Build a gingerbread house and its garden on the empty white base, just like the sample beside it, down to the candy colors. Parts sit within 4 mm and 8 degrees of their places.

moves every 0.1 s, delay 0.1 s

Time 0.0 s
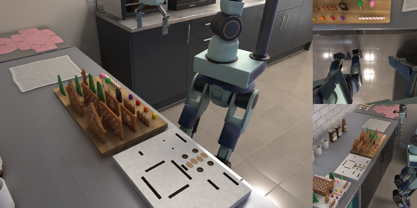C533 R492584540500600500423500564138e575485530

hold
B503502494
B511506480
B521510462
B529513448
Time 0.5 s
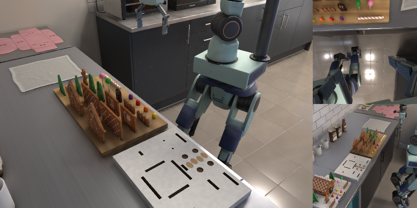C533 R492584540500600500427500568138e574485526

B533515440
B532516442
B528514450
B520510464
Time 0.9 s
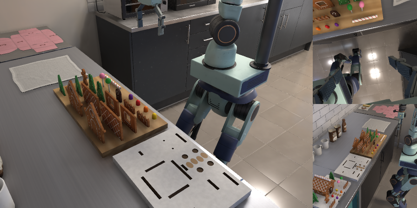C533 R490584540500600500439500579138e569485512

B509504483
hold
hold
hold
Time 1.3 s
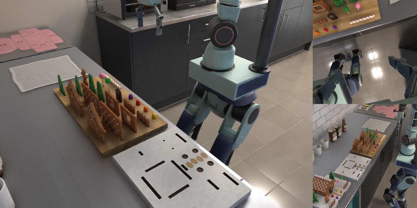C533 R490584540500600500442500581138e567485510

hold
hold
R501503490498500499490
R502506479496500497470
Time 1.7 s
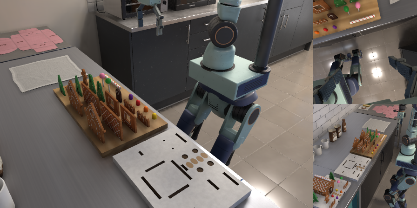C533 R490585539501600499442501581137e567485510

R502510467494500495500
R503513458492500494460
R504515452490500493468
R504515450490500493460
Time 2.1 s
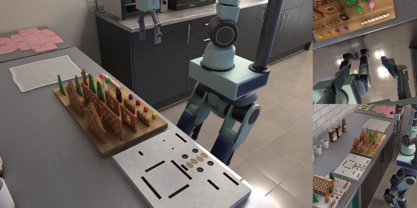C533 R491590521509599488442515580089e563485510

R503515450490500494500
R504515450489500494470
R503514453490500494500
R502512458491500494479
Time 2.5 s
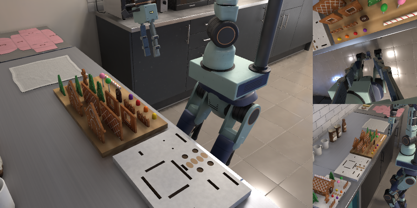C533 R493597500519595475445532577046e555485508

R502509468493500495500
R502506478495500497500
R501503489497500499500
hold
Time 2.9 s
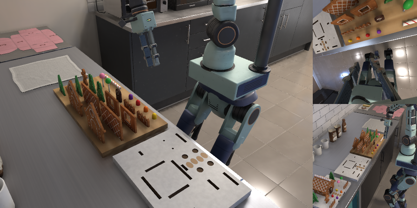C533 R493600490524592468446540574037e550486507

hold
hold
hold
R500504493501501501500
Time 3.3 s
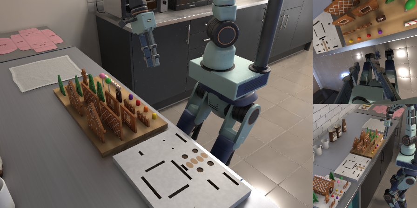C533 R493600490524592468446540574037e550486507

R500508484504501503500
R501514474507500505500
R502520466508500506500
R502525459509500507500
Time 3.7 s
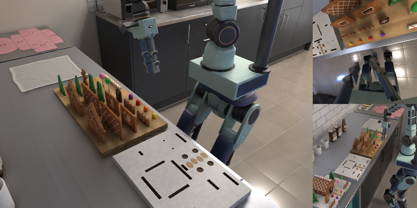C533 R494606479518595476445530578037e551486505

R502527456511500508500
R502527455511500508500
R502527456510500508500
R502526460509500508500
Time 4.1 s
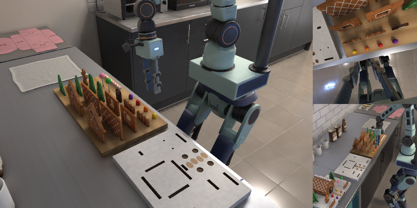C533 R494618460507599492442510581037e545487497

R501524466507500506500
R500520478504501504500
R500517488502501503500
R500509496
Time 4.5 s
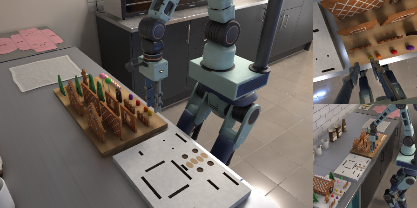C533 R495628449500600500442500581037e539490488

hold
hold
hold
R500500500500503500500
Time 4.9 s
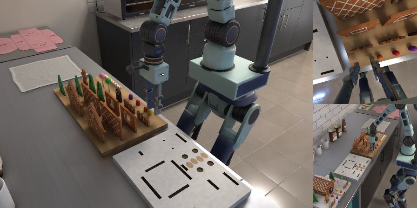C533 R495628449499600500442500582037e539491487

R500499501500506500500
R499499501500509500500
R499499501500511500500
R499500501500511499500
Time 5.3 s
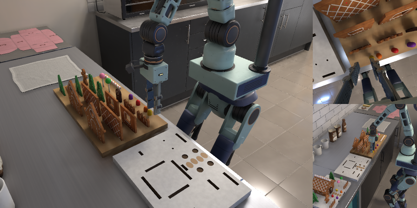C533 R495627449499600500453500588037e539491487

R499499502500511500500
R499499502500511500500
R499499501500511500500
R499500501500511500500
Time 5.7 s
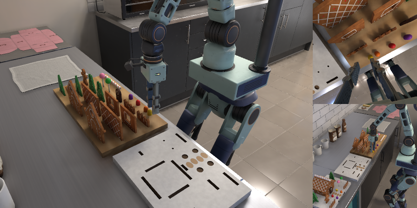C533 R494627450500600500468500595037e540490487

R499500501500511500500
R499499502500512500500
R499499502500511500500
R499499501500511500500
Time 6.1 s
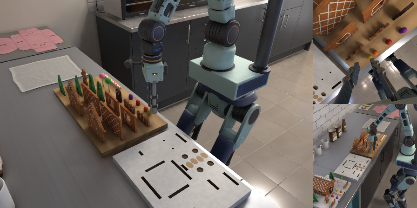C533 R494627451500600500485500599037e540490487

R499499501500511500500
R499499501500511500500
R499500502500511500500
R499500502500511500500
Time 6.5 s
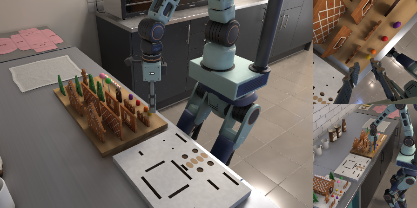C533 R493626451500600500502500600037e540490487

R499499501500511500500
R499499501500511500500
R499499501500511500500
R499499501500512500500
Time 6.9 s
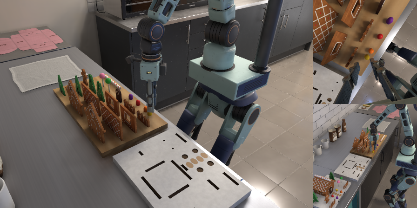C533 R493626452500600500519500598037e541490486

R498499501500511500500
R498499501500511500500
R499500502500511500500
R499500502500511500500
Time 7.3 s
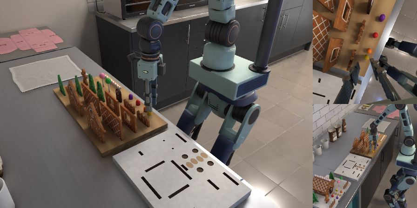C533 R492626452500600500536500593037e541490486

R499499501500511500500
R499499501500511500500
R499499501500511500500
R499499502500512500500
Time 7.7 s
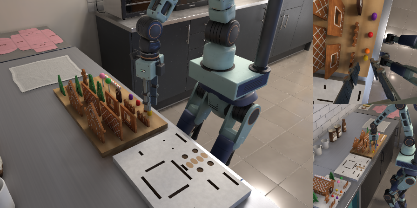C533 R492625453500600500551500586037e542490486

R499499501500511500500
R499500501500511500500
R499500502500511500500
R499499502500511500500
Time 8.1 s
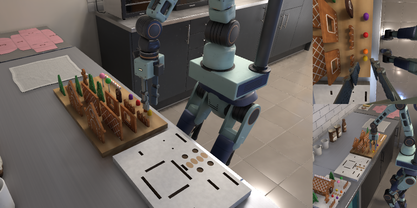C533 R491625454500600500565500576037e542490486

R499499501500511500500
R499499501500511500500
R499499501500511500500
R499499501500509500500
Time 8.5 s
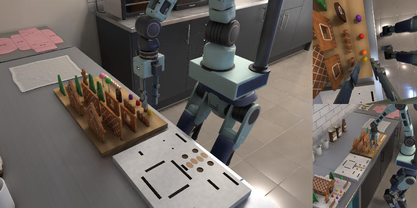C533 R491625454500600500577500564037e542490486

R499500501500507500500
hold
R500500500500501500500
hold
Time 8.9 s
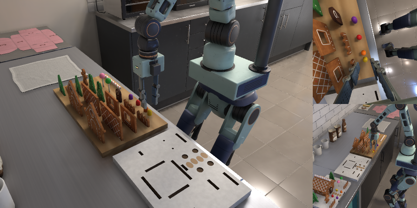C533 R490625454500600500581500559037e542490486

R500500500
R500501501
R500506501
R500511502
R499516501
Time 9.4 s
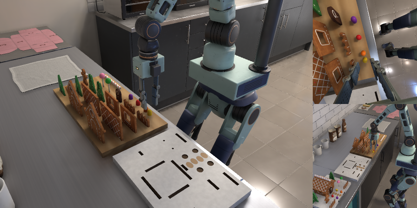C533 R490627455500600500581500559037e541491484

R500518500
R500516500
R500512500
R500506500
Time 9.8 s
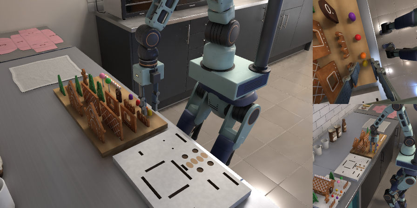C533 R490634455500600500581500559037e537493481

R500502500
hold
R500500500500500500479
hold
hold
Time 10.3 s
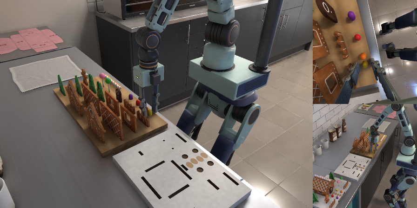C533 R490634455500600500581500559034e537493480

hold
hold
hold
hold
hold
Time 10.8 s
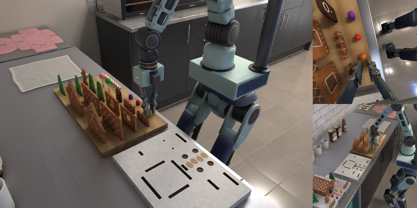C533 R490634455500600500581500559017e537493480

R502492497
R504483492
R509477483500498500500
R513477474500496500500
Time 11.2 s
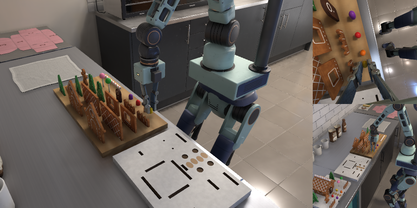C533 R492628451500600500580500560017e541491483

R518481464500493500500
R521487458500490500500
R522494455500489500500
R523500454500488499500
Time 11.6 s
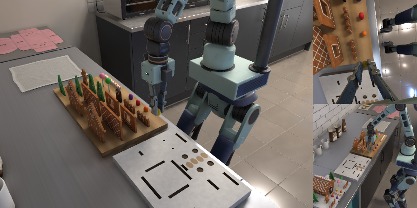C533 R501622434499600500571500570017e546491480

R523504453500487499500
R523505454500486500500
R523505454499486500500
R523505455499487500500
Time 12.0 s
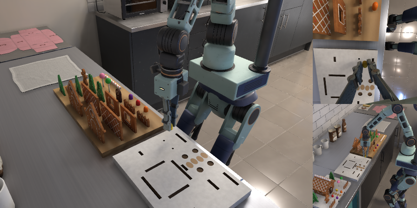C533 R511624413500600501556500583017e546495469

R520506460499489500500
R517507466499490500500
R512508476499493500500
R507509486499496500500
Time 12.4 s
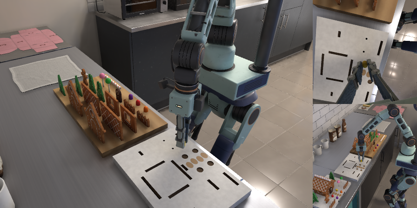C533 R518627399499600501543500590017e546500460

R503506493
hold
R500500500
hold
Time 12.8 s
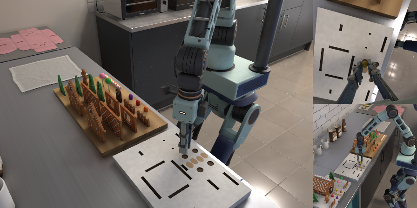C533 R519629397500600500542500591017e546501459

R500501500
R500505500500500499500
R500509500
R500510499
R501508499501499500500
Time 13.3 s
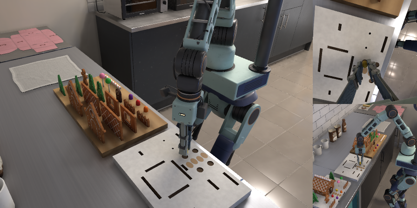C533 R519632397500600500542500591017e545502457

R501506499
R500505500
R500504500
R500503500
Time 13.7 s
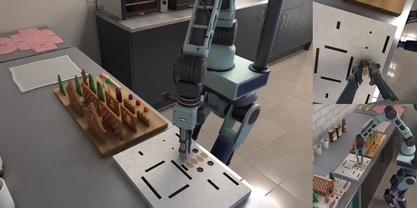C533 R520634397500600501541499591017e545504456

R500502500
R500502500
hold
R500500500
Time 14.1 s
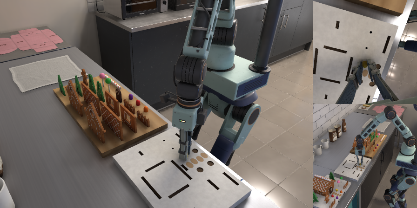C533 R520635397500600501541499591017e544504455

hold
hold
R500500500500500500513
hold
hold
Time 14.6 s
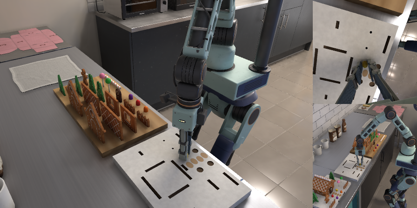C533 R520635396500600501541499591030e544504455

hold
R500495500
R500485501
R496477507500499500505
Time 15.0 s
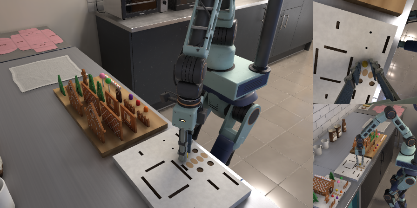C533 R520632397500600501541499591030e545502457

R490473519500496500500
R482476531500492500506
R477483541500487500500
R475492545500483500500
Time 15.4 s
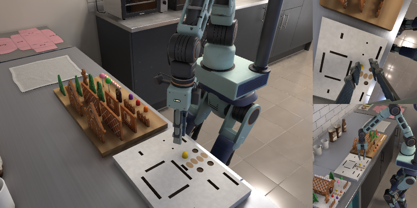C533 R513622409500600500530500596030e545495469

R475498545500481500500
R476501544501481500500
R476502544501481500500
R475502545501481500500
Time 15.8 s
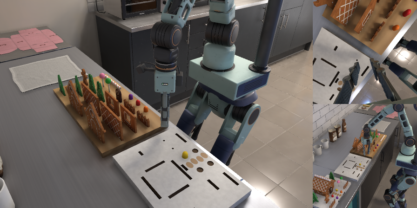C533 R502622429500600500501500600036e542492480

R475502544500481500500
R476502544500481501500
R475502544501481501500
R475502544501481500500
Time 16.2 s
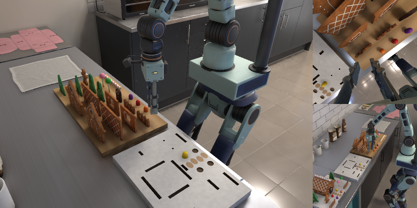C533 R491623448500600500473500596036e540490488

R475502544501481500500
R477503542501482501500
R480504537500483501500
R484507529500487500500
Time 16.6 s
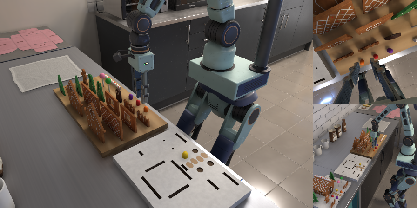C533 R480624468500600499446501584036e537490493

R489510520501492500500
R494510510501495501500
hold
hold
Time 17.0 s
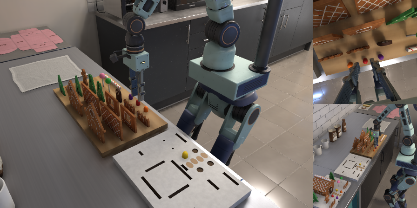C533 R478627472500600500441500581036e533491494

hold
R500507500
R500515501
R500517501
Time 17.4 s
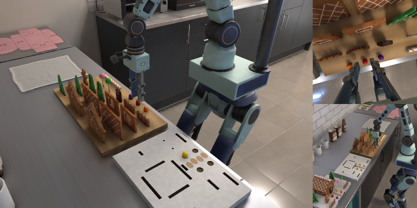C533 R478631472500600500441500581036e531492493

R500513500
R501508500
hold
R500500500
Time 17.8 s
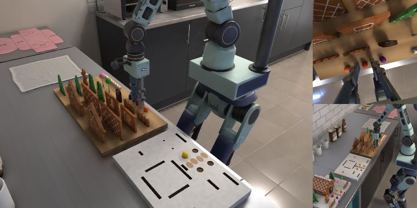C533 R478634472500600500441500581036e528494492

R500500500500500500479
hold
R500500500
hold
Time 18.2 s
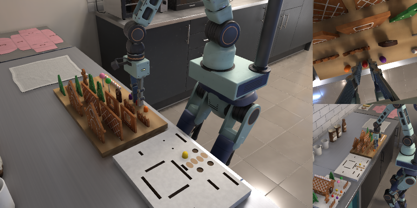C533 R478634472500600500441500581018e528494492

hold
hold
R502491497
R504482492
R510477482
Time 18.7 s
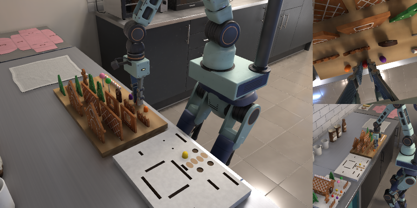C533 R479632471500600500441500581017e531492493

R516476472
R521480463
R525486457
R526494454
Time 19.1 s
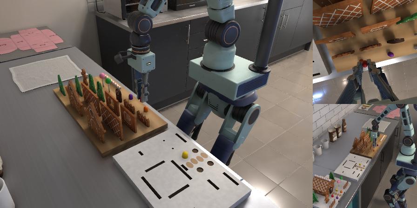C533 R486623458499600500441499581017e540490491

R527499454
R527502455
R527503454
R526503454
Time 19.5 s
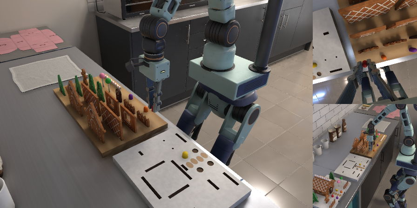C533 R498622438499600501441499581017e541491484

R526503453
R527503454
R527503454
R527503454
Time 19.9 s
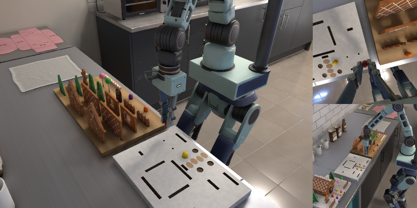C533 R510623417499600501441499581017e541494473

R526503454
R526503454
R527503454
R524504459
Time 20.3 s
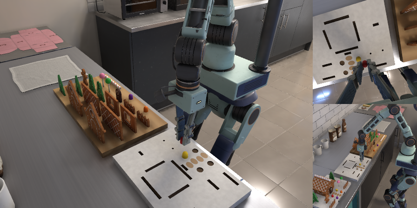C533 R521625397500600501441499581017e543500461

R520506465
R514508475
R508509485
R504506493
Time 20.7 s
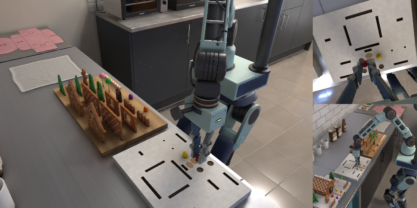C533 R529628384500600501441499581017e544506453

hold
hold
hold
R500505500
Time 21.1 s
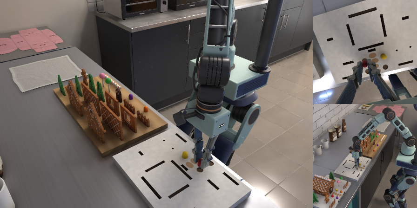C533 R530629383500600500441500581017e544506452

R500509500
R499510500
R499508500
R500506500
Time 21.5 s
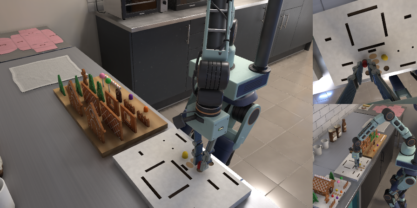C533 R530632382500600500441500581017e543508451

R500505500
R500504500
R500504500
R500503500
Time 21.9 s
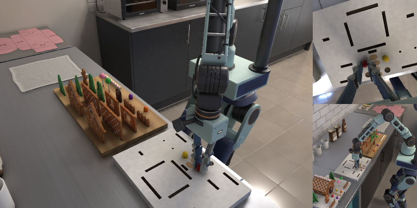C533 R530634383500600500441500581017e543508450

R500502500
hold
hold
R500501500500501500514
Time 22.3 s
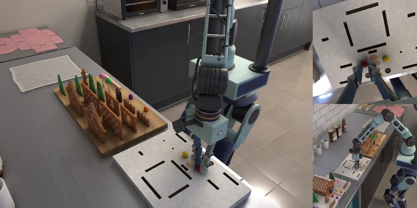C533 R530635383500600500441500581017e543509450

hold
hold
hold
hold
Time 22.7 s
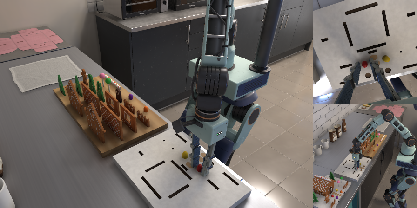C533 R530635383500600500442500581031e543509450

hold
R500495500
R500486500
R496479507500500500504
R489477520
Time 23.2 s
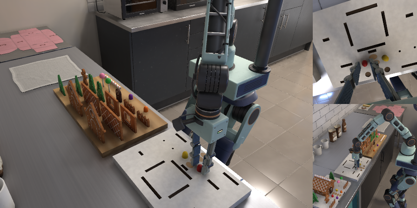C533 R530631383500600500442500581031e544506453

R482482532500500500505
R478490541
R475496545
R474498547501500499500
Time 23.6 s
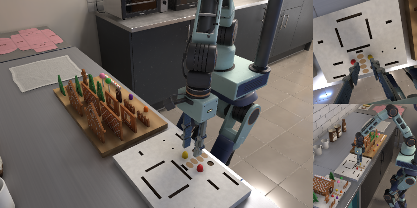C533 R521625398499600499442500581037e543498465

R474499546
R474500546
R475500547
R474500547
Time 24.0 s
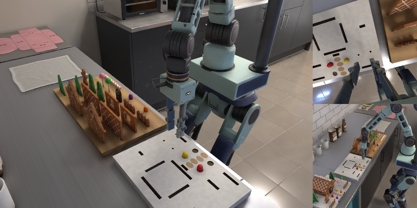C533 R510624418500600500442501581037e541493477

R474500547
R474499546
R475499545
R475500546
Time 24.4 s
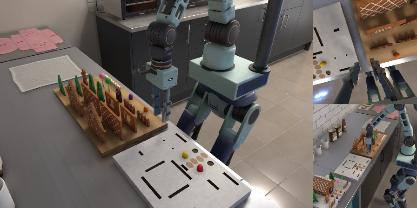C533 R499624438500600500442501581037e540491486

R476501544
R478503539
R483506529
R489509519
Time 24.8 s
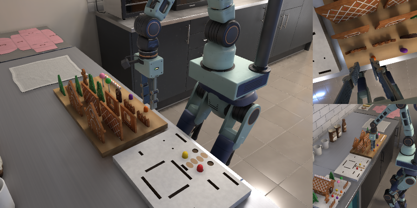C533 R489625457501600500442501581037e538490491

R495508510
R498505504
hold
hold
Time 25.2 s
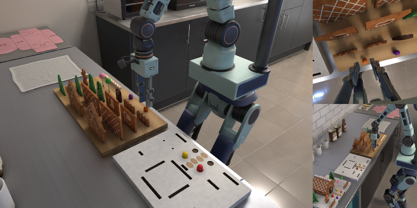C533 R487628461500600500442500581037e536491491

hold
R500507499
R500514499500500501500
R500516499
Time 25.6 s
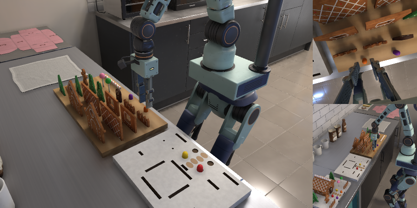C533 R487630460500600500442500581037e534492489

R500513500
R500508500
hold
hold
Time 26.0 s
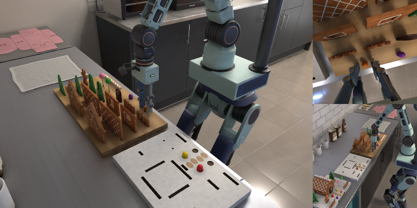C533 R487634460500600500442499581037e532493488

R500500500500500500479
R500500500
hold
hold
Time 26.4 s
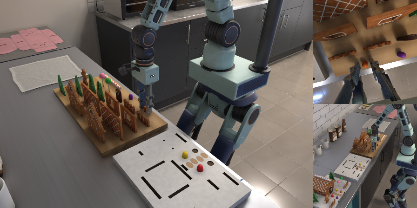C533 R487634460500600500442499581022e532493488

hold
hold
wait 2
R503493496
R507486490
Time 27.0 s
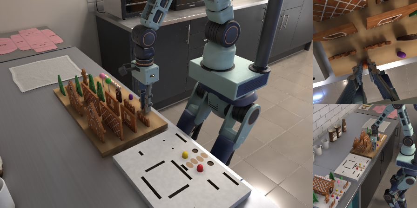C533 R487634460500600500442499581017e533493488

R515484479
R523488469
R528492462
R530495459
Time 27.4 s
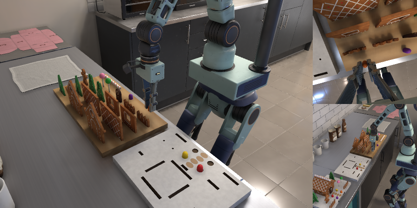C533 R496628447499600501442499581017e539491486

R531497457
R532498456
R532498456
R532499457
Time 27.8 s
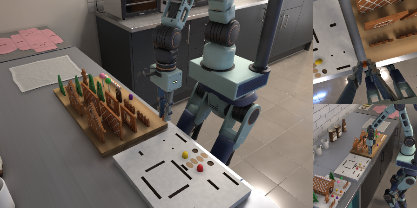C533 R508627431499600501442499581017e543492479

R532499457
R531499458
R529500461
R525502465
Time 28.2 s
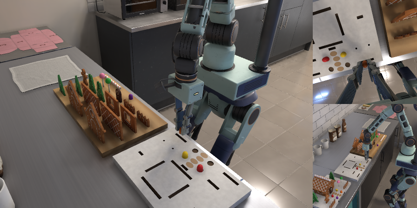C533 R522626412499600501442499581017e545495470

R517505475
R510507486
R504505494
R501502498
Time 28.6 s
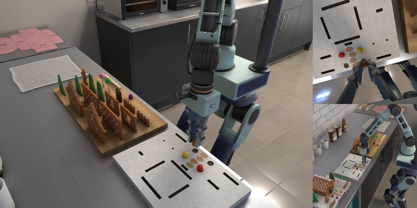C533 R529629403499600501442499581017e546498464

hold
hold
R500505501
R500509501499499500500
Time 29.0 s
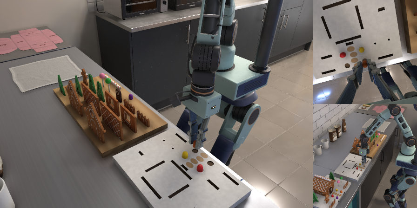C533 R529629403500600500442500581017e546498464

R500510500
R500508500
R499506500
R499504500
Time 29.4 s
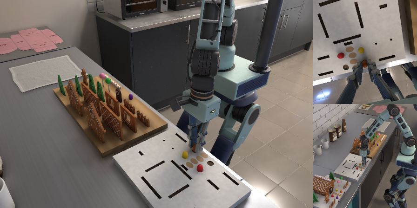C533 R529633403500600500441500581017e545499462

R500504500
R500504500
hold
R500501500
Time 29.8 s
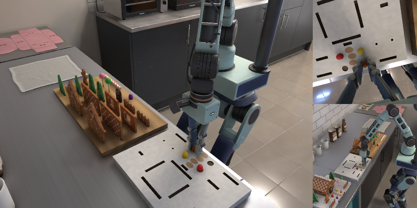C533 R529635403500600499441500581017e544500461

hold
hold
hold
R500501500500500500513
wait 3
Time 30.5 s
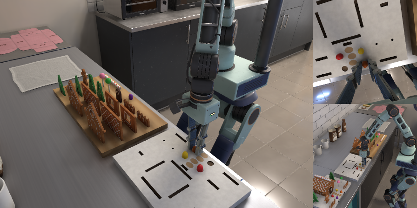C533 R529635403500600500441500581030e544500461

R500495500
R500486500
R495479506500500500505
R487478518
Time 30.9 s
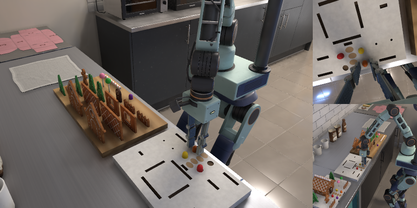C533 R529631403499600499441500581030e545497465

R478482530501500500506
R473490538
R470496542
R468499543
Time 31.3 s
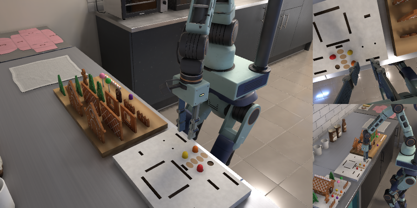C533 R519625417499600500441500581037e545492476

R469499543
R469500542
R468500543
R468500543
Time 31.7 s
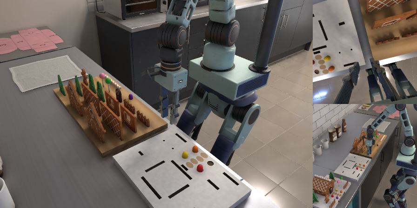C533 R503624438500600500441500581037e543490485

R469500543
R469499543
R470499542500500500500
R469500542
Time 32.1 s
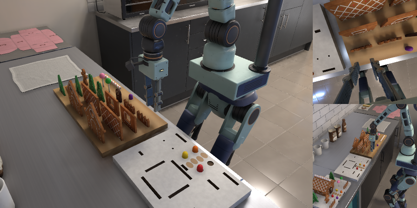C533 R491624454500600500441500581037e540490491

R468500542
R468500543
R471501540
R473503535
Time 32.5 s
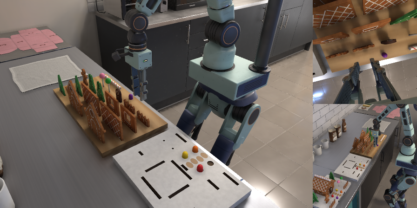C533 R477624473500600499441501581037e534491495

R480506527
R487509518
R493509509
hold
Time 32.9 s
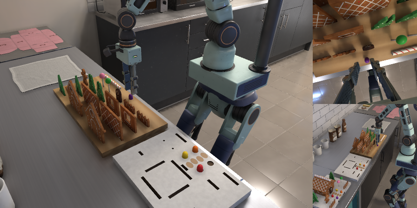C533 R470627483500600499441501581037e529493497

hold
hold
hold
R501507501
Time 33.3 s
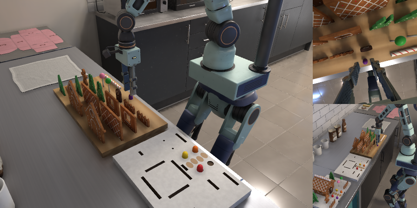C533 R469628484500600500441500581037e529493497

R501514501
R500516500
R500514500
R501508500
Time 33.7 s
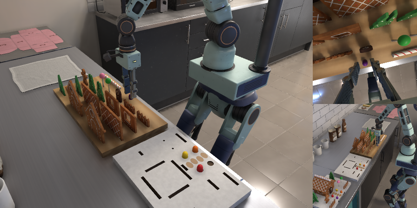C533 R470633484500600500441500581037e524495495

hold
R500500500
R500500500500501500479
hold
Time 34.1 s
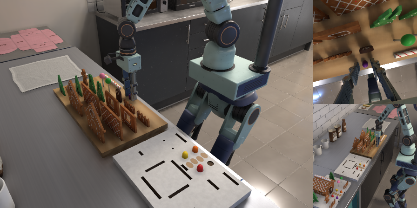C533 R470634484500600500441500581037e524495495

hold
hold
hold
hold
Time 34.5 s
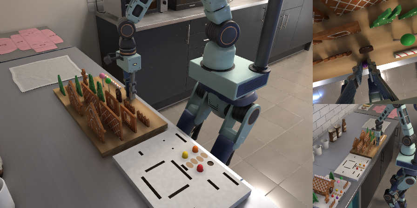C533 R470634484500600500442500581017e524495495

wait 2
R503493496
R507485490
R515484479
R523487469
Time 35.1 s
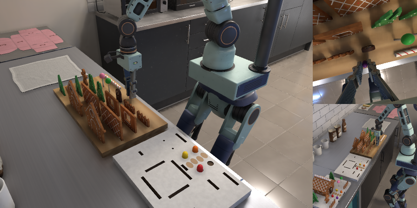C533 R472630481500600500442500581017e529493495

R528491461
R532494457
R533496456
R533497456
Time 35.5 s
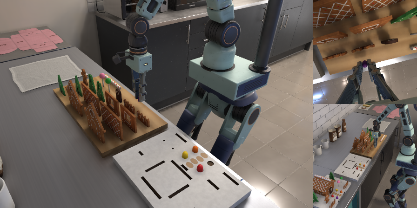C533 R484627463499600500442500581017e538490491

R532498457
R531498456
R532497455
R532497456
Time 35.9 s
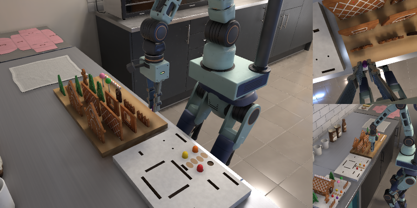C533 R500625442499600500442499581017e542490485

R532497456
R532497456
R532497456
R531497457
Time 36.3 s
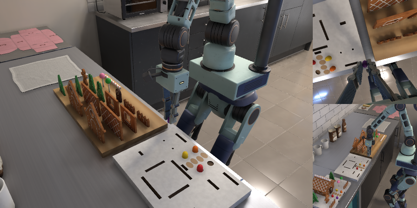C533 R513624424499600500442499581017e545492478

R532497456
R532497456
R532498456500499500500
R531499457
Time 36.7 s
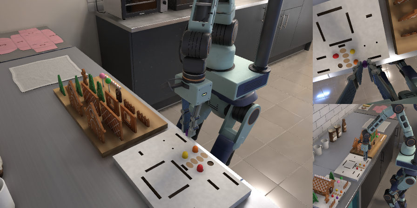C533 R529623403499600501442499581017e547496468

R528503461
R523508468
R514514480
R506516492
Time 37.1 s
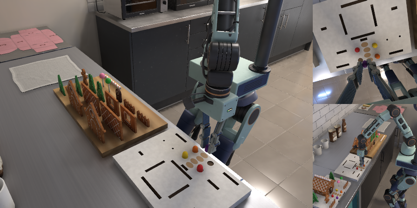C533 R538625390499600501441499581017e549501457

R501510499
hold
hold
hold
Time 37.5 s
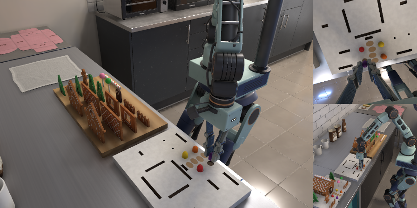C533 R539629389499600500441499581017e549502456

hold
R500505500
R500510500
R499511500
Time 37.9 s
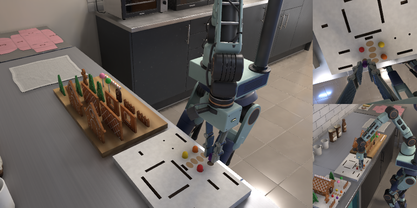C533 R539631389499600500441499581017e549503455

R499508500
R500506500
R500504500
R500504500
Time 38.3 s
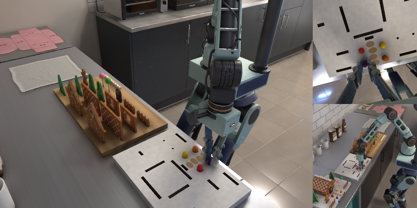C533 R539634389499600500441499581017e548504454

R500504500
R500503500
hold
R500501500
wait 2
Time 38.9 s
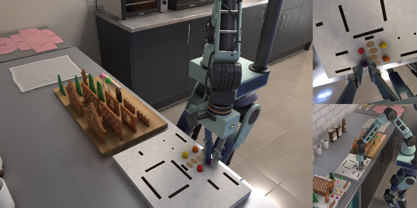C533 R539635389499600500441500581017e548504453

R500501500500500500513
hold
hold
hold
hold
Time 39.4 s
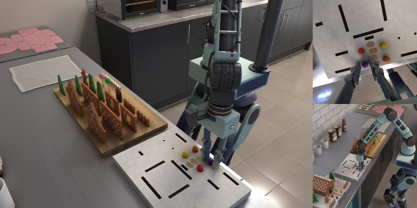C533 R539635389499600500441500581030e548505453

hold
R500495500
R500486500
R495479506500502500511
R485476518500505500500
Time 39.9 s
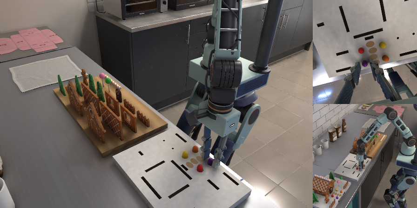C533 R538631389499600500441500581030e549502456

R476481529500509499513
R469487536500512499500
R467492539500514500500
R466494540500515500500
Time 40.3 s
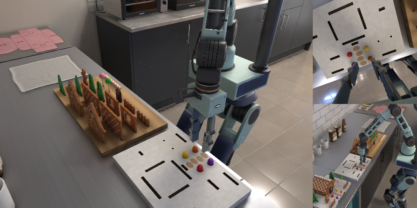C533 R527624402500600499454500589043e547495468

R465496541501515500500
R466497540501515500500
R466496541501516500500
R465495541500516500500
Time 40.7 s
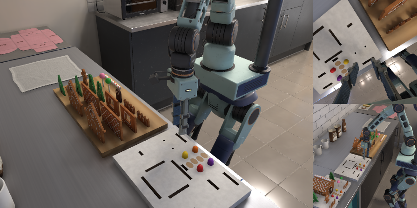C533 R512622420500600499476501597043e545492478

R465496540500515500500
R465497541501515500500
R466496540501515501500
R466496540501515501500
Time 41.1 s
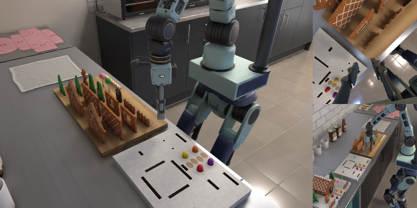C533 R497620438500600499499501600043e544490485

R466496540501516500500
R465496540501516500500
R466496540500515500500
R466496540500515501500
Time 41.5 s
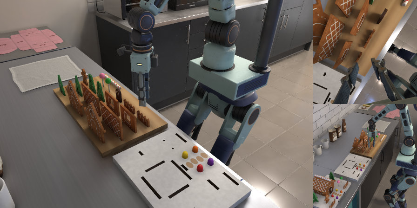C533 R482618455500600500522500597043e540490489

R465496541501515501500
R465496540501515500500
R465496541501516500500
R466496540500516501500
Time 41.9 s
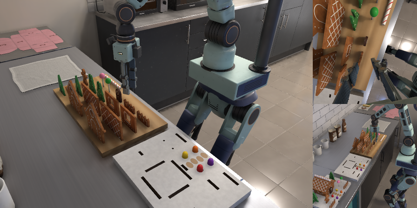C533 R465616476500600500547500588043e533492491

R466496540500515501500
R465495541500515500500
R465496541501515500500
R465496541501515500500
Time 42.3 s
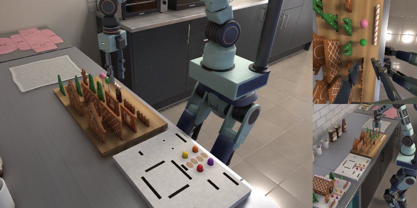C533 R452614491500600500564500577043e524495493

R467497538500515501500
R471500534500513501500
R477504526501510501500
R485508517501507501500
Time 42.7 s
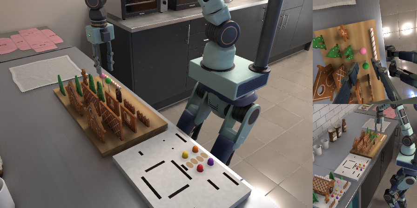C533 R439614507500600500578500562043e514501495

R493508509
R497503503500501500500
hold
hold
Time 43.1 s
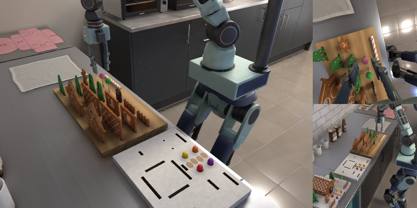C533 R435616511500600500581500558043e511503495

hold
R501509501
R501519502
R500522501
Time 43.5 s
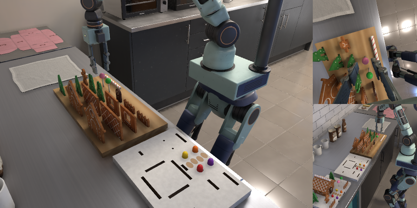C533 R436619511500600500581500558043e510504495

R500517500
R500510500
hold
hold
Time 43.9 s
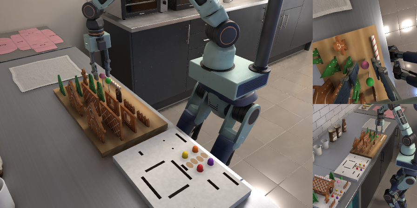C533 R436625511500600500581500558043e508506495

R500500500500500500477
hold
hold
hold
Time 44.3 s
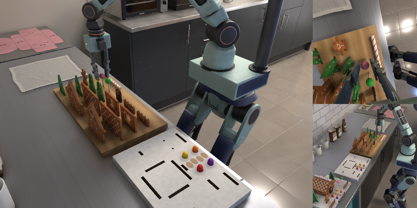C533 R436625511500600500581500558025e507506495

hold
hold
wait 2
R500490500
R501480499
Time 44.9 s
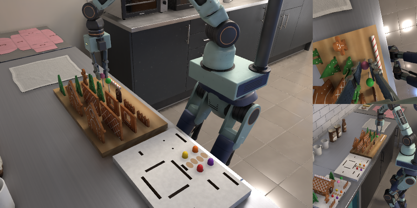C533 R436624511500600500581500558024e508505495

R503468496
R505460492
R508454488
R511454483
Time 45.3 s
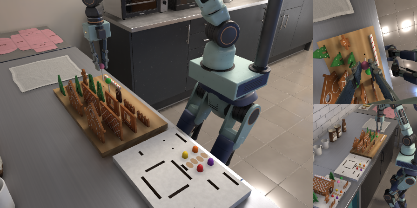C533 R438607508500600500581500558024e517499495

R517459475501500498500
R522469468502500497500
R526484461502500497500
R528497458502500496500
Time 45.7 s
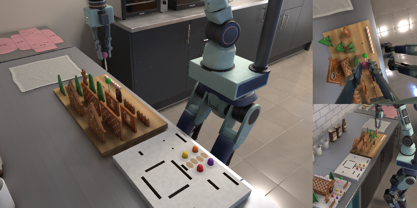C533 R447594494502600502581497558024e529493493

R528505456502500496500
R528508456502500496500
R528509457502500497500
R528510457502500497500
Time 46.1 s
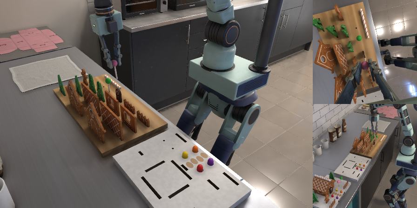C533 R459596475507600506581491558024e534492488

R528510457501500496500
R529510456501500496500
R529510456502500497500
R528509457502500497500
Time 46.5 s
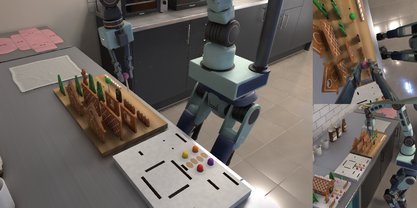C533 R471601456511599509580485558024e536493482

R528509456502500496500
R528509456502500496500
R528510457502500497500
R528509457501500497500
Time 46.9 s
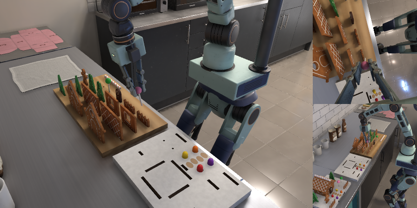C533 R484605437516598513580479557024e536496474

R528509457501500497500
R528510457502500497500
R528510456502500497500
R528509456501500497500
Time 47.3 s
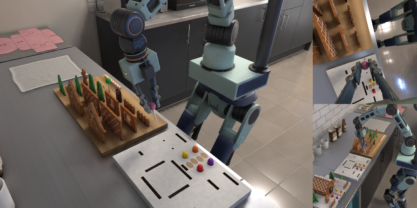C533 R496609418521596516578474556024e537501463

R525510461501500497500
R521510468501500497500
R515511477
R509511487500500499500
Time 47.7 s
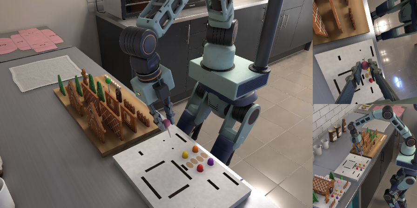C533 R505614404524595518577470556024e537507454

R504507494
hold
hold
hold
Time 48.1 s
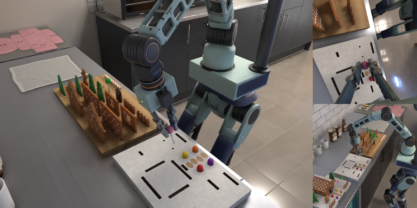C533 R506615402525595518577469556024e536509453

hold
R499504501
R499509501
R499511501
R500510501499500500500
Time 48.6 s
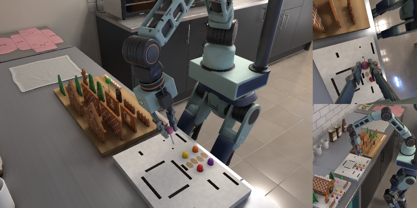C533 R506618402525595518577469556024e536510452

R500507501
R499505501
R499505500
R500504500
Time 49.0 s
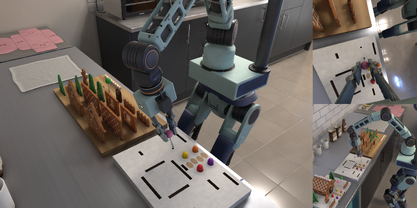C533 R506621403525595517577470556024e535510452

R500503499
R499501499
R498502499499501501500
R499501500498501502500
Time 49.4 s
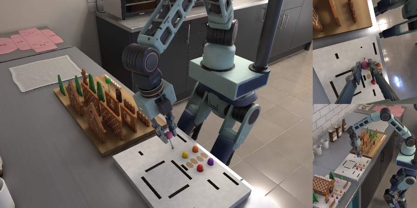C533 R506622402525595517577470556024e535510451

R503500502495500506500
R506499504493499510500
R509500507491500513500
R510502508490500514500
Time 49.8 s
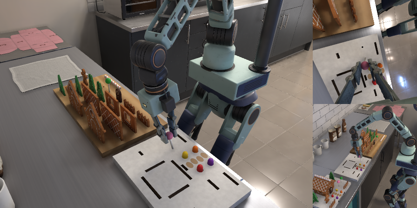C533 R507622403514599509580483558024e542502458

R508503507492500512500
R506504504495500508500
R503504502498500504500
R501503501
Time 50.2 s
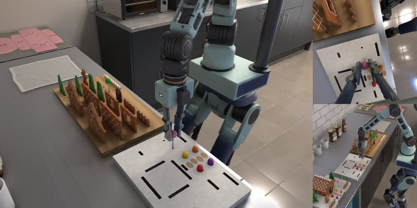C533 R511624406499600498581502559024e549497464

R500501500
R500501500
hold
hold
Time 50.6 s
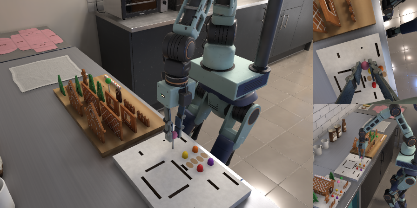C533 R511624406498600498581503559024e549497464

R500500500500500500514
hold
hold
hold
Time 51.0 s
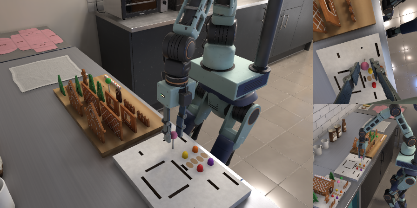C533 R511624406498600498581503559038e549497464

R500495500
R500486500
R497478506500500500505
R490474516
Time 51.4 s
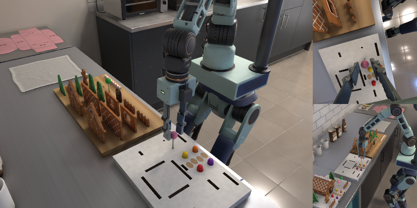C533 R510619407498600498581503559038e550495468

R481478528500500500506
R473487538
R469495543
R467499544501500499500
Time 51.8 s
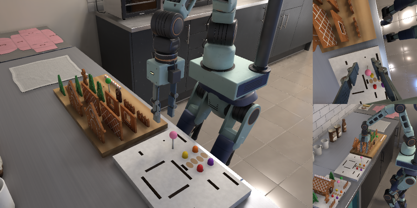C533 R500612422498600498581503559044e549491478

R468500544
R468501544
R468501544
R469501544
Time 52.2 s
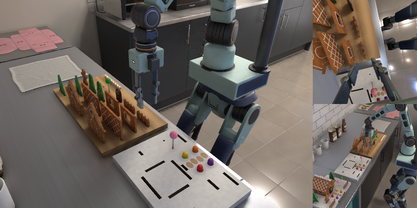C533 R484612444499600498581502559044e545490483

R469500543
R468500544
R467500544501500500500
R468501544
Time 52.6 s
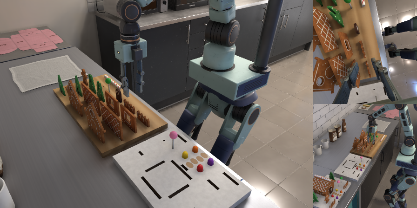C533 R472612461499600499581501559044e540491487

R469501543
R468500544
R468500544
R468500544501500500500
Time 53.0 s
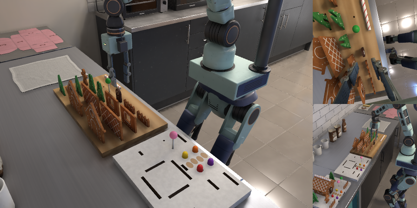C533 R458613480500600499581501559044e531493489

R470502542
R473504538
R479506529501500501500
R487509518
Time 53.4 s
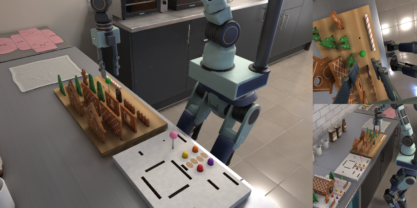C533 R446614497500600500581500559044e521497491

R493509509
hold
hold
hold
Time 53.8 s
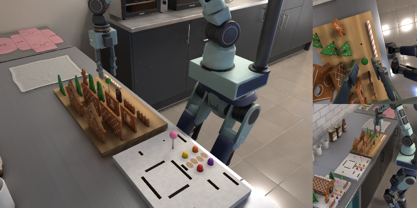C533 R445616499500600500581500559044e519499491

hold
R500509500
R499518500500501499500
R499521500
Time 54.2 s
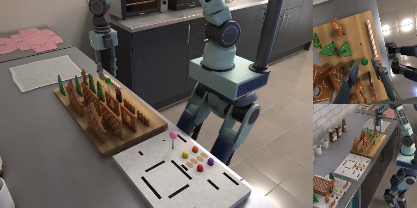C533 R445620499500600500581500558044e517500490

R499516500500500500500
R501509500
hold
R500500500
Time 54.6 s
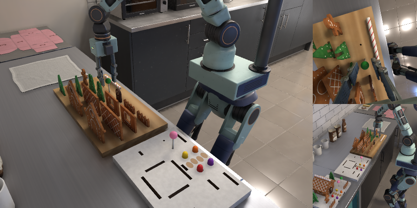C533 R445625499500600500581500558044e515502490

R500500500500500500477
hold
hold
hold
hold
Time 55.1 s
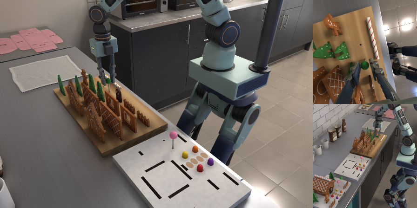C533 R445625499500600500581500558024e515502490

hold
R500500500500500500496
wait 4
R500490500
R501480499
R504469494
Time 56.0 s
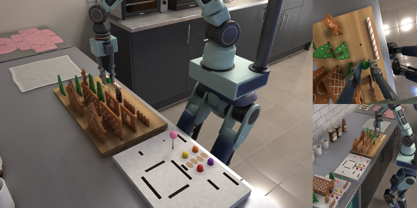C533 R445621499500600500581500558024e517500490

R507463488
R513460480501500499500
R518464472501500498500
R523474464502500497500
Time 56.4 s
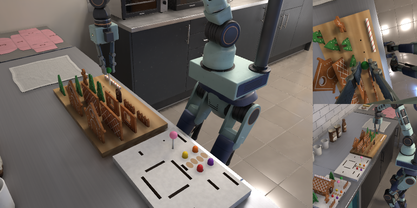C533 R449606492500600501581499558024e528494491

R526485459502500496500
R528496456503500496500
R528504456503500495500
R527508456503500495500
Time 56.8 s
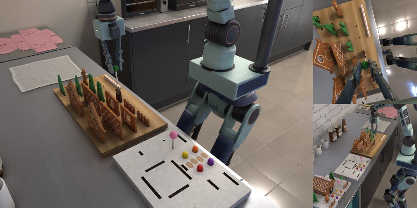C533 R460601474505600505581493558024e535492486

R527509456502500496500
R528508456502500496500
R528508457502500496500
R528508456503500495500
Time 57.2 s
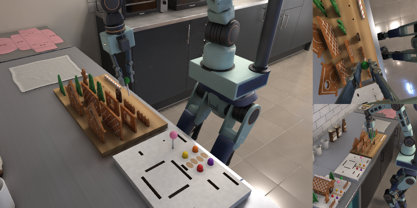C533 R472604455511599509580486558024e536494479

R527508456503500495500
R528508456502500496500
R528508456502500496500
R527508456502500496500
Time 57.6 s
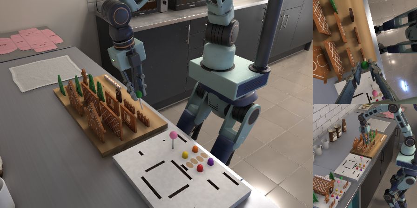C533 R486608433518597514579477557024e536498469

R527509456502500496500
R525509460502500496500
R521509467502500497500
R514510477501500498500
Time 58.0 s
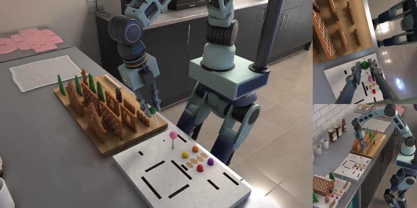C533 R496612417523596518578471556024e535504459

R508511487
R504507494
hold
hold
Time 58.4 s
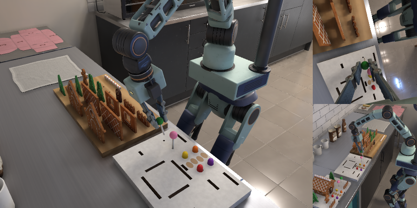C533 R499615412524595518577470556024e535506456

hold
R499504501500500499500
R500509501
R500511500
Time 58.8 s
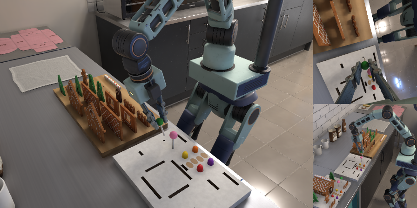C533 R499617412525595518577469556024e534507456

R500510500
R500508501
R500506501499501499500
R500504500
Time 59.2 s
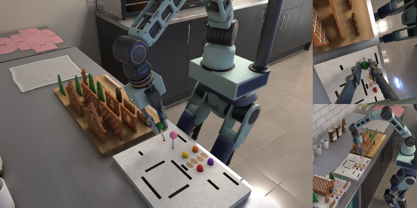C533 R499621412526595518577469555024e534508455

R499504500500500500500
hold
R499502499
R498502499499500501500
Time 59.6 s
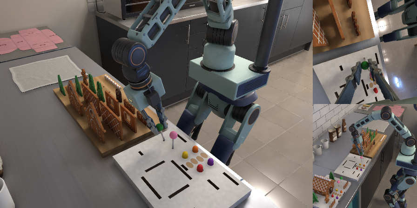C533 R499622412526595518577469555024e533509454

R499501500498500502500
R502499502496500506500
R506499504493500510500
R509500506491500513500
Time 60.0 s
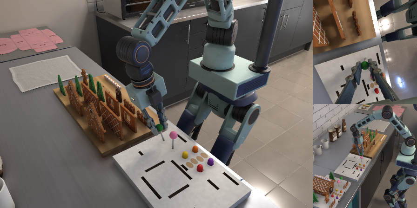C533 R500622413518598512579479557024e538504458

R510502507490500514500
R509503506492500512500
R506504505495500508500
R503504502498500504500
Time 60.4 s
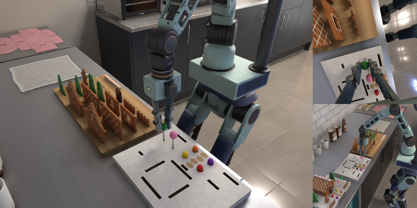C533 R503623416500600499581501558024e547496467

R501504501
hold
R500500500500500499500
hold
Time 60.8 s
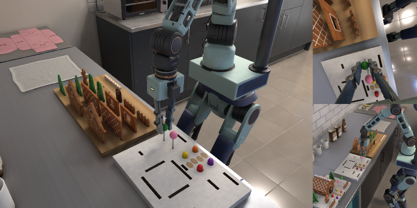C533 R503624416499600499581502558024e547496468

hold
hold
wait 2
R501500501
hold
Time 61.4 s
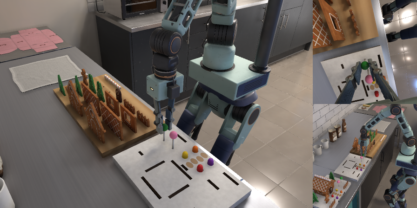C533 R503624416499600499581502558024e547496468

hold
R501500500500500500514
hold
hold
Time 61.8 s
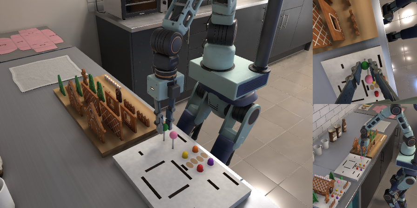C533 R504624416499600498581502558032e547495468

hold
hold
hold
R500495500
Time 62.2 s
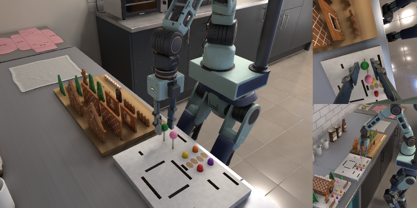C533 R504624416499600499581502558038e547495468

R500485500
R497477506
R490475515
R481480527501500500488
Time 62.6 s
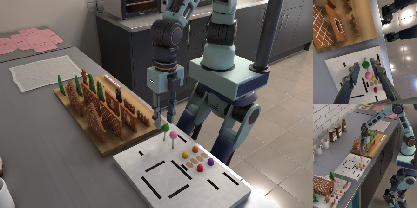C533 R501614420499600498581502558038e549492474

R473489537
R469497543500500499487
R468502546
R467503546501500500500
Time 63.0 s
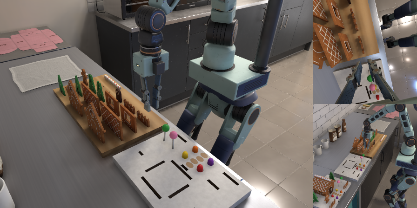C533 R489613436500600498581501558022e546490481

R468503545
R468503545
R468503545
R467503545
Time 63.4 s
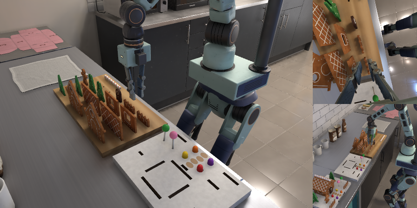C533 R475614456500600499581501558022e541491484

R467503545501500500500
R469505543
R471506539
R479508530
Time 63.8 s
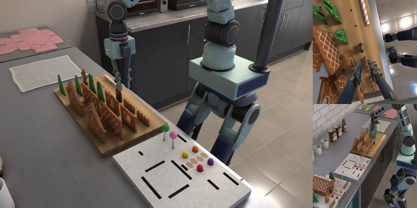C533 R462616475500600500581500558022e532493486

R486510519
R493510509
R497505503501500501500
hold
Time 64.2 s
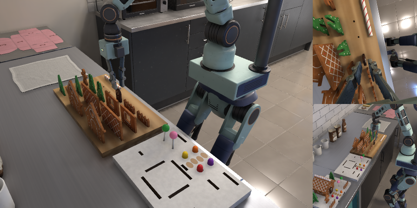C533 R458620481500600500581500558022e527495486

hold
hold
R500506500
R500512500
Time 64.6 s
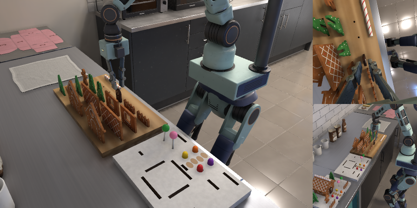C533 R458621481500600500581500558022e527496486

R499517499
R500518499
R500516500
R500512501
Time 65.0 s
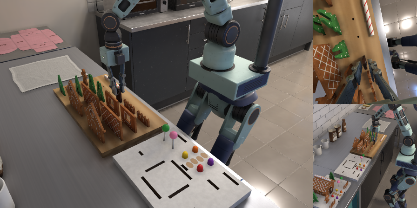C533 R458628481500600501581500559022e523498484

hold
R500502500
hold
R500500500500500500478
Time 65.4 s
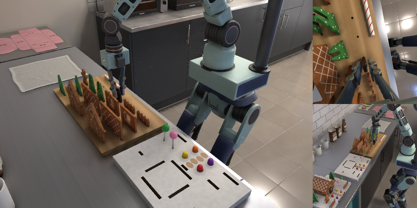C533 R458630481500600501581500558022e522499483

hold
hold
hold
hold
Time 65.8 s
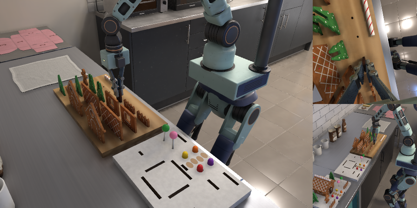C533 R458630481500600501581500558007e522499483

hold
hold
hold
R500490499
R501479498
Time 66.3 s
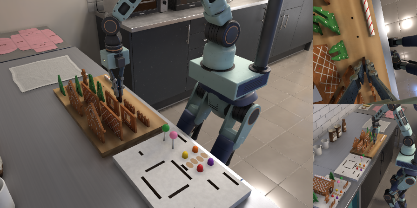C533 R458629481500600501581500558006e523498484

R505467494
R509461488
R514459479
R518462471
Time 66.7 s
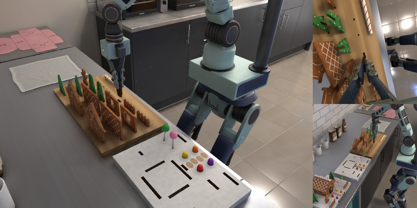C533 R460614477499600500581501558006e534492487

R523469463501500499500
R526480459501500498500
R528490455
R529496454500500498500
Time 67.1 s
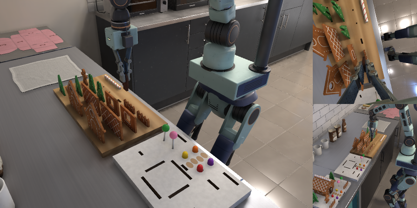C533 R470602460500600502581499558006e543489487

R529499454
R529500454500500498500
R530500453501500498500
R529500453
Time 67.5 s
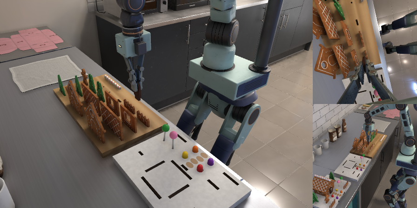C533 R485602437502600503581496558006e546490482

R529501454500500499500
R529500454
R528499454500500499500
R529500454
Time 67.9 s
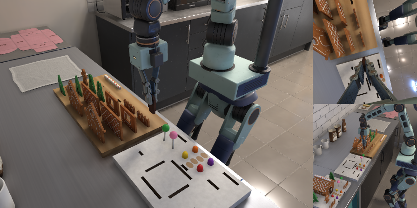C533 R496602419503600504581495558006e547493474

R529501454500500498500
R529502454
R528508454500500499500
R527515457
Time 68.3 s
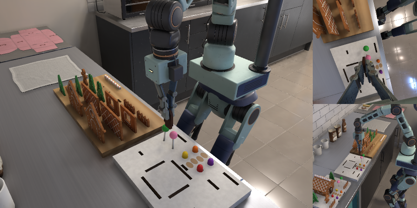C533 R510603397505600505581493558006e548498463

R522524465500500499500
R515530476
R508527487
R504520494
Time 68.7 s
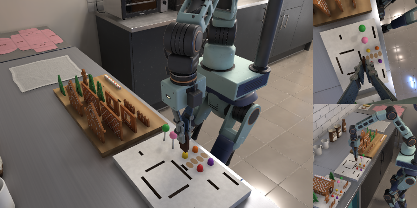C533 R517614386506600506581491558006e548505452

R501510498
hold
hold
hold
hold
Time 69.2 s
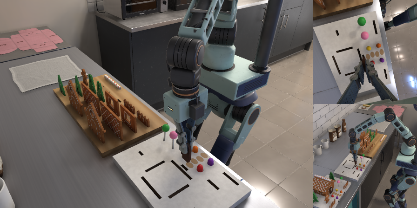C533 R518617385506600505581492558006e548506451

R499500501
hold
R499500500
hold
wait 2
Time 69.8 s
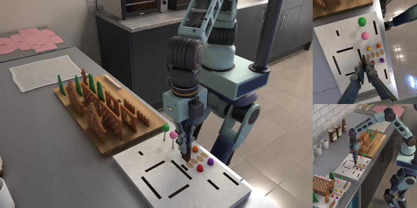C533 R517617385506600505581492558006e548506451

R500506500
R500512500
R500515500
R500513500
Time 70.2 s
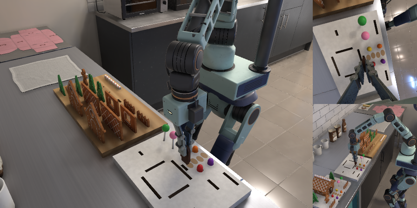C533 R517622385506600505581492558006e547507450

R500510500
R500508500
R500506500
R500504500
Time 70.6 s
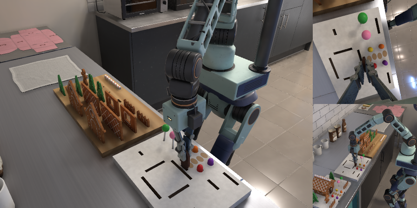C533 R517625385506600505581492558006e547509448

R500502500
R499501499
R498501499
R499501499500500501500
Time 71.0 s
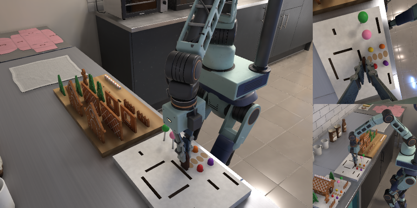C533 R517626384507600505581492558006e547509448

R501502500498500503500
R502504501497500505500
R502505502497500504500
R501506502498500503500
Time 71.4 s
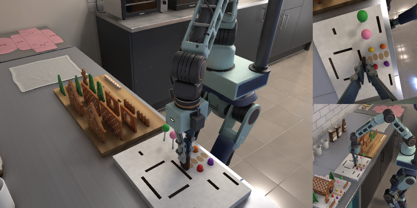C533 R518628385501600501581498559006e549507449

R501505501
R501503501
R500502500
hold
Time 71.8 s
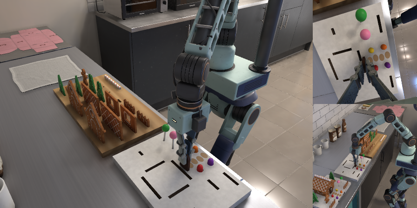C533 R518629385500600501581500559006e550507449

hold
R500501500500500500515
hold
hold
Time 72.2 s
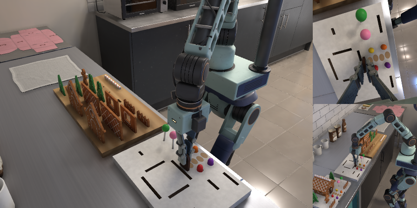C533 R518629385500600501581500559022e550507449

hold
R500495500
R500485500
R497475502
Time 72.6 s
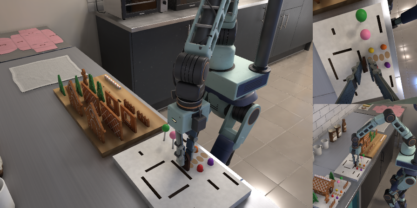C533 R518626385500600501581500558022e550506450

R491469506
R479470511
R466476518
R456482523
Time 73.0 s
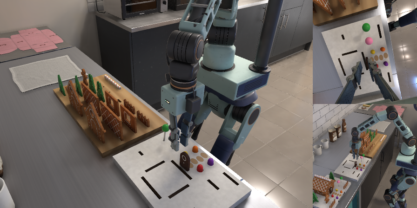C533 R509614390500600500581500559022e548502457

R453486526
R454489525
R455489525
R454489525
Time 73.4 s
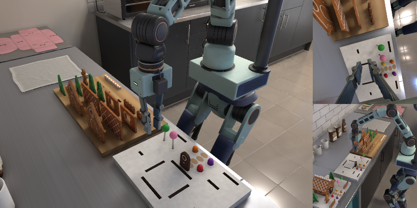C533 R489608401500600501581499559022e541501462

R453488525500500501500
R454489525
R454489525
R454489525
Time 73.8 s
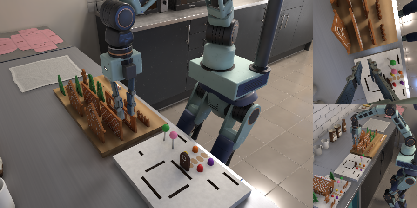C533 R469603412500600501581500559022e533502464

R453489525
R456490524
R461493521
R468498517
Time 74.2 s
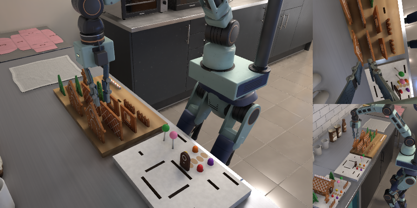C533 R450599423500600501581500559022e523506466

R479505511
R490507505
R496503502
hold
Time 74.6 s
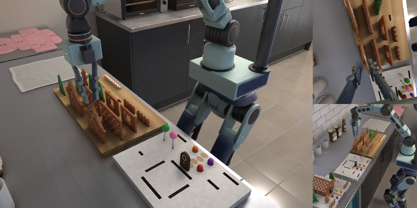C533 R444601426500600501581500559022e519508466

R500500500
hold
hold
hold
hold
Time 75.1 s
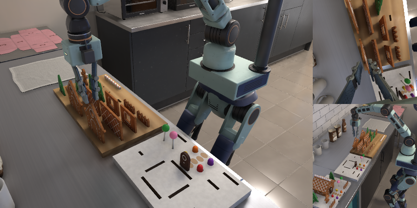C533 R444601426500600501581500559022e519508466

R501501499
hold
R500500500
hold
R500501500
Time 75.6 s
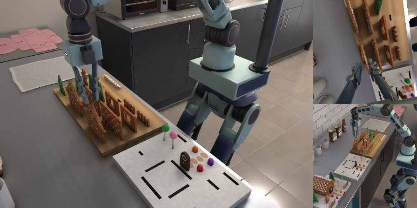C533 R444601426500600501581500559022e519508466

R500506500
R499513500
R499518500
R499520500
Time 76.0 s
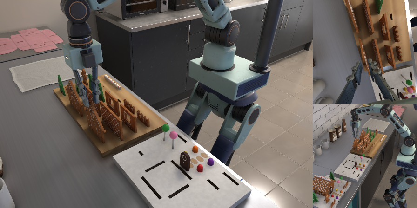C533 R444606426500600501581500559022e518509465

R500517500
R500513501
R500507500
R500502500
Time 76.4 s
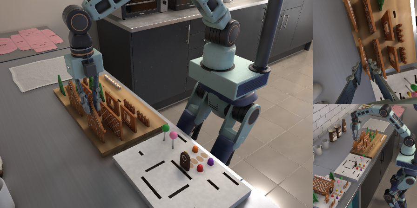C533 R444612426500600501581500559022e517511464

hold
R500499500499500500478
hold
R500500501
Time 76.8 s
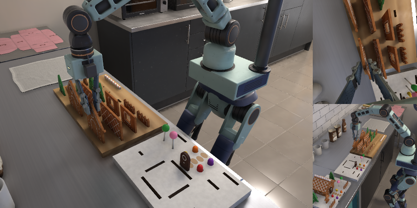C533 R444612426500600500581500559009e517511465

hold
hold
hold
hold
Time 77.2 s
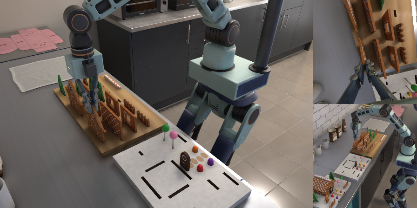C533 R444612426500600500581501559007e517510465

hold
R500491500
R501479499
R504466497
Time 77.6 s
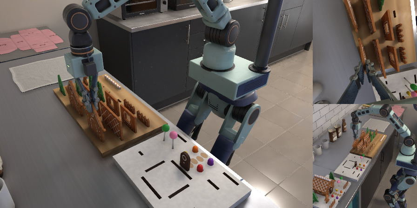C533 R444607426500600500581500558007e518509466

R508458495
R513453492
R519453488501500500500
R527460483
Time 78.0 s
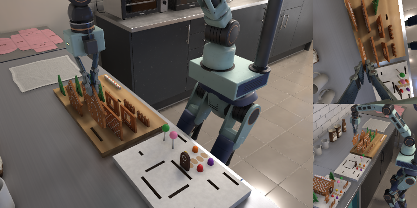C533 R449588422499600500581501559007e525504468

R535470478501500499500
R541485474
R544497471501500499500
R545505471
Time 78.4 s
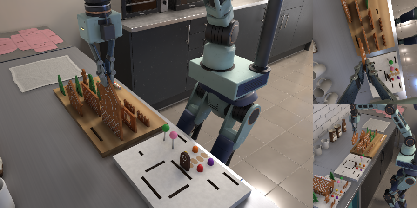C533 R466580411500600501581499558007e534500467

R545507471501500499500
R544508471501500498500
R545509470
R545510471501500499500
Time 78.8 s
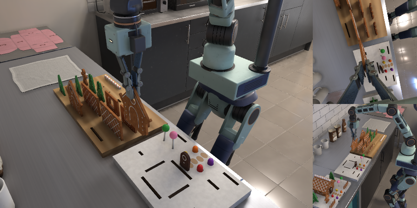C533 R486584398501600503581497558007e541499464

R545509472
R544511472501500499500
R542513472
R536519476
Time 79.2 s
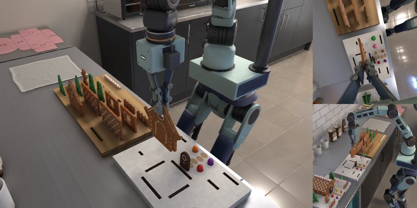C533 R505589386502600505581496558007e547501458

R527524483500500499500
R515523490
R507518495
R502509499
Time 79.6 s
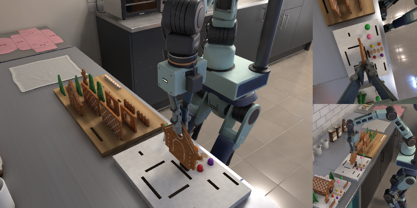C533 R513598381503600505581495558007e549504454

hold
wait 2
R500500500
R500501500
R501506501
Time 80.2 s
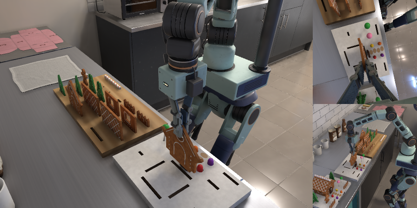C533 R513599381503600505581495558007e549504454

R502511502
R502513502
R502512502
R502510501
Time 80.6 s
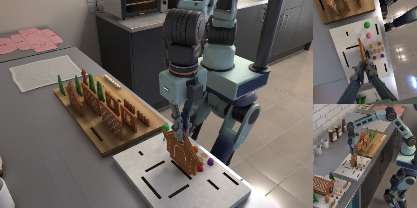C533 R514604381503600505581495558007e549504453

R502507501500500501500
R501505501
R500504500
hold
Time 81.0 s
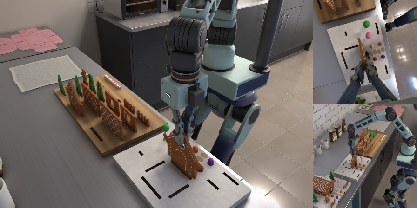C533 R515607382502600505581496558007e549505453

R499501499
R499500498
R499501498
R500501498499500500500
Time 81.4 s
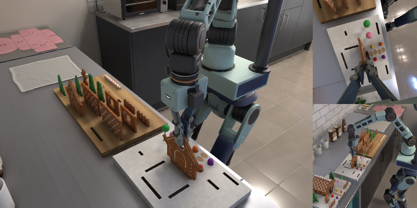C533 R514608381502600505581495558007e549505452

R500501500498500501500
R502502502497500502500
R503503504497500502500
R503505504497500502500
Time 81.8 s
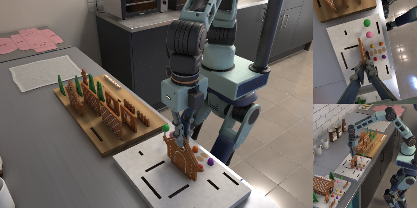C533 R515609382501600502581498559007e550503454

R502505503
R501504502499500501500
R500503501
hold
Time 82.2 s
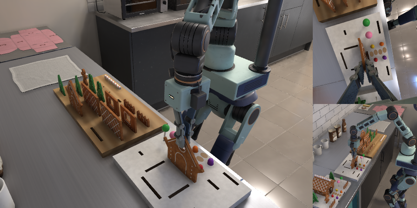C533 R516610383499600499581501559007e551502455

hold
R500501500
R500501500501500500500
hold
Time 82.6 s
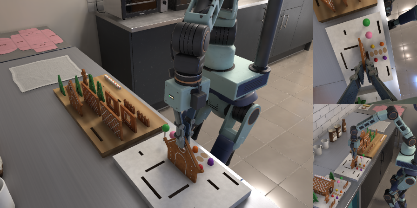C533 R515611383499600499581501559007e551502455

hold
hold
R500501500500500500515
hold
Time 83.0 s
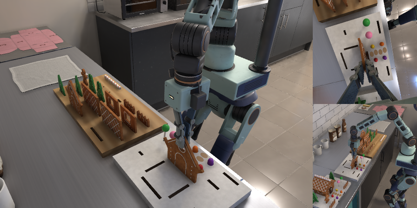C533 R515611383499600499581501558010e551502455

hold
hold
R500497500
R500489500
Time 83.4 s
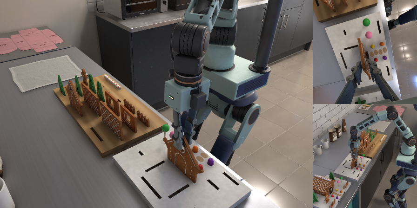C533 R515610383499600500581501559022e551502455

R499479502
R496472506
R490473513
R479485525
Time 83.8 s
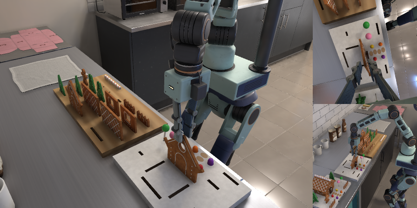C533 R514601385499600499581501559022e551499460

R470499536
R466508541
R467511540
R468512539501500500500
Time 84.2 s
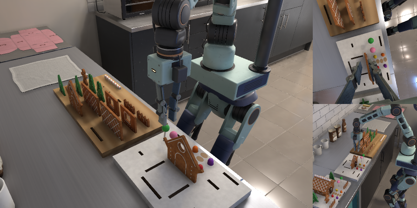C533 R502601400499600499581501559022e548495468

R467513540
R468513540
R467513539
R467512539
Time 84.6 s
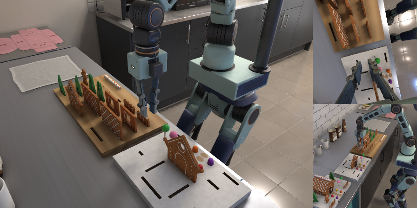C533 R488607417499600500581501559022e543494473

R469513538
R473513533
R478514527
R485514517
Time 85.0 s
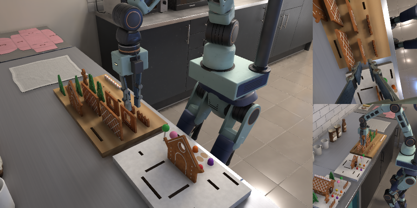C533 R474613434499600500581501559022e537495475

R492512510
R497507504
hold
hold
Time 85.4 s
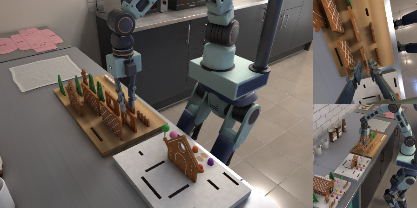C533 R472616437499600500581500559022e535496474

R500509499
R500519499
R499522499
R499518499
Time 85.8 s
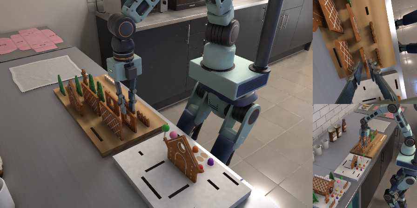C533 R472622437499600500581500559022e532498471

R500510500
hold
hold
R501500500500500500478
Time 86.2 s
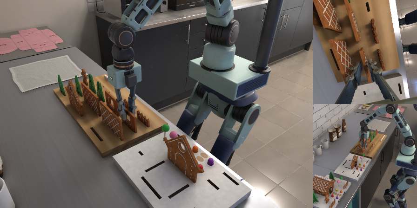C533 R471625437499600500581500559022e531499471

hold
R500500500
hold
hold
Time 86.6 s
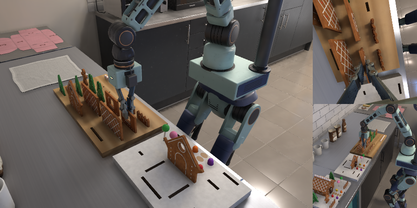C533 R472625437499600500581500559007e531499470

hold
hold
hold
R500490500
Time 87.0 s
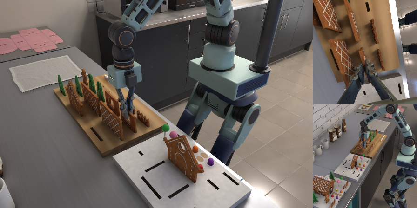C533 R471625437499600500581500559006e531499470

R500479499
R501467498500499500500
R503460495500497500500
R508456487501491500500
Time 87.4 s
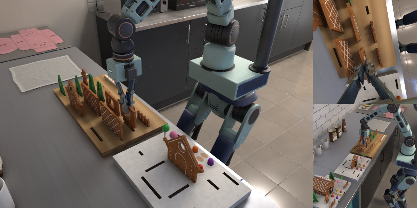C533 R472613435499600500580501560006e536495475

R512460478501486499500
R515471472501483499500
R516482470501482500500
R517488469501482500500
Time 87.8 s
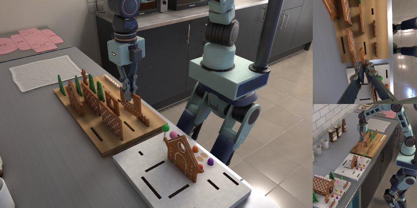C533 R477600426499600501566499575006e541494476

R517490468501482499500
R516491469501481500500
R516491470501481500500
R518491470501482500500
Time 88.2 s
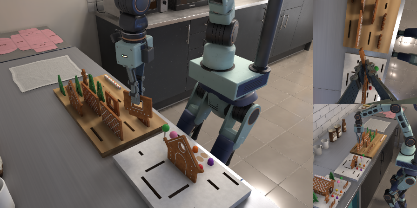C533 R484595412499600503542498591006e541495471

R517491469500482500500
R516490469500481499500
R516490470501482499500
R516491470501482500500
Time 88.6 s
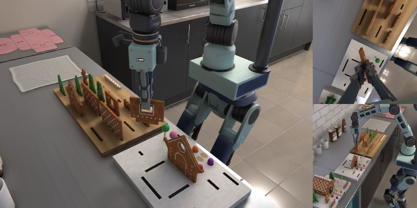C533 R492591399499600504515496599006e541498465

R517491469501482500500
R517490469500482500500
R517491469500481500500
R516491470501481500500
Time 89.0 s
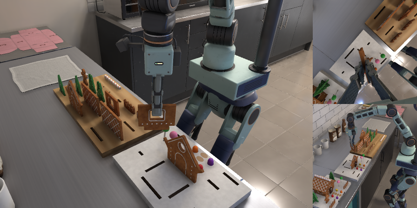C533 R499587385497600505488495599006e541503458

R516491469501482499500
R516492469500482499500
R516495470500482500500
R516506470501482500500
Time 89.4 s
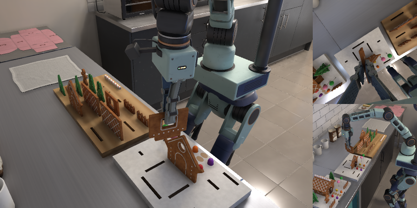C533 R506583372497600506461494592006e541510449

R515521472501483500500
R510537480500488500500
R506547489499494500500
R502547496499498500500
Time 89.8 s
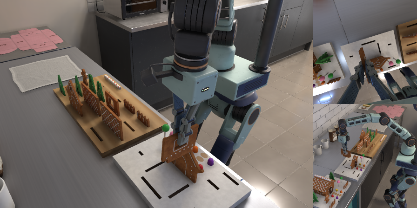C533 R512595362495600506442492581006e541518441

R500542499
R499532501
R499521501
R499510500
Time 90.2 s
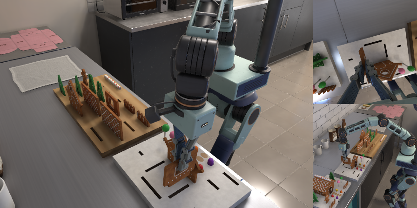C533 R512611361495600506441493581006e540520439

R500503500
hold
hold
hold
R501506501
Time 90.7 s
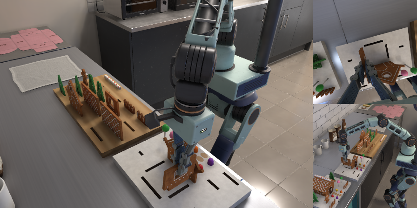C533 R512613361495600505442493581006e540520439

R501513502
R501516503
R501514502
R501510502
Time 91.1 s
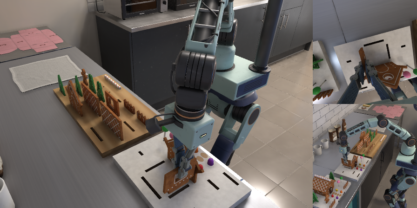C533 R512618362495600506441493581006e540521439

R501508501
R501505501
R501504501
R501502499
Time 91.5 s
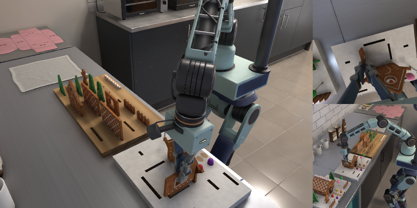C533 R513621363495600506442493581006e540521439

hold
R501502498500500499500
R501503499499500499500
R499503501498500498500
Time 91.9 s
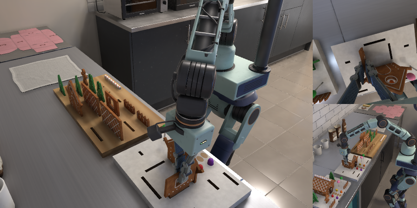C533 R513622362496600505441493581006e540522438

R498503503496500498500
R498504503497500498500
R499505502498500498500
R499505501
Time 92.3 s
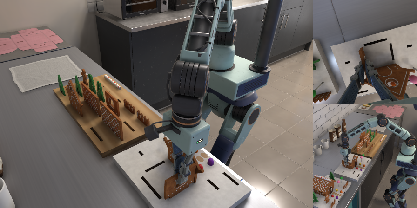C533 R513624363499600501441498581006e538520441

R500504501
R500502501500500500500
hold
hold
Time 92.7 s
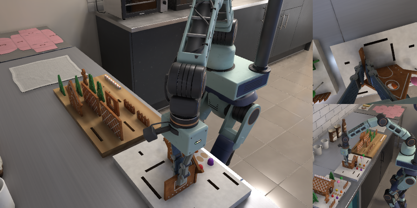C533 R512625363500600500441500581006e537520441

R500501500500500500516
hold
hold
hold
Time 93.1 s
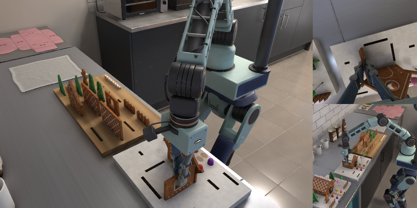C533 R512625363500600500441500581018e537520441

hold
hold
R500495500
R500486500
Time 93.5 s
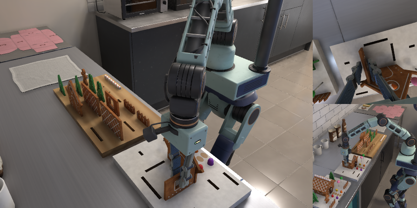C533 R512625363500600500441500581022e537520441

R497476504500501500500
R493471511500503500500
R487474522500507500500
R480485534501513500500
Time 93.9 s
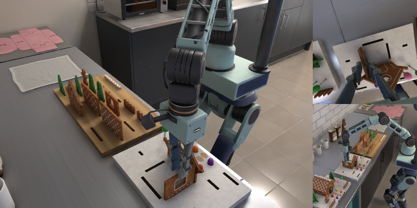C533 R510615367499600500444500583022e538513447

R476494540501517500500
R475498540500518500500
R477499539500518499500
R476500540501519500500
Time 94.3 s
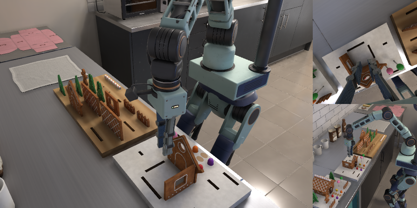C533 R500612383499600500466500594022e537505457

R476501539501519500500
R477501538500519500500
R477500539500518500500
R477500539501518500500
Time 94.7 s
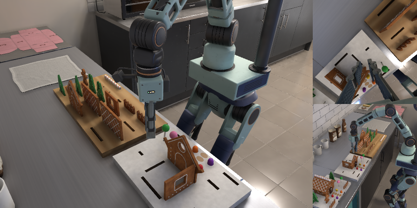C533 R489612403500600500498500600022e536500465

R476500539501518500500
R477501539500518500500
R477500539500518500500
R477500538501519500500
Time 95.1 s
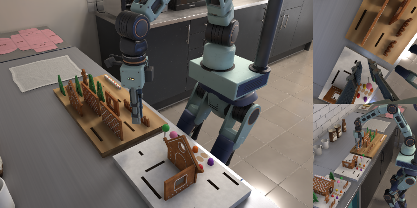C533 R480612418500600500522500598022e535497472

R477500537501518500500
R477500538500518500500
R476500539500518501500
R477501539501518500500
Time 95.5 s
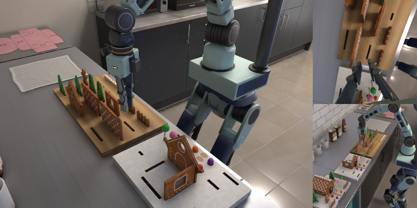C533 R470612434500600500548500588022e533496476

R477500539501519500500
R476500539500519500500
R477501537500517500500
R480503533500515500500
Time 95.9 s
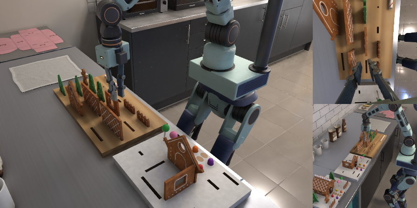C533 R459612452500600500570500571022e529496480

R485507525501512501500
R490510516501508501500
R495509508500504500500
R498504503
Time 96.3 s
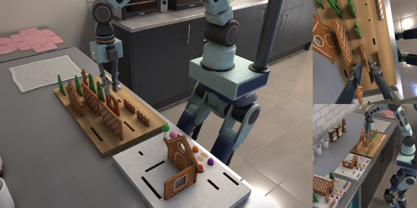C533 R454615461500600500581500559022e526498480

hold
hold
hold
R500506500
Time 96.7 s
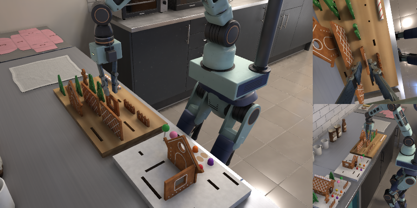C533 R453616462500600500581500559022e526498480

R500512501
R499517501
R499518500
R500516500
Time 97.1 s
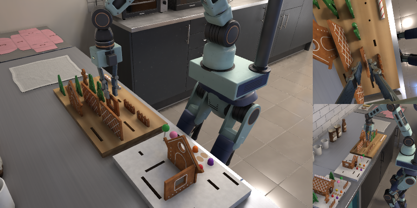C533 R453621462500600500581500559022e523500479

R500511500
R500505501
R500502500
hold
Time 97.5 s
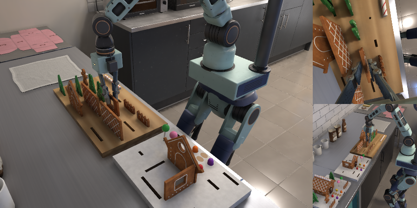C533 R453625462500600500581500559022e521501478

R500500500501500500478
hold
hold
hold
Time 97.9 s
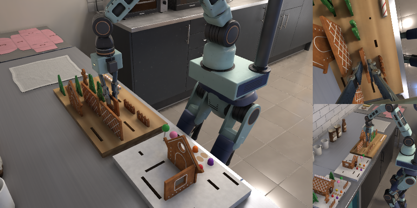C533 R453625462500600501581499559008e521501478

hold
hold
hold
hold
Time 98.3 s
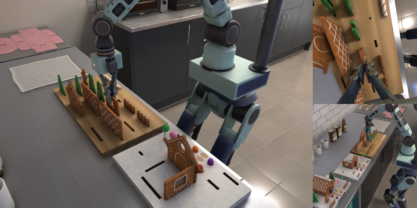C533 R453625462500600501581499559006e521501478

R500490500
R501480498
R504469494
R507461488500499500500
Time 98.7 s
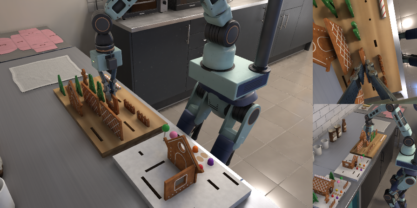C533 R454618461500600501581500559006e525498479

R510456482500495500500
R512457477499492500500
R515467473499488500500
R516477470499483500500
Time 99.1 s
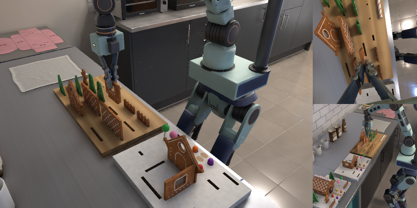C533 R458601453499600500576501565006e534493482

R515488472500482500500
R514495474499482499500
R514498475499482499500
R514499475499482500500
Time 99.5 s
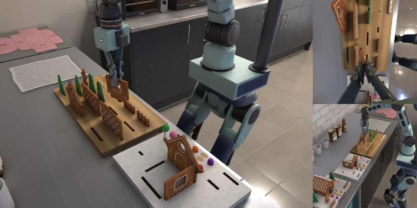C533 R465597441500600499555501583006e537493481

R514498474499482500500
R513498475499482500500
R513498475498482500500
R514498475498481500500
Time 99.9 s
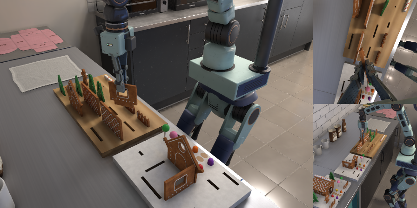C533 R471596428500600497527502596006e537493480

R514497474499481500500
R514498474499482500500
R513498475499482500500
R514498475499482500500
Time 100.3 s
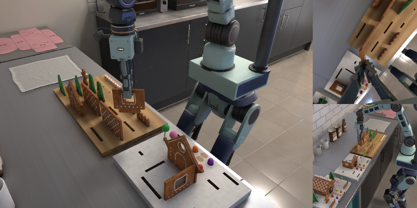C533 R477595418501600496503504600006e537494477

R513498474499482500500
R514498474499482500500
R514498475499482500500
R513498475499482500500
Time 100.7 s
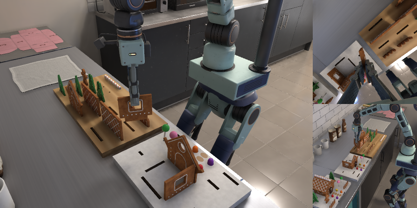C533 R483594407502600496475505597006e537496473

R514500474498482500500
R515504473498482500500
R516515471499484500500
R515527471499487500500
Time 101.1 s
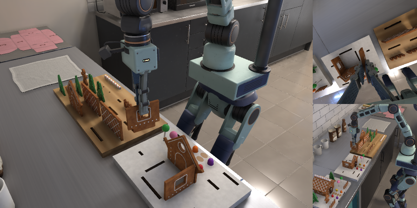C533 R489595396503600494450506586006e535499467

R512534476499492500500
R509535484
R505528491
R502520496
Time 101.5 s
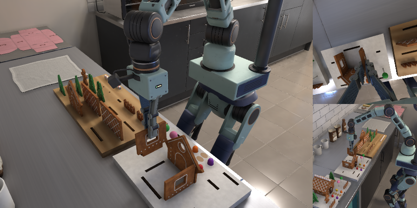C533 R494610386504600495442507581006e533505460

R500510499
hold
hold
hold
hold
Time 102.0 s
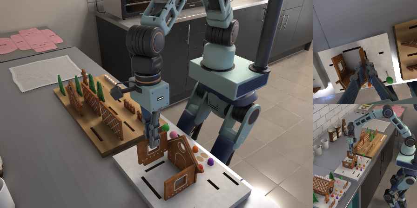C533 R494613386504600494442507581006e532506459

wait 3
R501505501
R502511502500499500500
R502514502
R502513502
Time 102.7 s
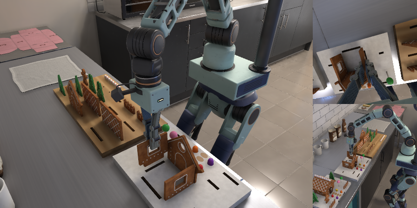C533 R495616386504600494441507581006e532506458

R502510502
R501507501
R501506501
R500505501
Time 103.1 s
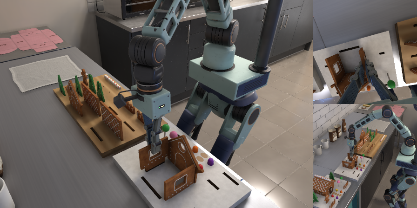C533 R495621387504600494441507581006e531507458

hold
R499500501
R499500502
R499501502501500501500
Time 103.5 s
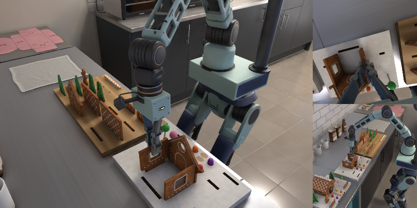C533 R495622387504600494441507581006e531507458

R500502500503500502500
R501504498505500503500
R501506497504500503500
R502507498503500502500
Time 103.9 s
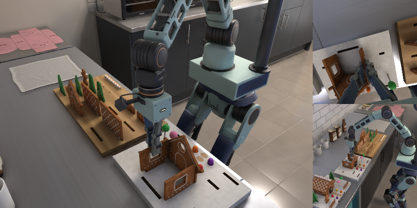C533 R496623387501600498441502581006e532509455

R501505499
R500503500
hold
R500501500
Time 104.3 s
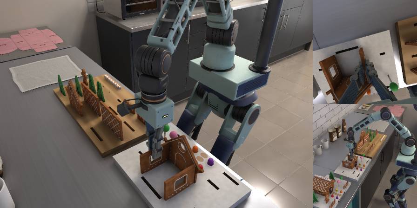C533 R496625386500600500441500581006e533510454

hold
hold
R500501500501500500516
hold
hold
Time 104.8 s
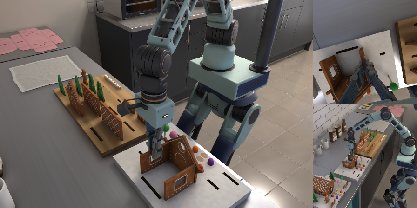C533 R496625386500600500441500581011e533510453

hold
hold
hold
R500495500
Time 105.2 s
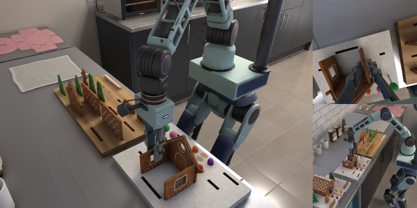C533 R496625386500600500441500581022e533510453

R500486500
R497476503500499500500
R491470509500497500500
R482472518500492500500
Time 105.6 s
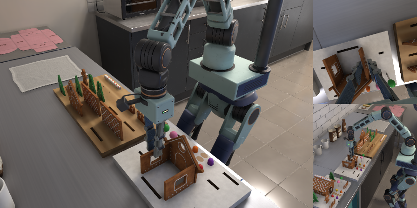C533 R495617387500600500440500580022e534507457

R473480527500487500500
R467488532500483500500
R467492532500482500500
R468493530500482500500
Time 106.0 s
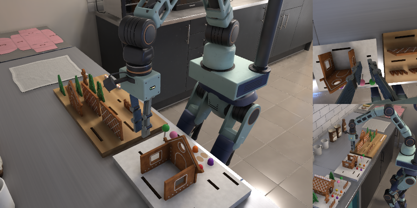C533 R483609399500600500425500566022e529503466

R469494530501482500500
R469495530501481500500
R469494530500481500500
R468494531500482500500
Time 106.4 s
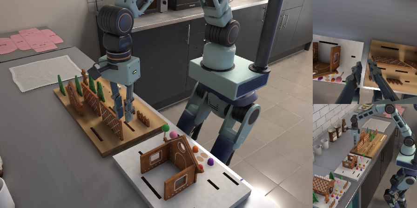C533 R469607412500600500410500543022e524502473

R468494531501482500500
R468494530501481500500
R469494530500481500500
R468494531500482501500
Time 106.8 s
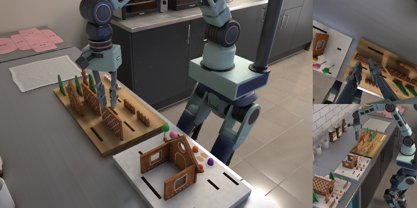C533 R455604426500600500401500516022e518503479

R468494531500482501500
R469494530500482500500
R469494531501481500500
R468494531501481500500
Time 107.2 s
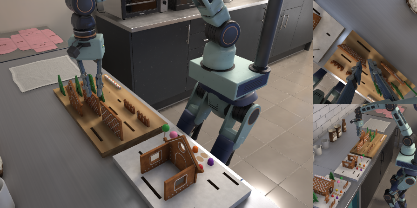C533 R441601439500600500401500489022e512505485

R468494530500482500500
R468494530500482501500
R469494530500482501500
R471495528500483500500
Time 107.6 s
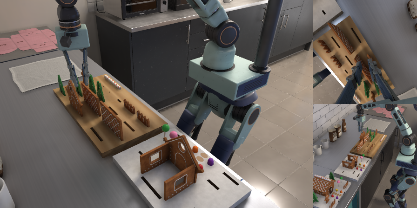C533 R426598454500600500409500459022e504509491

R473498526500484500500
R479503520500488500500
R486507513501492501500
R492508507501496501500
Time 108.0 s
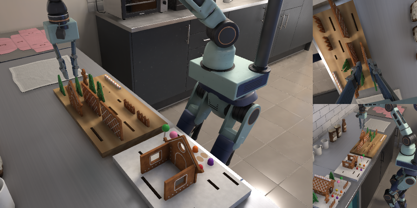C533 R417599463500600500418500443022e498515495

hold
hold
hold
hold
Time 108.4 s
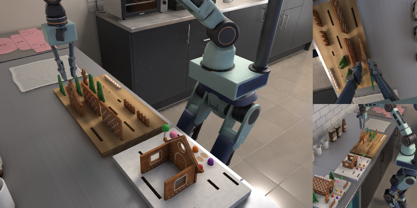C533 R416600464499600501419500442022e498515495

hold
R501507500499500500500
R501514500
R500519500
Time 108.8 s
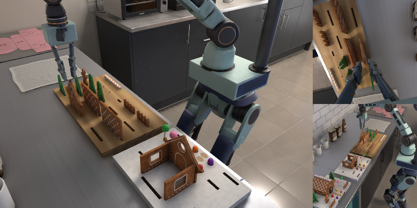C533 R416602464499600500419500442022e498515495

R500521500
R500519500
R500514500
R500507500
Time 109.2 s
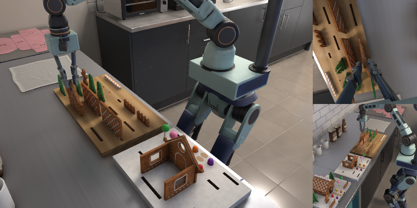C533 R416610464499600500419500442022e496517495

hold
hold
R500500500500500500478
hold
hold
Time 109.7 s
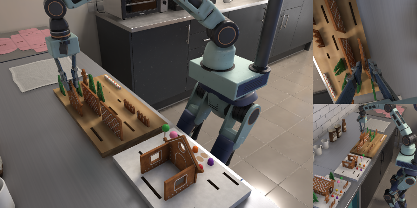C533 R416612464499600500419500442020e496517495

hold
hold
hold
hold
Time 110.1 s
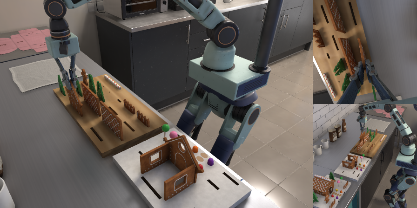C533 R416612464499600500419500442007e496517495

hold
R500490500
R502480498
R509474488
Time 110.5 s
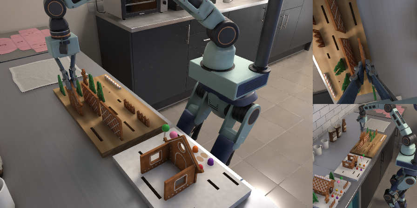C533 R416607464499600500419500442007e497516495

R517474477
R525479467501500499500
R530485461
R532489458
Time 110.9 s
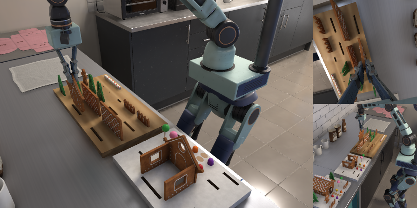C533 R424599453500600501419500442007e503511490

R533489457500500499500
R533490458
R532490458
R532490457500500499500
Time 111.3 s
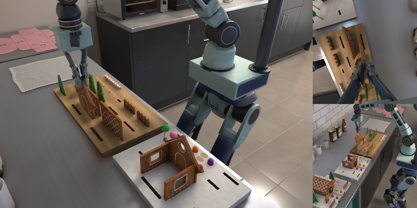C533 R439594434501600501419501442007e510507483

R532490458
R533490457500499498500
R533490457
R532490457
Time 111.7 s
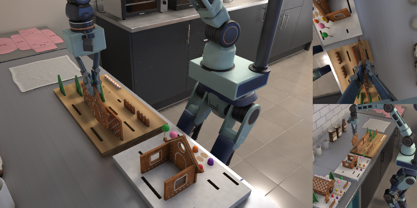C533 R453590415502600501419503441007e514507475

R532490458
R532490458500500499500
R532490457
R532490456
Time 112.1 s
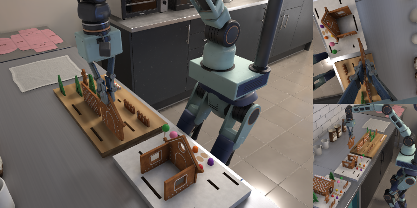C533 R468585395503600502419504441007e517510465

R532490457
R532491457499500499500
R532494458
R531505459500500499500
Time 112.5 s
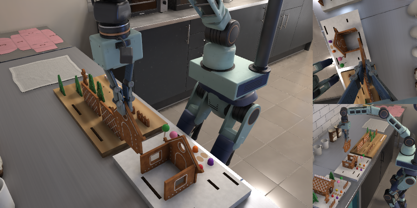C533 R481582378504600502419504441007e521517453

R527517463
R516530477
R506536491
R500531499
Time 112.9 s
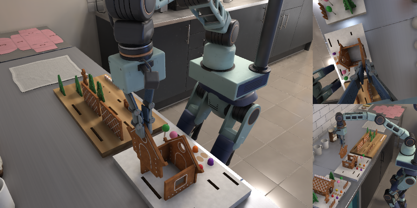C533 R490591365504600503419505441007e523525444

R499522501
R500511501
hold
hold
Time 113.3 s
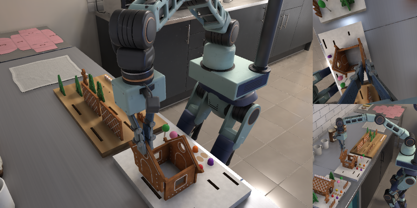C533 R490599365504600502419505441007e522524445

R500499500
R500500500
R501506501
R502512501500500499500
R502513501
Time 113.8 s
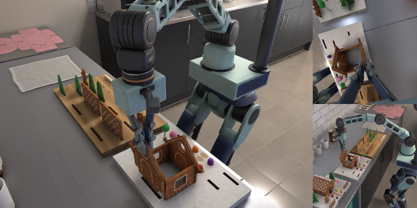C533 R491601366505600502419505441007e522525445

R502512502
R503510502
R502508501
R501505500
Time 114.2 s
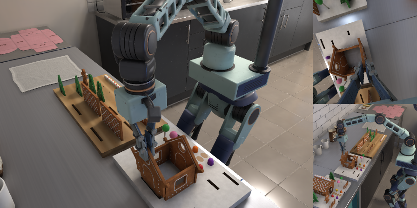C533 R492606366505600502419505441007e522524446

R500504500
hold
R499502500
R498501500
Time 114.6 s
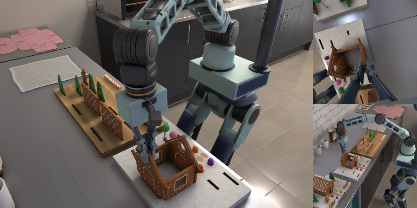C533 R491607366505600502419505441007e522524446

hold
R499501500
R500501501500500501500
R502502502499500503500
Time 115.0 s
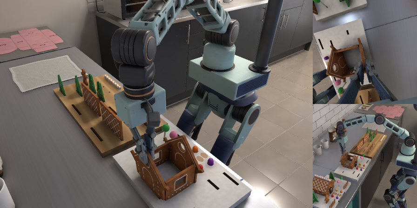C533 R491608366506600502419506441007e521525446

R504504502499500504500
R505504502
R504505501500500502500
R502504501
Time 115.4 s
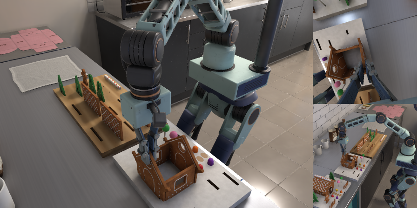C533 R493610367501600500419501441007e524521447

R501502500
R500502500
hold
hold
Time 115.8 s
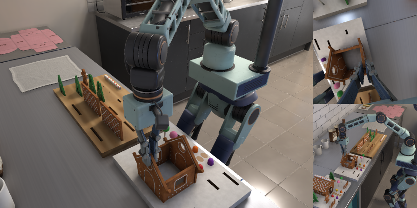C533 R493611367500600500419500441007e524521447

R500501500500499500515
hold
hold
hold
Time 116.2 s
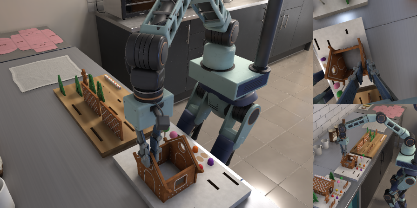C533 R493611367500600500419500441023e524521447

hold
hold
R500495500
R500486500
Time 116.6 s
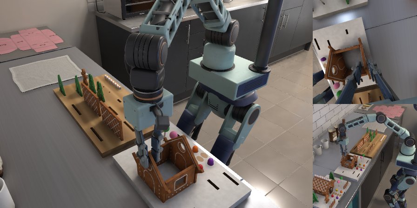C533 R493610367500600500419500441022e524521447

R498476504
R495469511
R488474522
R480489536
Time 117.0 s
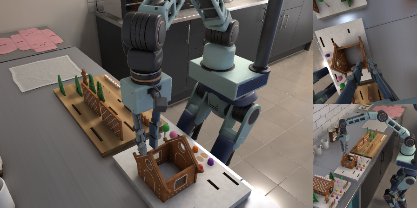C533 R489599374500600500419500441022e524515452

R475502545
R474507548
R474508547
R474509547501501500500
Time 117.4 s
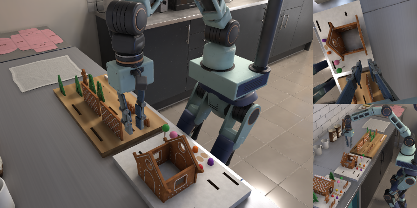C533 R479601392500600500419500441022e522507466

R474510548
R474510548
R474509547
R474509547
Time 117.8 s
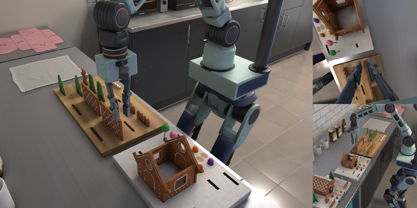C533 R468605413500600500419500441022e520503476

R475510544
R478511540
R483512530
R490513518
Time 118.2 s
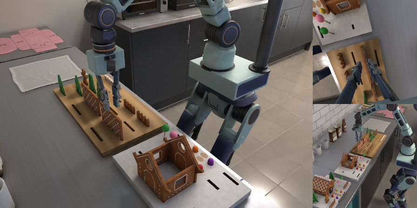C533 R459610430500600500419500441022e517502483

R495511509
R498505503
R499501501
hold
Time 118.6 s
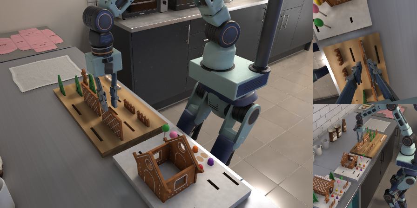C533 R457613432500600500419500441022e516502484

hold
R500506500
R500512500499500500500
R500517499
R500518500
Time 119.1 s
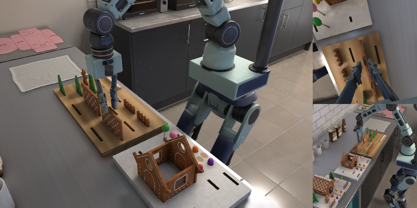C533 R457616432500600500419500441022e515503483

R500516500
R500511500
R500506500
R500501500500500501500
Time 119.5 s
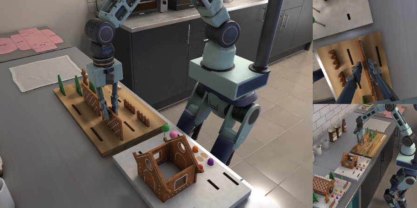C533 R457623432500600500419500441022e513505482

hold
R501499499500500500478
hold
R500501500
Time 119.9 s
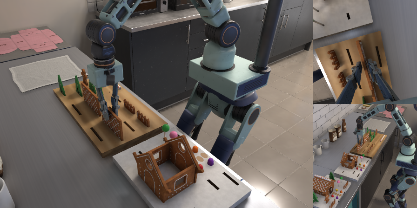C533 R457622432500600500419500441019e513505482

hold
hold
hold
R500500500
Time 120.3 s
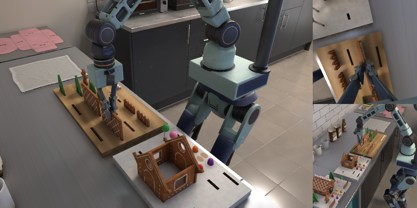C533 R457622432500600500419500441007e513505482

hold
hold
R500490500
R502479498
R508468490500502499500
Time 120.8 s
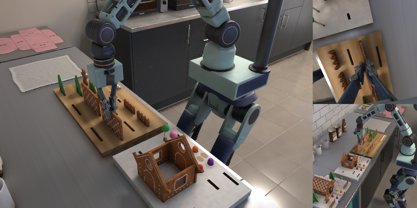C533 R457620432500600500419500441007e515503483

R514464482500504498500
R519465477499509495500
R522471475499513492500
R520478476499515490500
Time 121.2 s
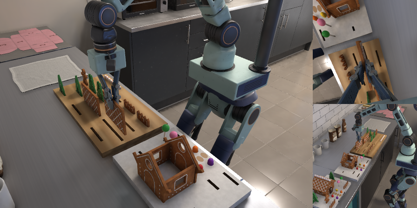C533 R464605424505600499414503450007e519501482

R518485478498516490500
R516489480498517490500
R517489481498517490500
R516489480498516490500
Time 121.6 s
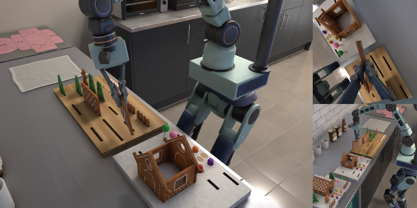C533 R472598414519598494405516472007e518503479

R516489480498516490500
R516489481498516490500
R516489481498517491500
R516489481499517491500
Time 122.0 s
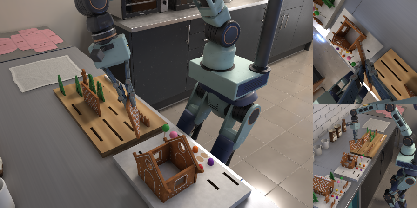C533 R479594406530594485405530495007e517504478

R516488481499516490500
R516489480498516490500
R516489480498516490500
R516488481498516491500
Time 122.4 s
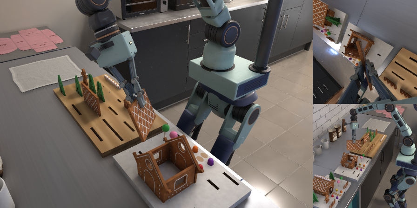C533 R486589397538589475412543518007e518504478

R515489481498516491500
R516489481498517490500
R515489481498516490500
R516488481498516490500
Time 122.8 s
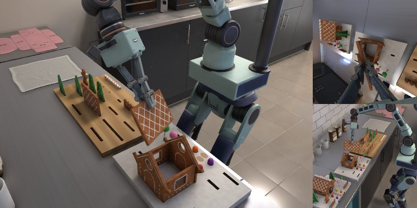C533 R493584389543582462426556537007e520502479

R515489481498516491500
R516492480498516491500
R517498479499516491500
R518514477499514492500
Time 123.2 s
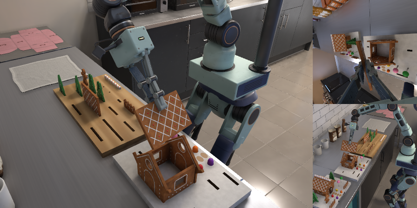C533 R500580380543575450445566552007e524499480

R518530477499512493500
R514539482499507496500
R509539488
R505532494
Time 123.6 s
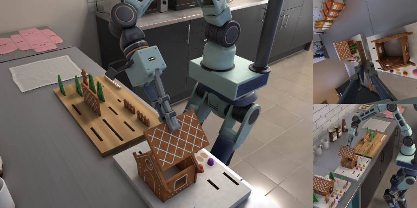C533 R507593371541571443459571558007e521502475

R502522498
R500510501
R500503501
hold
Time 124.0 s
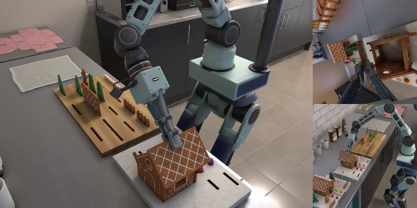C533 R507601370541571443459571558007e519504474

hold
R499504502
R497508504499500499500
R496510504
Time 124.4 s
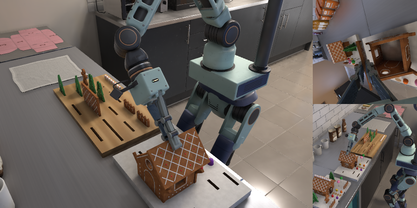C533 R507603371541571443459571557007e518505474

R497509504
R498507504
R499506503
R498505502500499499500
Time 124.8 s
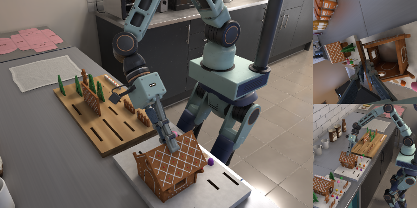C533 R506606373542570442459571557007e516506474

R499504502
R499504501500500500500
R500503500
R500502500
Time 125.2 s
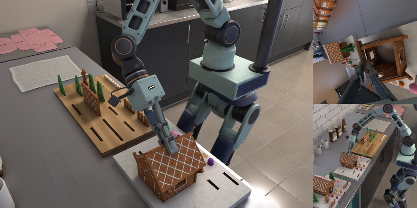C533 R506608373542570442459572557007e515507474

R500502500
hold
R500503500
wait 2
R500503500501500500515
hold
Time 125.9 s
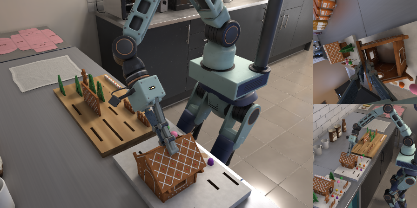C533 R506608373542570442459571557008e515507474

hold
hold
hold
hold
R498496503
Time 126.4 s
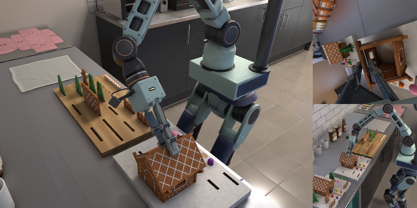C533 R506609373542570443459571557022e515507473

R494490508
R489483514500501500500
R485477520501503501500
R483480522504506503500
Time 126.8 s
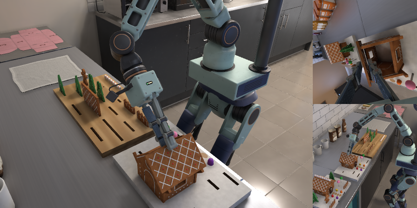C533 R502604377541571442460571558022e517503478

R482490521507511505500
R483501520508514506500
R484506519508514507500
R484507518509514507500
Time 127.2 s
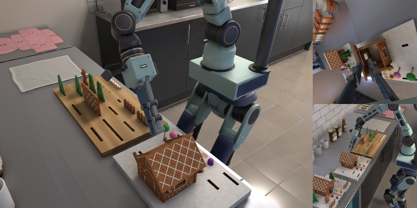C533 R495600386526579444466562571022e527497482

R484507518509515507500
R485507518509515507500
R485507518509515507500
R484508518509515507500
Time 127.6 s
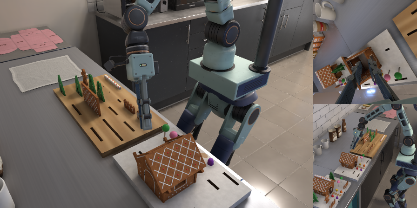C533 R488603394505587451477549584022e535493483

R484508519509515507500
R485507519509515507500
R485506518509515507500
R485507518509515507500
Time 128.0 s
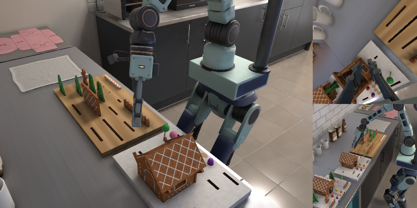C533 R481606403486592464493535593022e542492481

R485508519509515507500
R484507519510515507500
R484507519510515507500
R485507519509516507500
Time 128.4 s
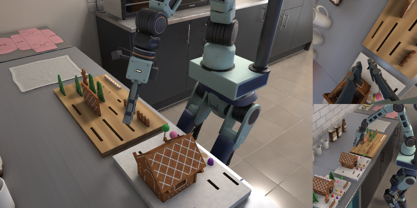C533 R474609411471594482511522597022e546493474

R485507519509516507500
R485507519509515508500e513511472
R485507519509515508500e513513471
R485506518509515508500e510515471
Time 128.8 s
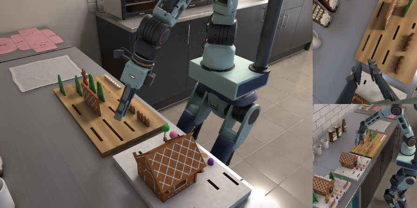C533 R468612419458591502531512594022e551497463

R485506519509515507500e507518471
R485507519509515507500
R486507518509515507500
R486507519509515507500
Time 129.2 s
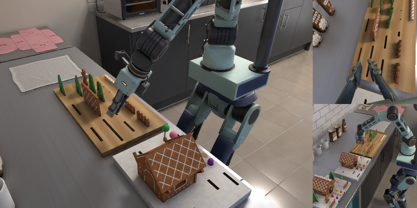C533 R461615427452584524551505586022e553506451

R485507519509515507500
R485506519508514507500
R485506519509515508500
R486507519509514507500
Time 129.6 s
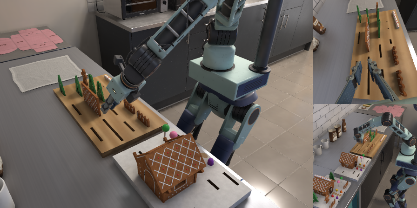C533 R455618436451575545569501573022e552518439

R487508518507513506500
R488508517505510505500
R489509514504506503500
R493507509502503502500
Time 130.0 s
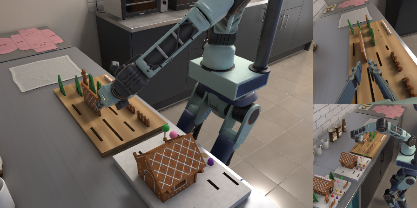C533 R449621443455566561580500560022e547528432

R497503504
hold
hold
hold
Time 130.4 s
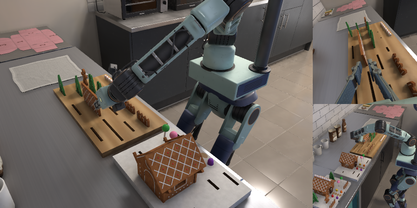C533 R448622445455564562581501558022e547529431

R495505505501500500500
R491510511
R490512513
R492510511500499500500
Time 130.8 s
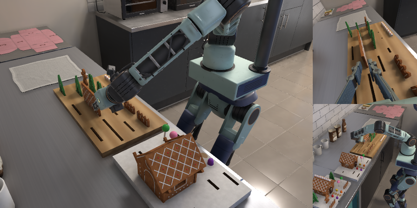C533 R444626449455564563581500558022e544531431

R496506506
hold
hold
R500499500500500500478
hold
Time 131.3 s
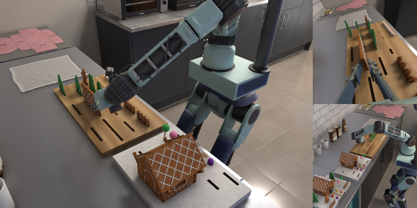C533 R444627450455564562581500559022e544532431

hold
hold
hold
hold
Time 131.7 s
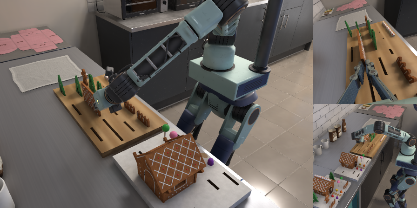C533 R444627450455564562581500559007e544532431

hold
hold
R500490499
R503480498
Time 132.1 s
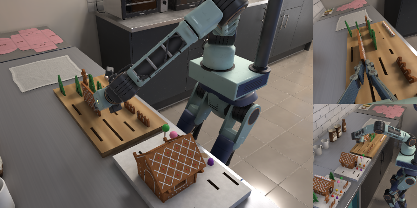C533 R444627450455564562581500559007e544531431

R512475491503496499500
R523477483506490499500
R528483480508487499500
R528489480509485499500
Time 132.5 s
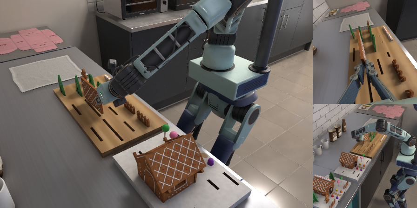C533 R450617445449561561574496567007e555524433

R527493481510484499500
R527494480510484498500
R527494480510484498500
R527495480510484498500
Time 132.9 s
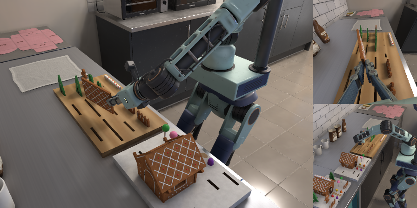C533 R462614436437554555556483581007e569522434

R527494480510484499500
R527494480510484499500
R527495480510484498500
R527495480509484498500
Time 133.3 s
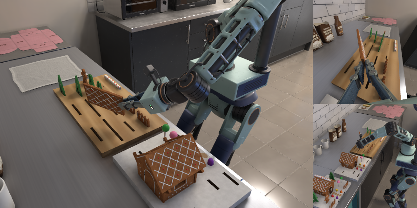C533 R474611427425548545534470589007e581520438

R527494480509484499500
R527494480510484499500
R527494480510484499500
R527494480509484498500
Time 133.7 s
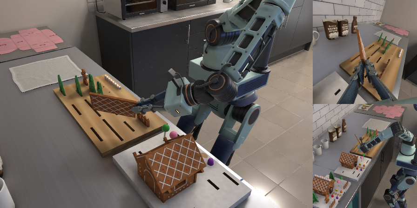C533 R486609419417545532511456589007e591517443

R527494480509483498500
R527495480510483499500
R527495479510484499500
R527494479509484499500
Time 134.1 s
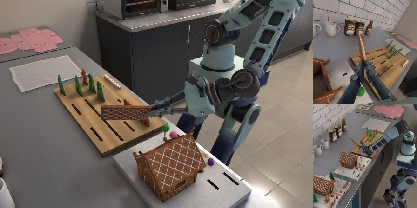C533 R498606410411544516487444582007e597513450

R527494480509484498500
R527495481509484499500
R525496481509485499500
R522498482508487499500
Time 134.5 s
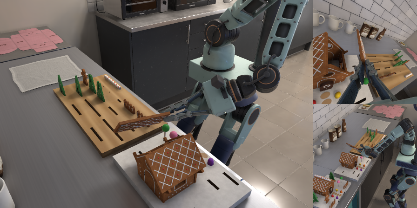C533 R510604401410544500467434567007e599509457

R516501487505491499500
R512504490503494500500
R506504495
R502502498500499500500
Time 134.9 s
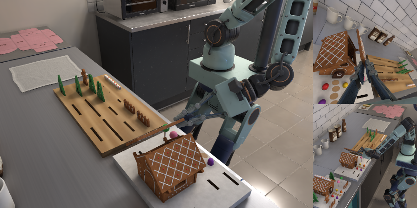C533 R517605395411546493459429557007e600509457

hold
hold
R501503498
R502506496
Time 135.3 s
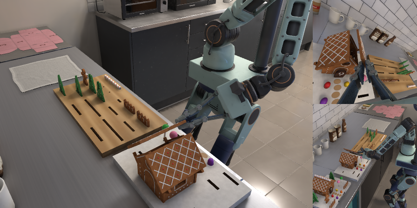C533 R517606395412546492458430557007e600509457

R503508495
R502507495
R502506496
R501504497501499501500
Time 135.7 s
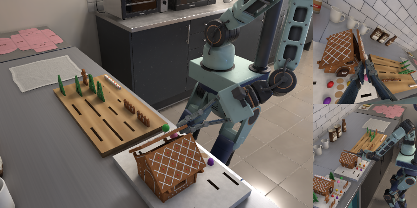C533 R518608393412546492458430558007e601512454

R501504497
R501504497500500500500
R500504499
R500503500
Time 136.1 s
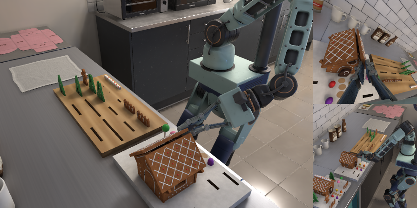C533 R518610392411546492458429557007e602513453

R500502501
R500502501
hold
hold
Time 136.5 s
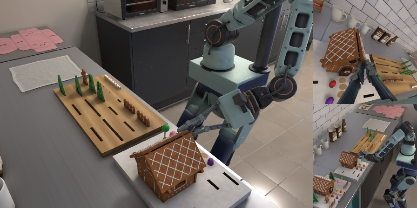C533 R518611392411545492458429557007e603514453

hold
R499501500500501499515
hold
R500500500501500500500
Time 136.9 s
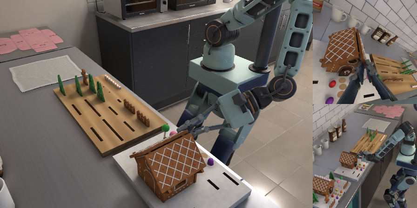C533 R518612392411546492458429557018e602514453

hold
R505497500500500500500
R513493501
R511489509499502499509
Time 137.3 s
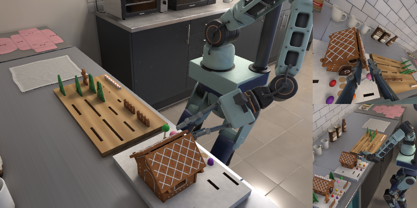C533 R522609393412546492458429557022e602513454

R497485523497506497500
R483488533494510495509
R476497539492514494500
R475504540492516493500
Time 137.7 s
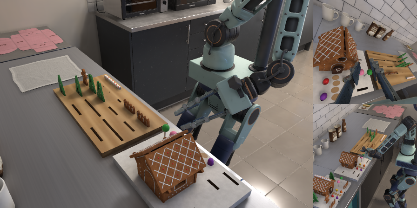C533 R516606405414551500463437568032e597505461

R476507539492516493500
R476507539492516493500
R476507539491515493500
R476507539491515493500
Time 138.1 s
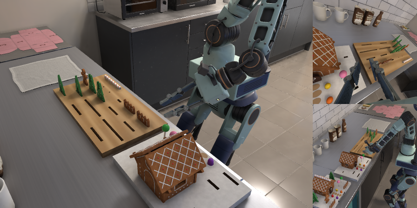C533 R505609422422561512474450583032e588499464

R476507539491516493500
R476507538492516493500
R476507539492516493500
R476507539491516493500
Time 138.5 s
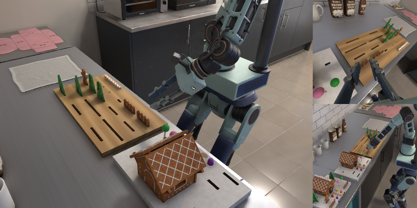C533 R494612439433571521491464593032e578495468

R477507538491516493500
R476507539491515493500
R477507538491515493500
R476507539491516492500
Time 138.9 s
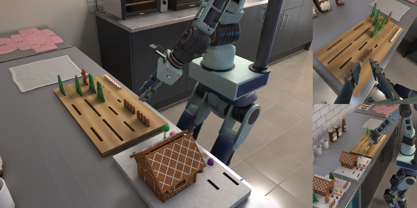C533 R484615456446581524510477597032e567491474

R476507538491516492500
R476507537491515493500
R476506537492515494500
R476506538492516494500
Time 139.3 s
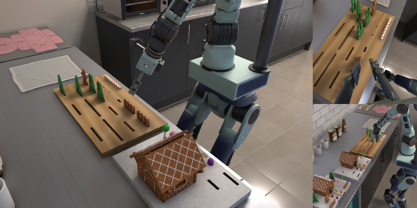C533 R473618473462589524531488594032e555490478

R476507538491516493500
R476506538491515493500
R475506538491515493500
R475506538491515493500
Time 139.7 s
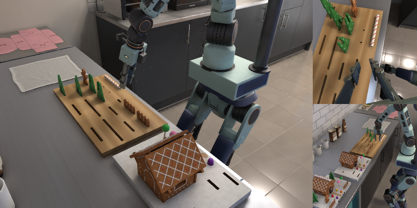C533 R463621490477596519551496586032e541491483

R476506539491516493500
R476506539491516493500
R476506539491515494500
R476507537492515494500
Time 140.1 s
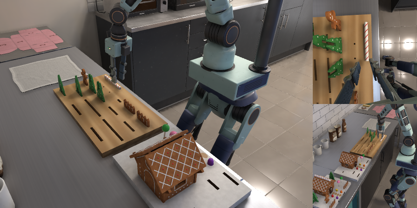C533 R452624507491599509570500572032e524496489

R479508533493513494500
R483511526494510496500
R489513518496507498500
R494510509498504499500
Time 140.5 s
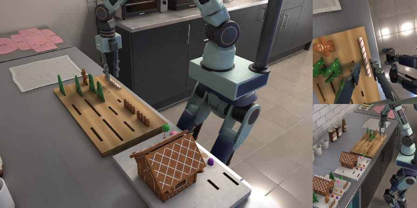C533 R445629518499600500580500560032e511504494

R498505503
R500501501
hold
hold
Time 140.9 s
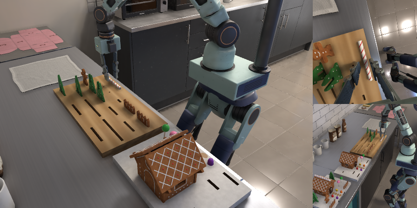C533 R445630519500600500581500559032e509504495

R501506500
R502512501
R501513501
R501511501
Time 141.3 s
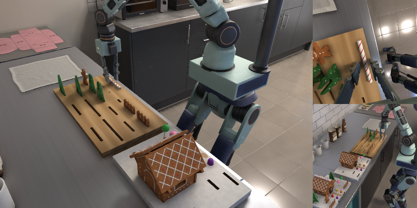C533 R445634519500600500581500559032e508506495

hold
R500502500
hold
R500500500500500500478
R500500500
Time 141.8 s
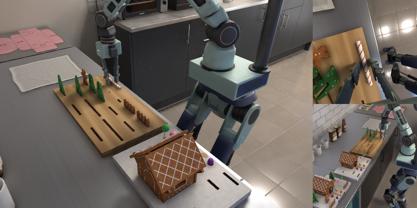C533 R445636519500600500581500559032e507507495

hold
hold
hold
hold
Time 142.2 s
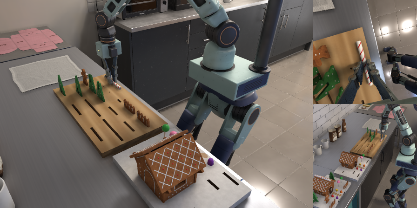C533 R445636519500600500581500559013e507507495

R500500500500500500496
hold
hold
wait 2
R502492495
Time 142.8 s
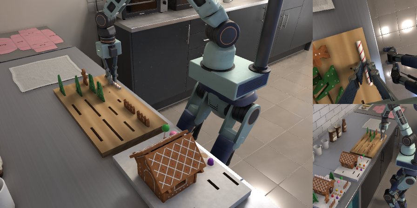C533 R445636519500600500581500559013e507507495

R505484488500498500500
R510480476501494500500
R514481464501490500500
R519483455500487500500
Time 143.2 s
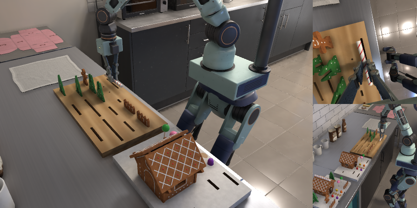C533 R449628509499600501576500565013e515501492

R521485452500486499500
R521487451500484499500
R520487449500484499500
R521487449499484499500
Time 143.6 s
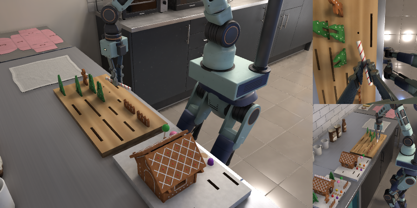C533 R458622488499600501559500581013e527495487

R521487450499484499500
R521488450500484500500
R521488450500484500500
R521487450499484499500
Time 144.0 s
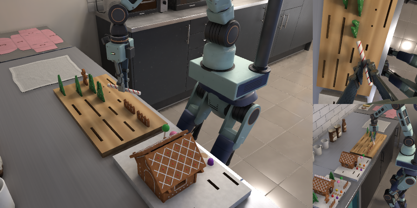C533 R467616466499600501538499593013e535493485

R521487450499484499500
R521487450500484500500
R520487450500484500500
R520488450499484499500
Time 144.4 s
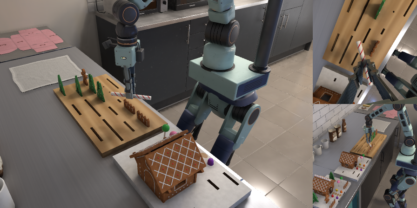C533 R476611444499600501514499599013e540492482

R520488450499484499500
R521487450500484500500
R521487450500484500500
R521488450499484500500
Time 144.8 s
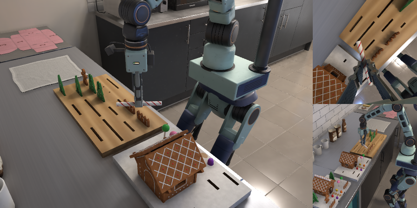C533 R486604419499600501487499599013e542494476

R520487450499484500500
R520487450500484500500
R521487450500484500500
R521488449499484500500
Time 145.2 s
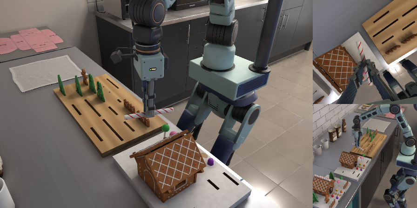C533 R494600400499600501466499594013e542497467

R520488450499484500500
R518490455499485499500
R517492460499487499500
R512497470499491500500
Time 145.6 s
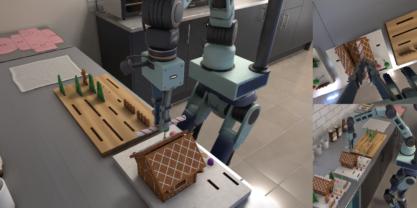C533 R502595380500600501446499584013e541504457

R508502480500494500500
R503503491500497500500
hold
R500500500499500500500
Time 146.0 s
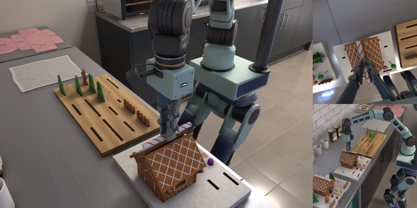C533 R504596375500600501441499581013e540507453

hold
hold
R500505501
R499509501
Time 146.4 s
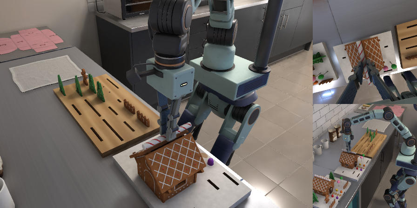C533 R504597375500600500441500581013e540507453

R499510500
R500507500
R500505500500500501500
R500503500
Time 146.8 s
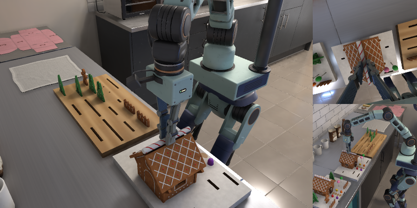C533 R504600375499600500441499581013e540507452

R500503500
hold
hold
hold
R500500500500500500510
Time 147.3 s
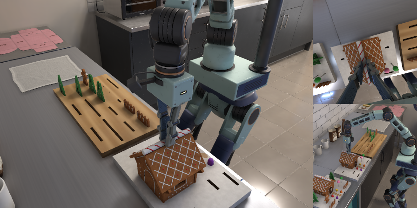C533 R504601375499600500441499581013e540508452

R500500500500500500509
hold
hold
R500495501
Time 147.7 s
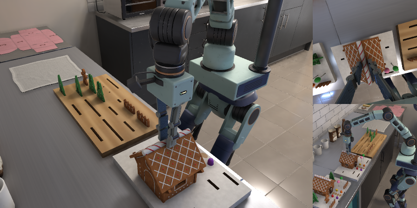C533 R504601375499600500441499581022e540508452

R499486502
R493482512500503500500
R484485527500509500500
R476493539500514500500
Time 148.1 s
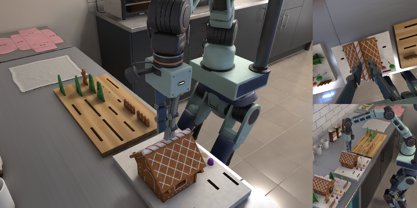C533 R499594383499600500449499586022e541504457

R473500544500517500500
R472505546500519499500
R472507547500520500500
R472507546500519500500
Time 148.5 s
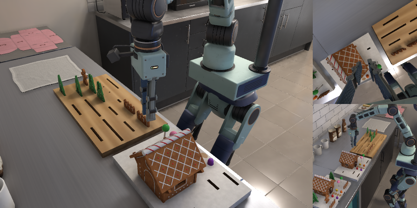C533 R489596400499600500472500596022e540498467

R473507545500519500500
R472507546501519500500
R472507545501519500500
R472508545500520500500
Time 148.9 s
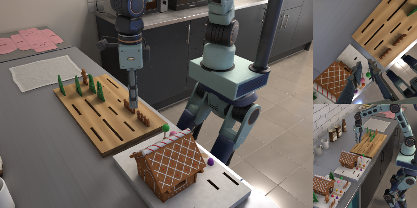C533 R477599420499600500500500600022e538495474

R473508545500519500500
R472507546501519500500
R472507545501519500500
R473508545500519500500
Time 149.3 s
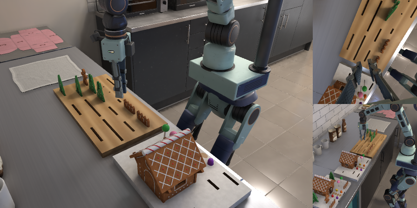C533 R465602440500600500529500596022e535495479

R473507545500519500500
R472507546501519501500
R471507545501519501500
R472507545500519500500
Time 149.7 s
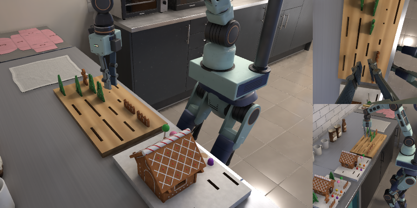C533 R452606460500600500555500583022e529496482

R472507545500519500500
R474509544500518500500e481509500
R476509539500517501500e482510500
R481511530501513501500e484509502
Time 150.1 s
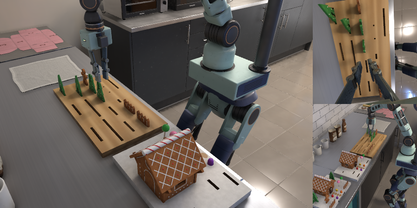C533 R441609479500600500576500565022e521500483

R488512520501508501500e487507501
R494510509500504500500
R498505503
hold
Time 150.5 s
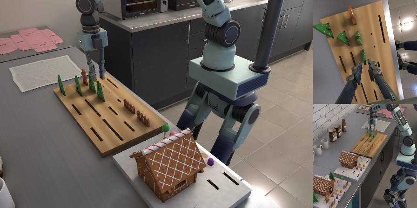C533 R438613485500600500581500559022e516502483

hold
hold
hold
R500507500
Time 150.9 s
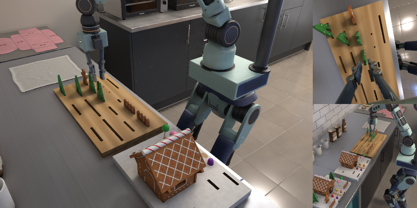C533 R438613485500600500581500559022e516502483

R499514499
R499520499
R499521500
R500519501
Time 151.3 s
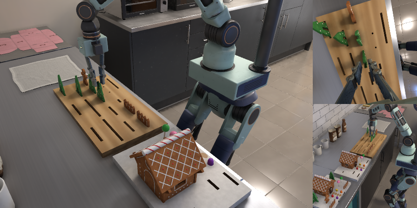C533 R437621484500600500581500559022e513505482

R499514501
R500507500
hold
hold
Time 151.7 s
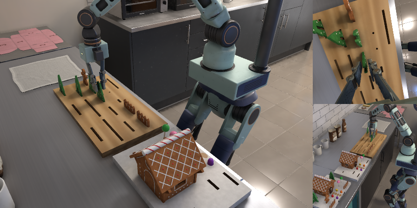C533 R437625485500600500581500559022e512506481

R500500500500500500486
hold
hold
hold
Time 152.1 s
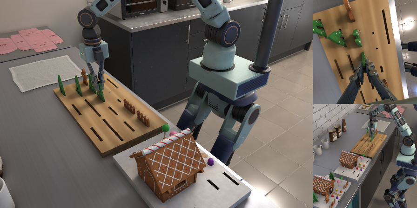C533 R437625485500600500581500559008e511506481

hold
hold
R500490499
R501479498
R505469492
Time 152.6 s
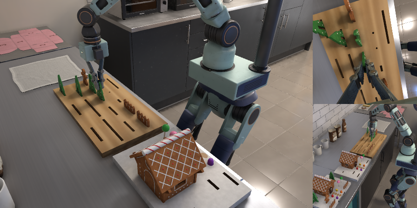C533 R438620484500600500581500559007e513505482

R510464485
R515463476
R519465469
R523472463501500499500
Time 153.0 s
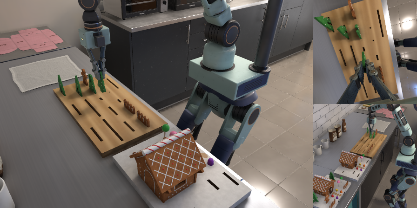C533 R444605474499600500581500559007e524498482

R525478460
R526484457
R527488457500500499500
R528490456
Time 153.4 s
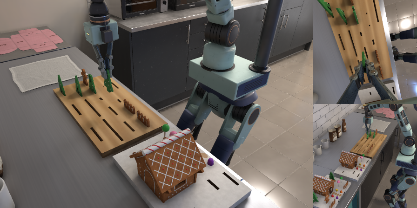C533 R456596454500600502581499559007e534495479

R527490456501500499500
R528489454
R527489455500500499500
R527489456500500498500
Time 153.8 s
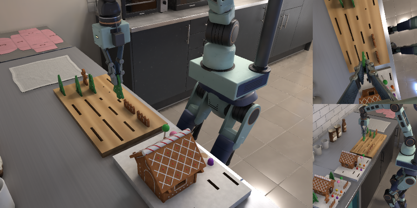C533 R467592436501600503581498559007e539494476

R527490456
R527490455500500499500
R528489456500500499500
R527489456500500499500
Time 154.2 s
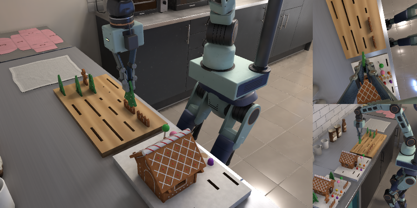C533 R479587417502600503581496559007e542495470

R527489455500500499500
R528490455
R527490455500500499500
R527489456
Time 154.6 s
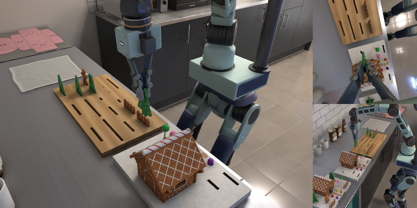C533 R491583397503600504581495558007e544499462

R527489455500500499500
R527490456
R527490456500500499500
R527490455
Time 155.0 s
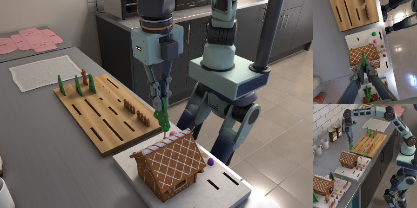C533 R503578377504600504581494558007e545508450

R527493455500500499500
R527502455
R525513457
R520527465
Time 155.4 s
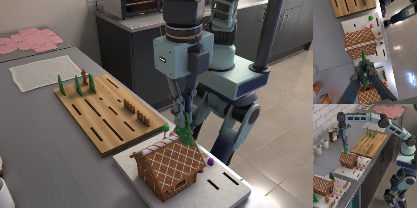C533 R515579358505600505581493558007e543524435

R515540474500500499500
R511548481
R507550487
R504546492
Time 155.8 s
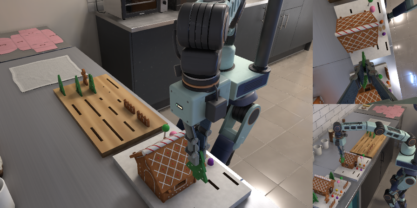C533 R520598349506600506581492558007e545535429

R503541494
R502531495
R501520497
R500509499
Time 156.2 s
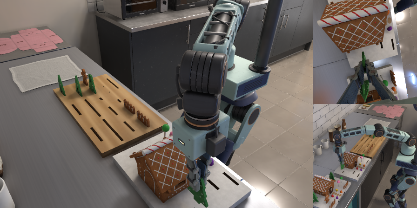C533 R521612347506600505581492558007e546538427

hold
hold
R500505501
R500512501
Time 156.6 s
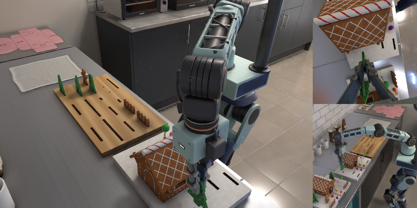C533 R521614348506600505581492558007e546537427

R500514501
R500512500
R500510500
R500508500499500500500
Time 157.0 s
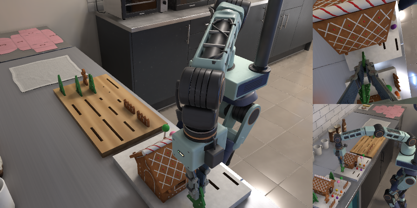C533 R521619348506600505581492558007e546538427

R500505500
R500503500
hold
R499501499
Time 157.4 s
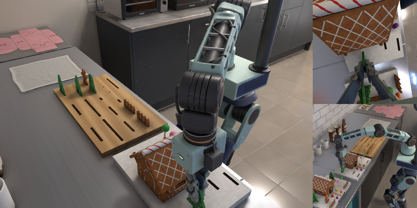C533 R521621348506600504581493558007e546538427

R498501499500500501500
hold
R501502500498500503500
R503504502497500504500
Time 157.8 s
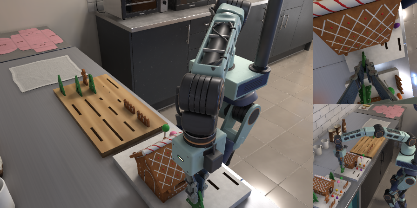C533 R521622347504600503581495558008e548537427

R503505503497500504500e516485505
R503506503498500503500e513489504
R502504502
R501502501
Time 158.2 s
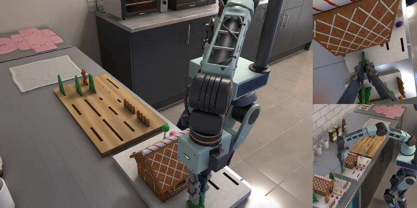C533 R522624349499600500581501559007e552532429

R500502500
hold
hold
R500501500500500500514
hold
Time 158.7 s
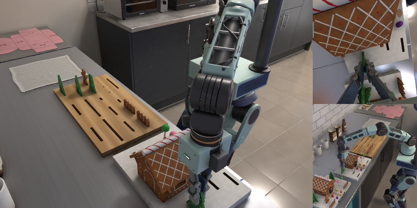C533 R522624349499600500581501559008e552532429

hold
hold
R500494500
R500485500
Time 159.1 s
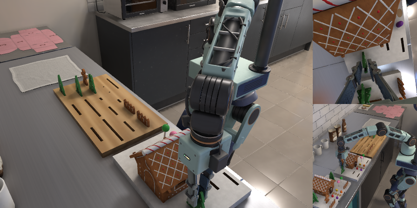C533 R522624349499600500581500559022e552532429

R499473501
R499464503
R497456507
R496450511
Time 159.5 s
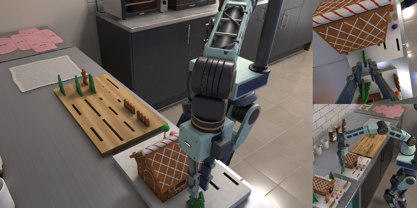C533 R522611349499600500581501559022e552526432

R493451519
R489457529
R485471539
R482489546
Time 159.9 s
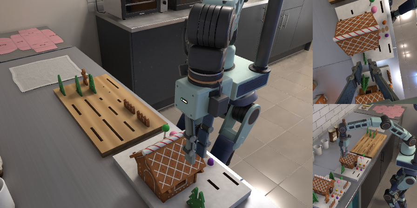C533 R518592359499600499581501559022e553513443

R480504550
R480514550
R481518548
R481519548
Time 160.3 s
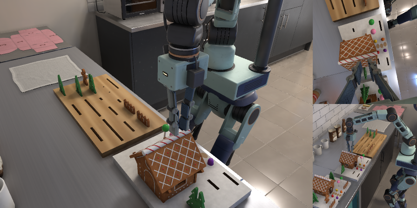C533 R509594381499600499581501559022e553501457

R480519549
R481519549
R481520548
R481519547
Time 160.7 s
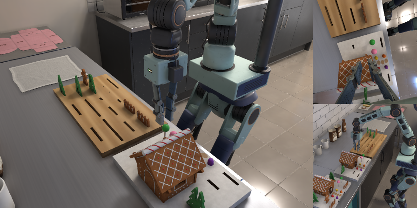C533 R501602402499600500581501559022e551495467

R481518548
R480519549
R480519549
R481520548
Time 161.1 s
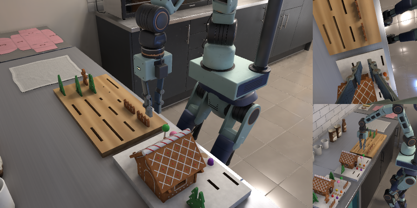C533 R492611423499600500581501559022e548493474

R483520543
R485523538
R489523527
R494521514
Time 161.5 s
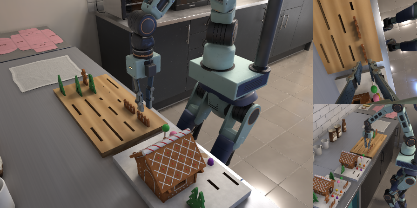C533 R486620441500600500581500559022e543493476

R498514503
R500507500
hold
hold
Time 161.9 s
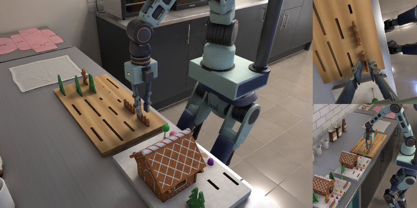C533 R485625443500600500581500559022e541494474

hold
R499505499
R499511498
R499516498
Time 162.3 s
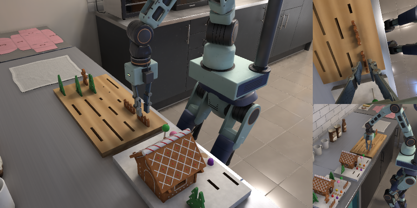C533 R484628443499600500581500559022e540495472

R500518499
R500515501
R500511501
R500506500
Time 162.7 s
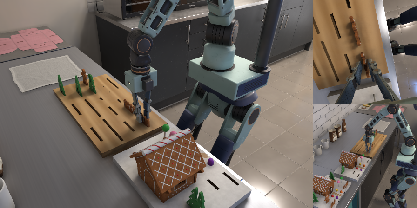C533 R484634443499600500581500559022e537498469

hold
hold
R500500500500500500478
R500500500
hold
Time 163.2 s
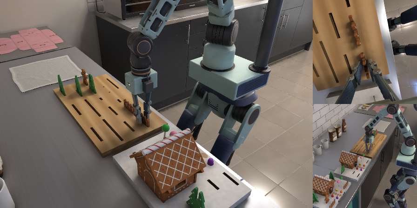C533 R484635443499600500581500559019e537498469

hold
hold
hold
hold
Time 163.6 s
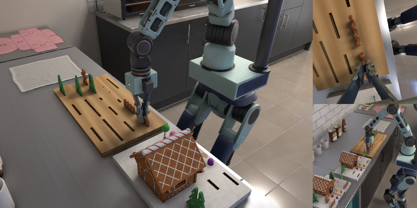C533 R484635443499600500581500559007e537498469

hold
R500491500
R501480499
R505469495
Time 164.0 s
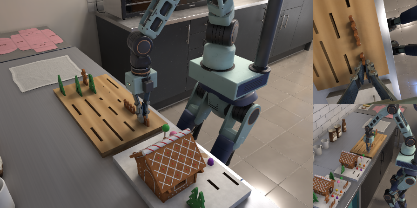C533 R484632443499600500581500559007e539496471

R510463490
R516459484
R521461478501500499500
R527469472
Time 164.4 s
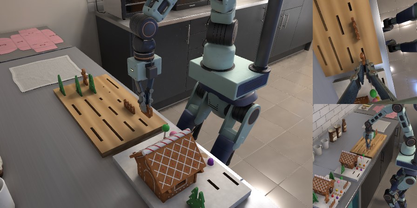C533 R491613436499600500581500558007e548491478

R531479467501500498500
R535488464
R536495463501500498500
R536499462
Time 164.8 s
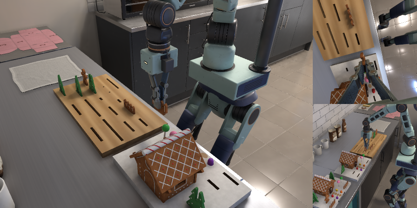C533 R504607423501600502581498558007e553491477

R536500462501500499500
R537500462501500499500
R537500462500500498500e511508480
R536501463500500498500
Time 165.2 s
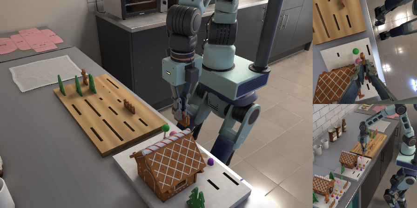C533 R520607406502600504581496558007e557494469

R536500462
R536501462500500499500
R536504463500500498500
R536509463
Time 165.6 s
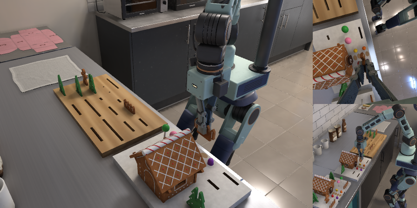C533 R535608389504600505581494558007e562499459

R532516465500500499500
R526524473
R517529482
R509526490
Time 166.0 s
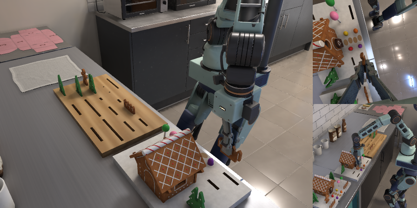C533 R548616376505600506581492558007e565507448

R504519495
R502510498
hold
hold
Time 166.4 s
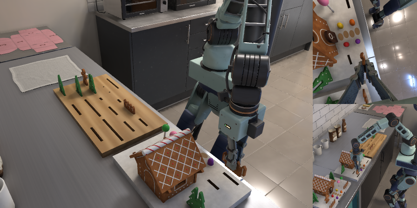C533 R550623374506600505581493558007e565509445

hold
R500506501
R500512501
R500514500
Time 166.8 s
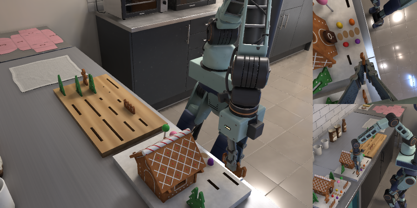C533 R550625374506600505581493558007e565510444

R499513500
R499510500
R500507500
R500505500
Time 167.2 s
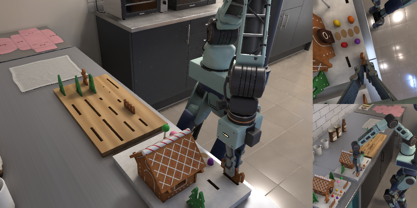C533 R550630374506600505581493558007e565512443

R500504500
R499503500
R498502499
hold
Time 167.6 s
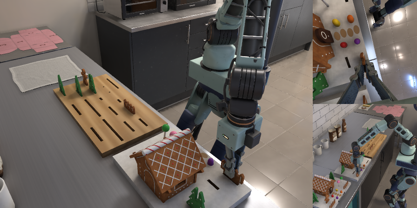C533 R550631374506600505581492558007e565512442

R498503499499500501500
R500503500498500503500
R501503501497500504500
R501505501497500504500
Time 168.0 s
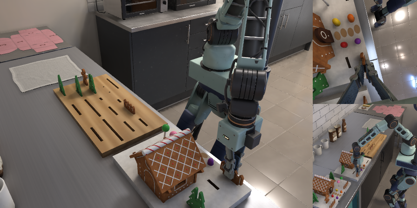C533 R550632374501600501581498559007e567511443

R501506501498500503500
R501505501
R500504501
R500502500
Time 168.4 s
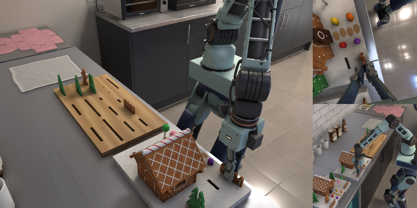C533 R550634374499600500581500559007e568511443

hold
hold
R500502500500500500515
hold
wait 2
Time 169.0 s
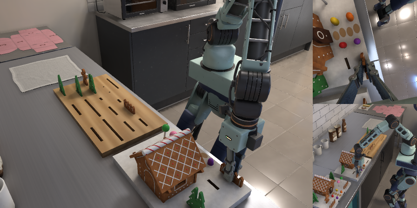C533 R550635374499600500581501559021e568511443

hold
hold
R500494500
R500485501
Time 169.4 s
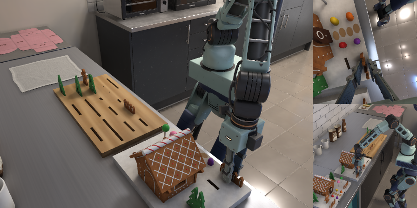C533 R550634374499600500581500559022e568511443

R498475503
R494467507
R486465515
R476467525
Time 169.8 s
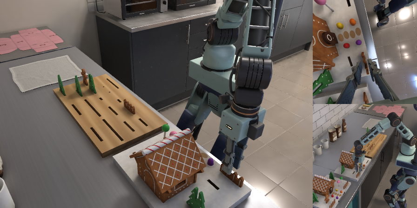C533 R548623377499600500581501559022e567504451

R468475532
R463484536
R463492537
R463497537
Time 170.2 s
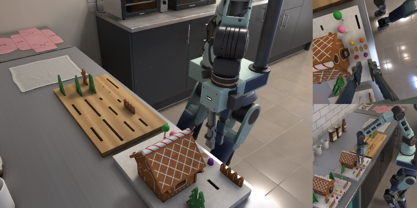C533 R532613393499600500581501559022e562496463

R462499537
R462499538
R462499538
R462499538
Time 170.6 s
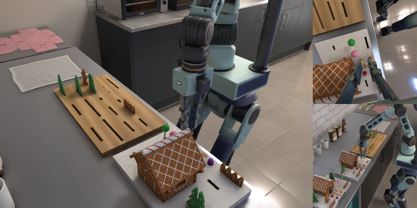C533 R518612408500600500581500559022e556492471

R462499538
R463498538
R462498538
R462499538
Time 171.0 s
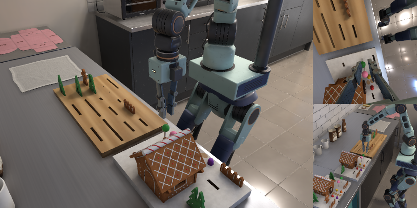C533 R501611424500600500581500559022e551491477

R462499537
R462499537
R462499538
R462499538
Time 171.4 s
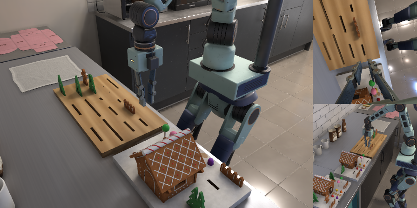C533 R482611443500600500581500559022e546491480

R462498538
R462499538
R461499538
R461499538
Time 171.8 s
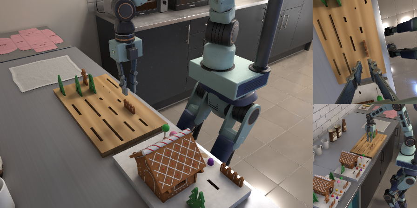C533 R468610458500600500581500559022e537493481

R462498537
R463498537
R462498538
R461499538
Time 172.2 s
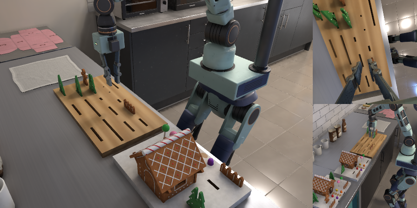C533 R451610474500600500581500559022e526497482

R461499539
R462499538
R464500536
R467502532
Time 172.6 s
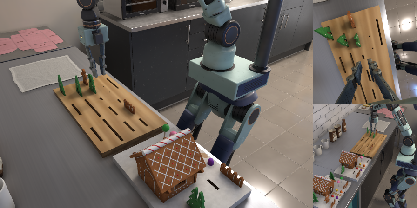C533 R435609491500600500581499559022e513504485

R474505525
R484509516
R492508508
R497504502
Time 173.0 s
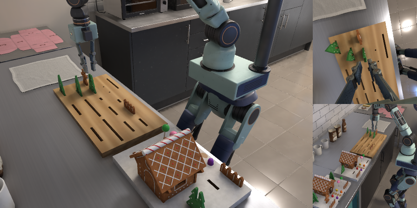C533 R425612501501600500581499559022e506509488

hold
hold
hold
R501507501
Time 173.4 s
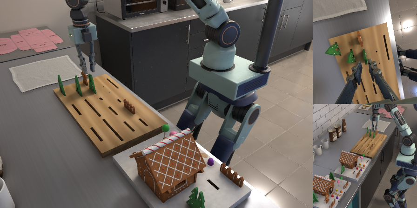C533 R425613501500600501581500559022e506509488

R501515502
R501521502
R501523501
R500520500
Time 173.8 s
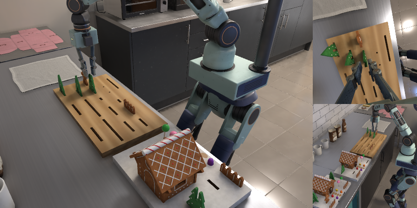C533 R425619502500600501581500559022e503511488

R500514500e495506495
R500508500
hold
hold
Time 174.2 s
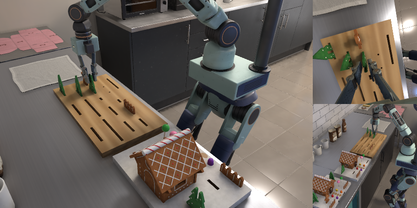C533 R425625502500600501581500559022e502513486

R500500500500500500486
hold
hold
hold
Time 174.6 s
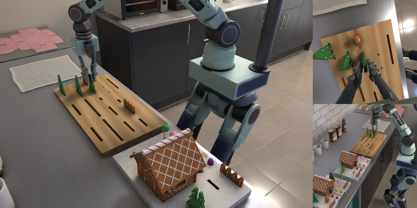C533 R425625502500600501581500559008e502513486

hold
hold
R500490499
R502480497
R509476485
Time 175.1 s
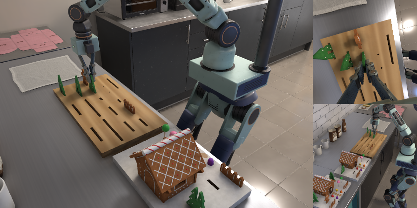C533 R425622502500600501581500559007e503511487

R517480471
R523486460501500499500
R527491455
R528495453501500499500
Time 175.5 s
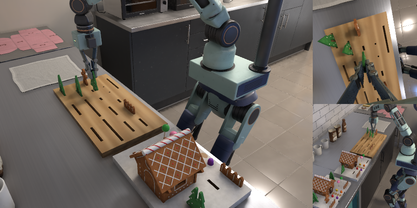C533 R433614488500600501581499559007e514505481

R528497452
R527498453500500498500
R527498453500500498500
R527498453
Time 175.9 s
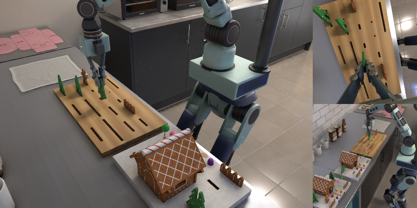C533 R445613467501600502581498559007e523502474

R528497452501500499500
R528497452
R527497453500500498500
R527497453
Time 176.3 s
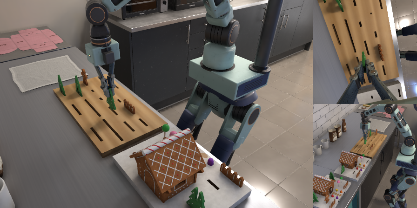C533 R458611444503600503581496558007e530501468

R527498453500500499500
R528498452500500499500
R528497452
R527497453500500499500
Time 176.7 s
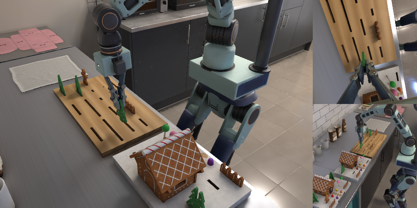C533 R469611425504600504581495558007e536502462

R527498454501500499500
R525499457
R522501462500500499500
R515505474
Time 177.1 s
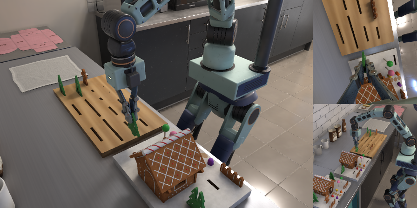C533 R480610406504600505581493558007e539506454

R509508484
R504505492
hold
hold
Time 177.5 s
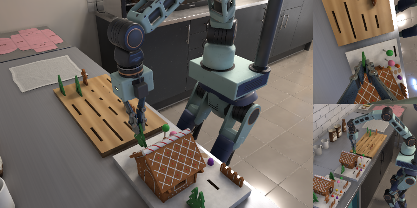C533 R484612399505600505581493558007e540508452

R499500501
hold
hold
R500506500
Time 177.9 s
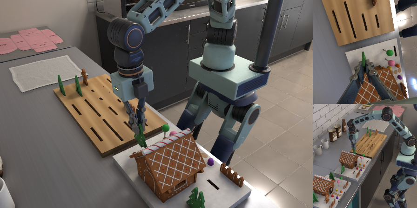C533 R484612400505600505581493558007e540508452

R500512501
R499515501
R499513500e500506494
R500511500
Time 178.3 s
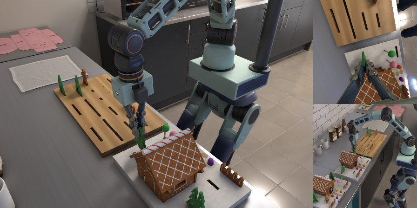C533 R483617400505600505581493558007e539510450

R500508500
R500506501
R500504500
R499502499
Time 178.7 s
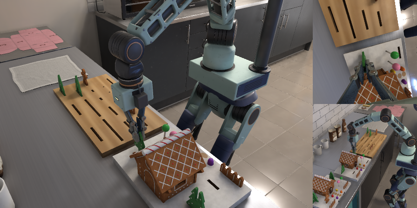C533 R483620400505600505581493558007e539511449

hold
R499502499
R499503499499500501500
R500504500498500503500
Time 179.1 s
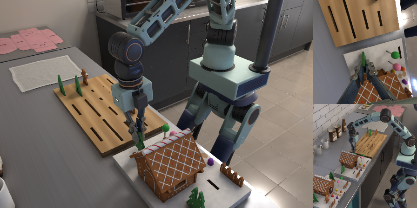C533 R483621400505600504581493558007e539511449

R503504502497500504500
R503504503497500504500
R503505503498500503500
R502505501
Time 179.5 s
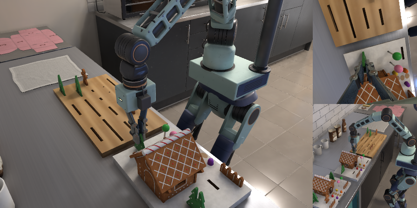C533 R484623400500600500581500559007e542508451

R501504500
R500502500
hold
hold
R500501500500500500514
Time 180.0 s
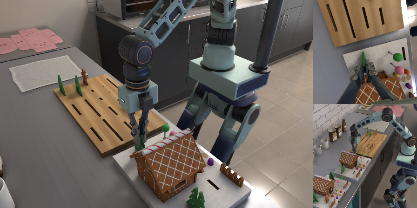C533 R484624401499600500581501559007e542508451

hold
hold
hold
hold
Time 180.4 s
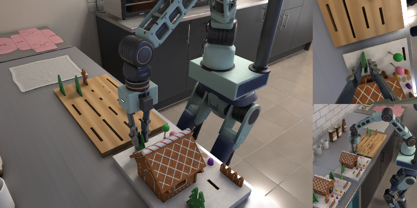C533 R484624401499600500581501559021e542508451

hold
R500495500
R500487500
R500478502
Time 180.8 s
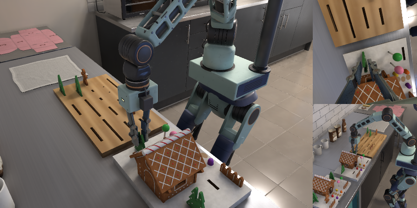C533 R484620401499600500581501559021e542507452

R499470504
R497472514
R493485532
R489498545
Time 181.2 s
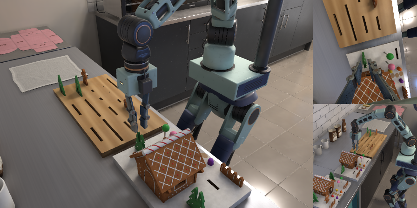C533 R483611408499600500581501559021e544501459

R489505548
R490508547
R489510548
R488510548
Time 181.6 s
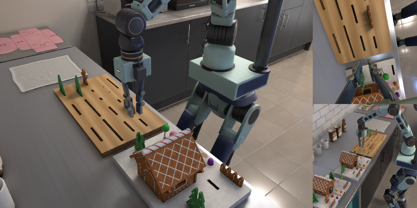C533 R477615432499600500581501559022e542497468

R489510548
R490510547
R489510548
R489511545
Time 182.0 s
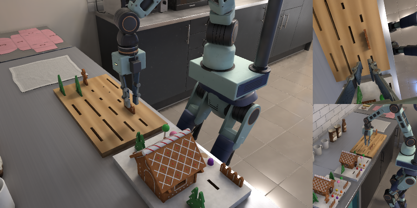C533 R473619450499600500581501559022e539494475

R491512538
R493513528501500500500
R496513517
R498510509
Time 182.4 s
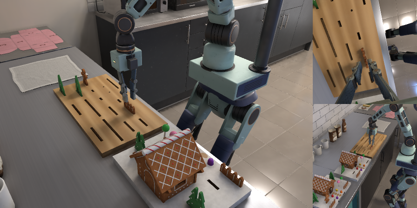C533 R470625463500600500581500559021e535495477

R500505503
R500501500
hold
hold
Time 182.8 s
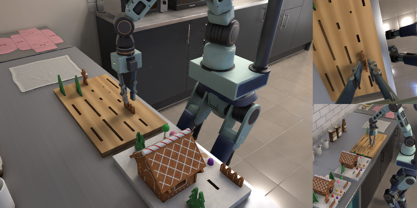C533 R470625464499600501581500559021e534495477

R499505499
R498511498
R499516499
R500518500
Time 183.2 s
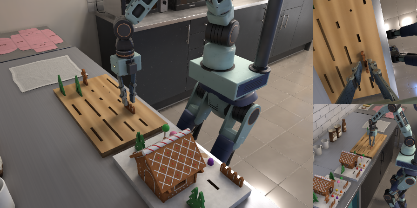C533 R470630463500600501581500559021e532497475

R500515500
R500511500
R500506500
hold
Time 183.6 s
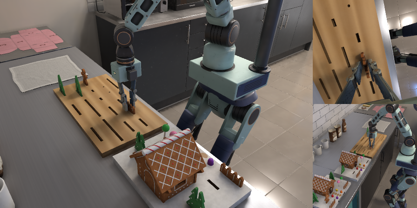C533 R470635463499600501581500559021e529499473

hold
R500499500500500500478
hold
R500500500
hold
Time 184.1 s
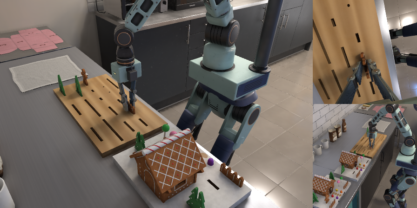C533 R470635463499600501581500559008e529499473

hold
hold
hold
hold
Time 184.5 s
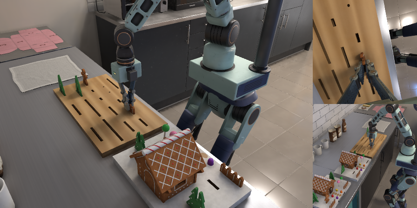C533 R470635463499600501581500559007e529499473

R500491500
R502482498
R512477490500500499500
R522479480
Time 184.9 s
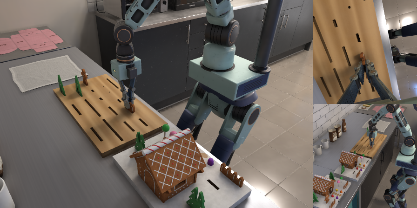C533 R472628461500600500581500559007e534496475

R531484471501500499500
R537490466501500498500
R538494465501500498500
R538495466501500498500
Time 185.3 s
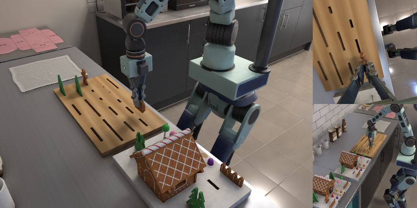C533 R485623449501600502581498558007e544493475

R539495465501500498500
R539495464501500498500
R538496465501500498500
R538496466501500498500
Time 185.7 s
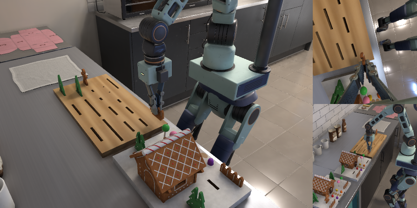C533 R501621434503600504581495558007e551493473

R535498469e514502490
R530500472500500498500
R521504480
R512507488500500499500
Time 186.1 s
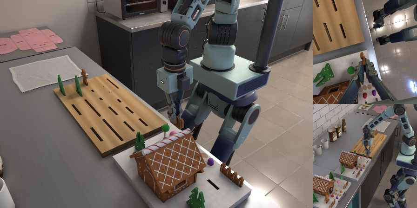C533 R516621421505600505581493558007e556494468

R506505495
hold
hold
hold
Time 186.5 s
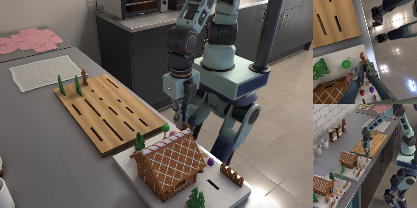C533 R518622419506600505581493558007e556494467

R499506500
R500512500
R500514500
R500512500
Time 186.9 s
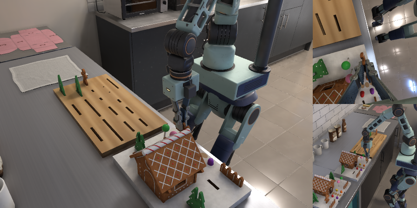C533 R518626419506600505581492558007e555496465

R500509500
R500507500
R500505500
R499504499
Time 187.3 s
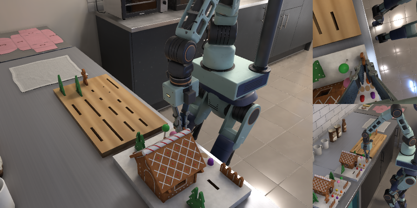C533 R518630419506600505581492558007e555497463

hold
R499501498
R498501498499500501500
R498502499
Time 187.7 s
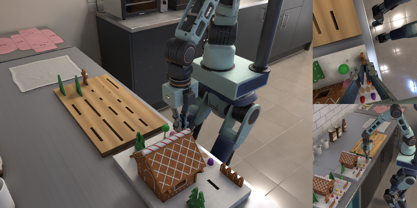C533 R517630419506600505581493558007e554497462

R500503500498500503500
R501504501497500504500
R502505501497500504500
R501506501498500503500
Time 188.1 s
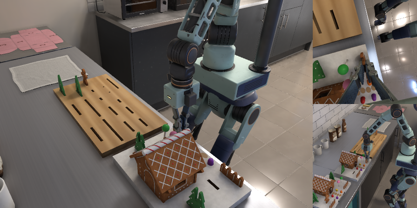C533 R518632419501600501581498559007e556496463

R501505501
R500503501
R500502500500500500500
hold
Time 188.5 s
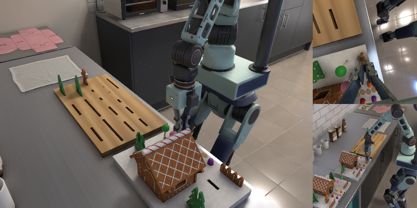C533 R518634419499600500581500559007e556497463

hold
R500501500500500500515
hold
hold
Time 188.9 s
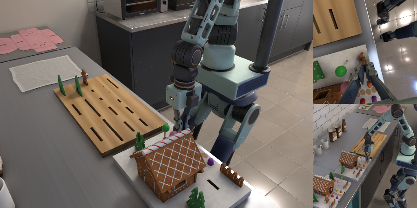C533 R518634419499600500581501559010e556497463

hold
hold
hold
R500494500
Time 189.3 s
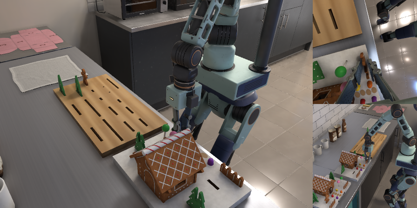C533 R518634419499600500581501559022e556497463

R501485500
R499475502
R495466504
R489459507
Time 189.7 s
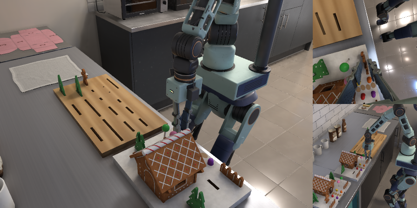C533 R517624420499600500581501559022e558493470

R482457512
R474461518501500500500
R466470523502500501500
R460482526503500502500
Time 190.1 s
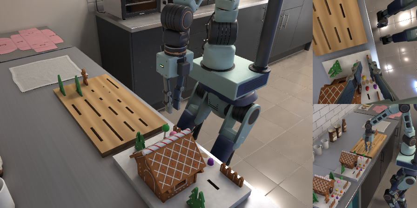C533 R506607427498600501581501559022e557489482

R457493528503500502500
R455500530503500502500
R454504530504500502500
R455506530504500503500
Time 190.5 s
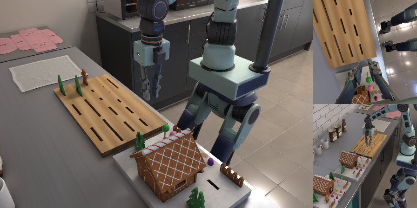C533 R487605440496600505581500559022e552490480

R456506530503500503500
R455505530503500503500
R455505529503500503500
R456506529503500503500
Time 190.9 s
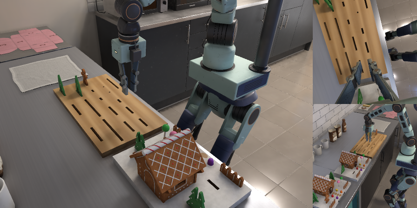C533 R468608453493599510581500559022e543493475

R455505530503500503500
R455505529503500502500
R456505529503500502500
R456505529503500503500
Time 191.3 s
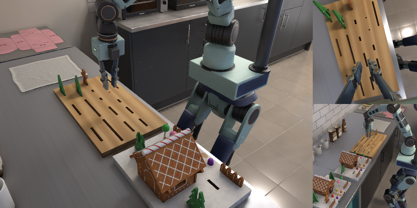C533 R449610466491599514581499559022e531499471

R455505530503500504500
R456505529503500503500
R456505530503500503500
R459506528503500503500
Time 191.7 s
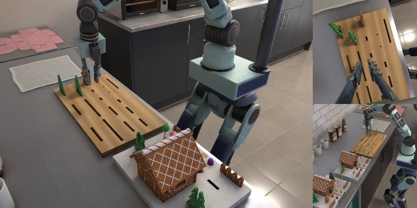C533 R429613479487597519581499559022e518507471

R463508525502500503500
R472509519
R482510513501500502500
R490509507
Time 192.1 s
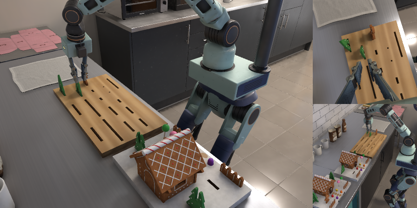C533 R417617488485597521581500558022e508513472

hold
hold
hold
hold
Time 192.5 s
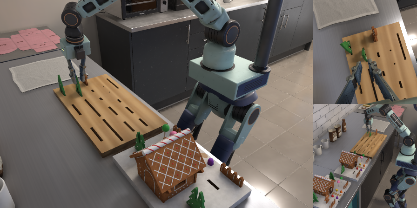C533 R416618489484596521581500559022e507514472

R500506502
R499513504501500499500
R498519505
R497521504
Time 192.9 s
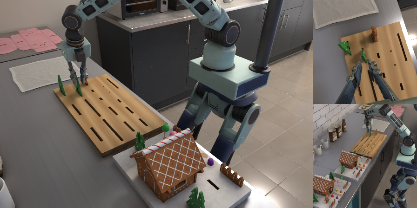C533 R415623490485596522581499559022e505517472

R497518504
R498513503
R499506501
R500502500
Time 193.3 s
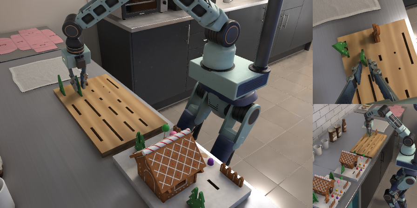C533 R414629492485596522581499559022e503519472

hold
R500500500500500500486
hold
hold
hold
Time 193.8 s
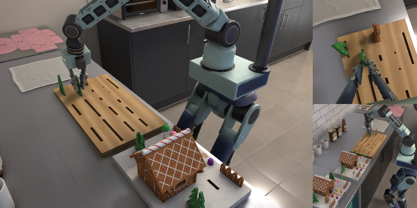C533 R414629491485596522581499559007e503519472

hold
hold
R500490500
R502481497
R510475487500497501500
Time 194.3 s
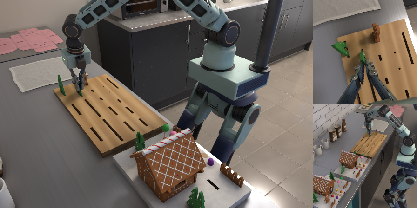C533 R414626491485596522581499559007e504518472

R519475476500494500500e526480492
R527478467500490500500e531479491
R531482463500488500500
R533485460500487499500
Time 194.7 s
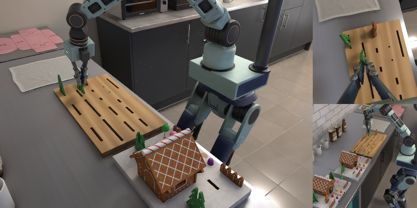C533 R423616480482596520574500567007e517508469

R533486459500486499500
R533487459500486499500
R533486460500486499500
R533486459500486499500
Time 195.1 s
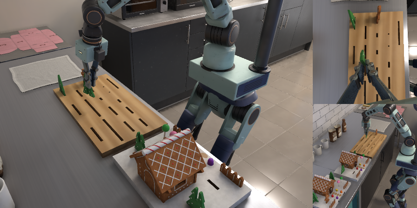C533 R438610462479596516558500581007e531500469

R532487459500487500500
R532487459500486500500
R532486461500486499500
R533486460500486499500
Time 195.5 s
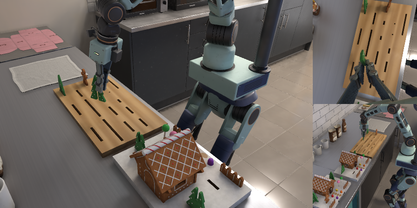C533 R452604444475596511540500592007e541496471

R533487459500486499500
R532487460500487500500
R532487460500487499500
R533486460500486499500
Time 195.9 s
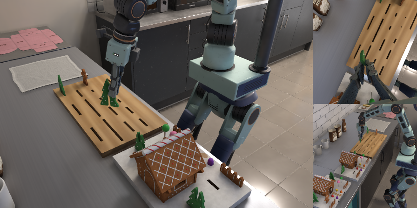C533 R466598427474596506520499598007e548493472

R532486459499486500500
R532486460499486500500
R532486460500486499500
R532487459500486499500
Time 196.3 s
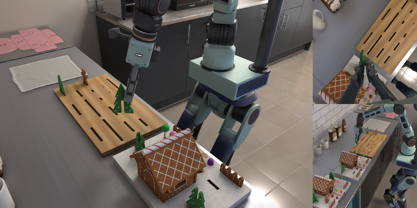C533 R481591409473596500499499600007e552493472

R533487458500486500500
R532486460500486500500
R533486460499486500500
R532487460499486500500
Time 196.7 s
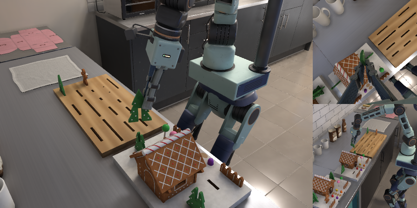C533 R496585389474596494475499597007e555494468

R533487459500486500500
R532487459500486499500
R533488458499486499500
R533493459499487500500e508512479
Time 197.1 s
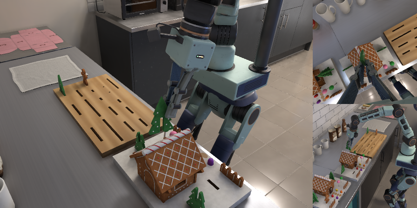C533 R509580373476597490458499591007e557498461

R533501460500487500500
R530517463500490500500
R523531470499493500500
R516539479
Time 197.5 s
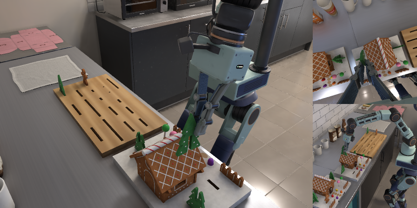C533 R523584356478597486443499582007e560505450

R510538488
R505531494
R502520497
R501510499
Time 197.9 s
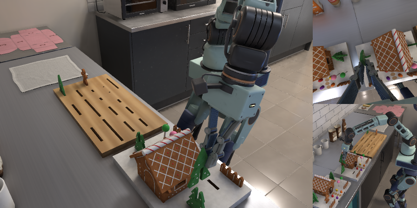C533 R526598351479597486442499581007e561509445

R500503500
hold
hold
R500504500
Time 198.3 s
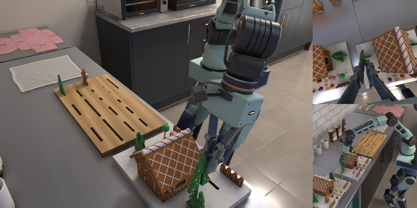C533 R527600351479597485442500581007e561510445

R500508500
R500508500
R500508500
R500513501
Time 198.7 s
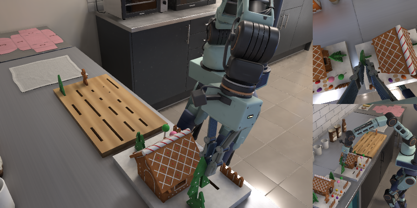C533 R527603351479597485442500581007e561510444

R500519500
R500520500
R500517500
R500513500
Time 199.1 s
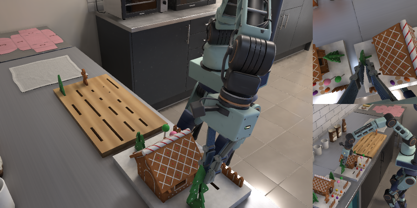C533 R527611351479597485442500581007e560512442

R500509500
R500506500
R500505500
R500505500
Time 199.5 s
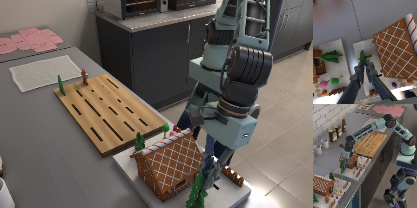C533 R527614351479597485442500581007e560513441

R500506500
R500509500
R500513500
R500515500
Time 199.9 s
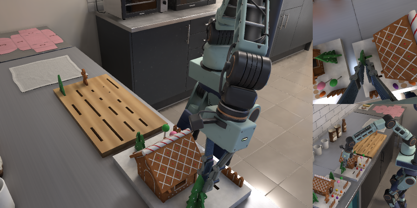C533 R527618351479597485442500581007e560514440

R500514500
R500511500
R500508500
R500505500
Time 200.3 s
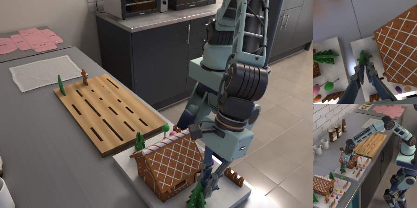C533 R527623351479597485442500581007e560516439

R500503500
hold
R500501500
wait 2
R500501500500499500514
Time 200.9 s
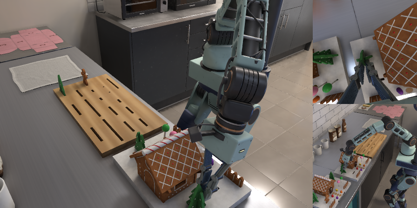C533 R527624351479597485442500581007e560517438

hold
hold
hold
R501494501
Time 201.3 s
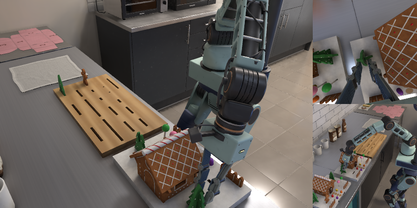C533 R527625351479597485441500581021e560516439

R503486502
R504474505
R502464507
R498457509
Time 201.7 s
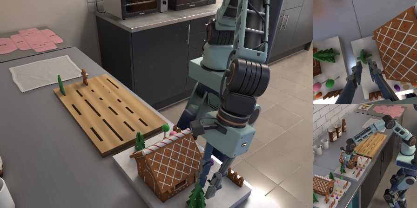C533 R528617353479596485441500581021e561511443

R494452511500501499500
R489451517500502499500
R483456524500504499500
R478467531501507499500
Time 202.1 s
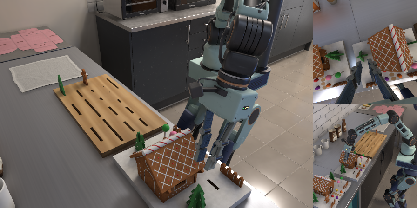C533 R523594360479597484444501583021e560502454

R473480538501510498500
R470492543500511498500
R469501545500512498500
R470506544500513498500
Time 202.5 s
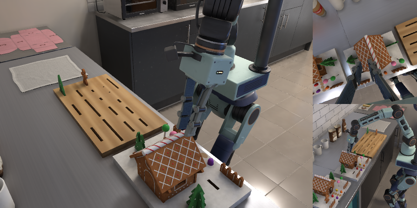C533 R512588376480597487455503589021e557495466

R469507543500513498500
R469507543500512498500
R468507545501512498500
R469507544501513497500
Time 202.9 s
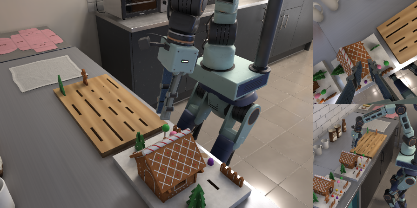C533 R499592395481598490473505596021e554492474

R469507544500513497500
R469507544500512498500
R469507544500512498500
R469507544500513498500
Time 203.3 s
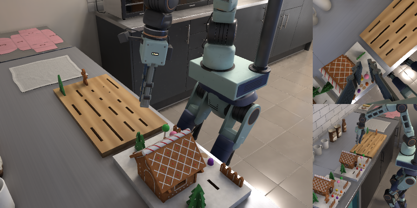C533 R485594415483598493492506600021e551490480

R468507545500513498500
R470506544500512498500
R469507543501512498500e491502499
R469507543501513498500
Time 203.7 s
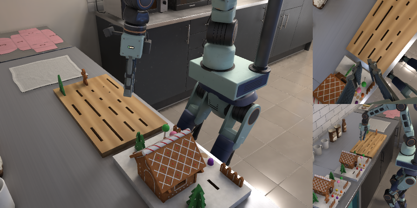C533 R470598437486599496514506599021e547490482

R469507543500513498500
R469507545500513498500
R469507544500512498500
R469507544500512498500
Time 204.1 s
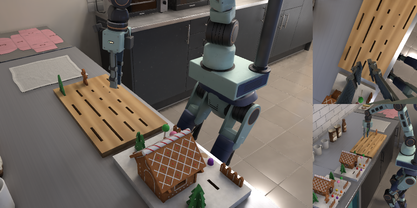C533 R458601454489599498530505595021e539492482

R469506544500512498500
R469506543500513499500
R469507544500513498500
R468507544500512498500
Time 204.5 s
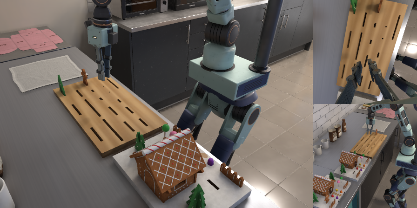C533 R445604473492600500548504588022e528496481

R468507544500512498500
R469507543500513499500
R468507545500513499500
R468506545500512498500
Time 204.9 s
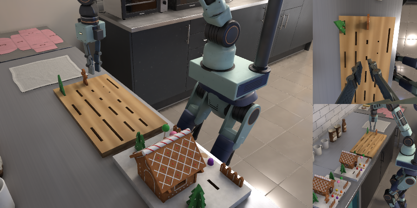C533 R431607492495600500564503577021e514504484

R469506544500512498500
R471508541500512499500
R474509537500511499500
R480511529500508499500
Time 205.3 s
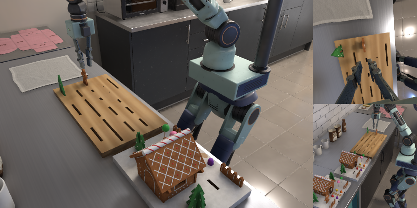C533 R418610511499600500577501564021e499515490

R487512518500505500500
R493510508
R497504503501501501500
hold
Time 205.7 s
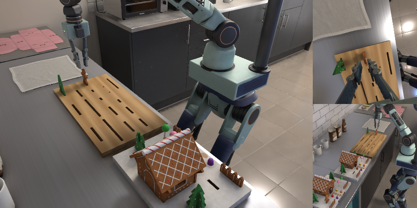C533 R413614518500600500581500559022e494520493

R500500500500500500500
hold
hold
R501507499
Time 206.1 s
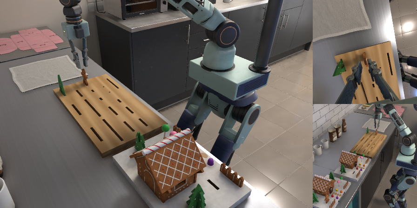C533 R413614518500600500581500559021e494520493

R501514500
R501520500
R500522501e494509495
R500519500e495508495
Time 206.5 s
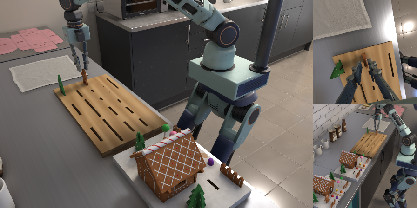C533 R413621518500600500581500559022e493522492

R500514500
hold
R501502500
hold
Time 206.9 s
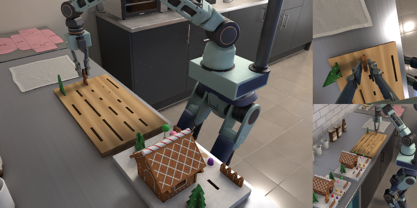C533 R413626518500600500581500559022e492524492

R500500500500501500478
hold
hold
hold
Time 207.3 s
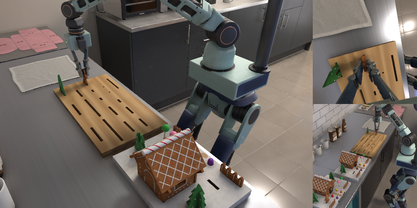C533 R413626518500600500581500558008e492524492

hold
hold
hold
hold
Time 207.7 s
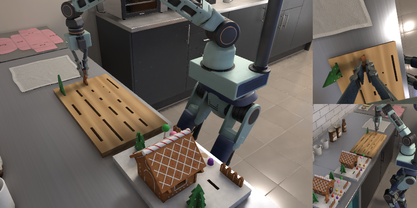C533 R413626518500600500581500558007e492524492

R500490499
R502480497
R511475487
R520476476500500499500
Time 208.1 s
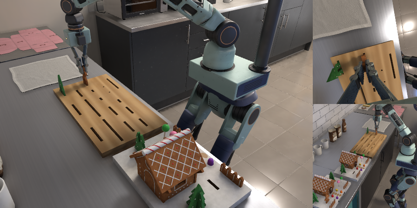C533 R415619516500600500581500558007e495519490

R527479466
R532483462
R534486460501500499500
R535487459
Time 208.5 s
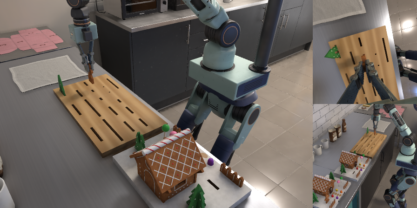C533 R428611500500600501581500558007e509508483

R534488459500500498500
R534488459
R534488459
R534488459500500499500
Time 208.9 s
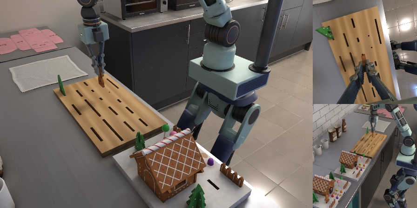C533 R443606482501600501581499558007e524500478

R534488460501500498500
R533488460
R534488459
R534488460e526492498
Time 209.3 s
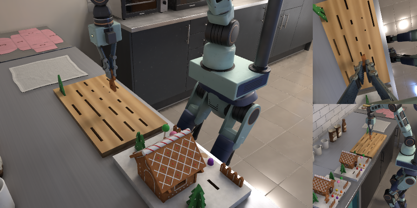C533 R458600464502600503581497558007e536494477

R534487459500499499500
R533488459
R533488460500500498500
R534487460
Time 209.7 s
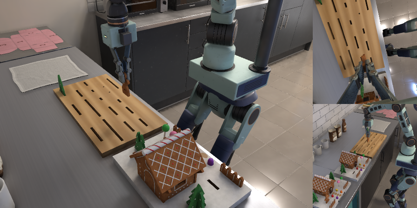C533 R472595446502600503581496559007e546492477

R534487459500500499500
R534488459
R534488459500500499500
R533488459500500499500
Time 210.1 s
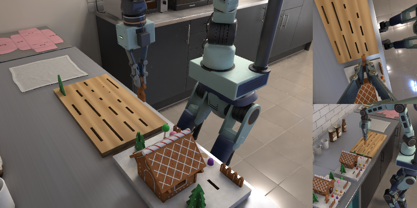C533 R487589428503600503581496559007e552491477

R534488459
R534488460500500499500
R533487460500500499500
R533487459
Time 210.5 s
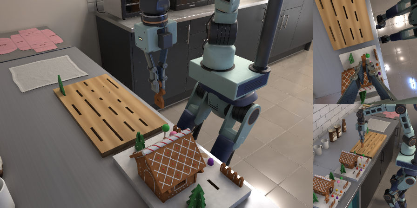C533 R502584410504600504581495558007e556492472

R533488459500500499500
R534488459e510510479
R534488458500500499500e510511477
R534490459e508512476
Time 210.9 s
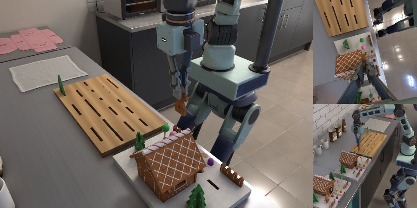C533 R517578392504600505581494558007e560496463

R533498460500500499500
R532509460
R527525466
R521538474
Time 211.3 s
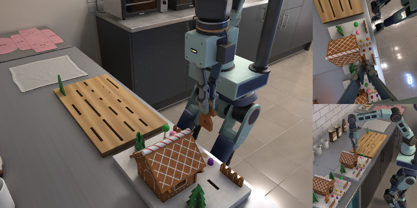C533 R530582375505600505581493558007e563503452

R514547483
R509551489
R506548492
R505542494
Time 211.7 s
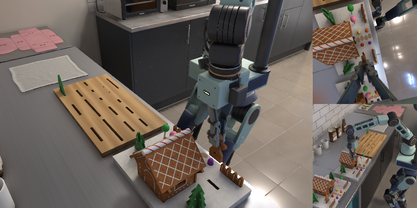C533 R535603370506600505581492558007e564510445

R503532496
R501521498
R500510500500500500500
hold
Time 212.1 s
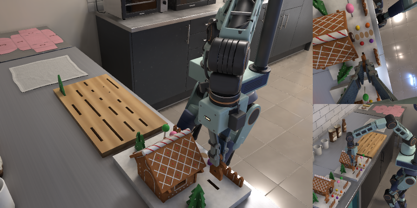C533 R536613368505600505581493558007e564513442

hold
R500506500
R500512500
R499515500
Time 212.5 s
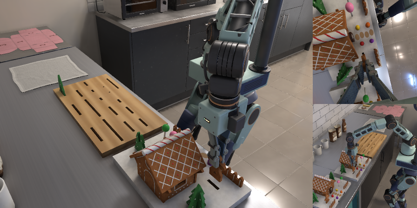C533 R536617369506600505581493558007e564514441

R499513500
R500510500
R500507500
R500505500
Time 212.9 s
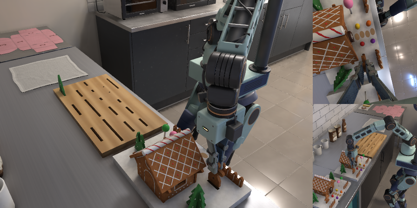C533 R536621369506600505581493558007e564515440

R500504500
R499503500
hold
R498502499500500501500
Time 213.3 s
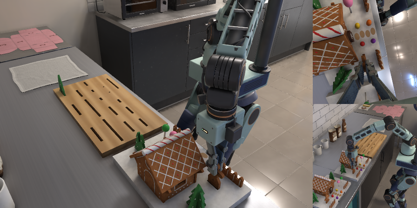C533 R536621369506600505581492558007e564515439

R498503499499500502500
R500504500498500503500
R503505502497500504500
R503504503497500505500
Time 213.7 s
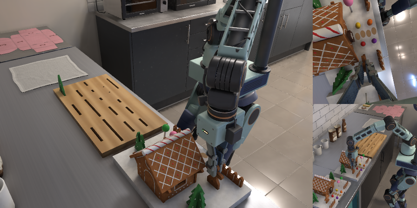C533 R536623369501600501581498559007e566514440

R503505502498500503500
R502505501
R501504500
R500502500500500500500
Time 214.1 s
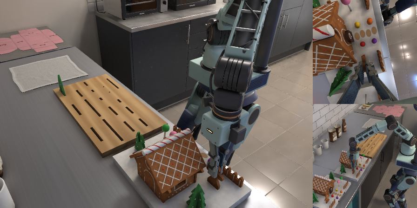C533 R537625369499600500581501559007e568513441

hold
hold
R500501500500500500515
hold
hold
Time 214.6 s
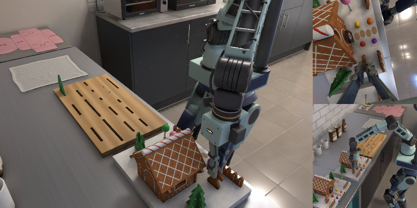C533 R537625369499600500581501558017e568513441

hold
R500495500
R500486500
R500475501
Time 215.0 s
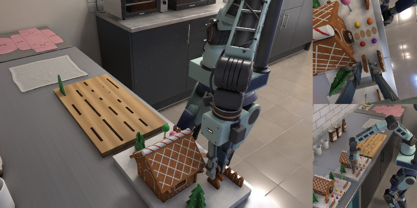C533 R537622369499600500581501559022e568512442

R498465503
R493460507
R485456512
R478459519501500500500
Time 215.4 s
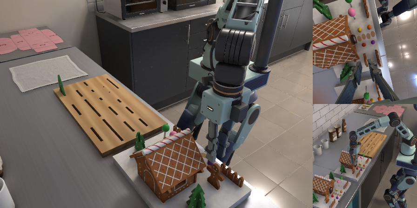C533 R534605372499600499581501559022e567506449

R472465525502500501500
R466476530
R462487533502500501500e491490514
R459495535502500501500
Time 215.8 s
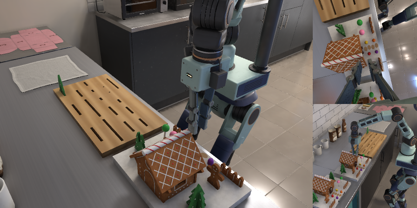C533 R519594385497600501581501559022e563499458

R461501534503500501500
R459503535503500502500
R459504535502500502500
R460503535502500502500
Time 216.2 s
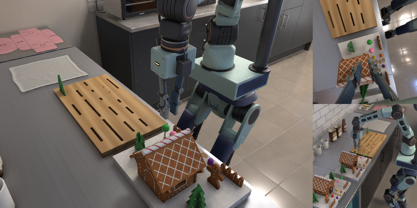C533 R502595400496600504581501559022e558497462

R460503535
R460503534503500501500
R459503535503500502500
R459504534502500502500
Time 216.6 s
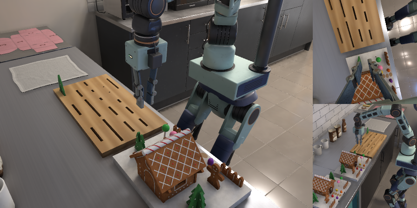C533 R484596415494599508581500559022e552497464

R459503535502500502500
R459503535502500502500
R460503534502500502500
R460503534502500502500
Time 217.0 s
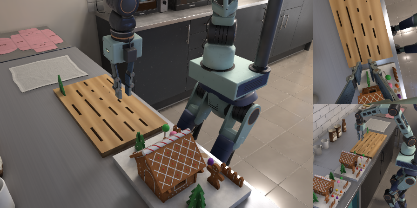C533 R467598431492599511581500559022e544498465

R459503535502500502500
R459503535502500502500
R459503535502500502500
R459503535503500502500
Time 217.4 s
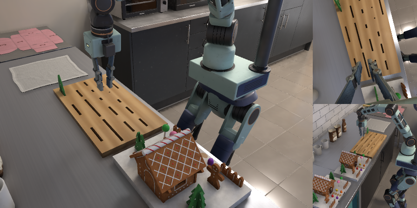C533 R449599446490599513581500559022e534501465

R460503534
R460503534502500502500
R459503535502500503500
R459503535502500502500
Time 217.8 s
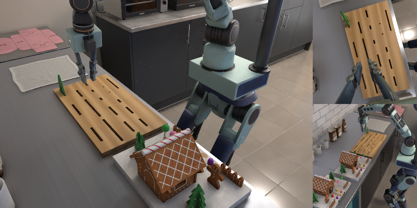C533 R431600461488598517581500559022e522506466

R459503535502500502500e472518503
R460504534502500502500
R460505534502500502500
R461509533502500502500
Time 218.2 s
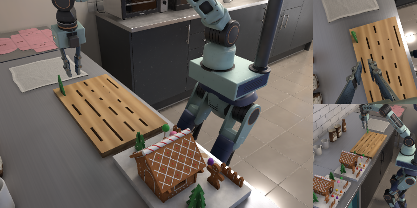C533 R413602477487597520581499559022e509515469

R462515533502500502500
R467523528
R476530520
R485529513500500502500
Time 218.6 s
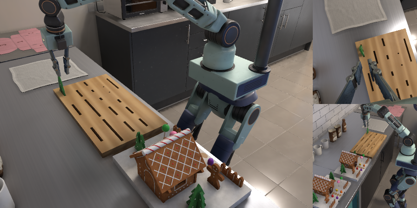C533 R400612489486597521581499559022e496526474

R492522507
R497514504
R498506501
R500502500
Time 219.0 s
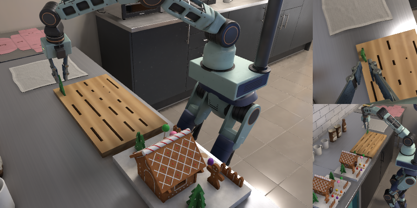C533 R397619491485596521581500559022e494529475

hold
hold
R498505501
R497512502501500499500
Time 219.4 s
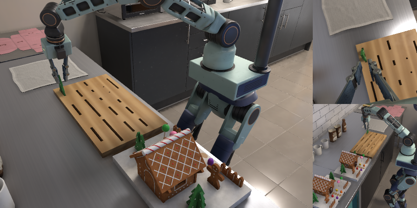C533 R397619491484596521581500559022e493530475

R496519504
R497520504
R498517504
R498512502
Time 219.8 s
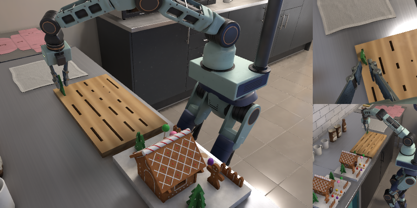C533 R396627493485596522581499559022e491534475

R499507501
hold
hold
R500500500500500500486
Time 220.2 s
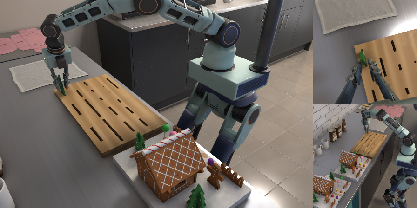C533 R396629493485596522581499559022e490535475

hold
hold
hold
hold
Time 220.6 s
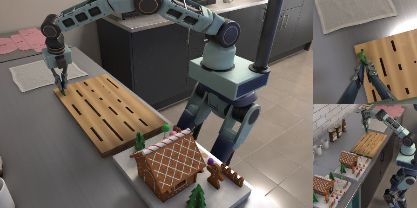C533 R396629493485596522581499559008e490535475

hold
R500490500
R502481498500499500500
R511476490500496500500
R521478480500493500500
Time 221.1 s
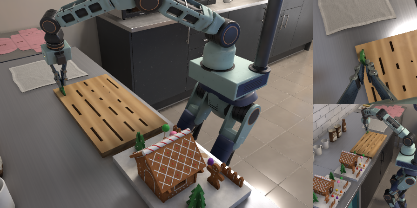C533 R397623491485596522580499560008e493530474

R530481471500488500500
R535485467500484500500
R537489465500483500500
R537490465500482499500
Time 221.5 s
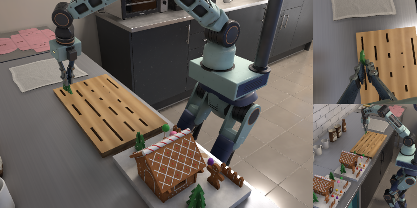C533 R411616478479596518565500576008e508515470

R537491465500482499500
R537491465500482499500
R537492465500482499500
R537492465500482499500
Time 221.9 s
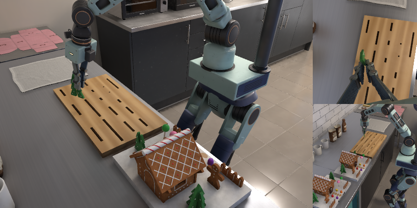C533 R428612462476596511541500591008e522505470

R536491466500483499500
R537491465500482500500
R537491465500482499500
R537491465500482499500
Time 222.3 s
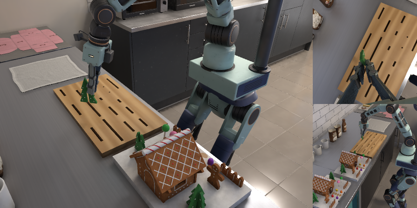C533 R444608447474596505515499599008e534497472

R536491466500482499500
R537492465500482499500
R537491465499482499500
R535491466499483500500
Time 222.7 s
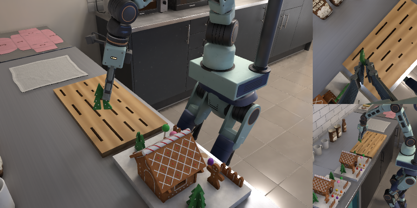C533 R460604431474597497488499599008e542493476

R536491466500483500500
R537491464500482499500
R537491464500482499500
R536492466500482500500
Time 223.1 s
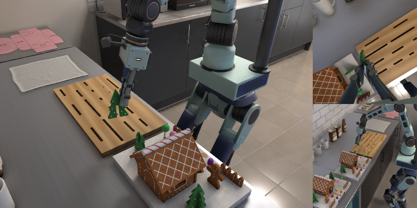C533 R476600416476597491462499593008e548491478

R533494469500483500500
R527496474500486499500
R519501481499490499500
R512506488499494500500
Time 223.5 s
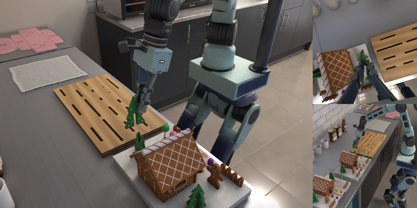C533 R488598405478597486443500582008e550491478

R507505495
hold
hold
R499500500
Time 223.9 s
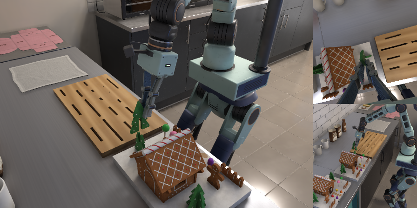C533 R489600403478596485442500581008e551491478

hold
R500502500
R500506501
R500509501
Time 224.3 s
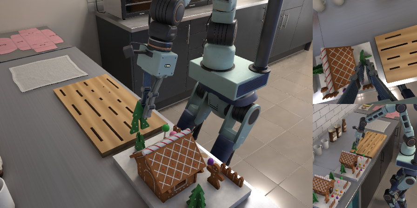C533 R489601403479596485442500581008e550491477

R500508500
R500510500e501502493
R500516500
R500520500
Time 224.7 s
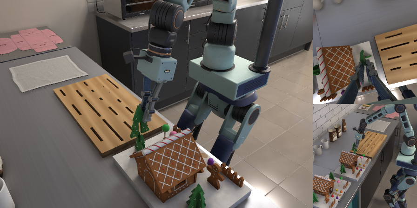C533 R489606403479596485442500581008e550492474

R500519500
R500516500
R500512500
R500507500
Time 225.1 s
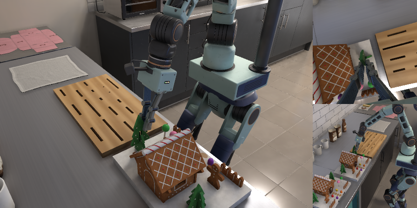C533 R489613403479596485442500581008e548494471

R500505500
R500506500
R500506500
R500507500
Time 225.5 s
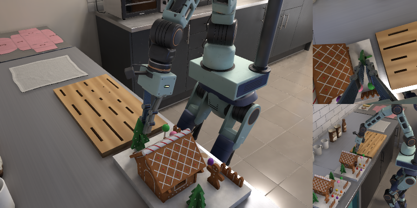C533 R489616403479596485442500581008e548495470

R500510500
R500513500
R500514500
R500513500
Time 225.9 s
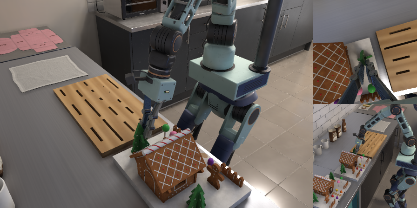C533 R489621403479596485442500581008e547496467

R500510500
R500507500
R500504500
R500502500
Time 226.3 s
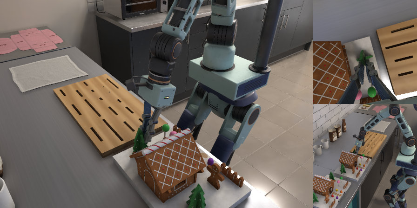C533 R489624403479596485442500581008e546497465

R500501500
hold
hold
R500501500500500500514
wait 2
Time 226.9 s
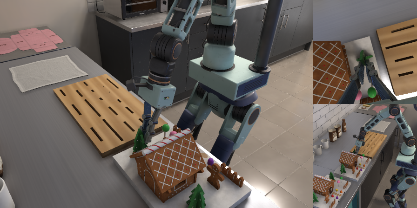C533 R489624403478596485442500581011e546497465

hold
hold
hold
R501496501
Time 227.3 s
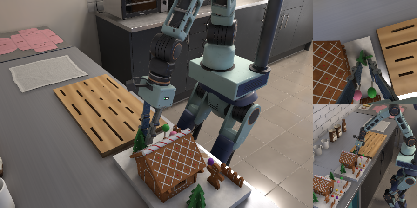C533 R489625403479596485442500581022e546497465

R503488502
R504479503500500500509
R505474504
R507471505500500500519
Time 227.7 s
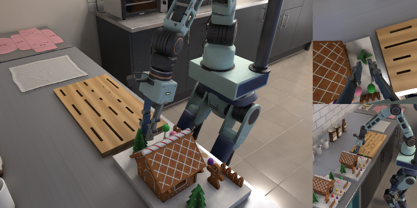C533 R491617405478596484442500581030e548494470

R511470508
R514470511
R518471513
R518475513
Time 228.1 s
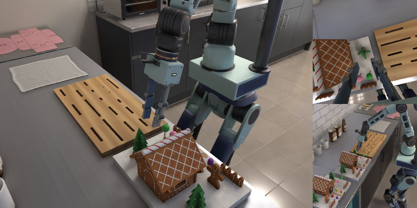C533 R496605408478596484442500581041e554489482

R515483511
R509491507
R504497503
hold
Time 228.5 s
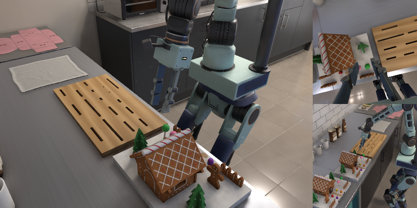C533 R501598412478596484442500581041e557487489

hold
R500500499
hold
hold
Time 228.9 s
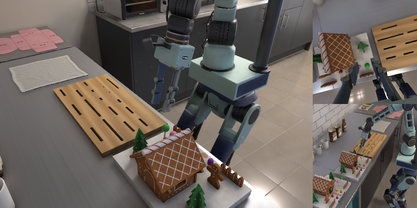C533 R501598412478596484442500581041e557487489

hold
hold
hold
hold
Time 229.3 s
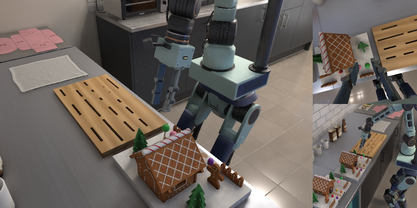C533 R501598412478596485442500581041e557487488

hold
hold
hold
hold
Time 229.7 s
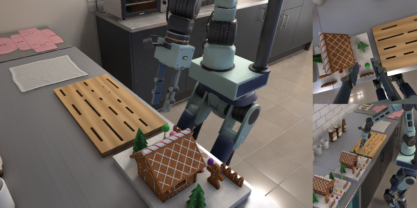C533 R501598412478596485442500581041e557487488

done
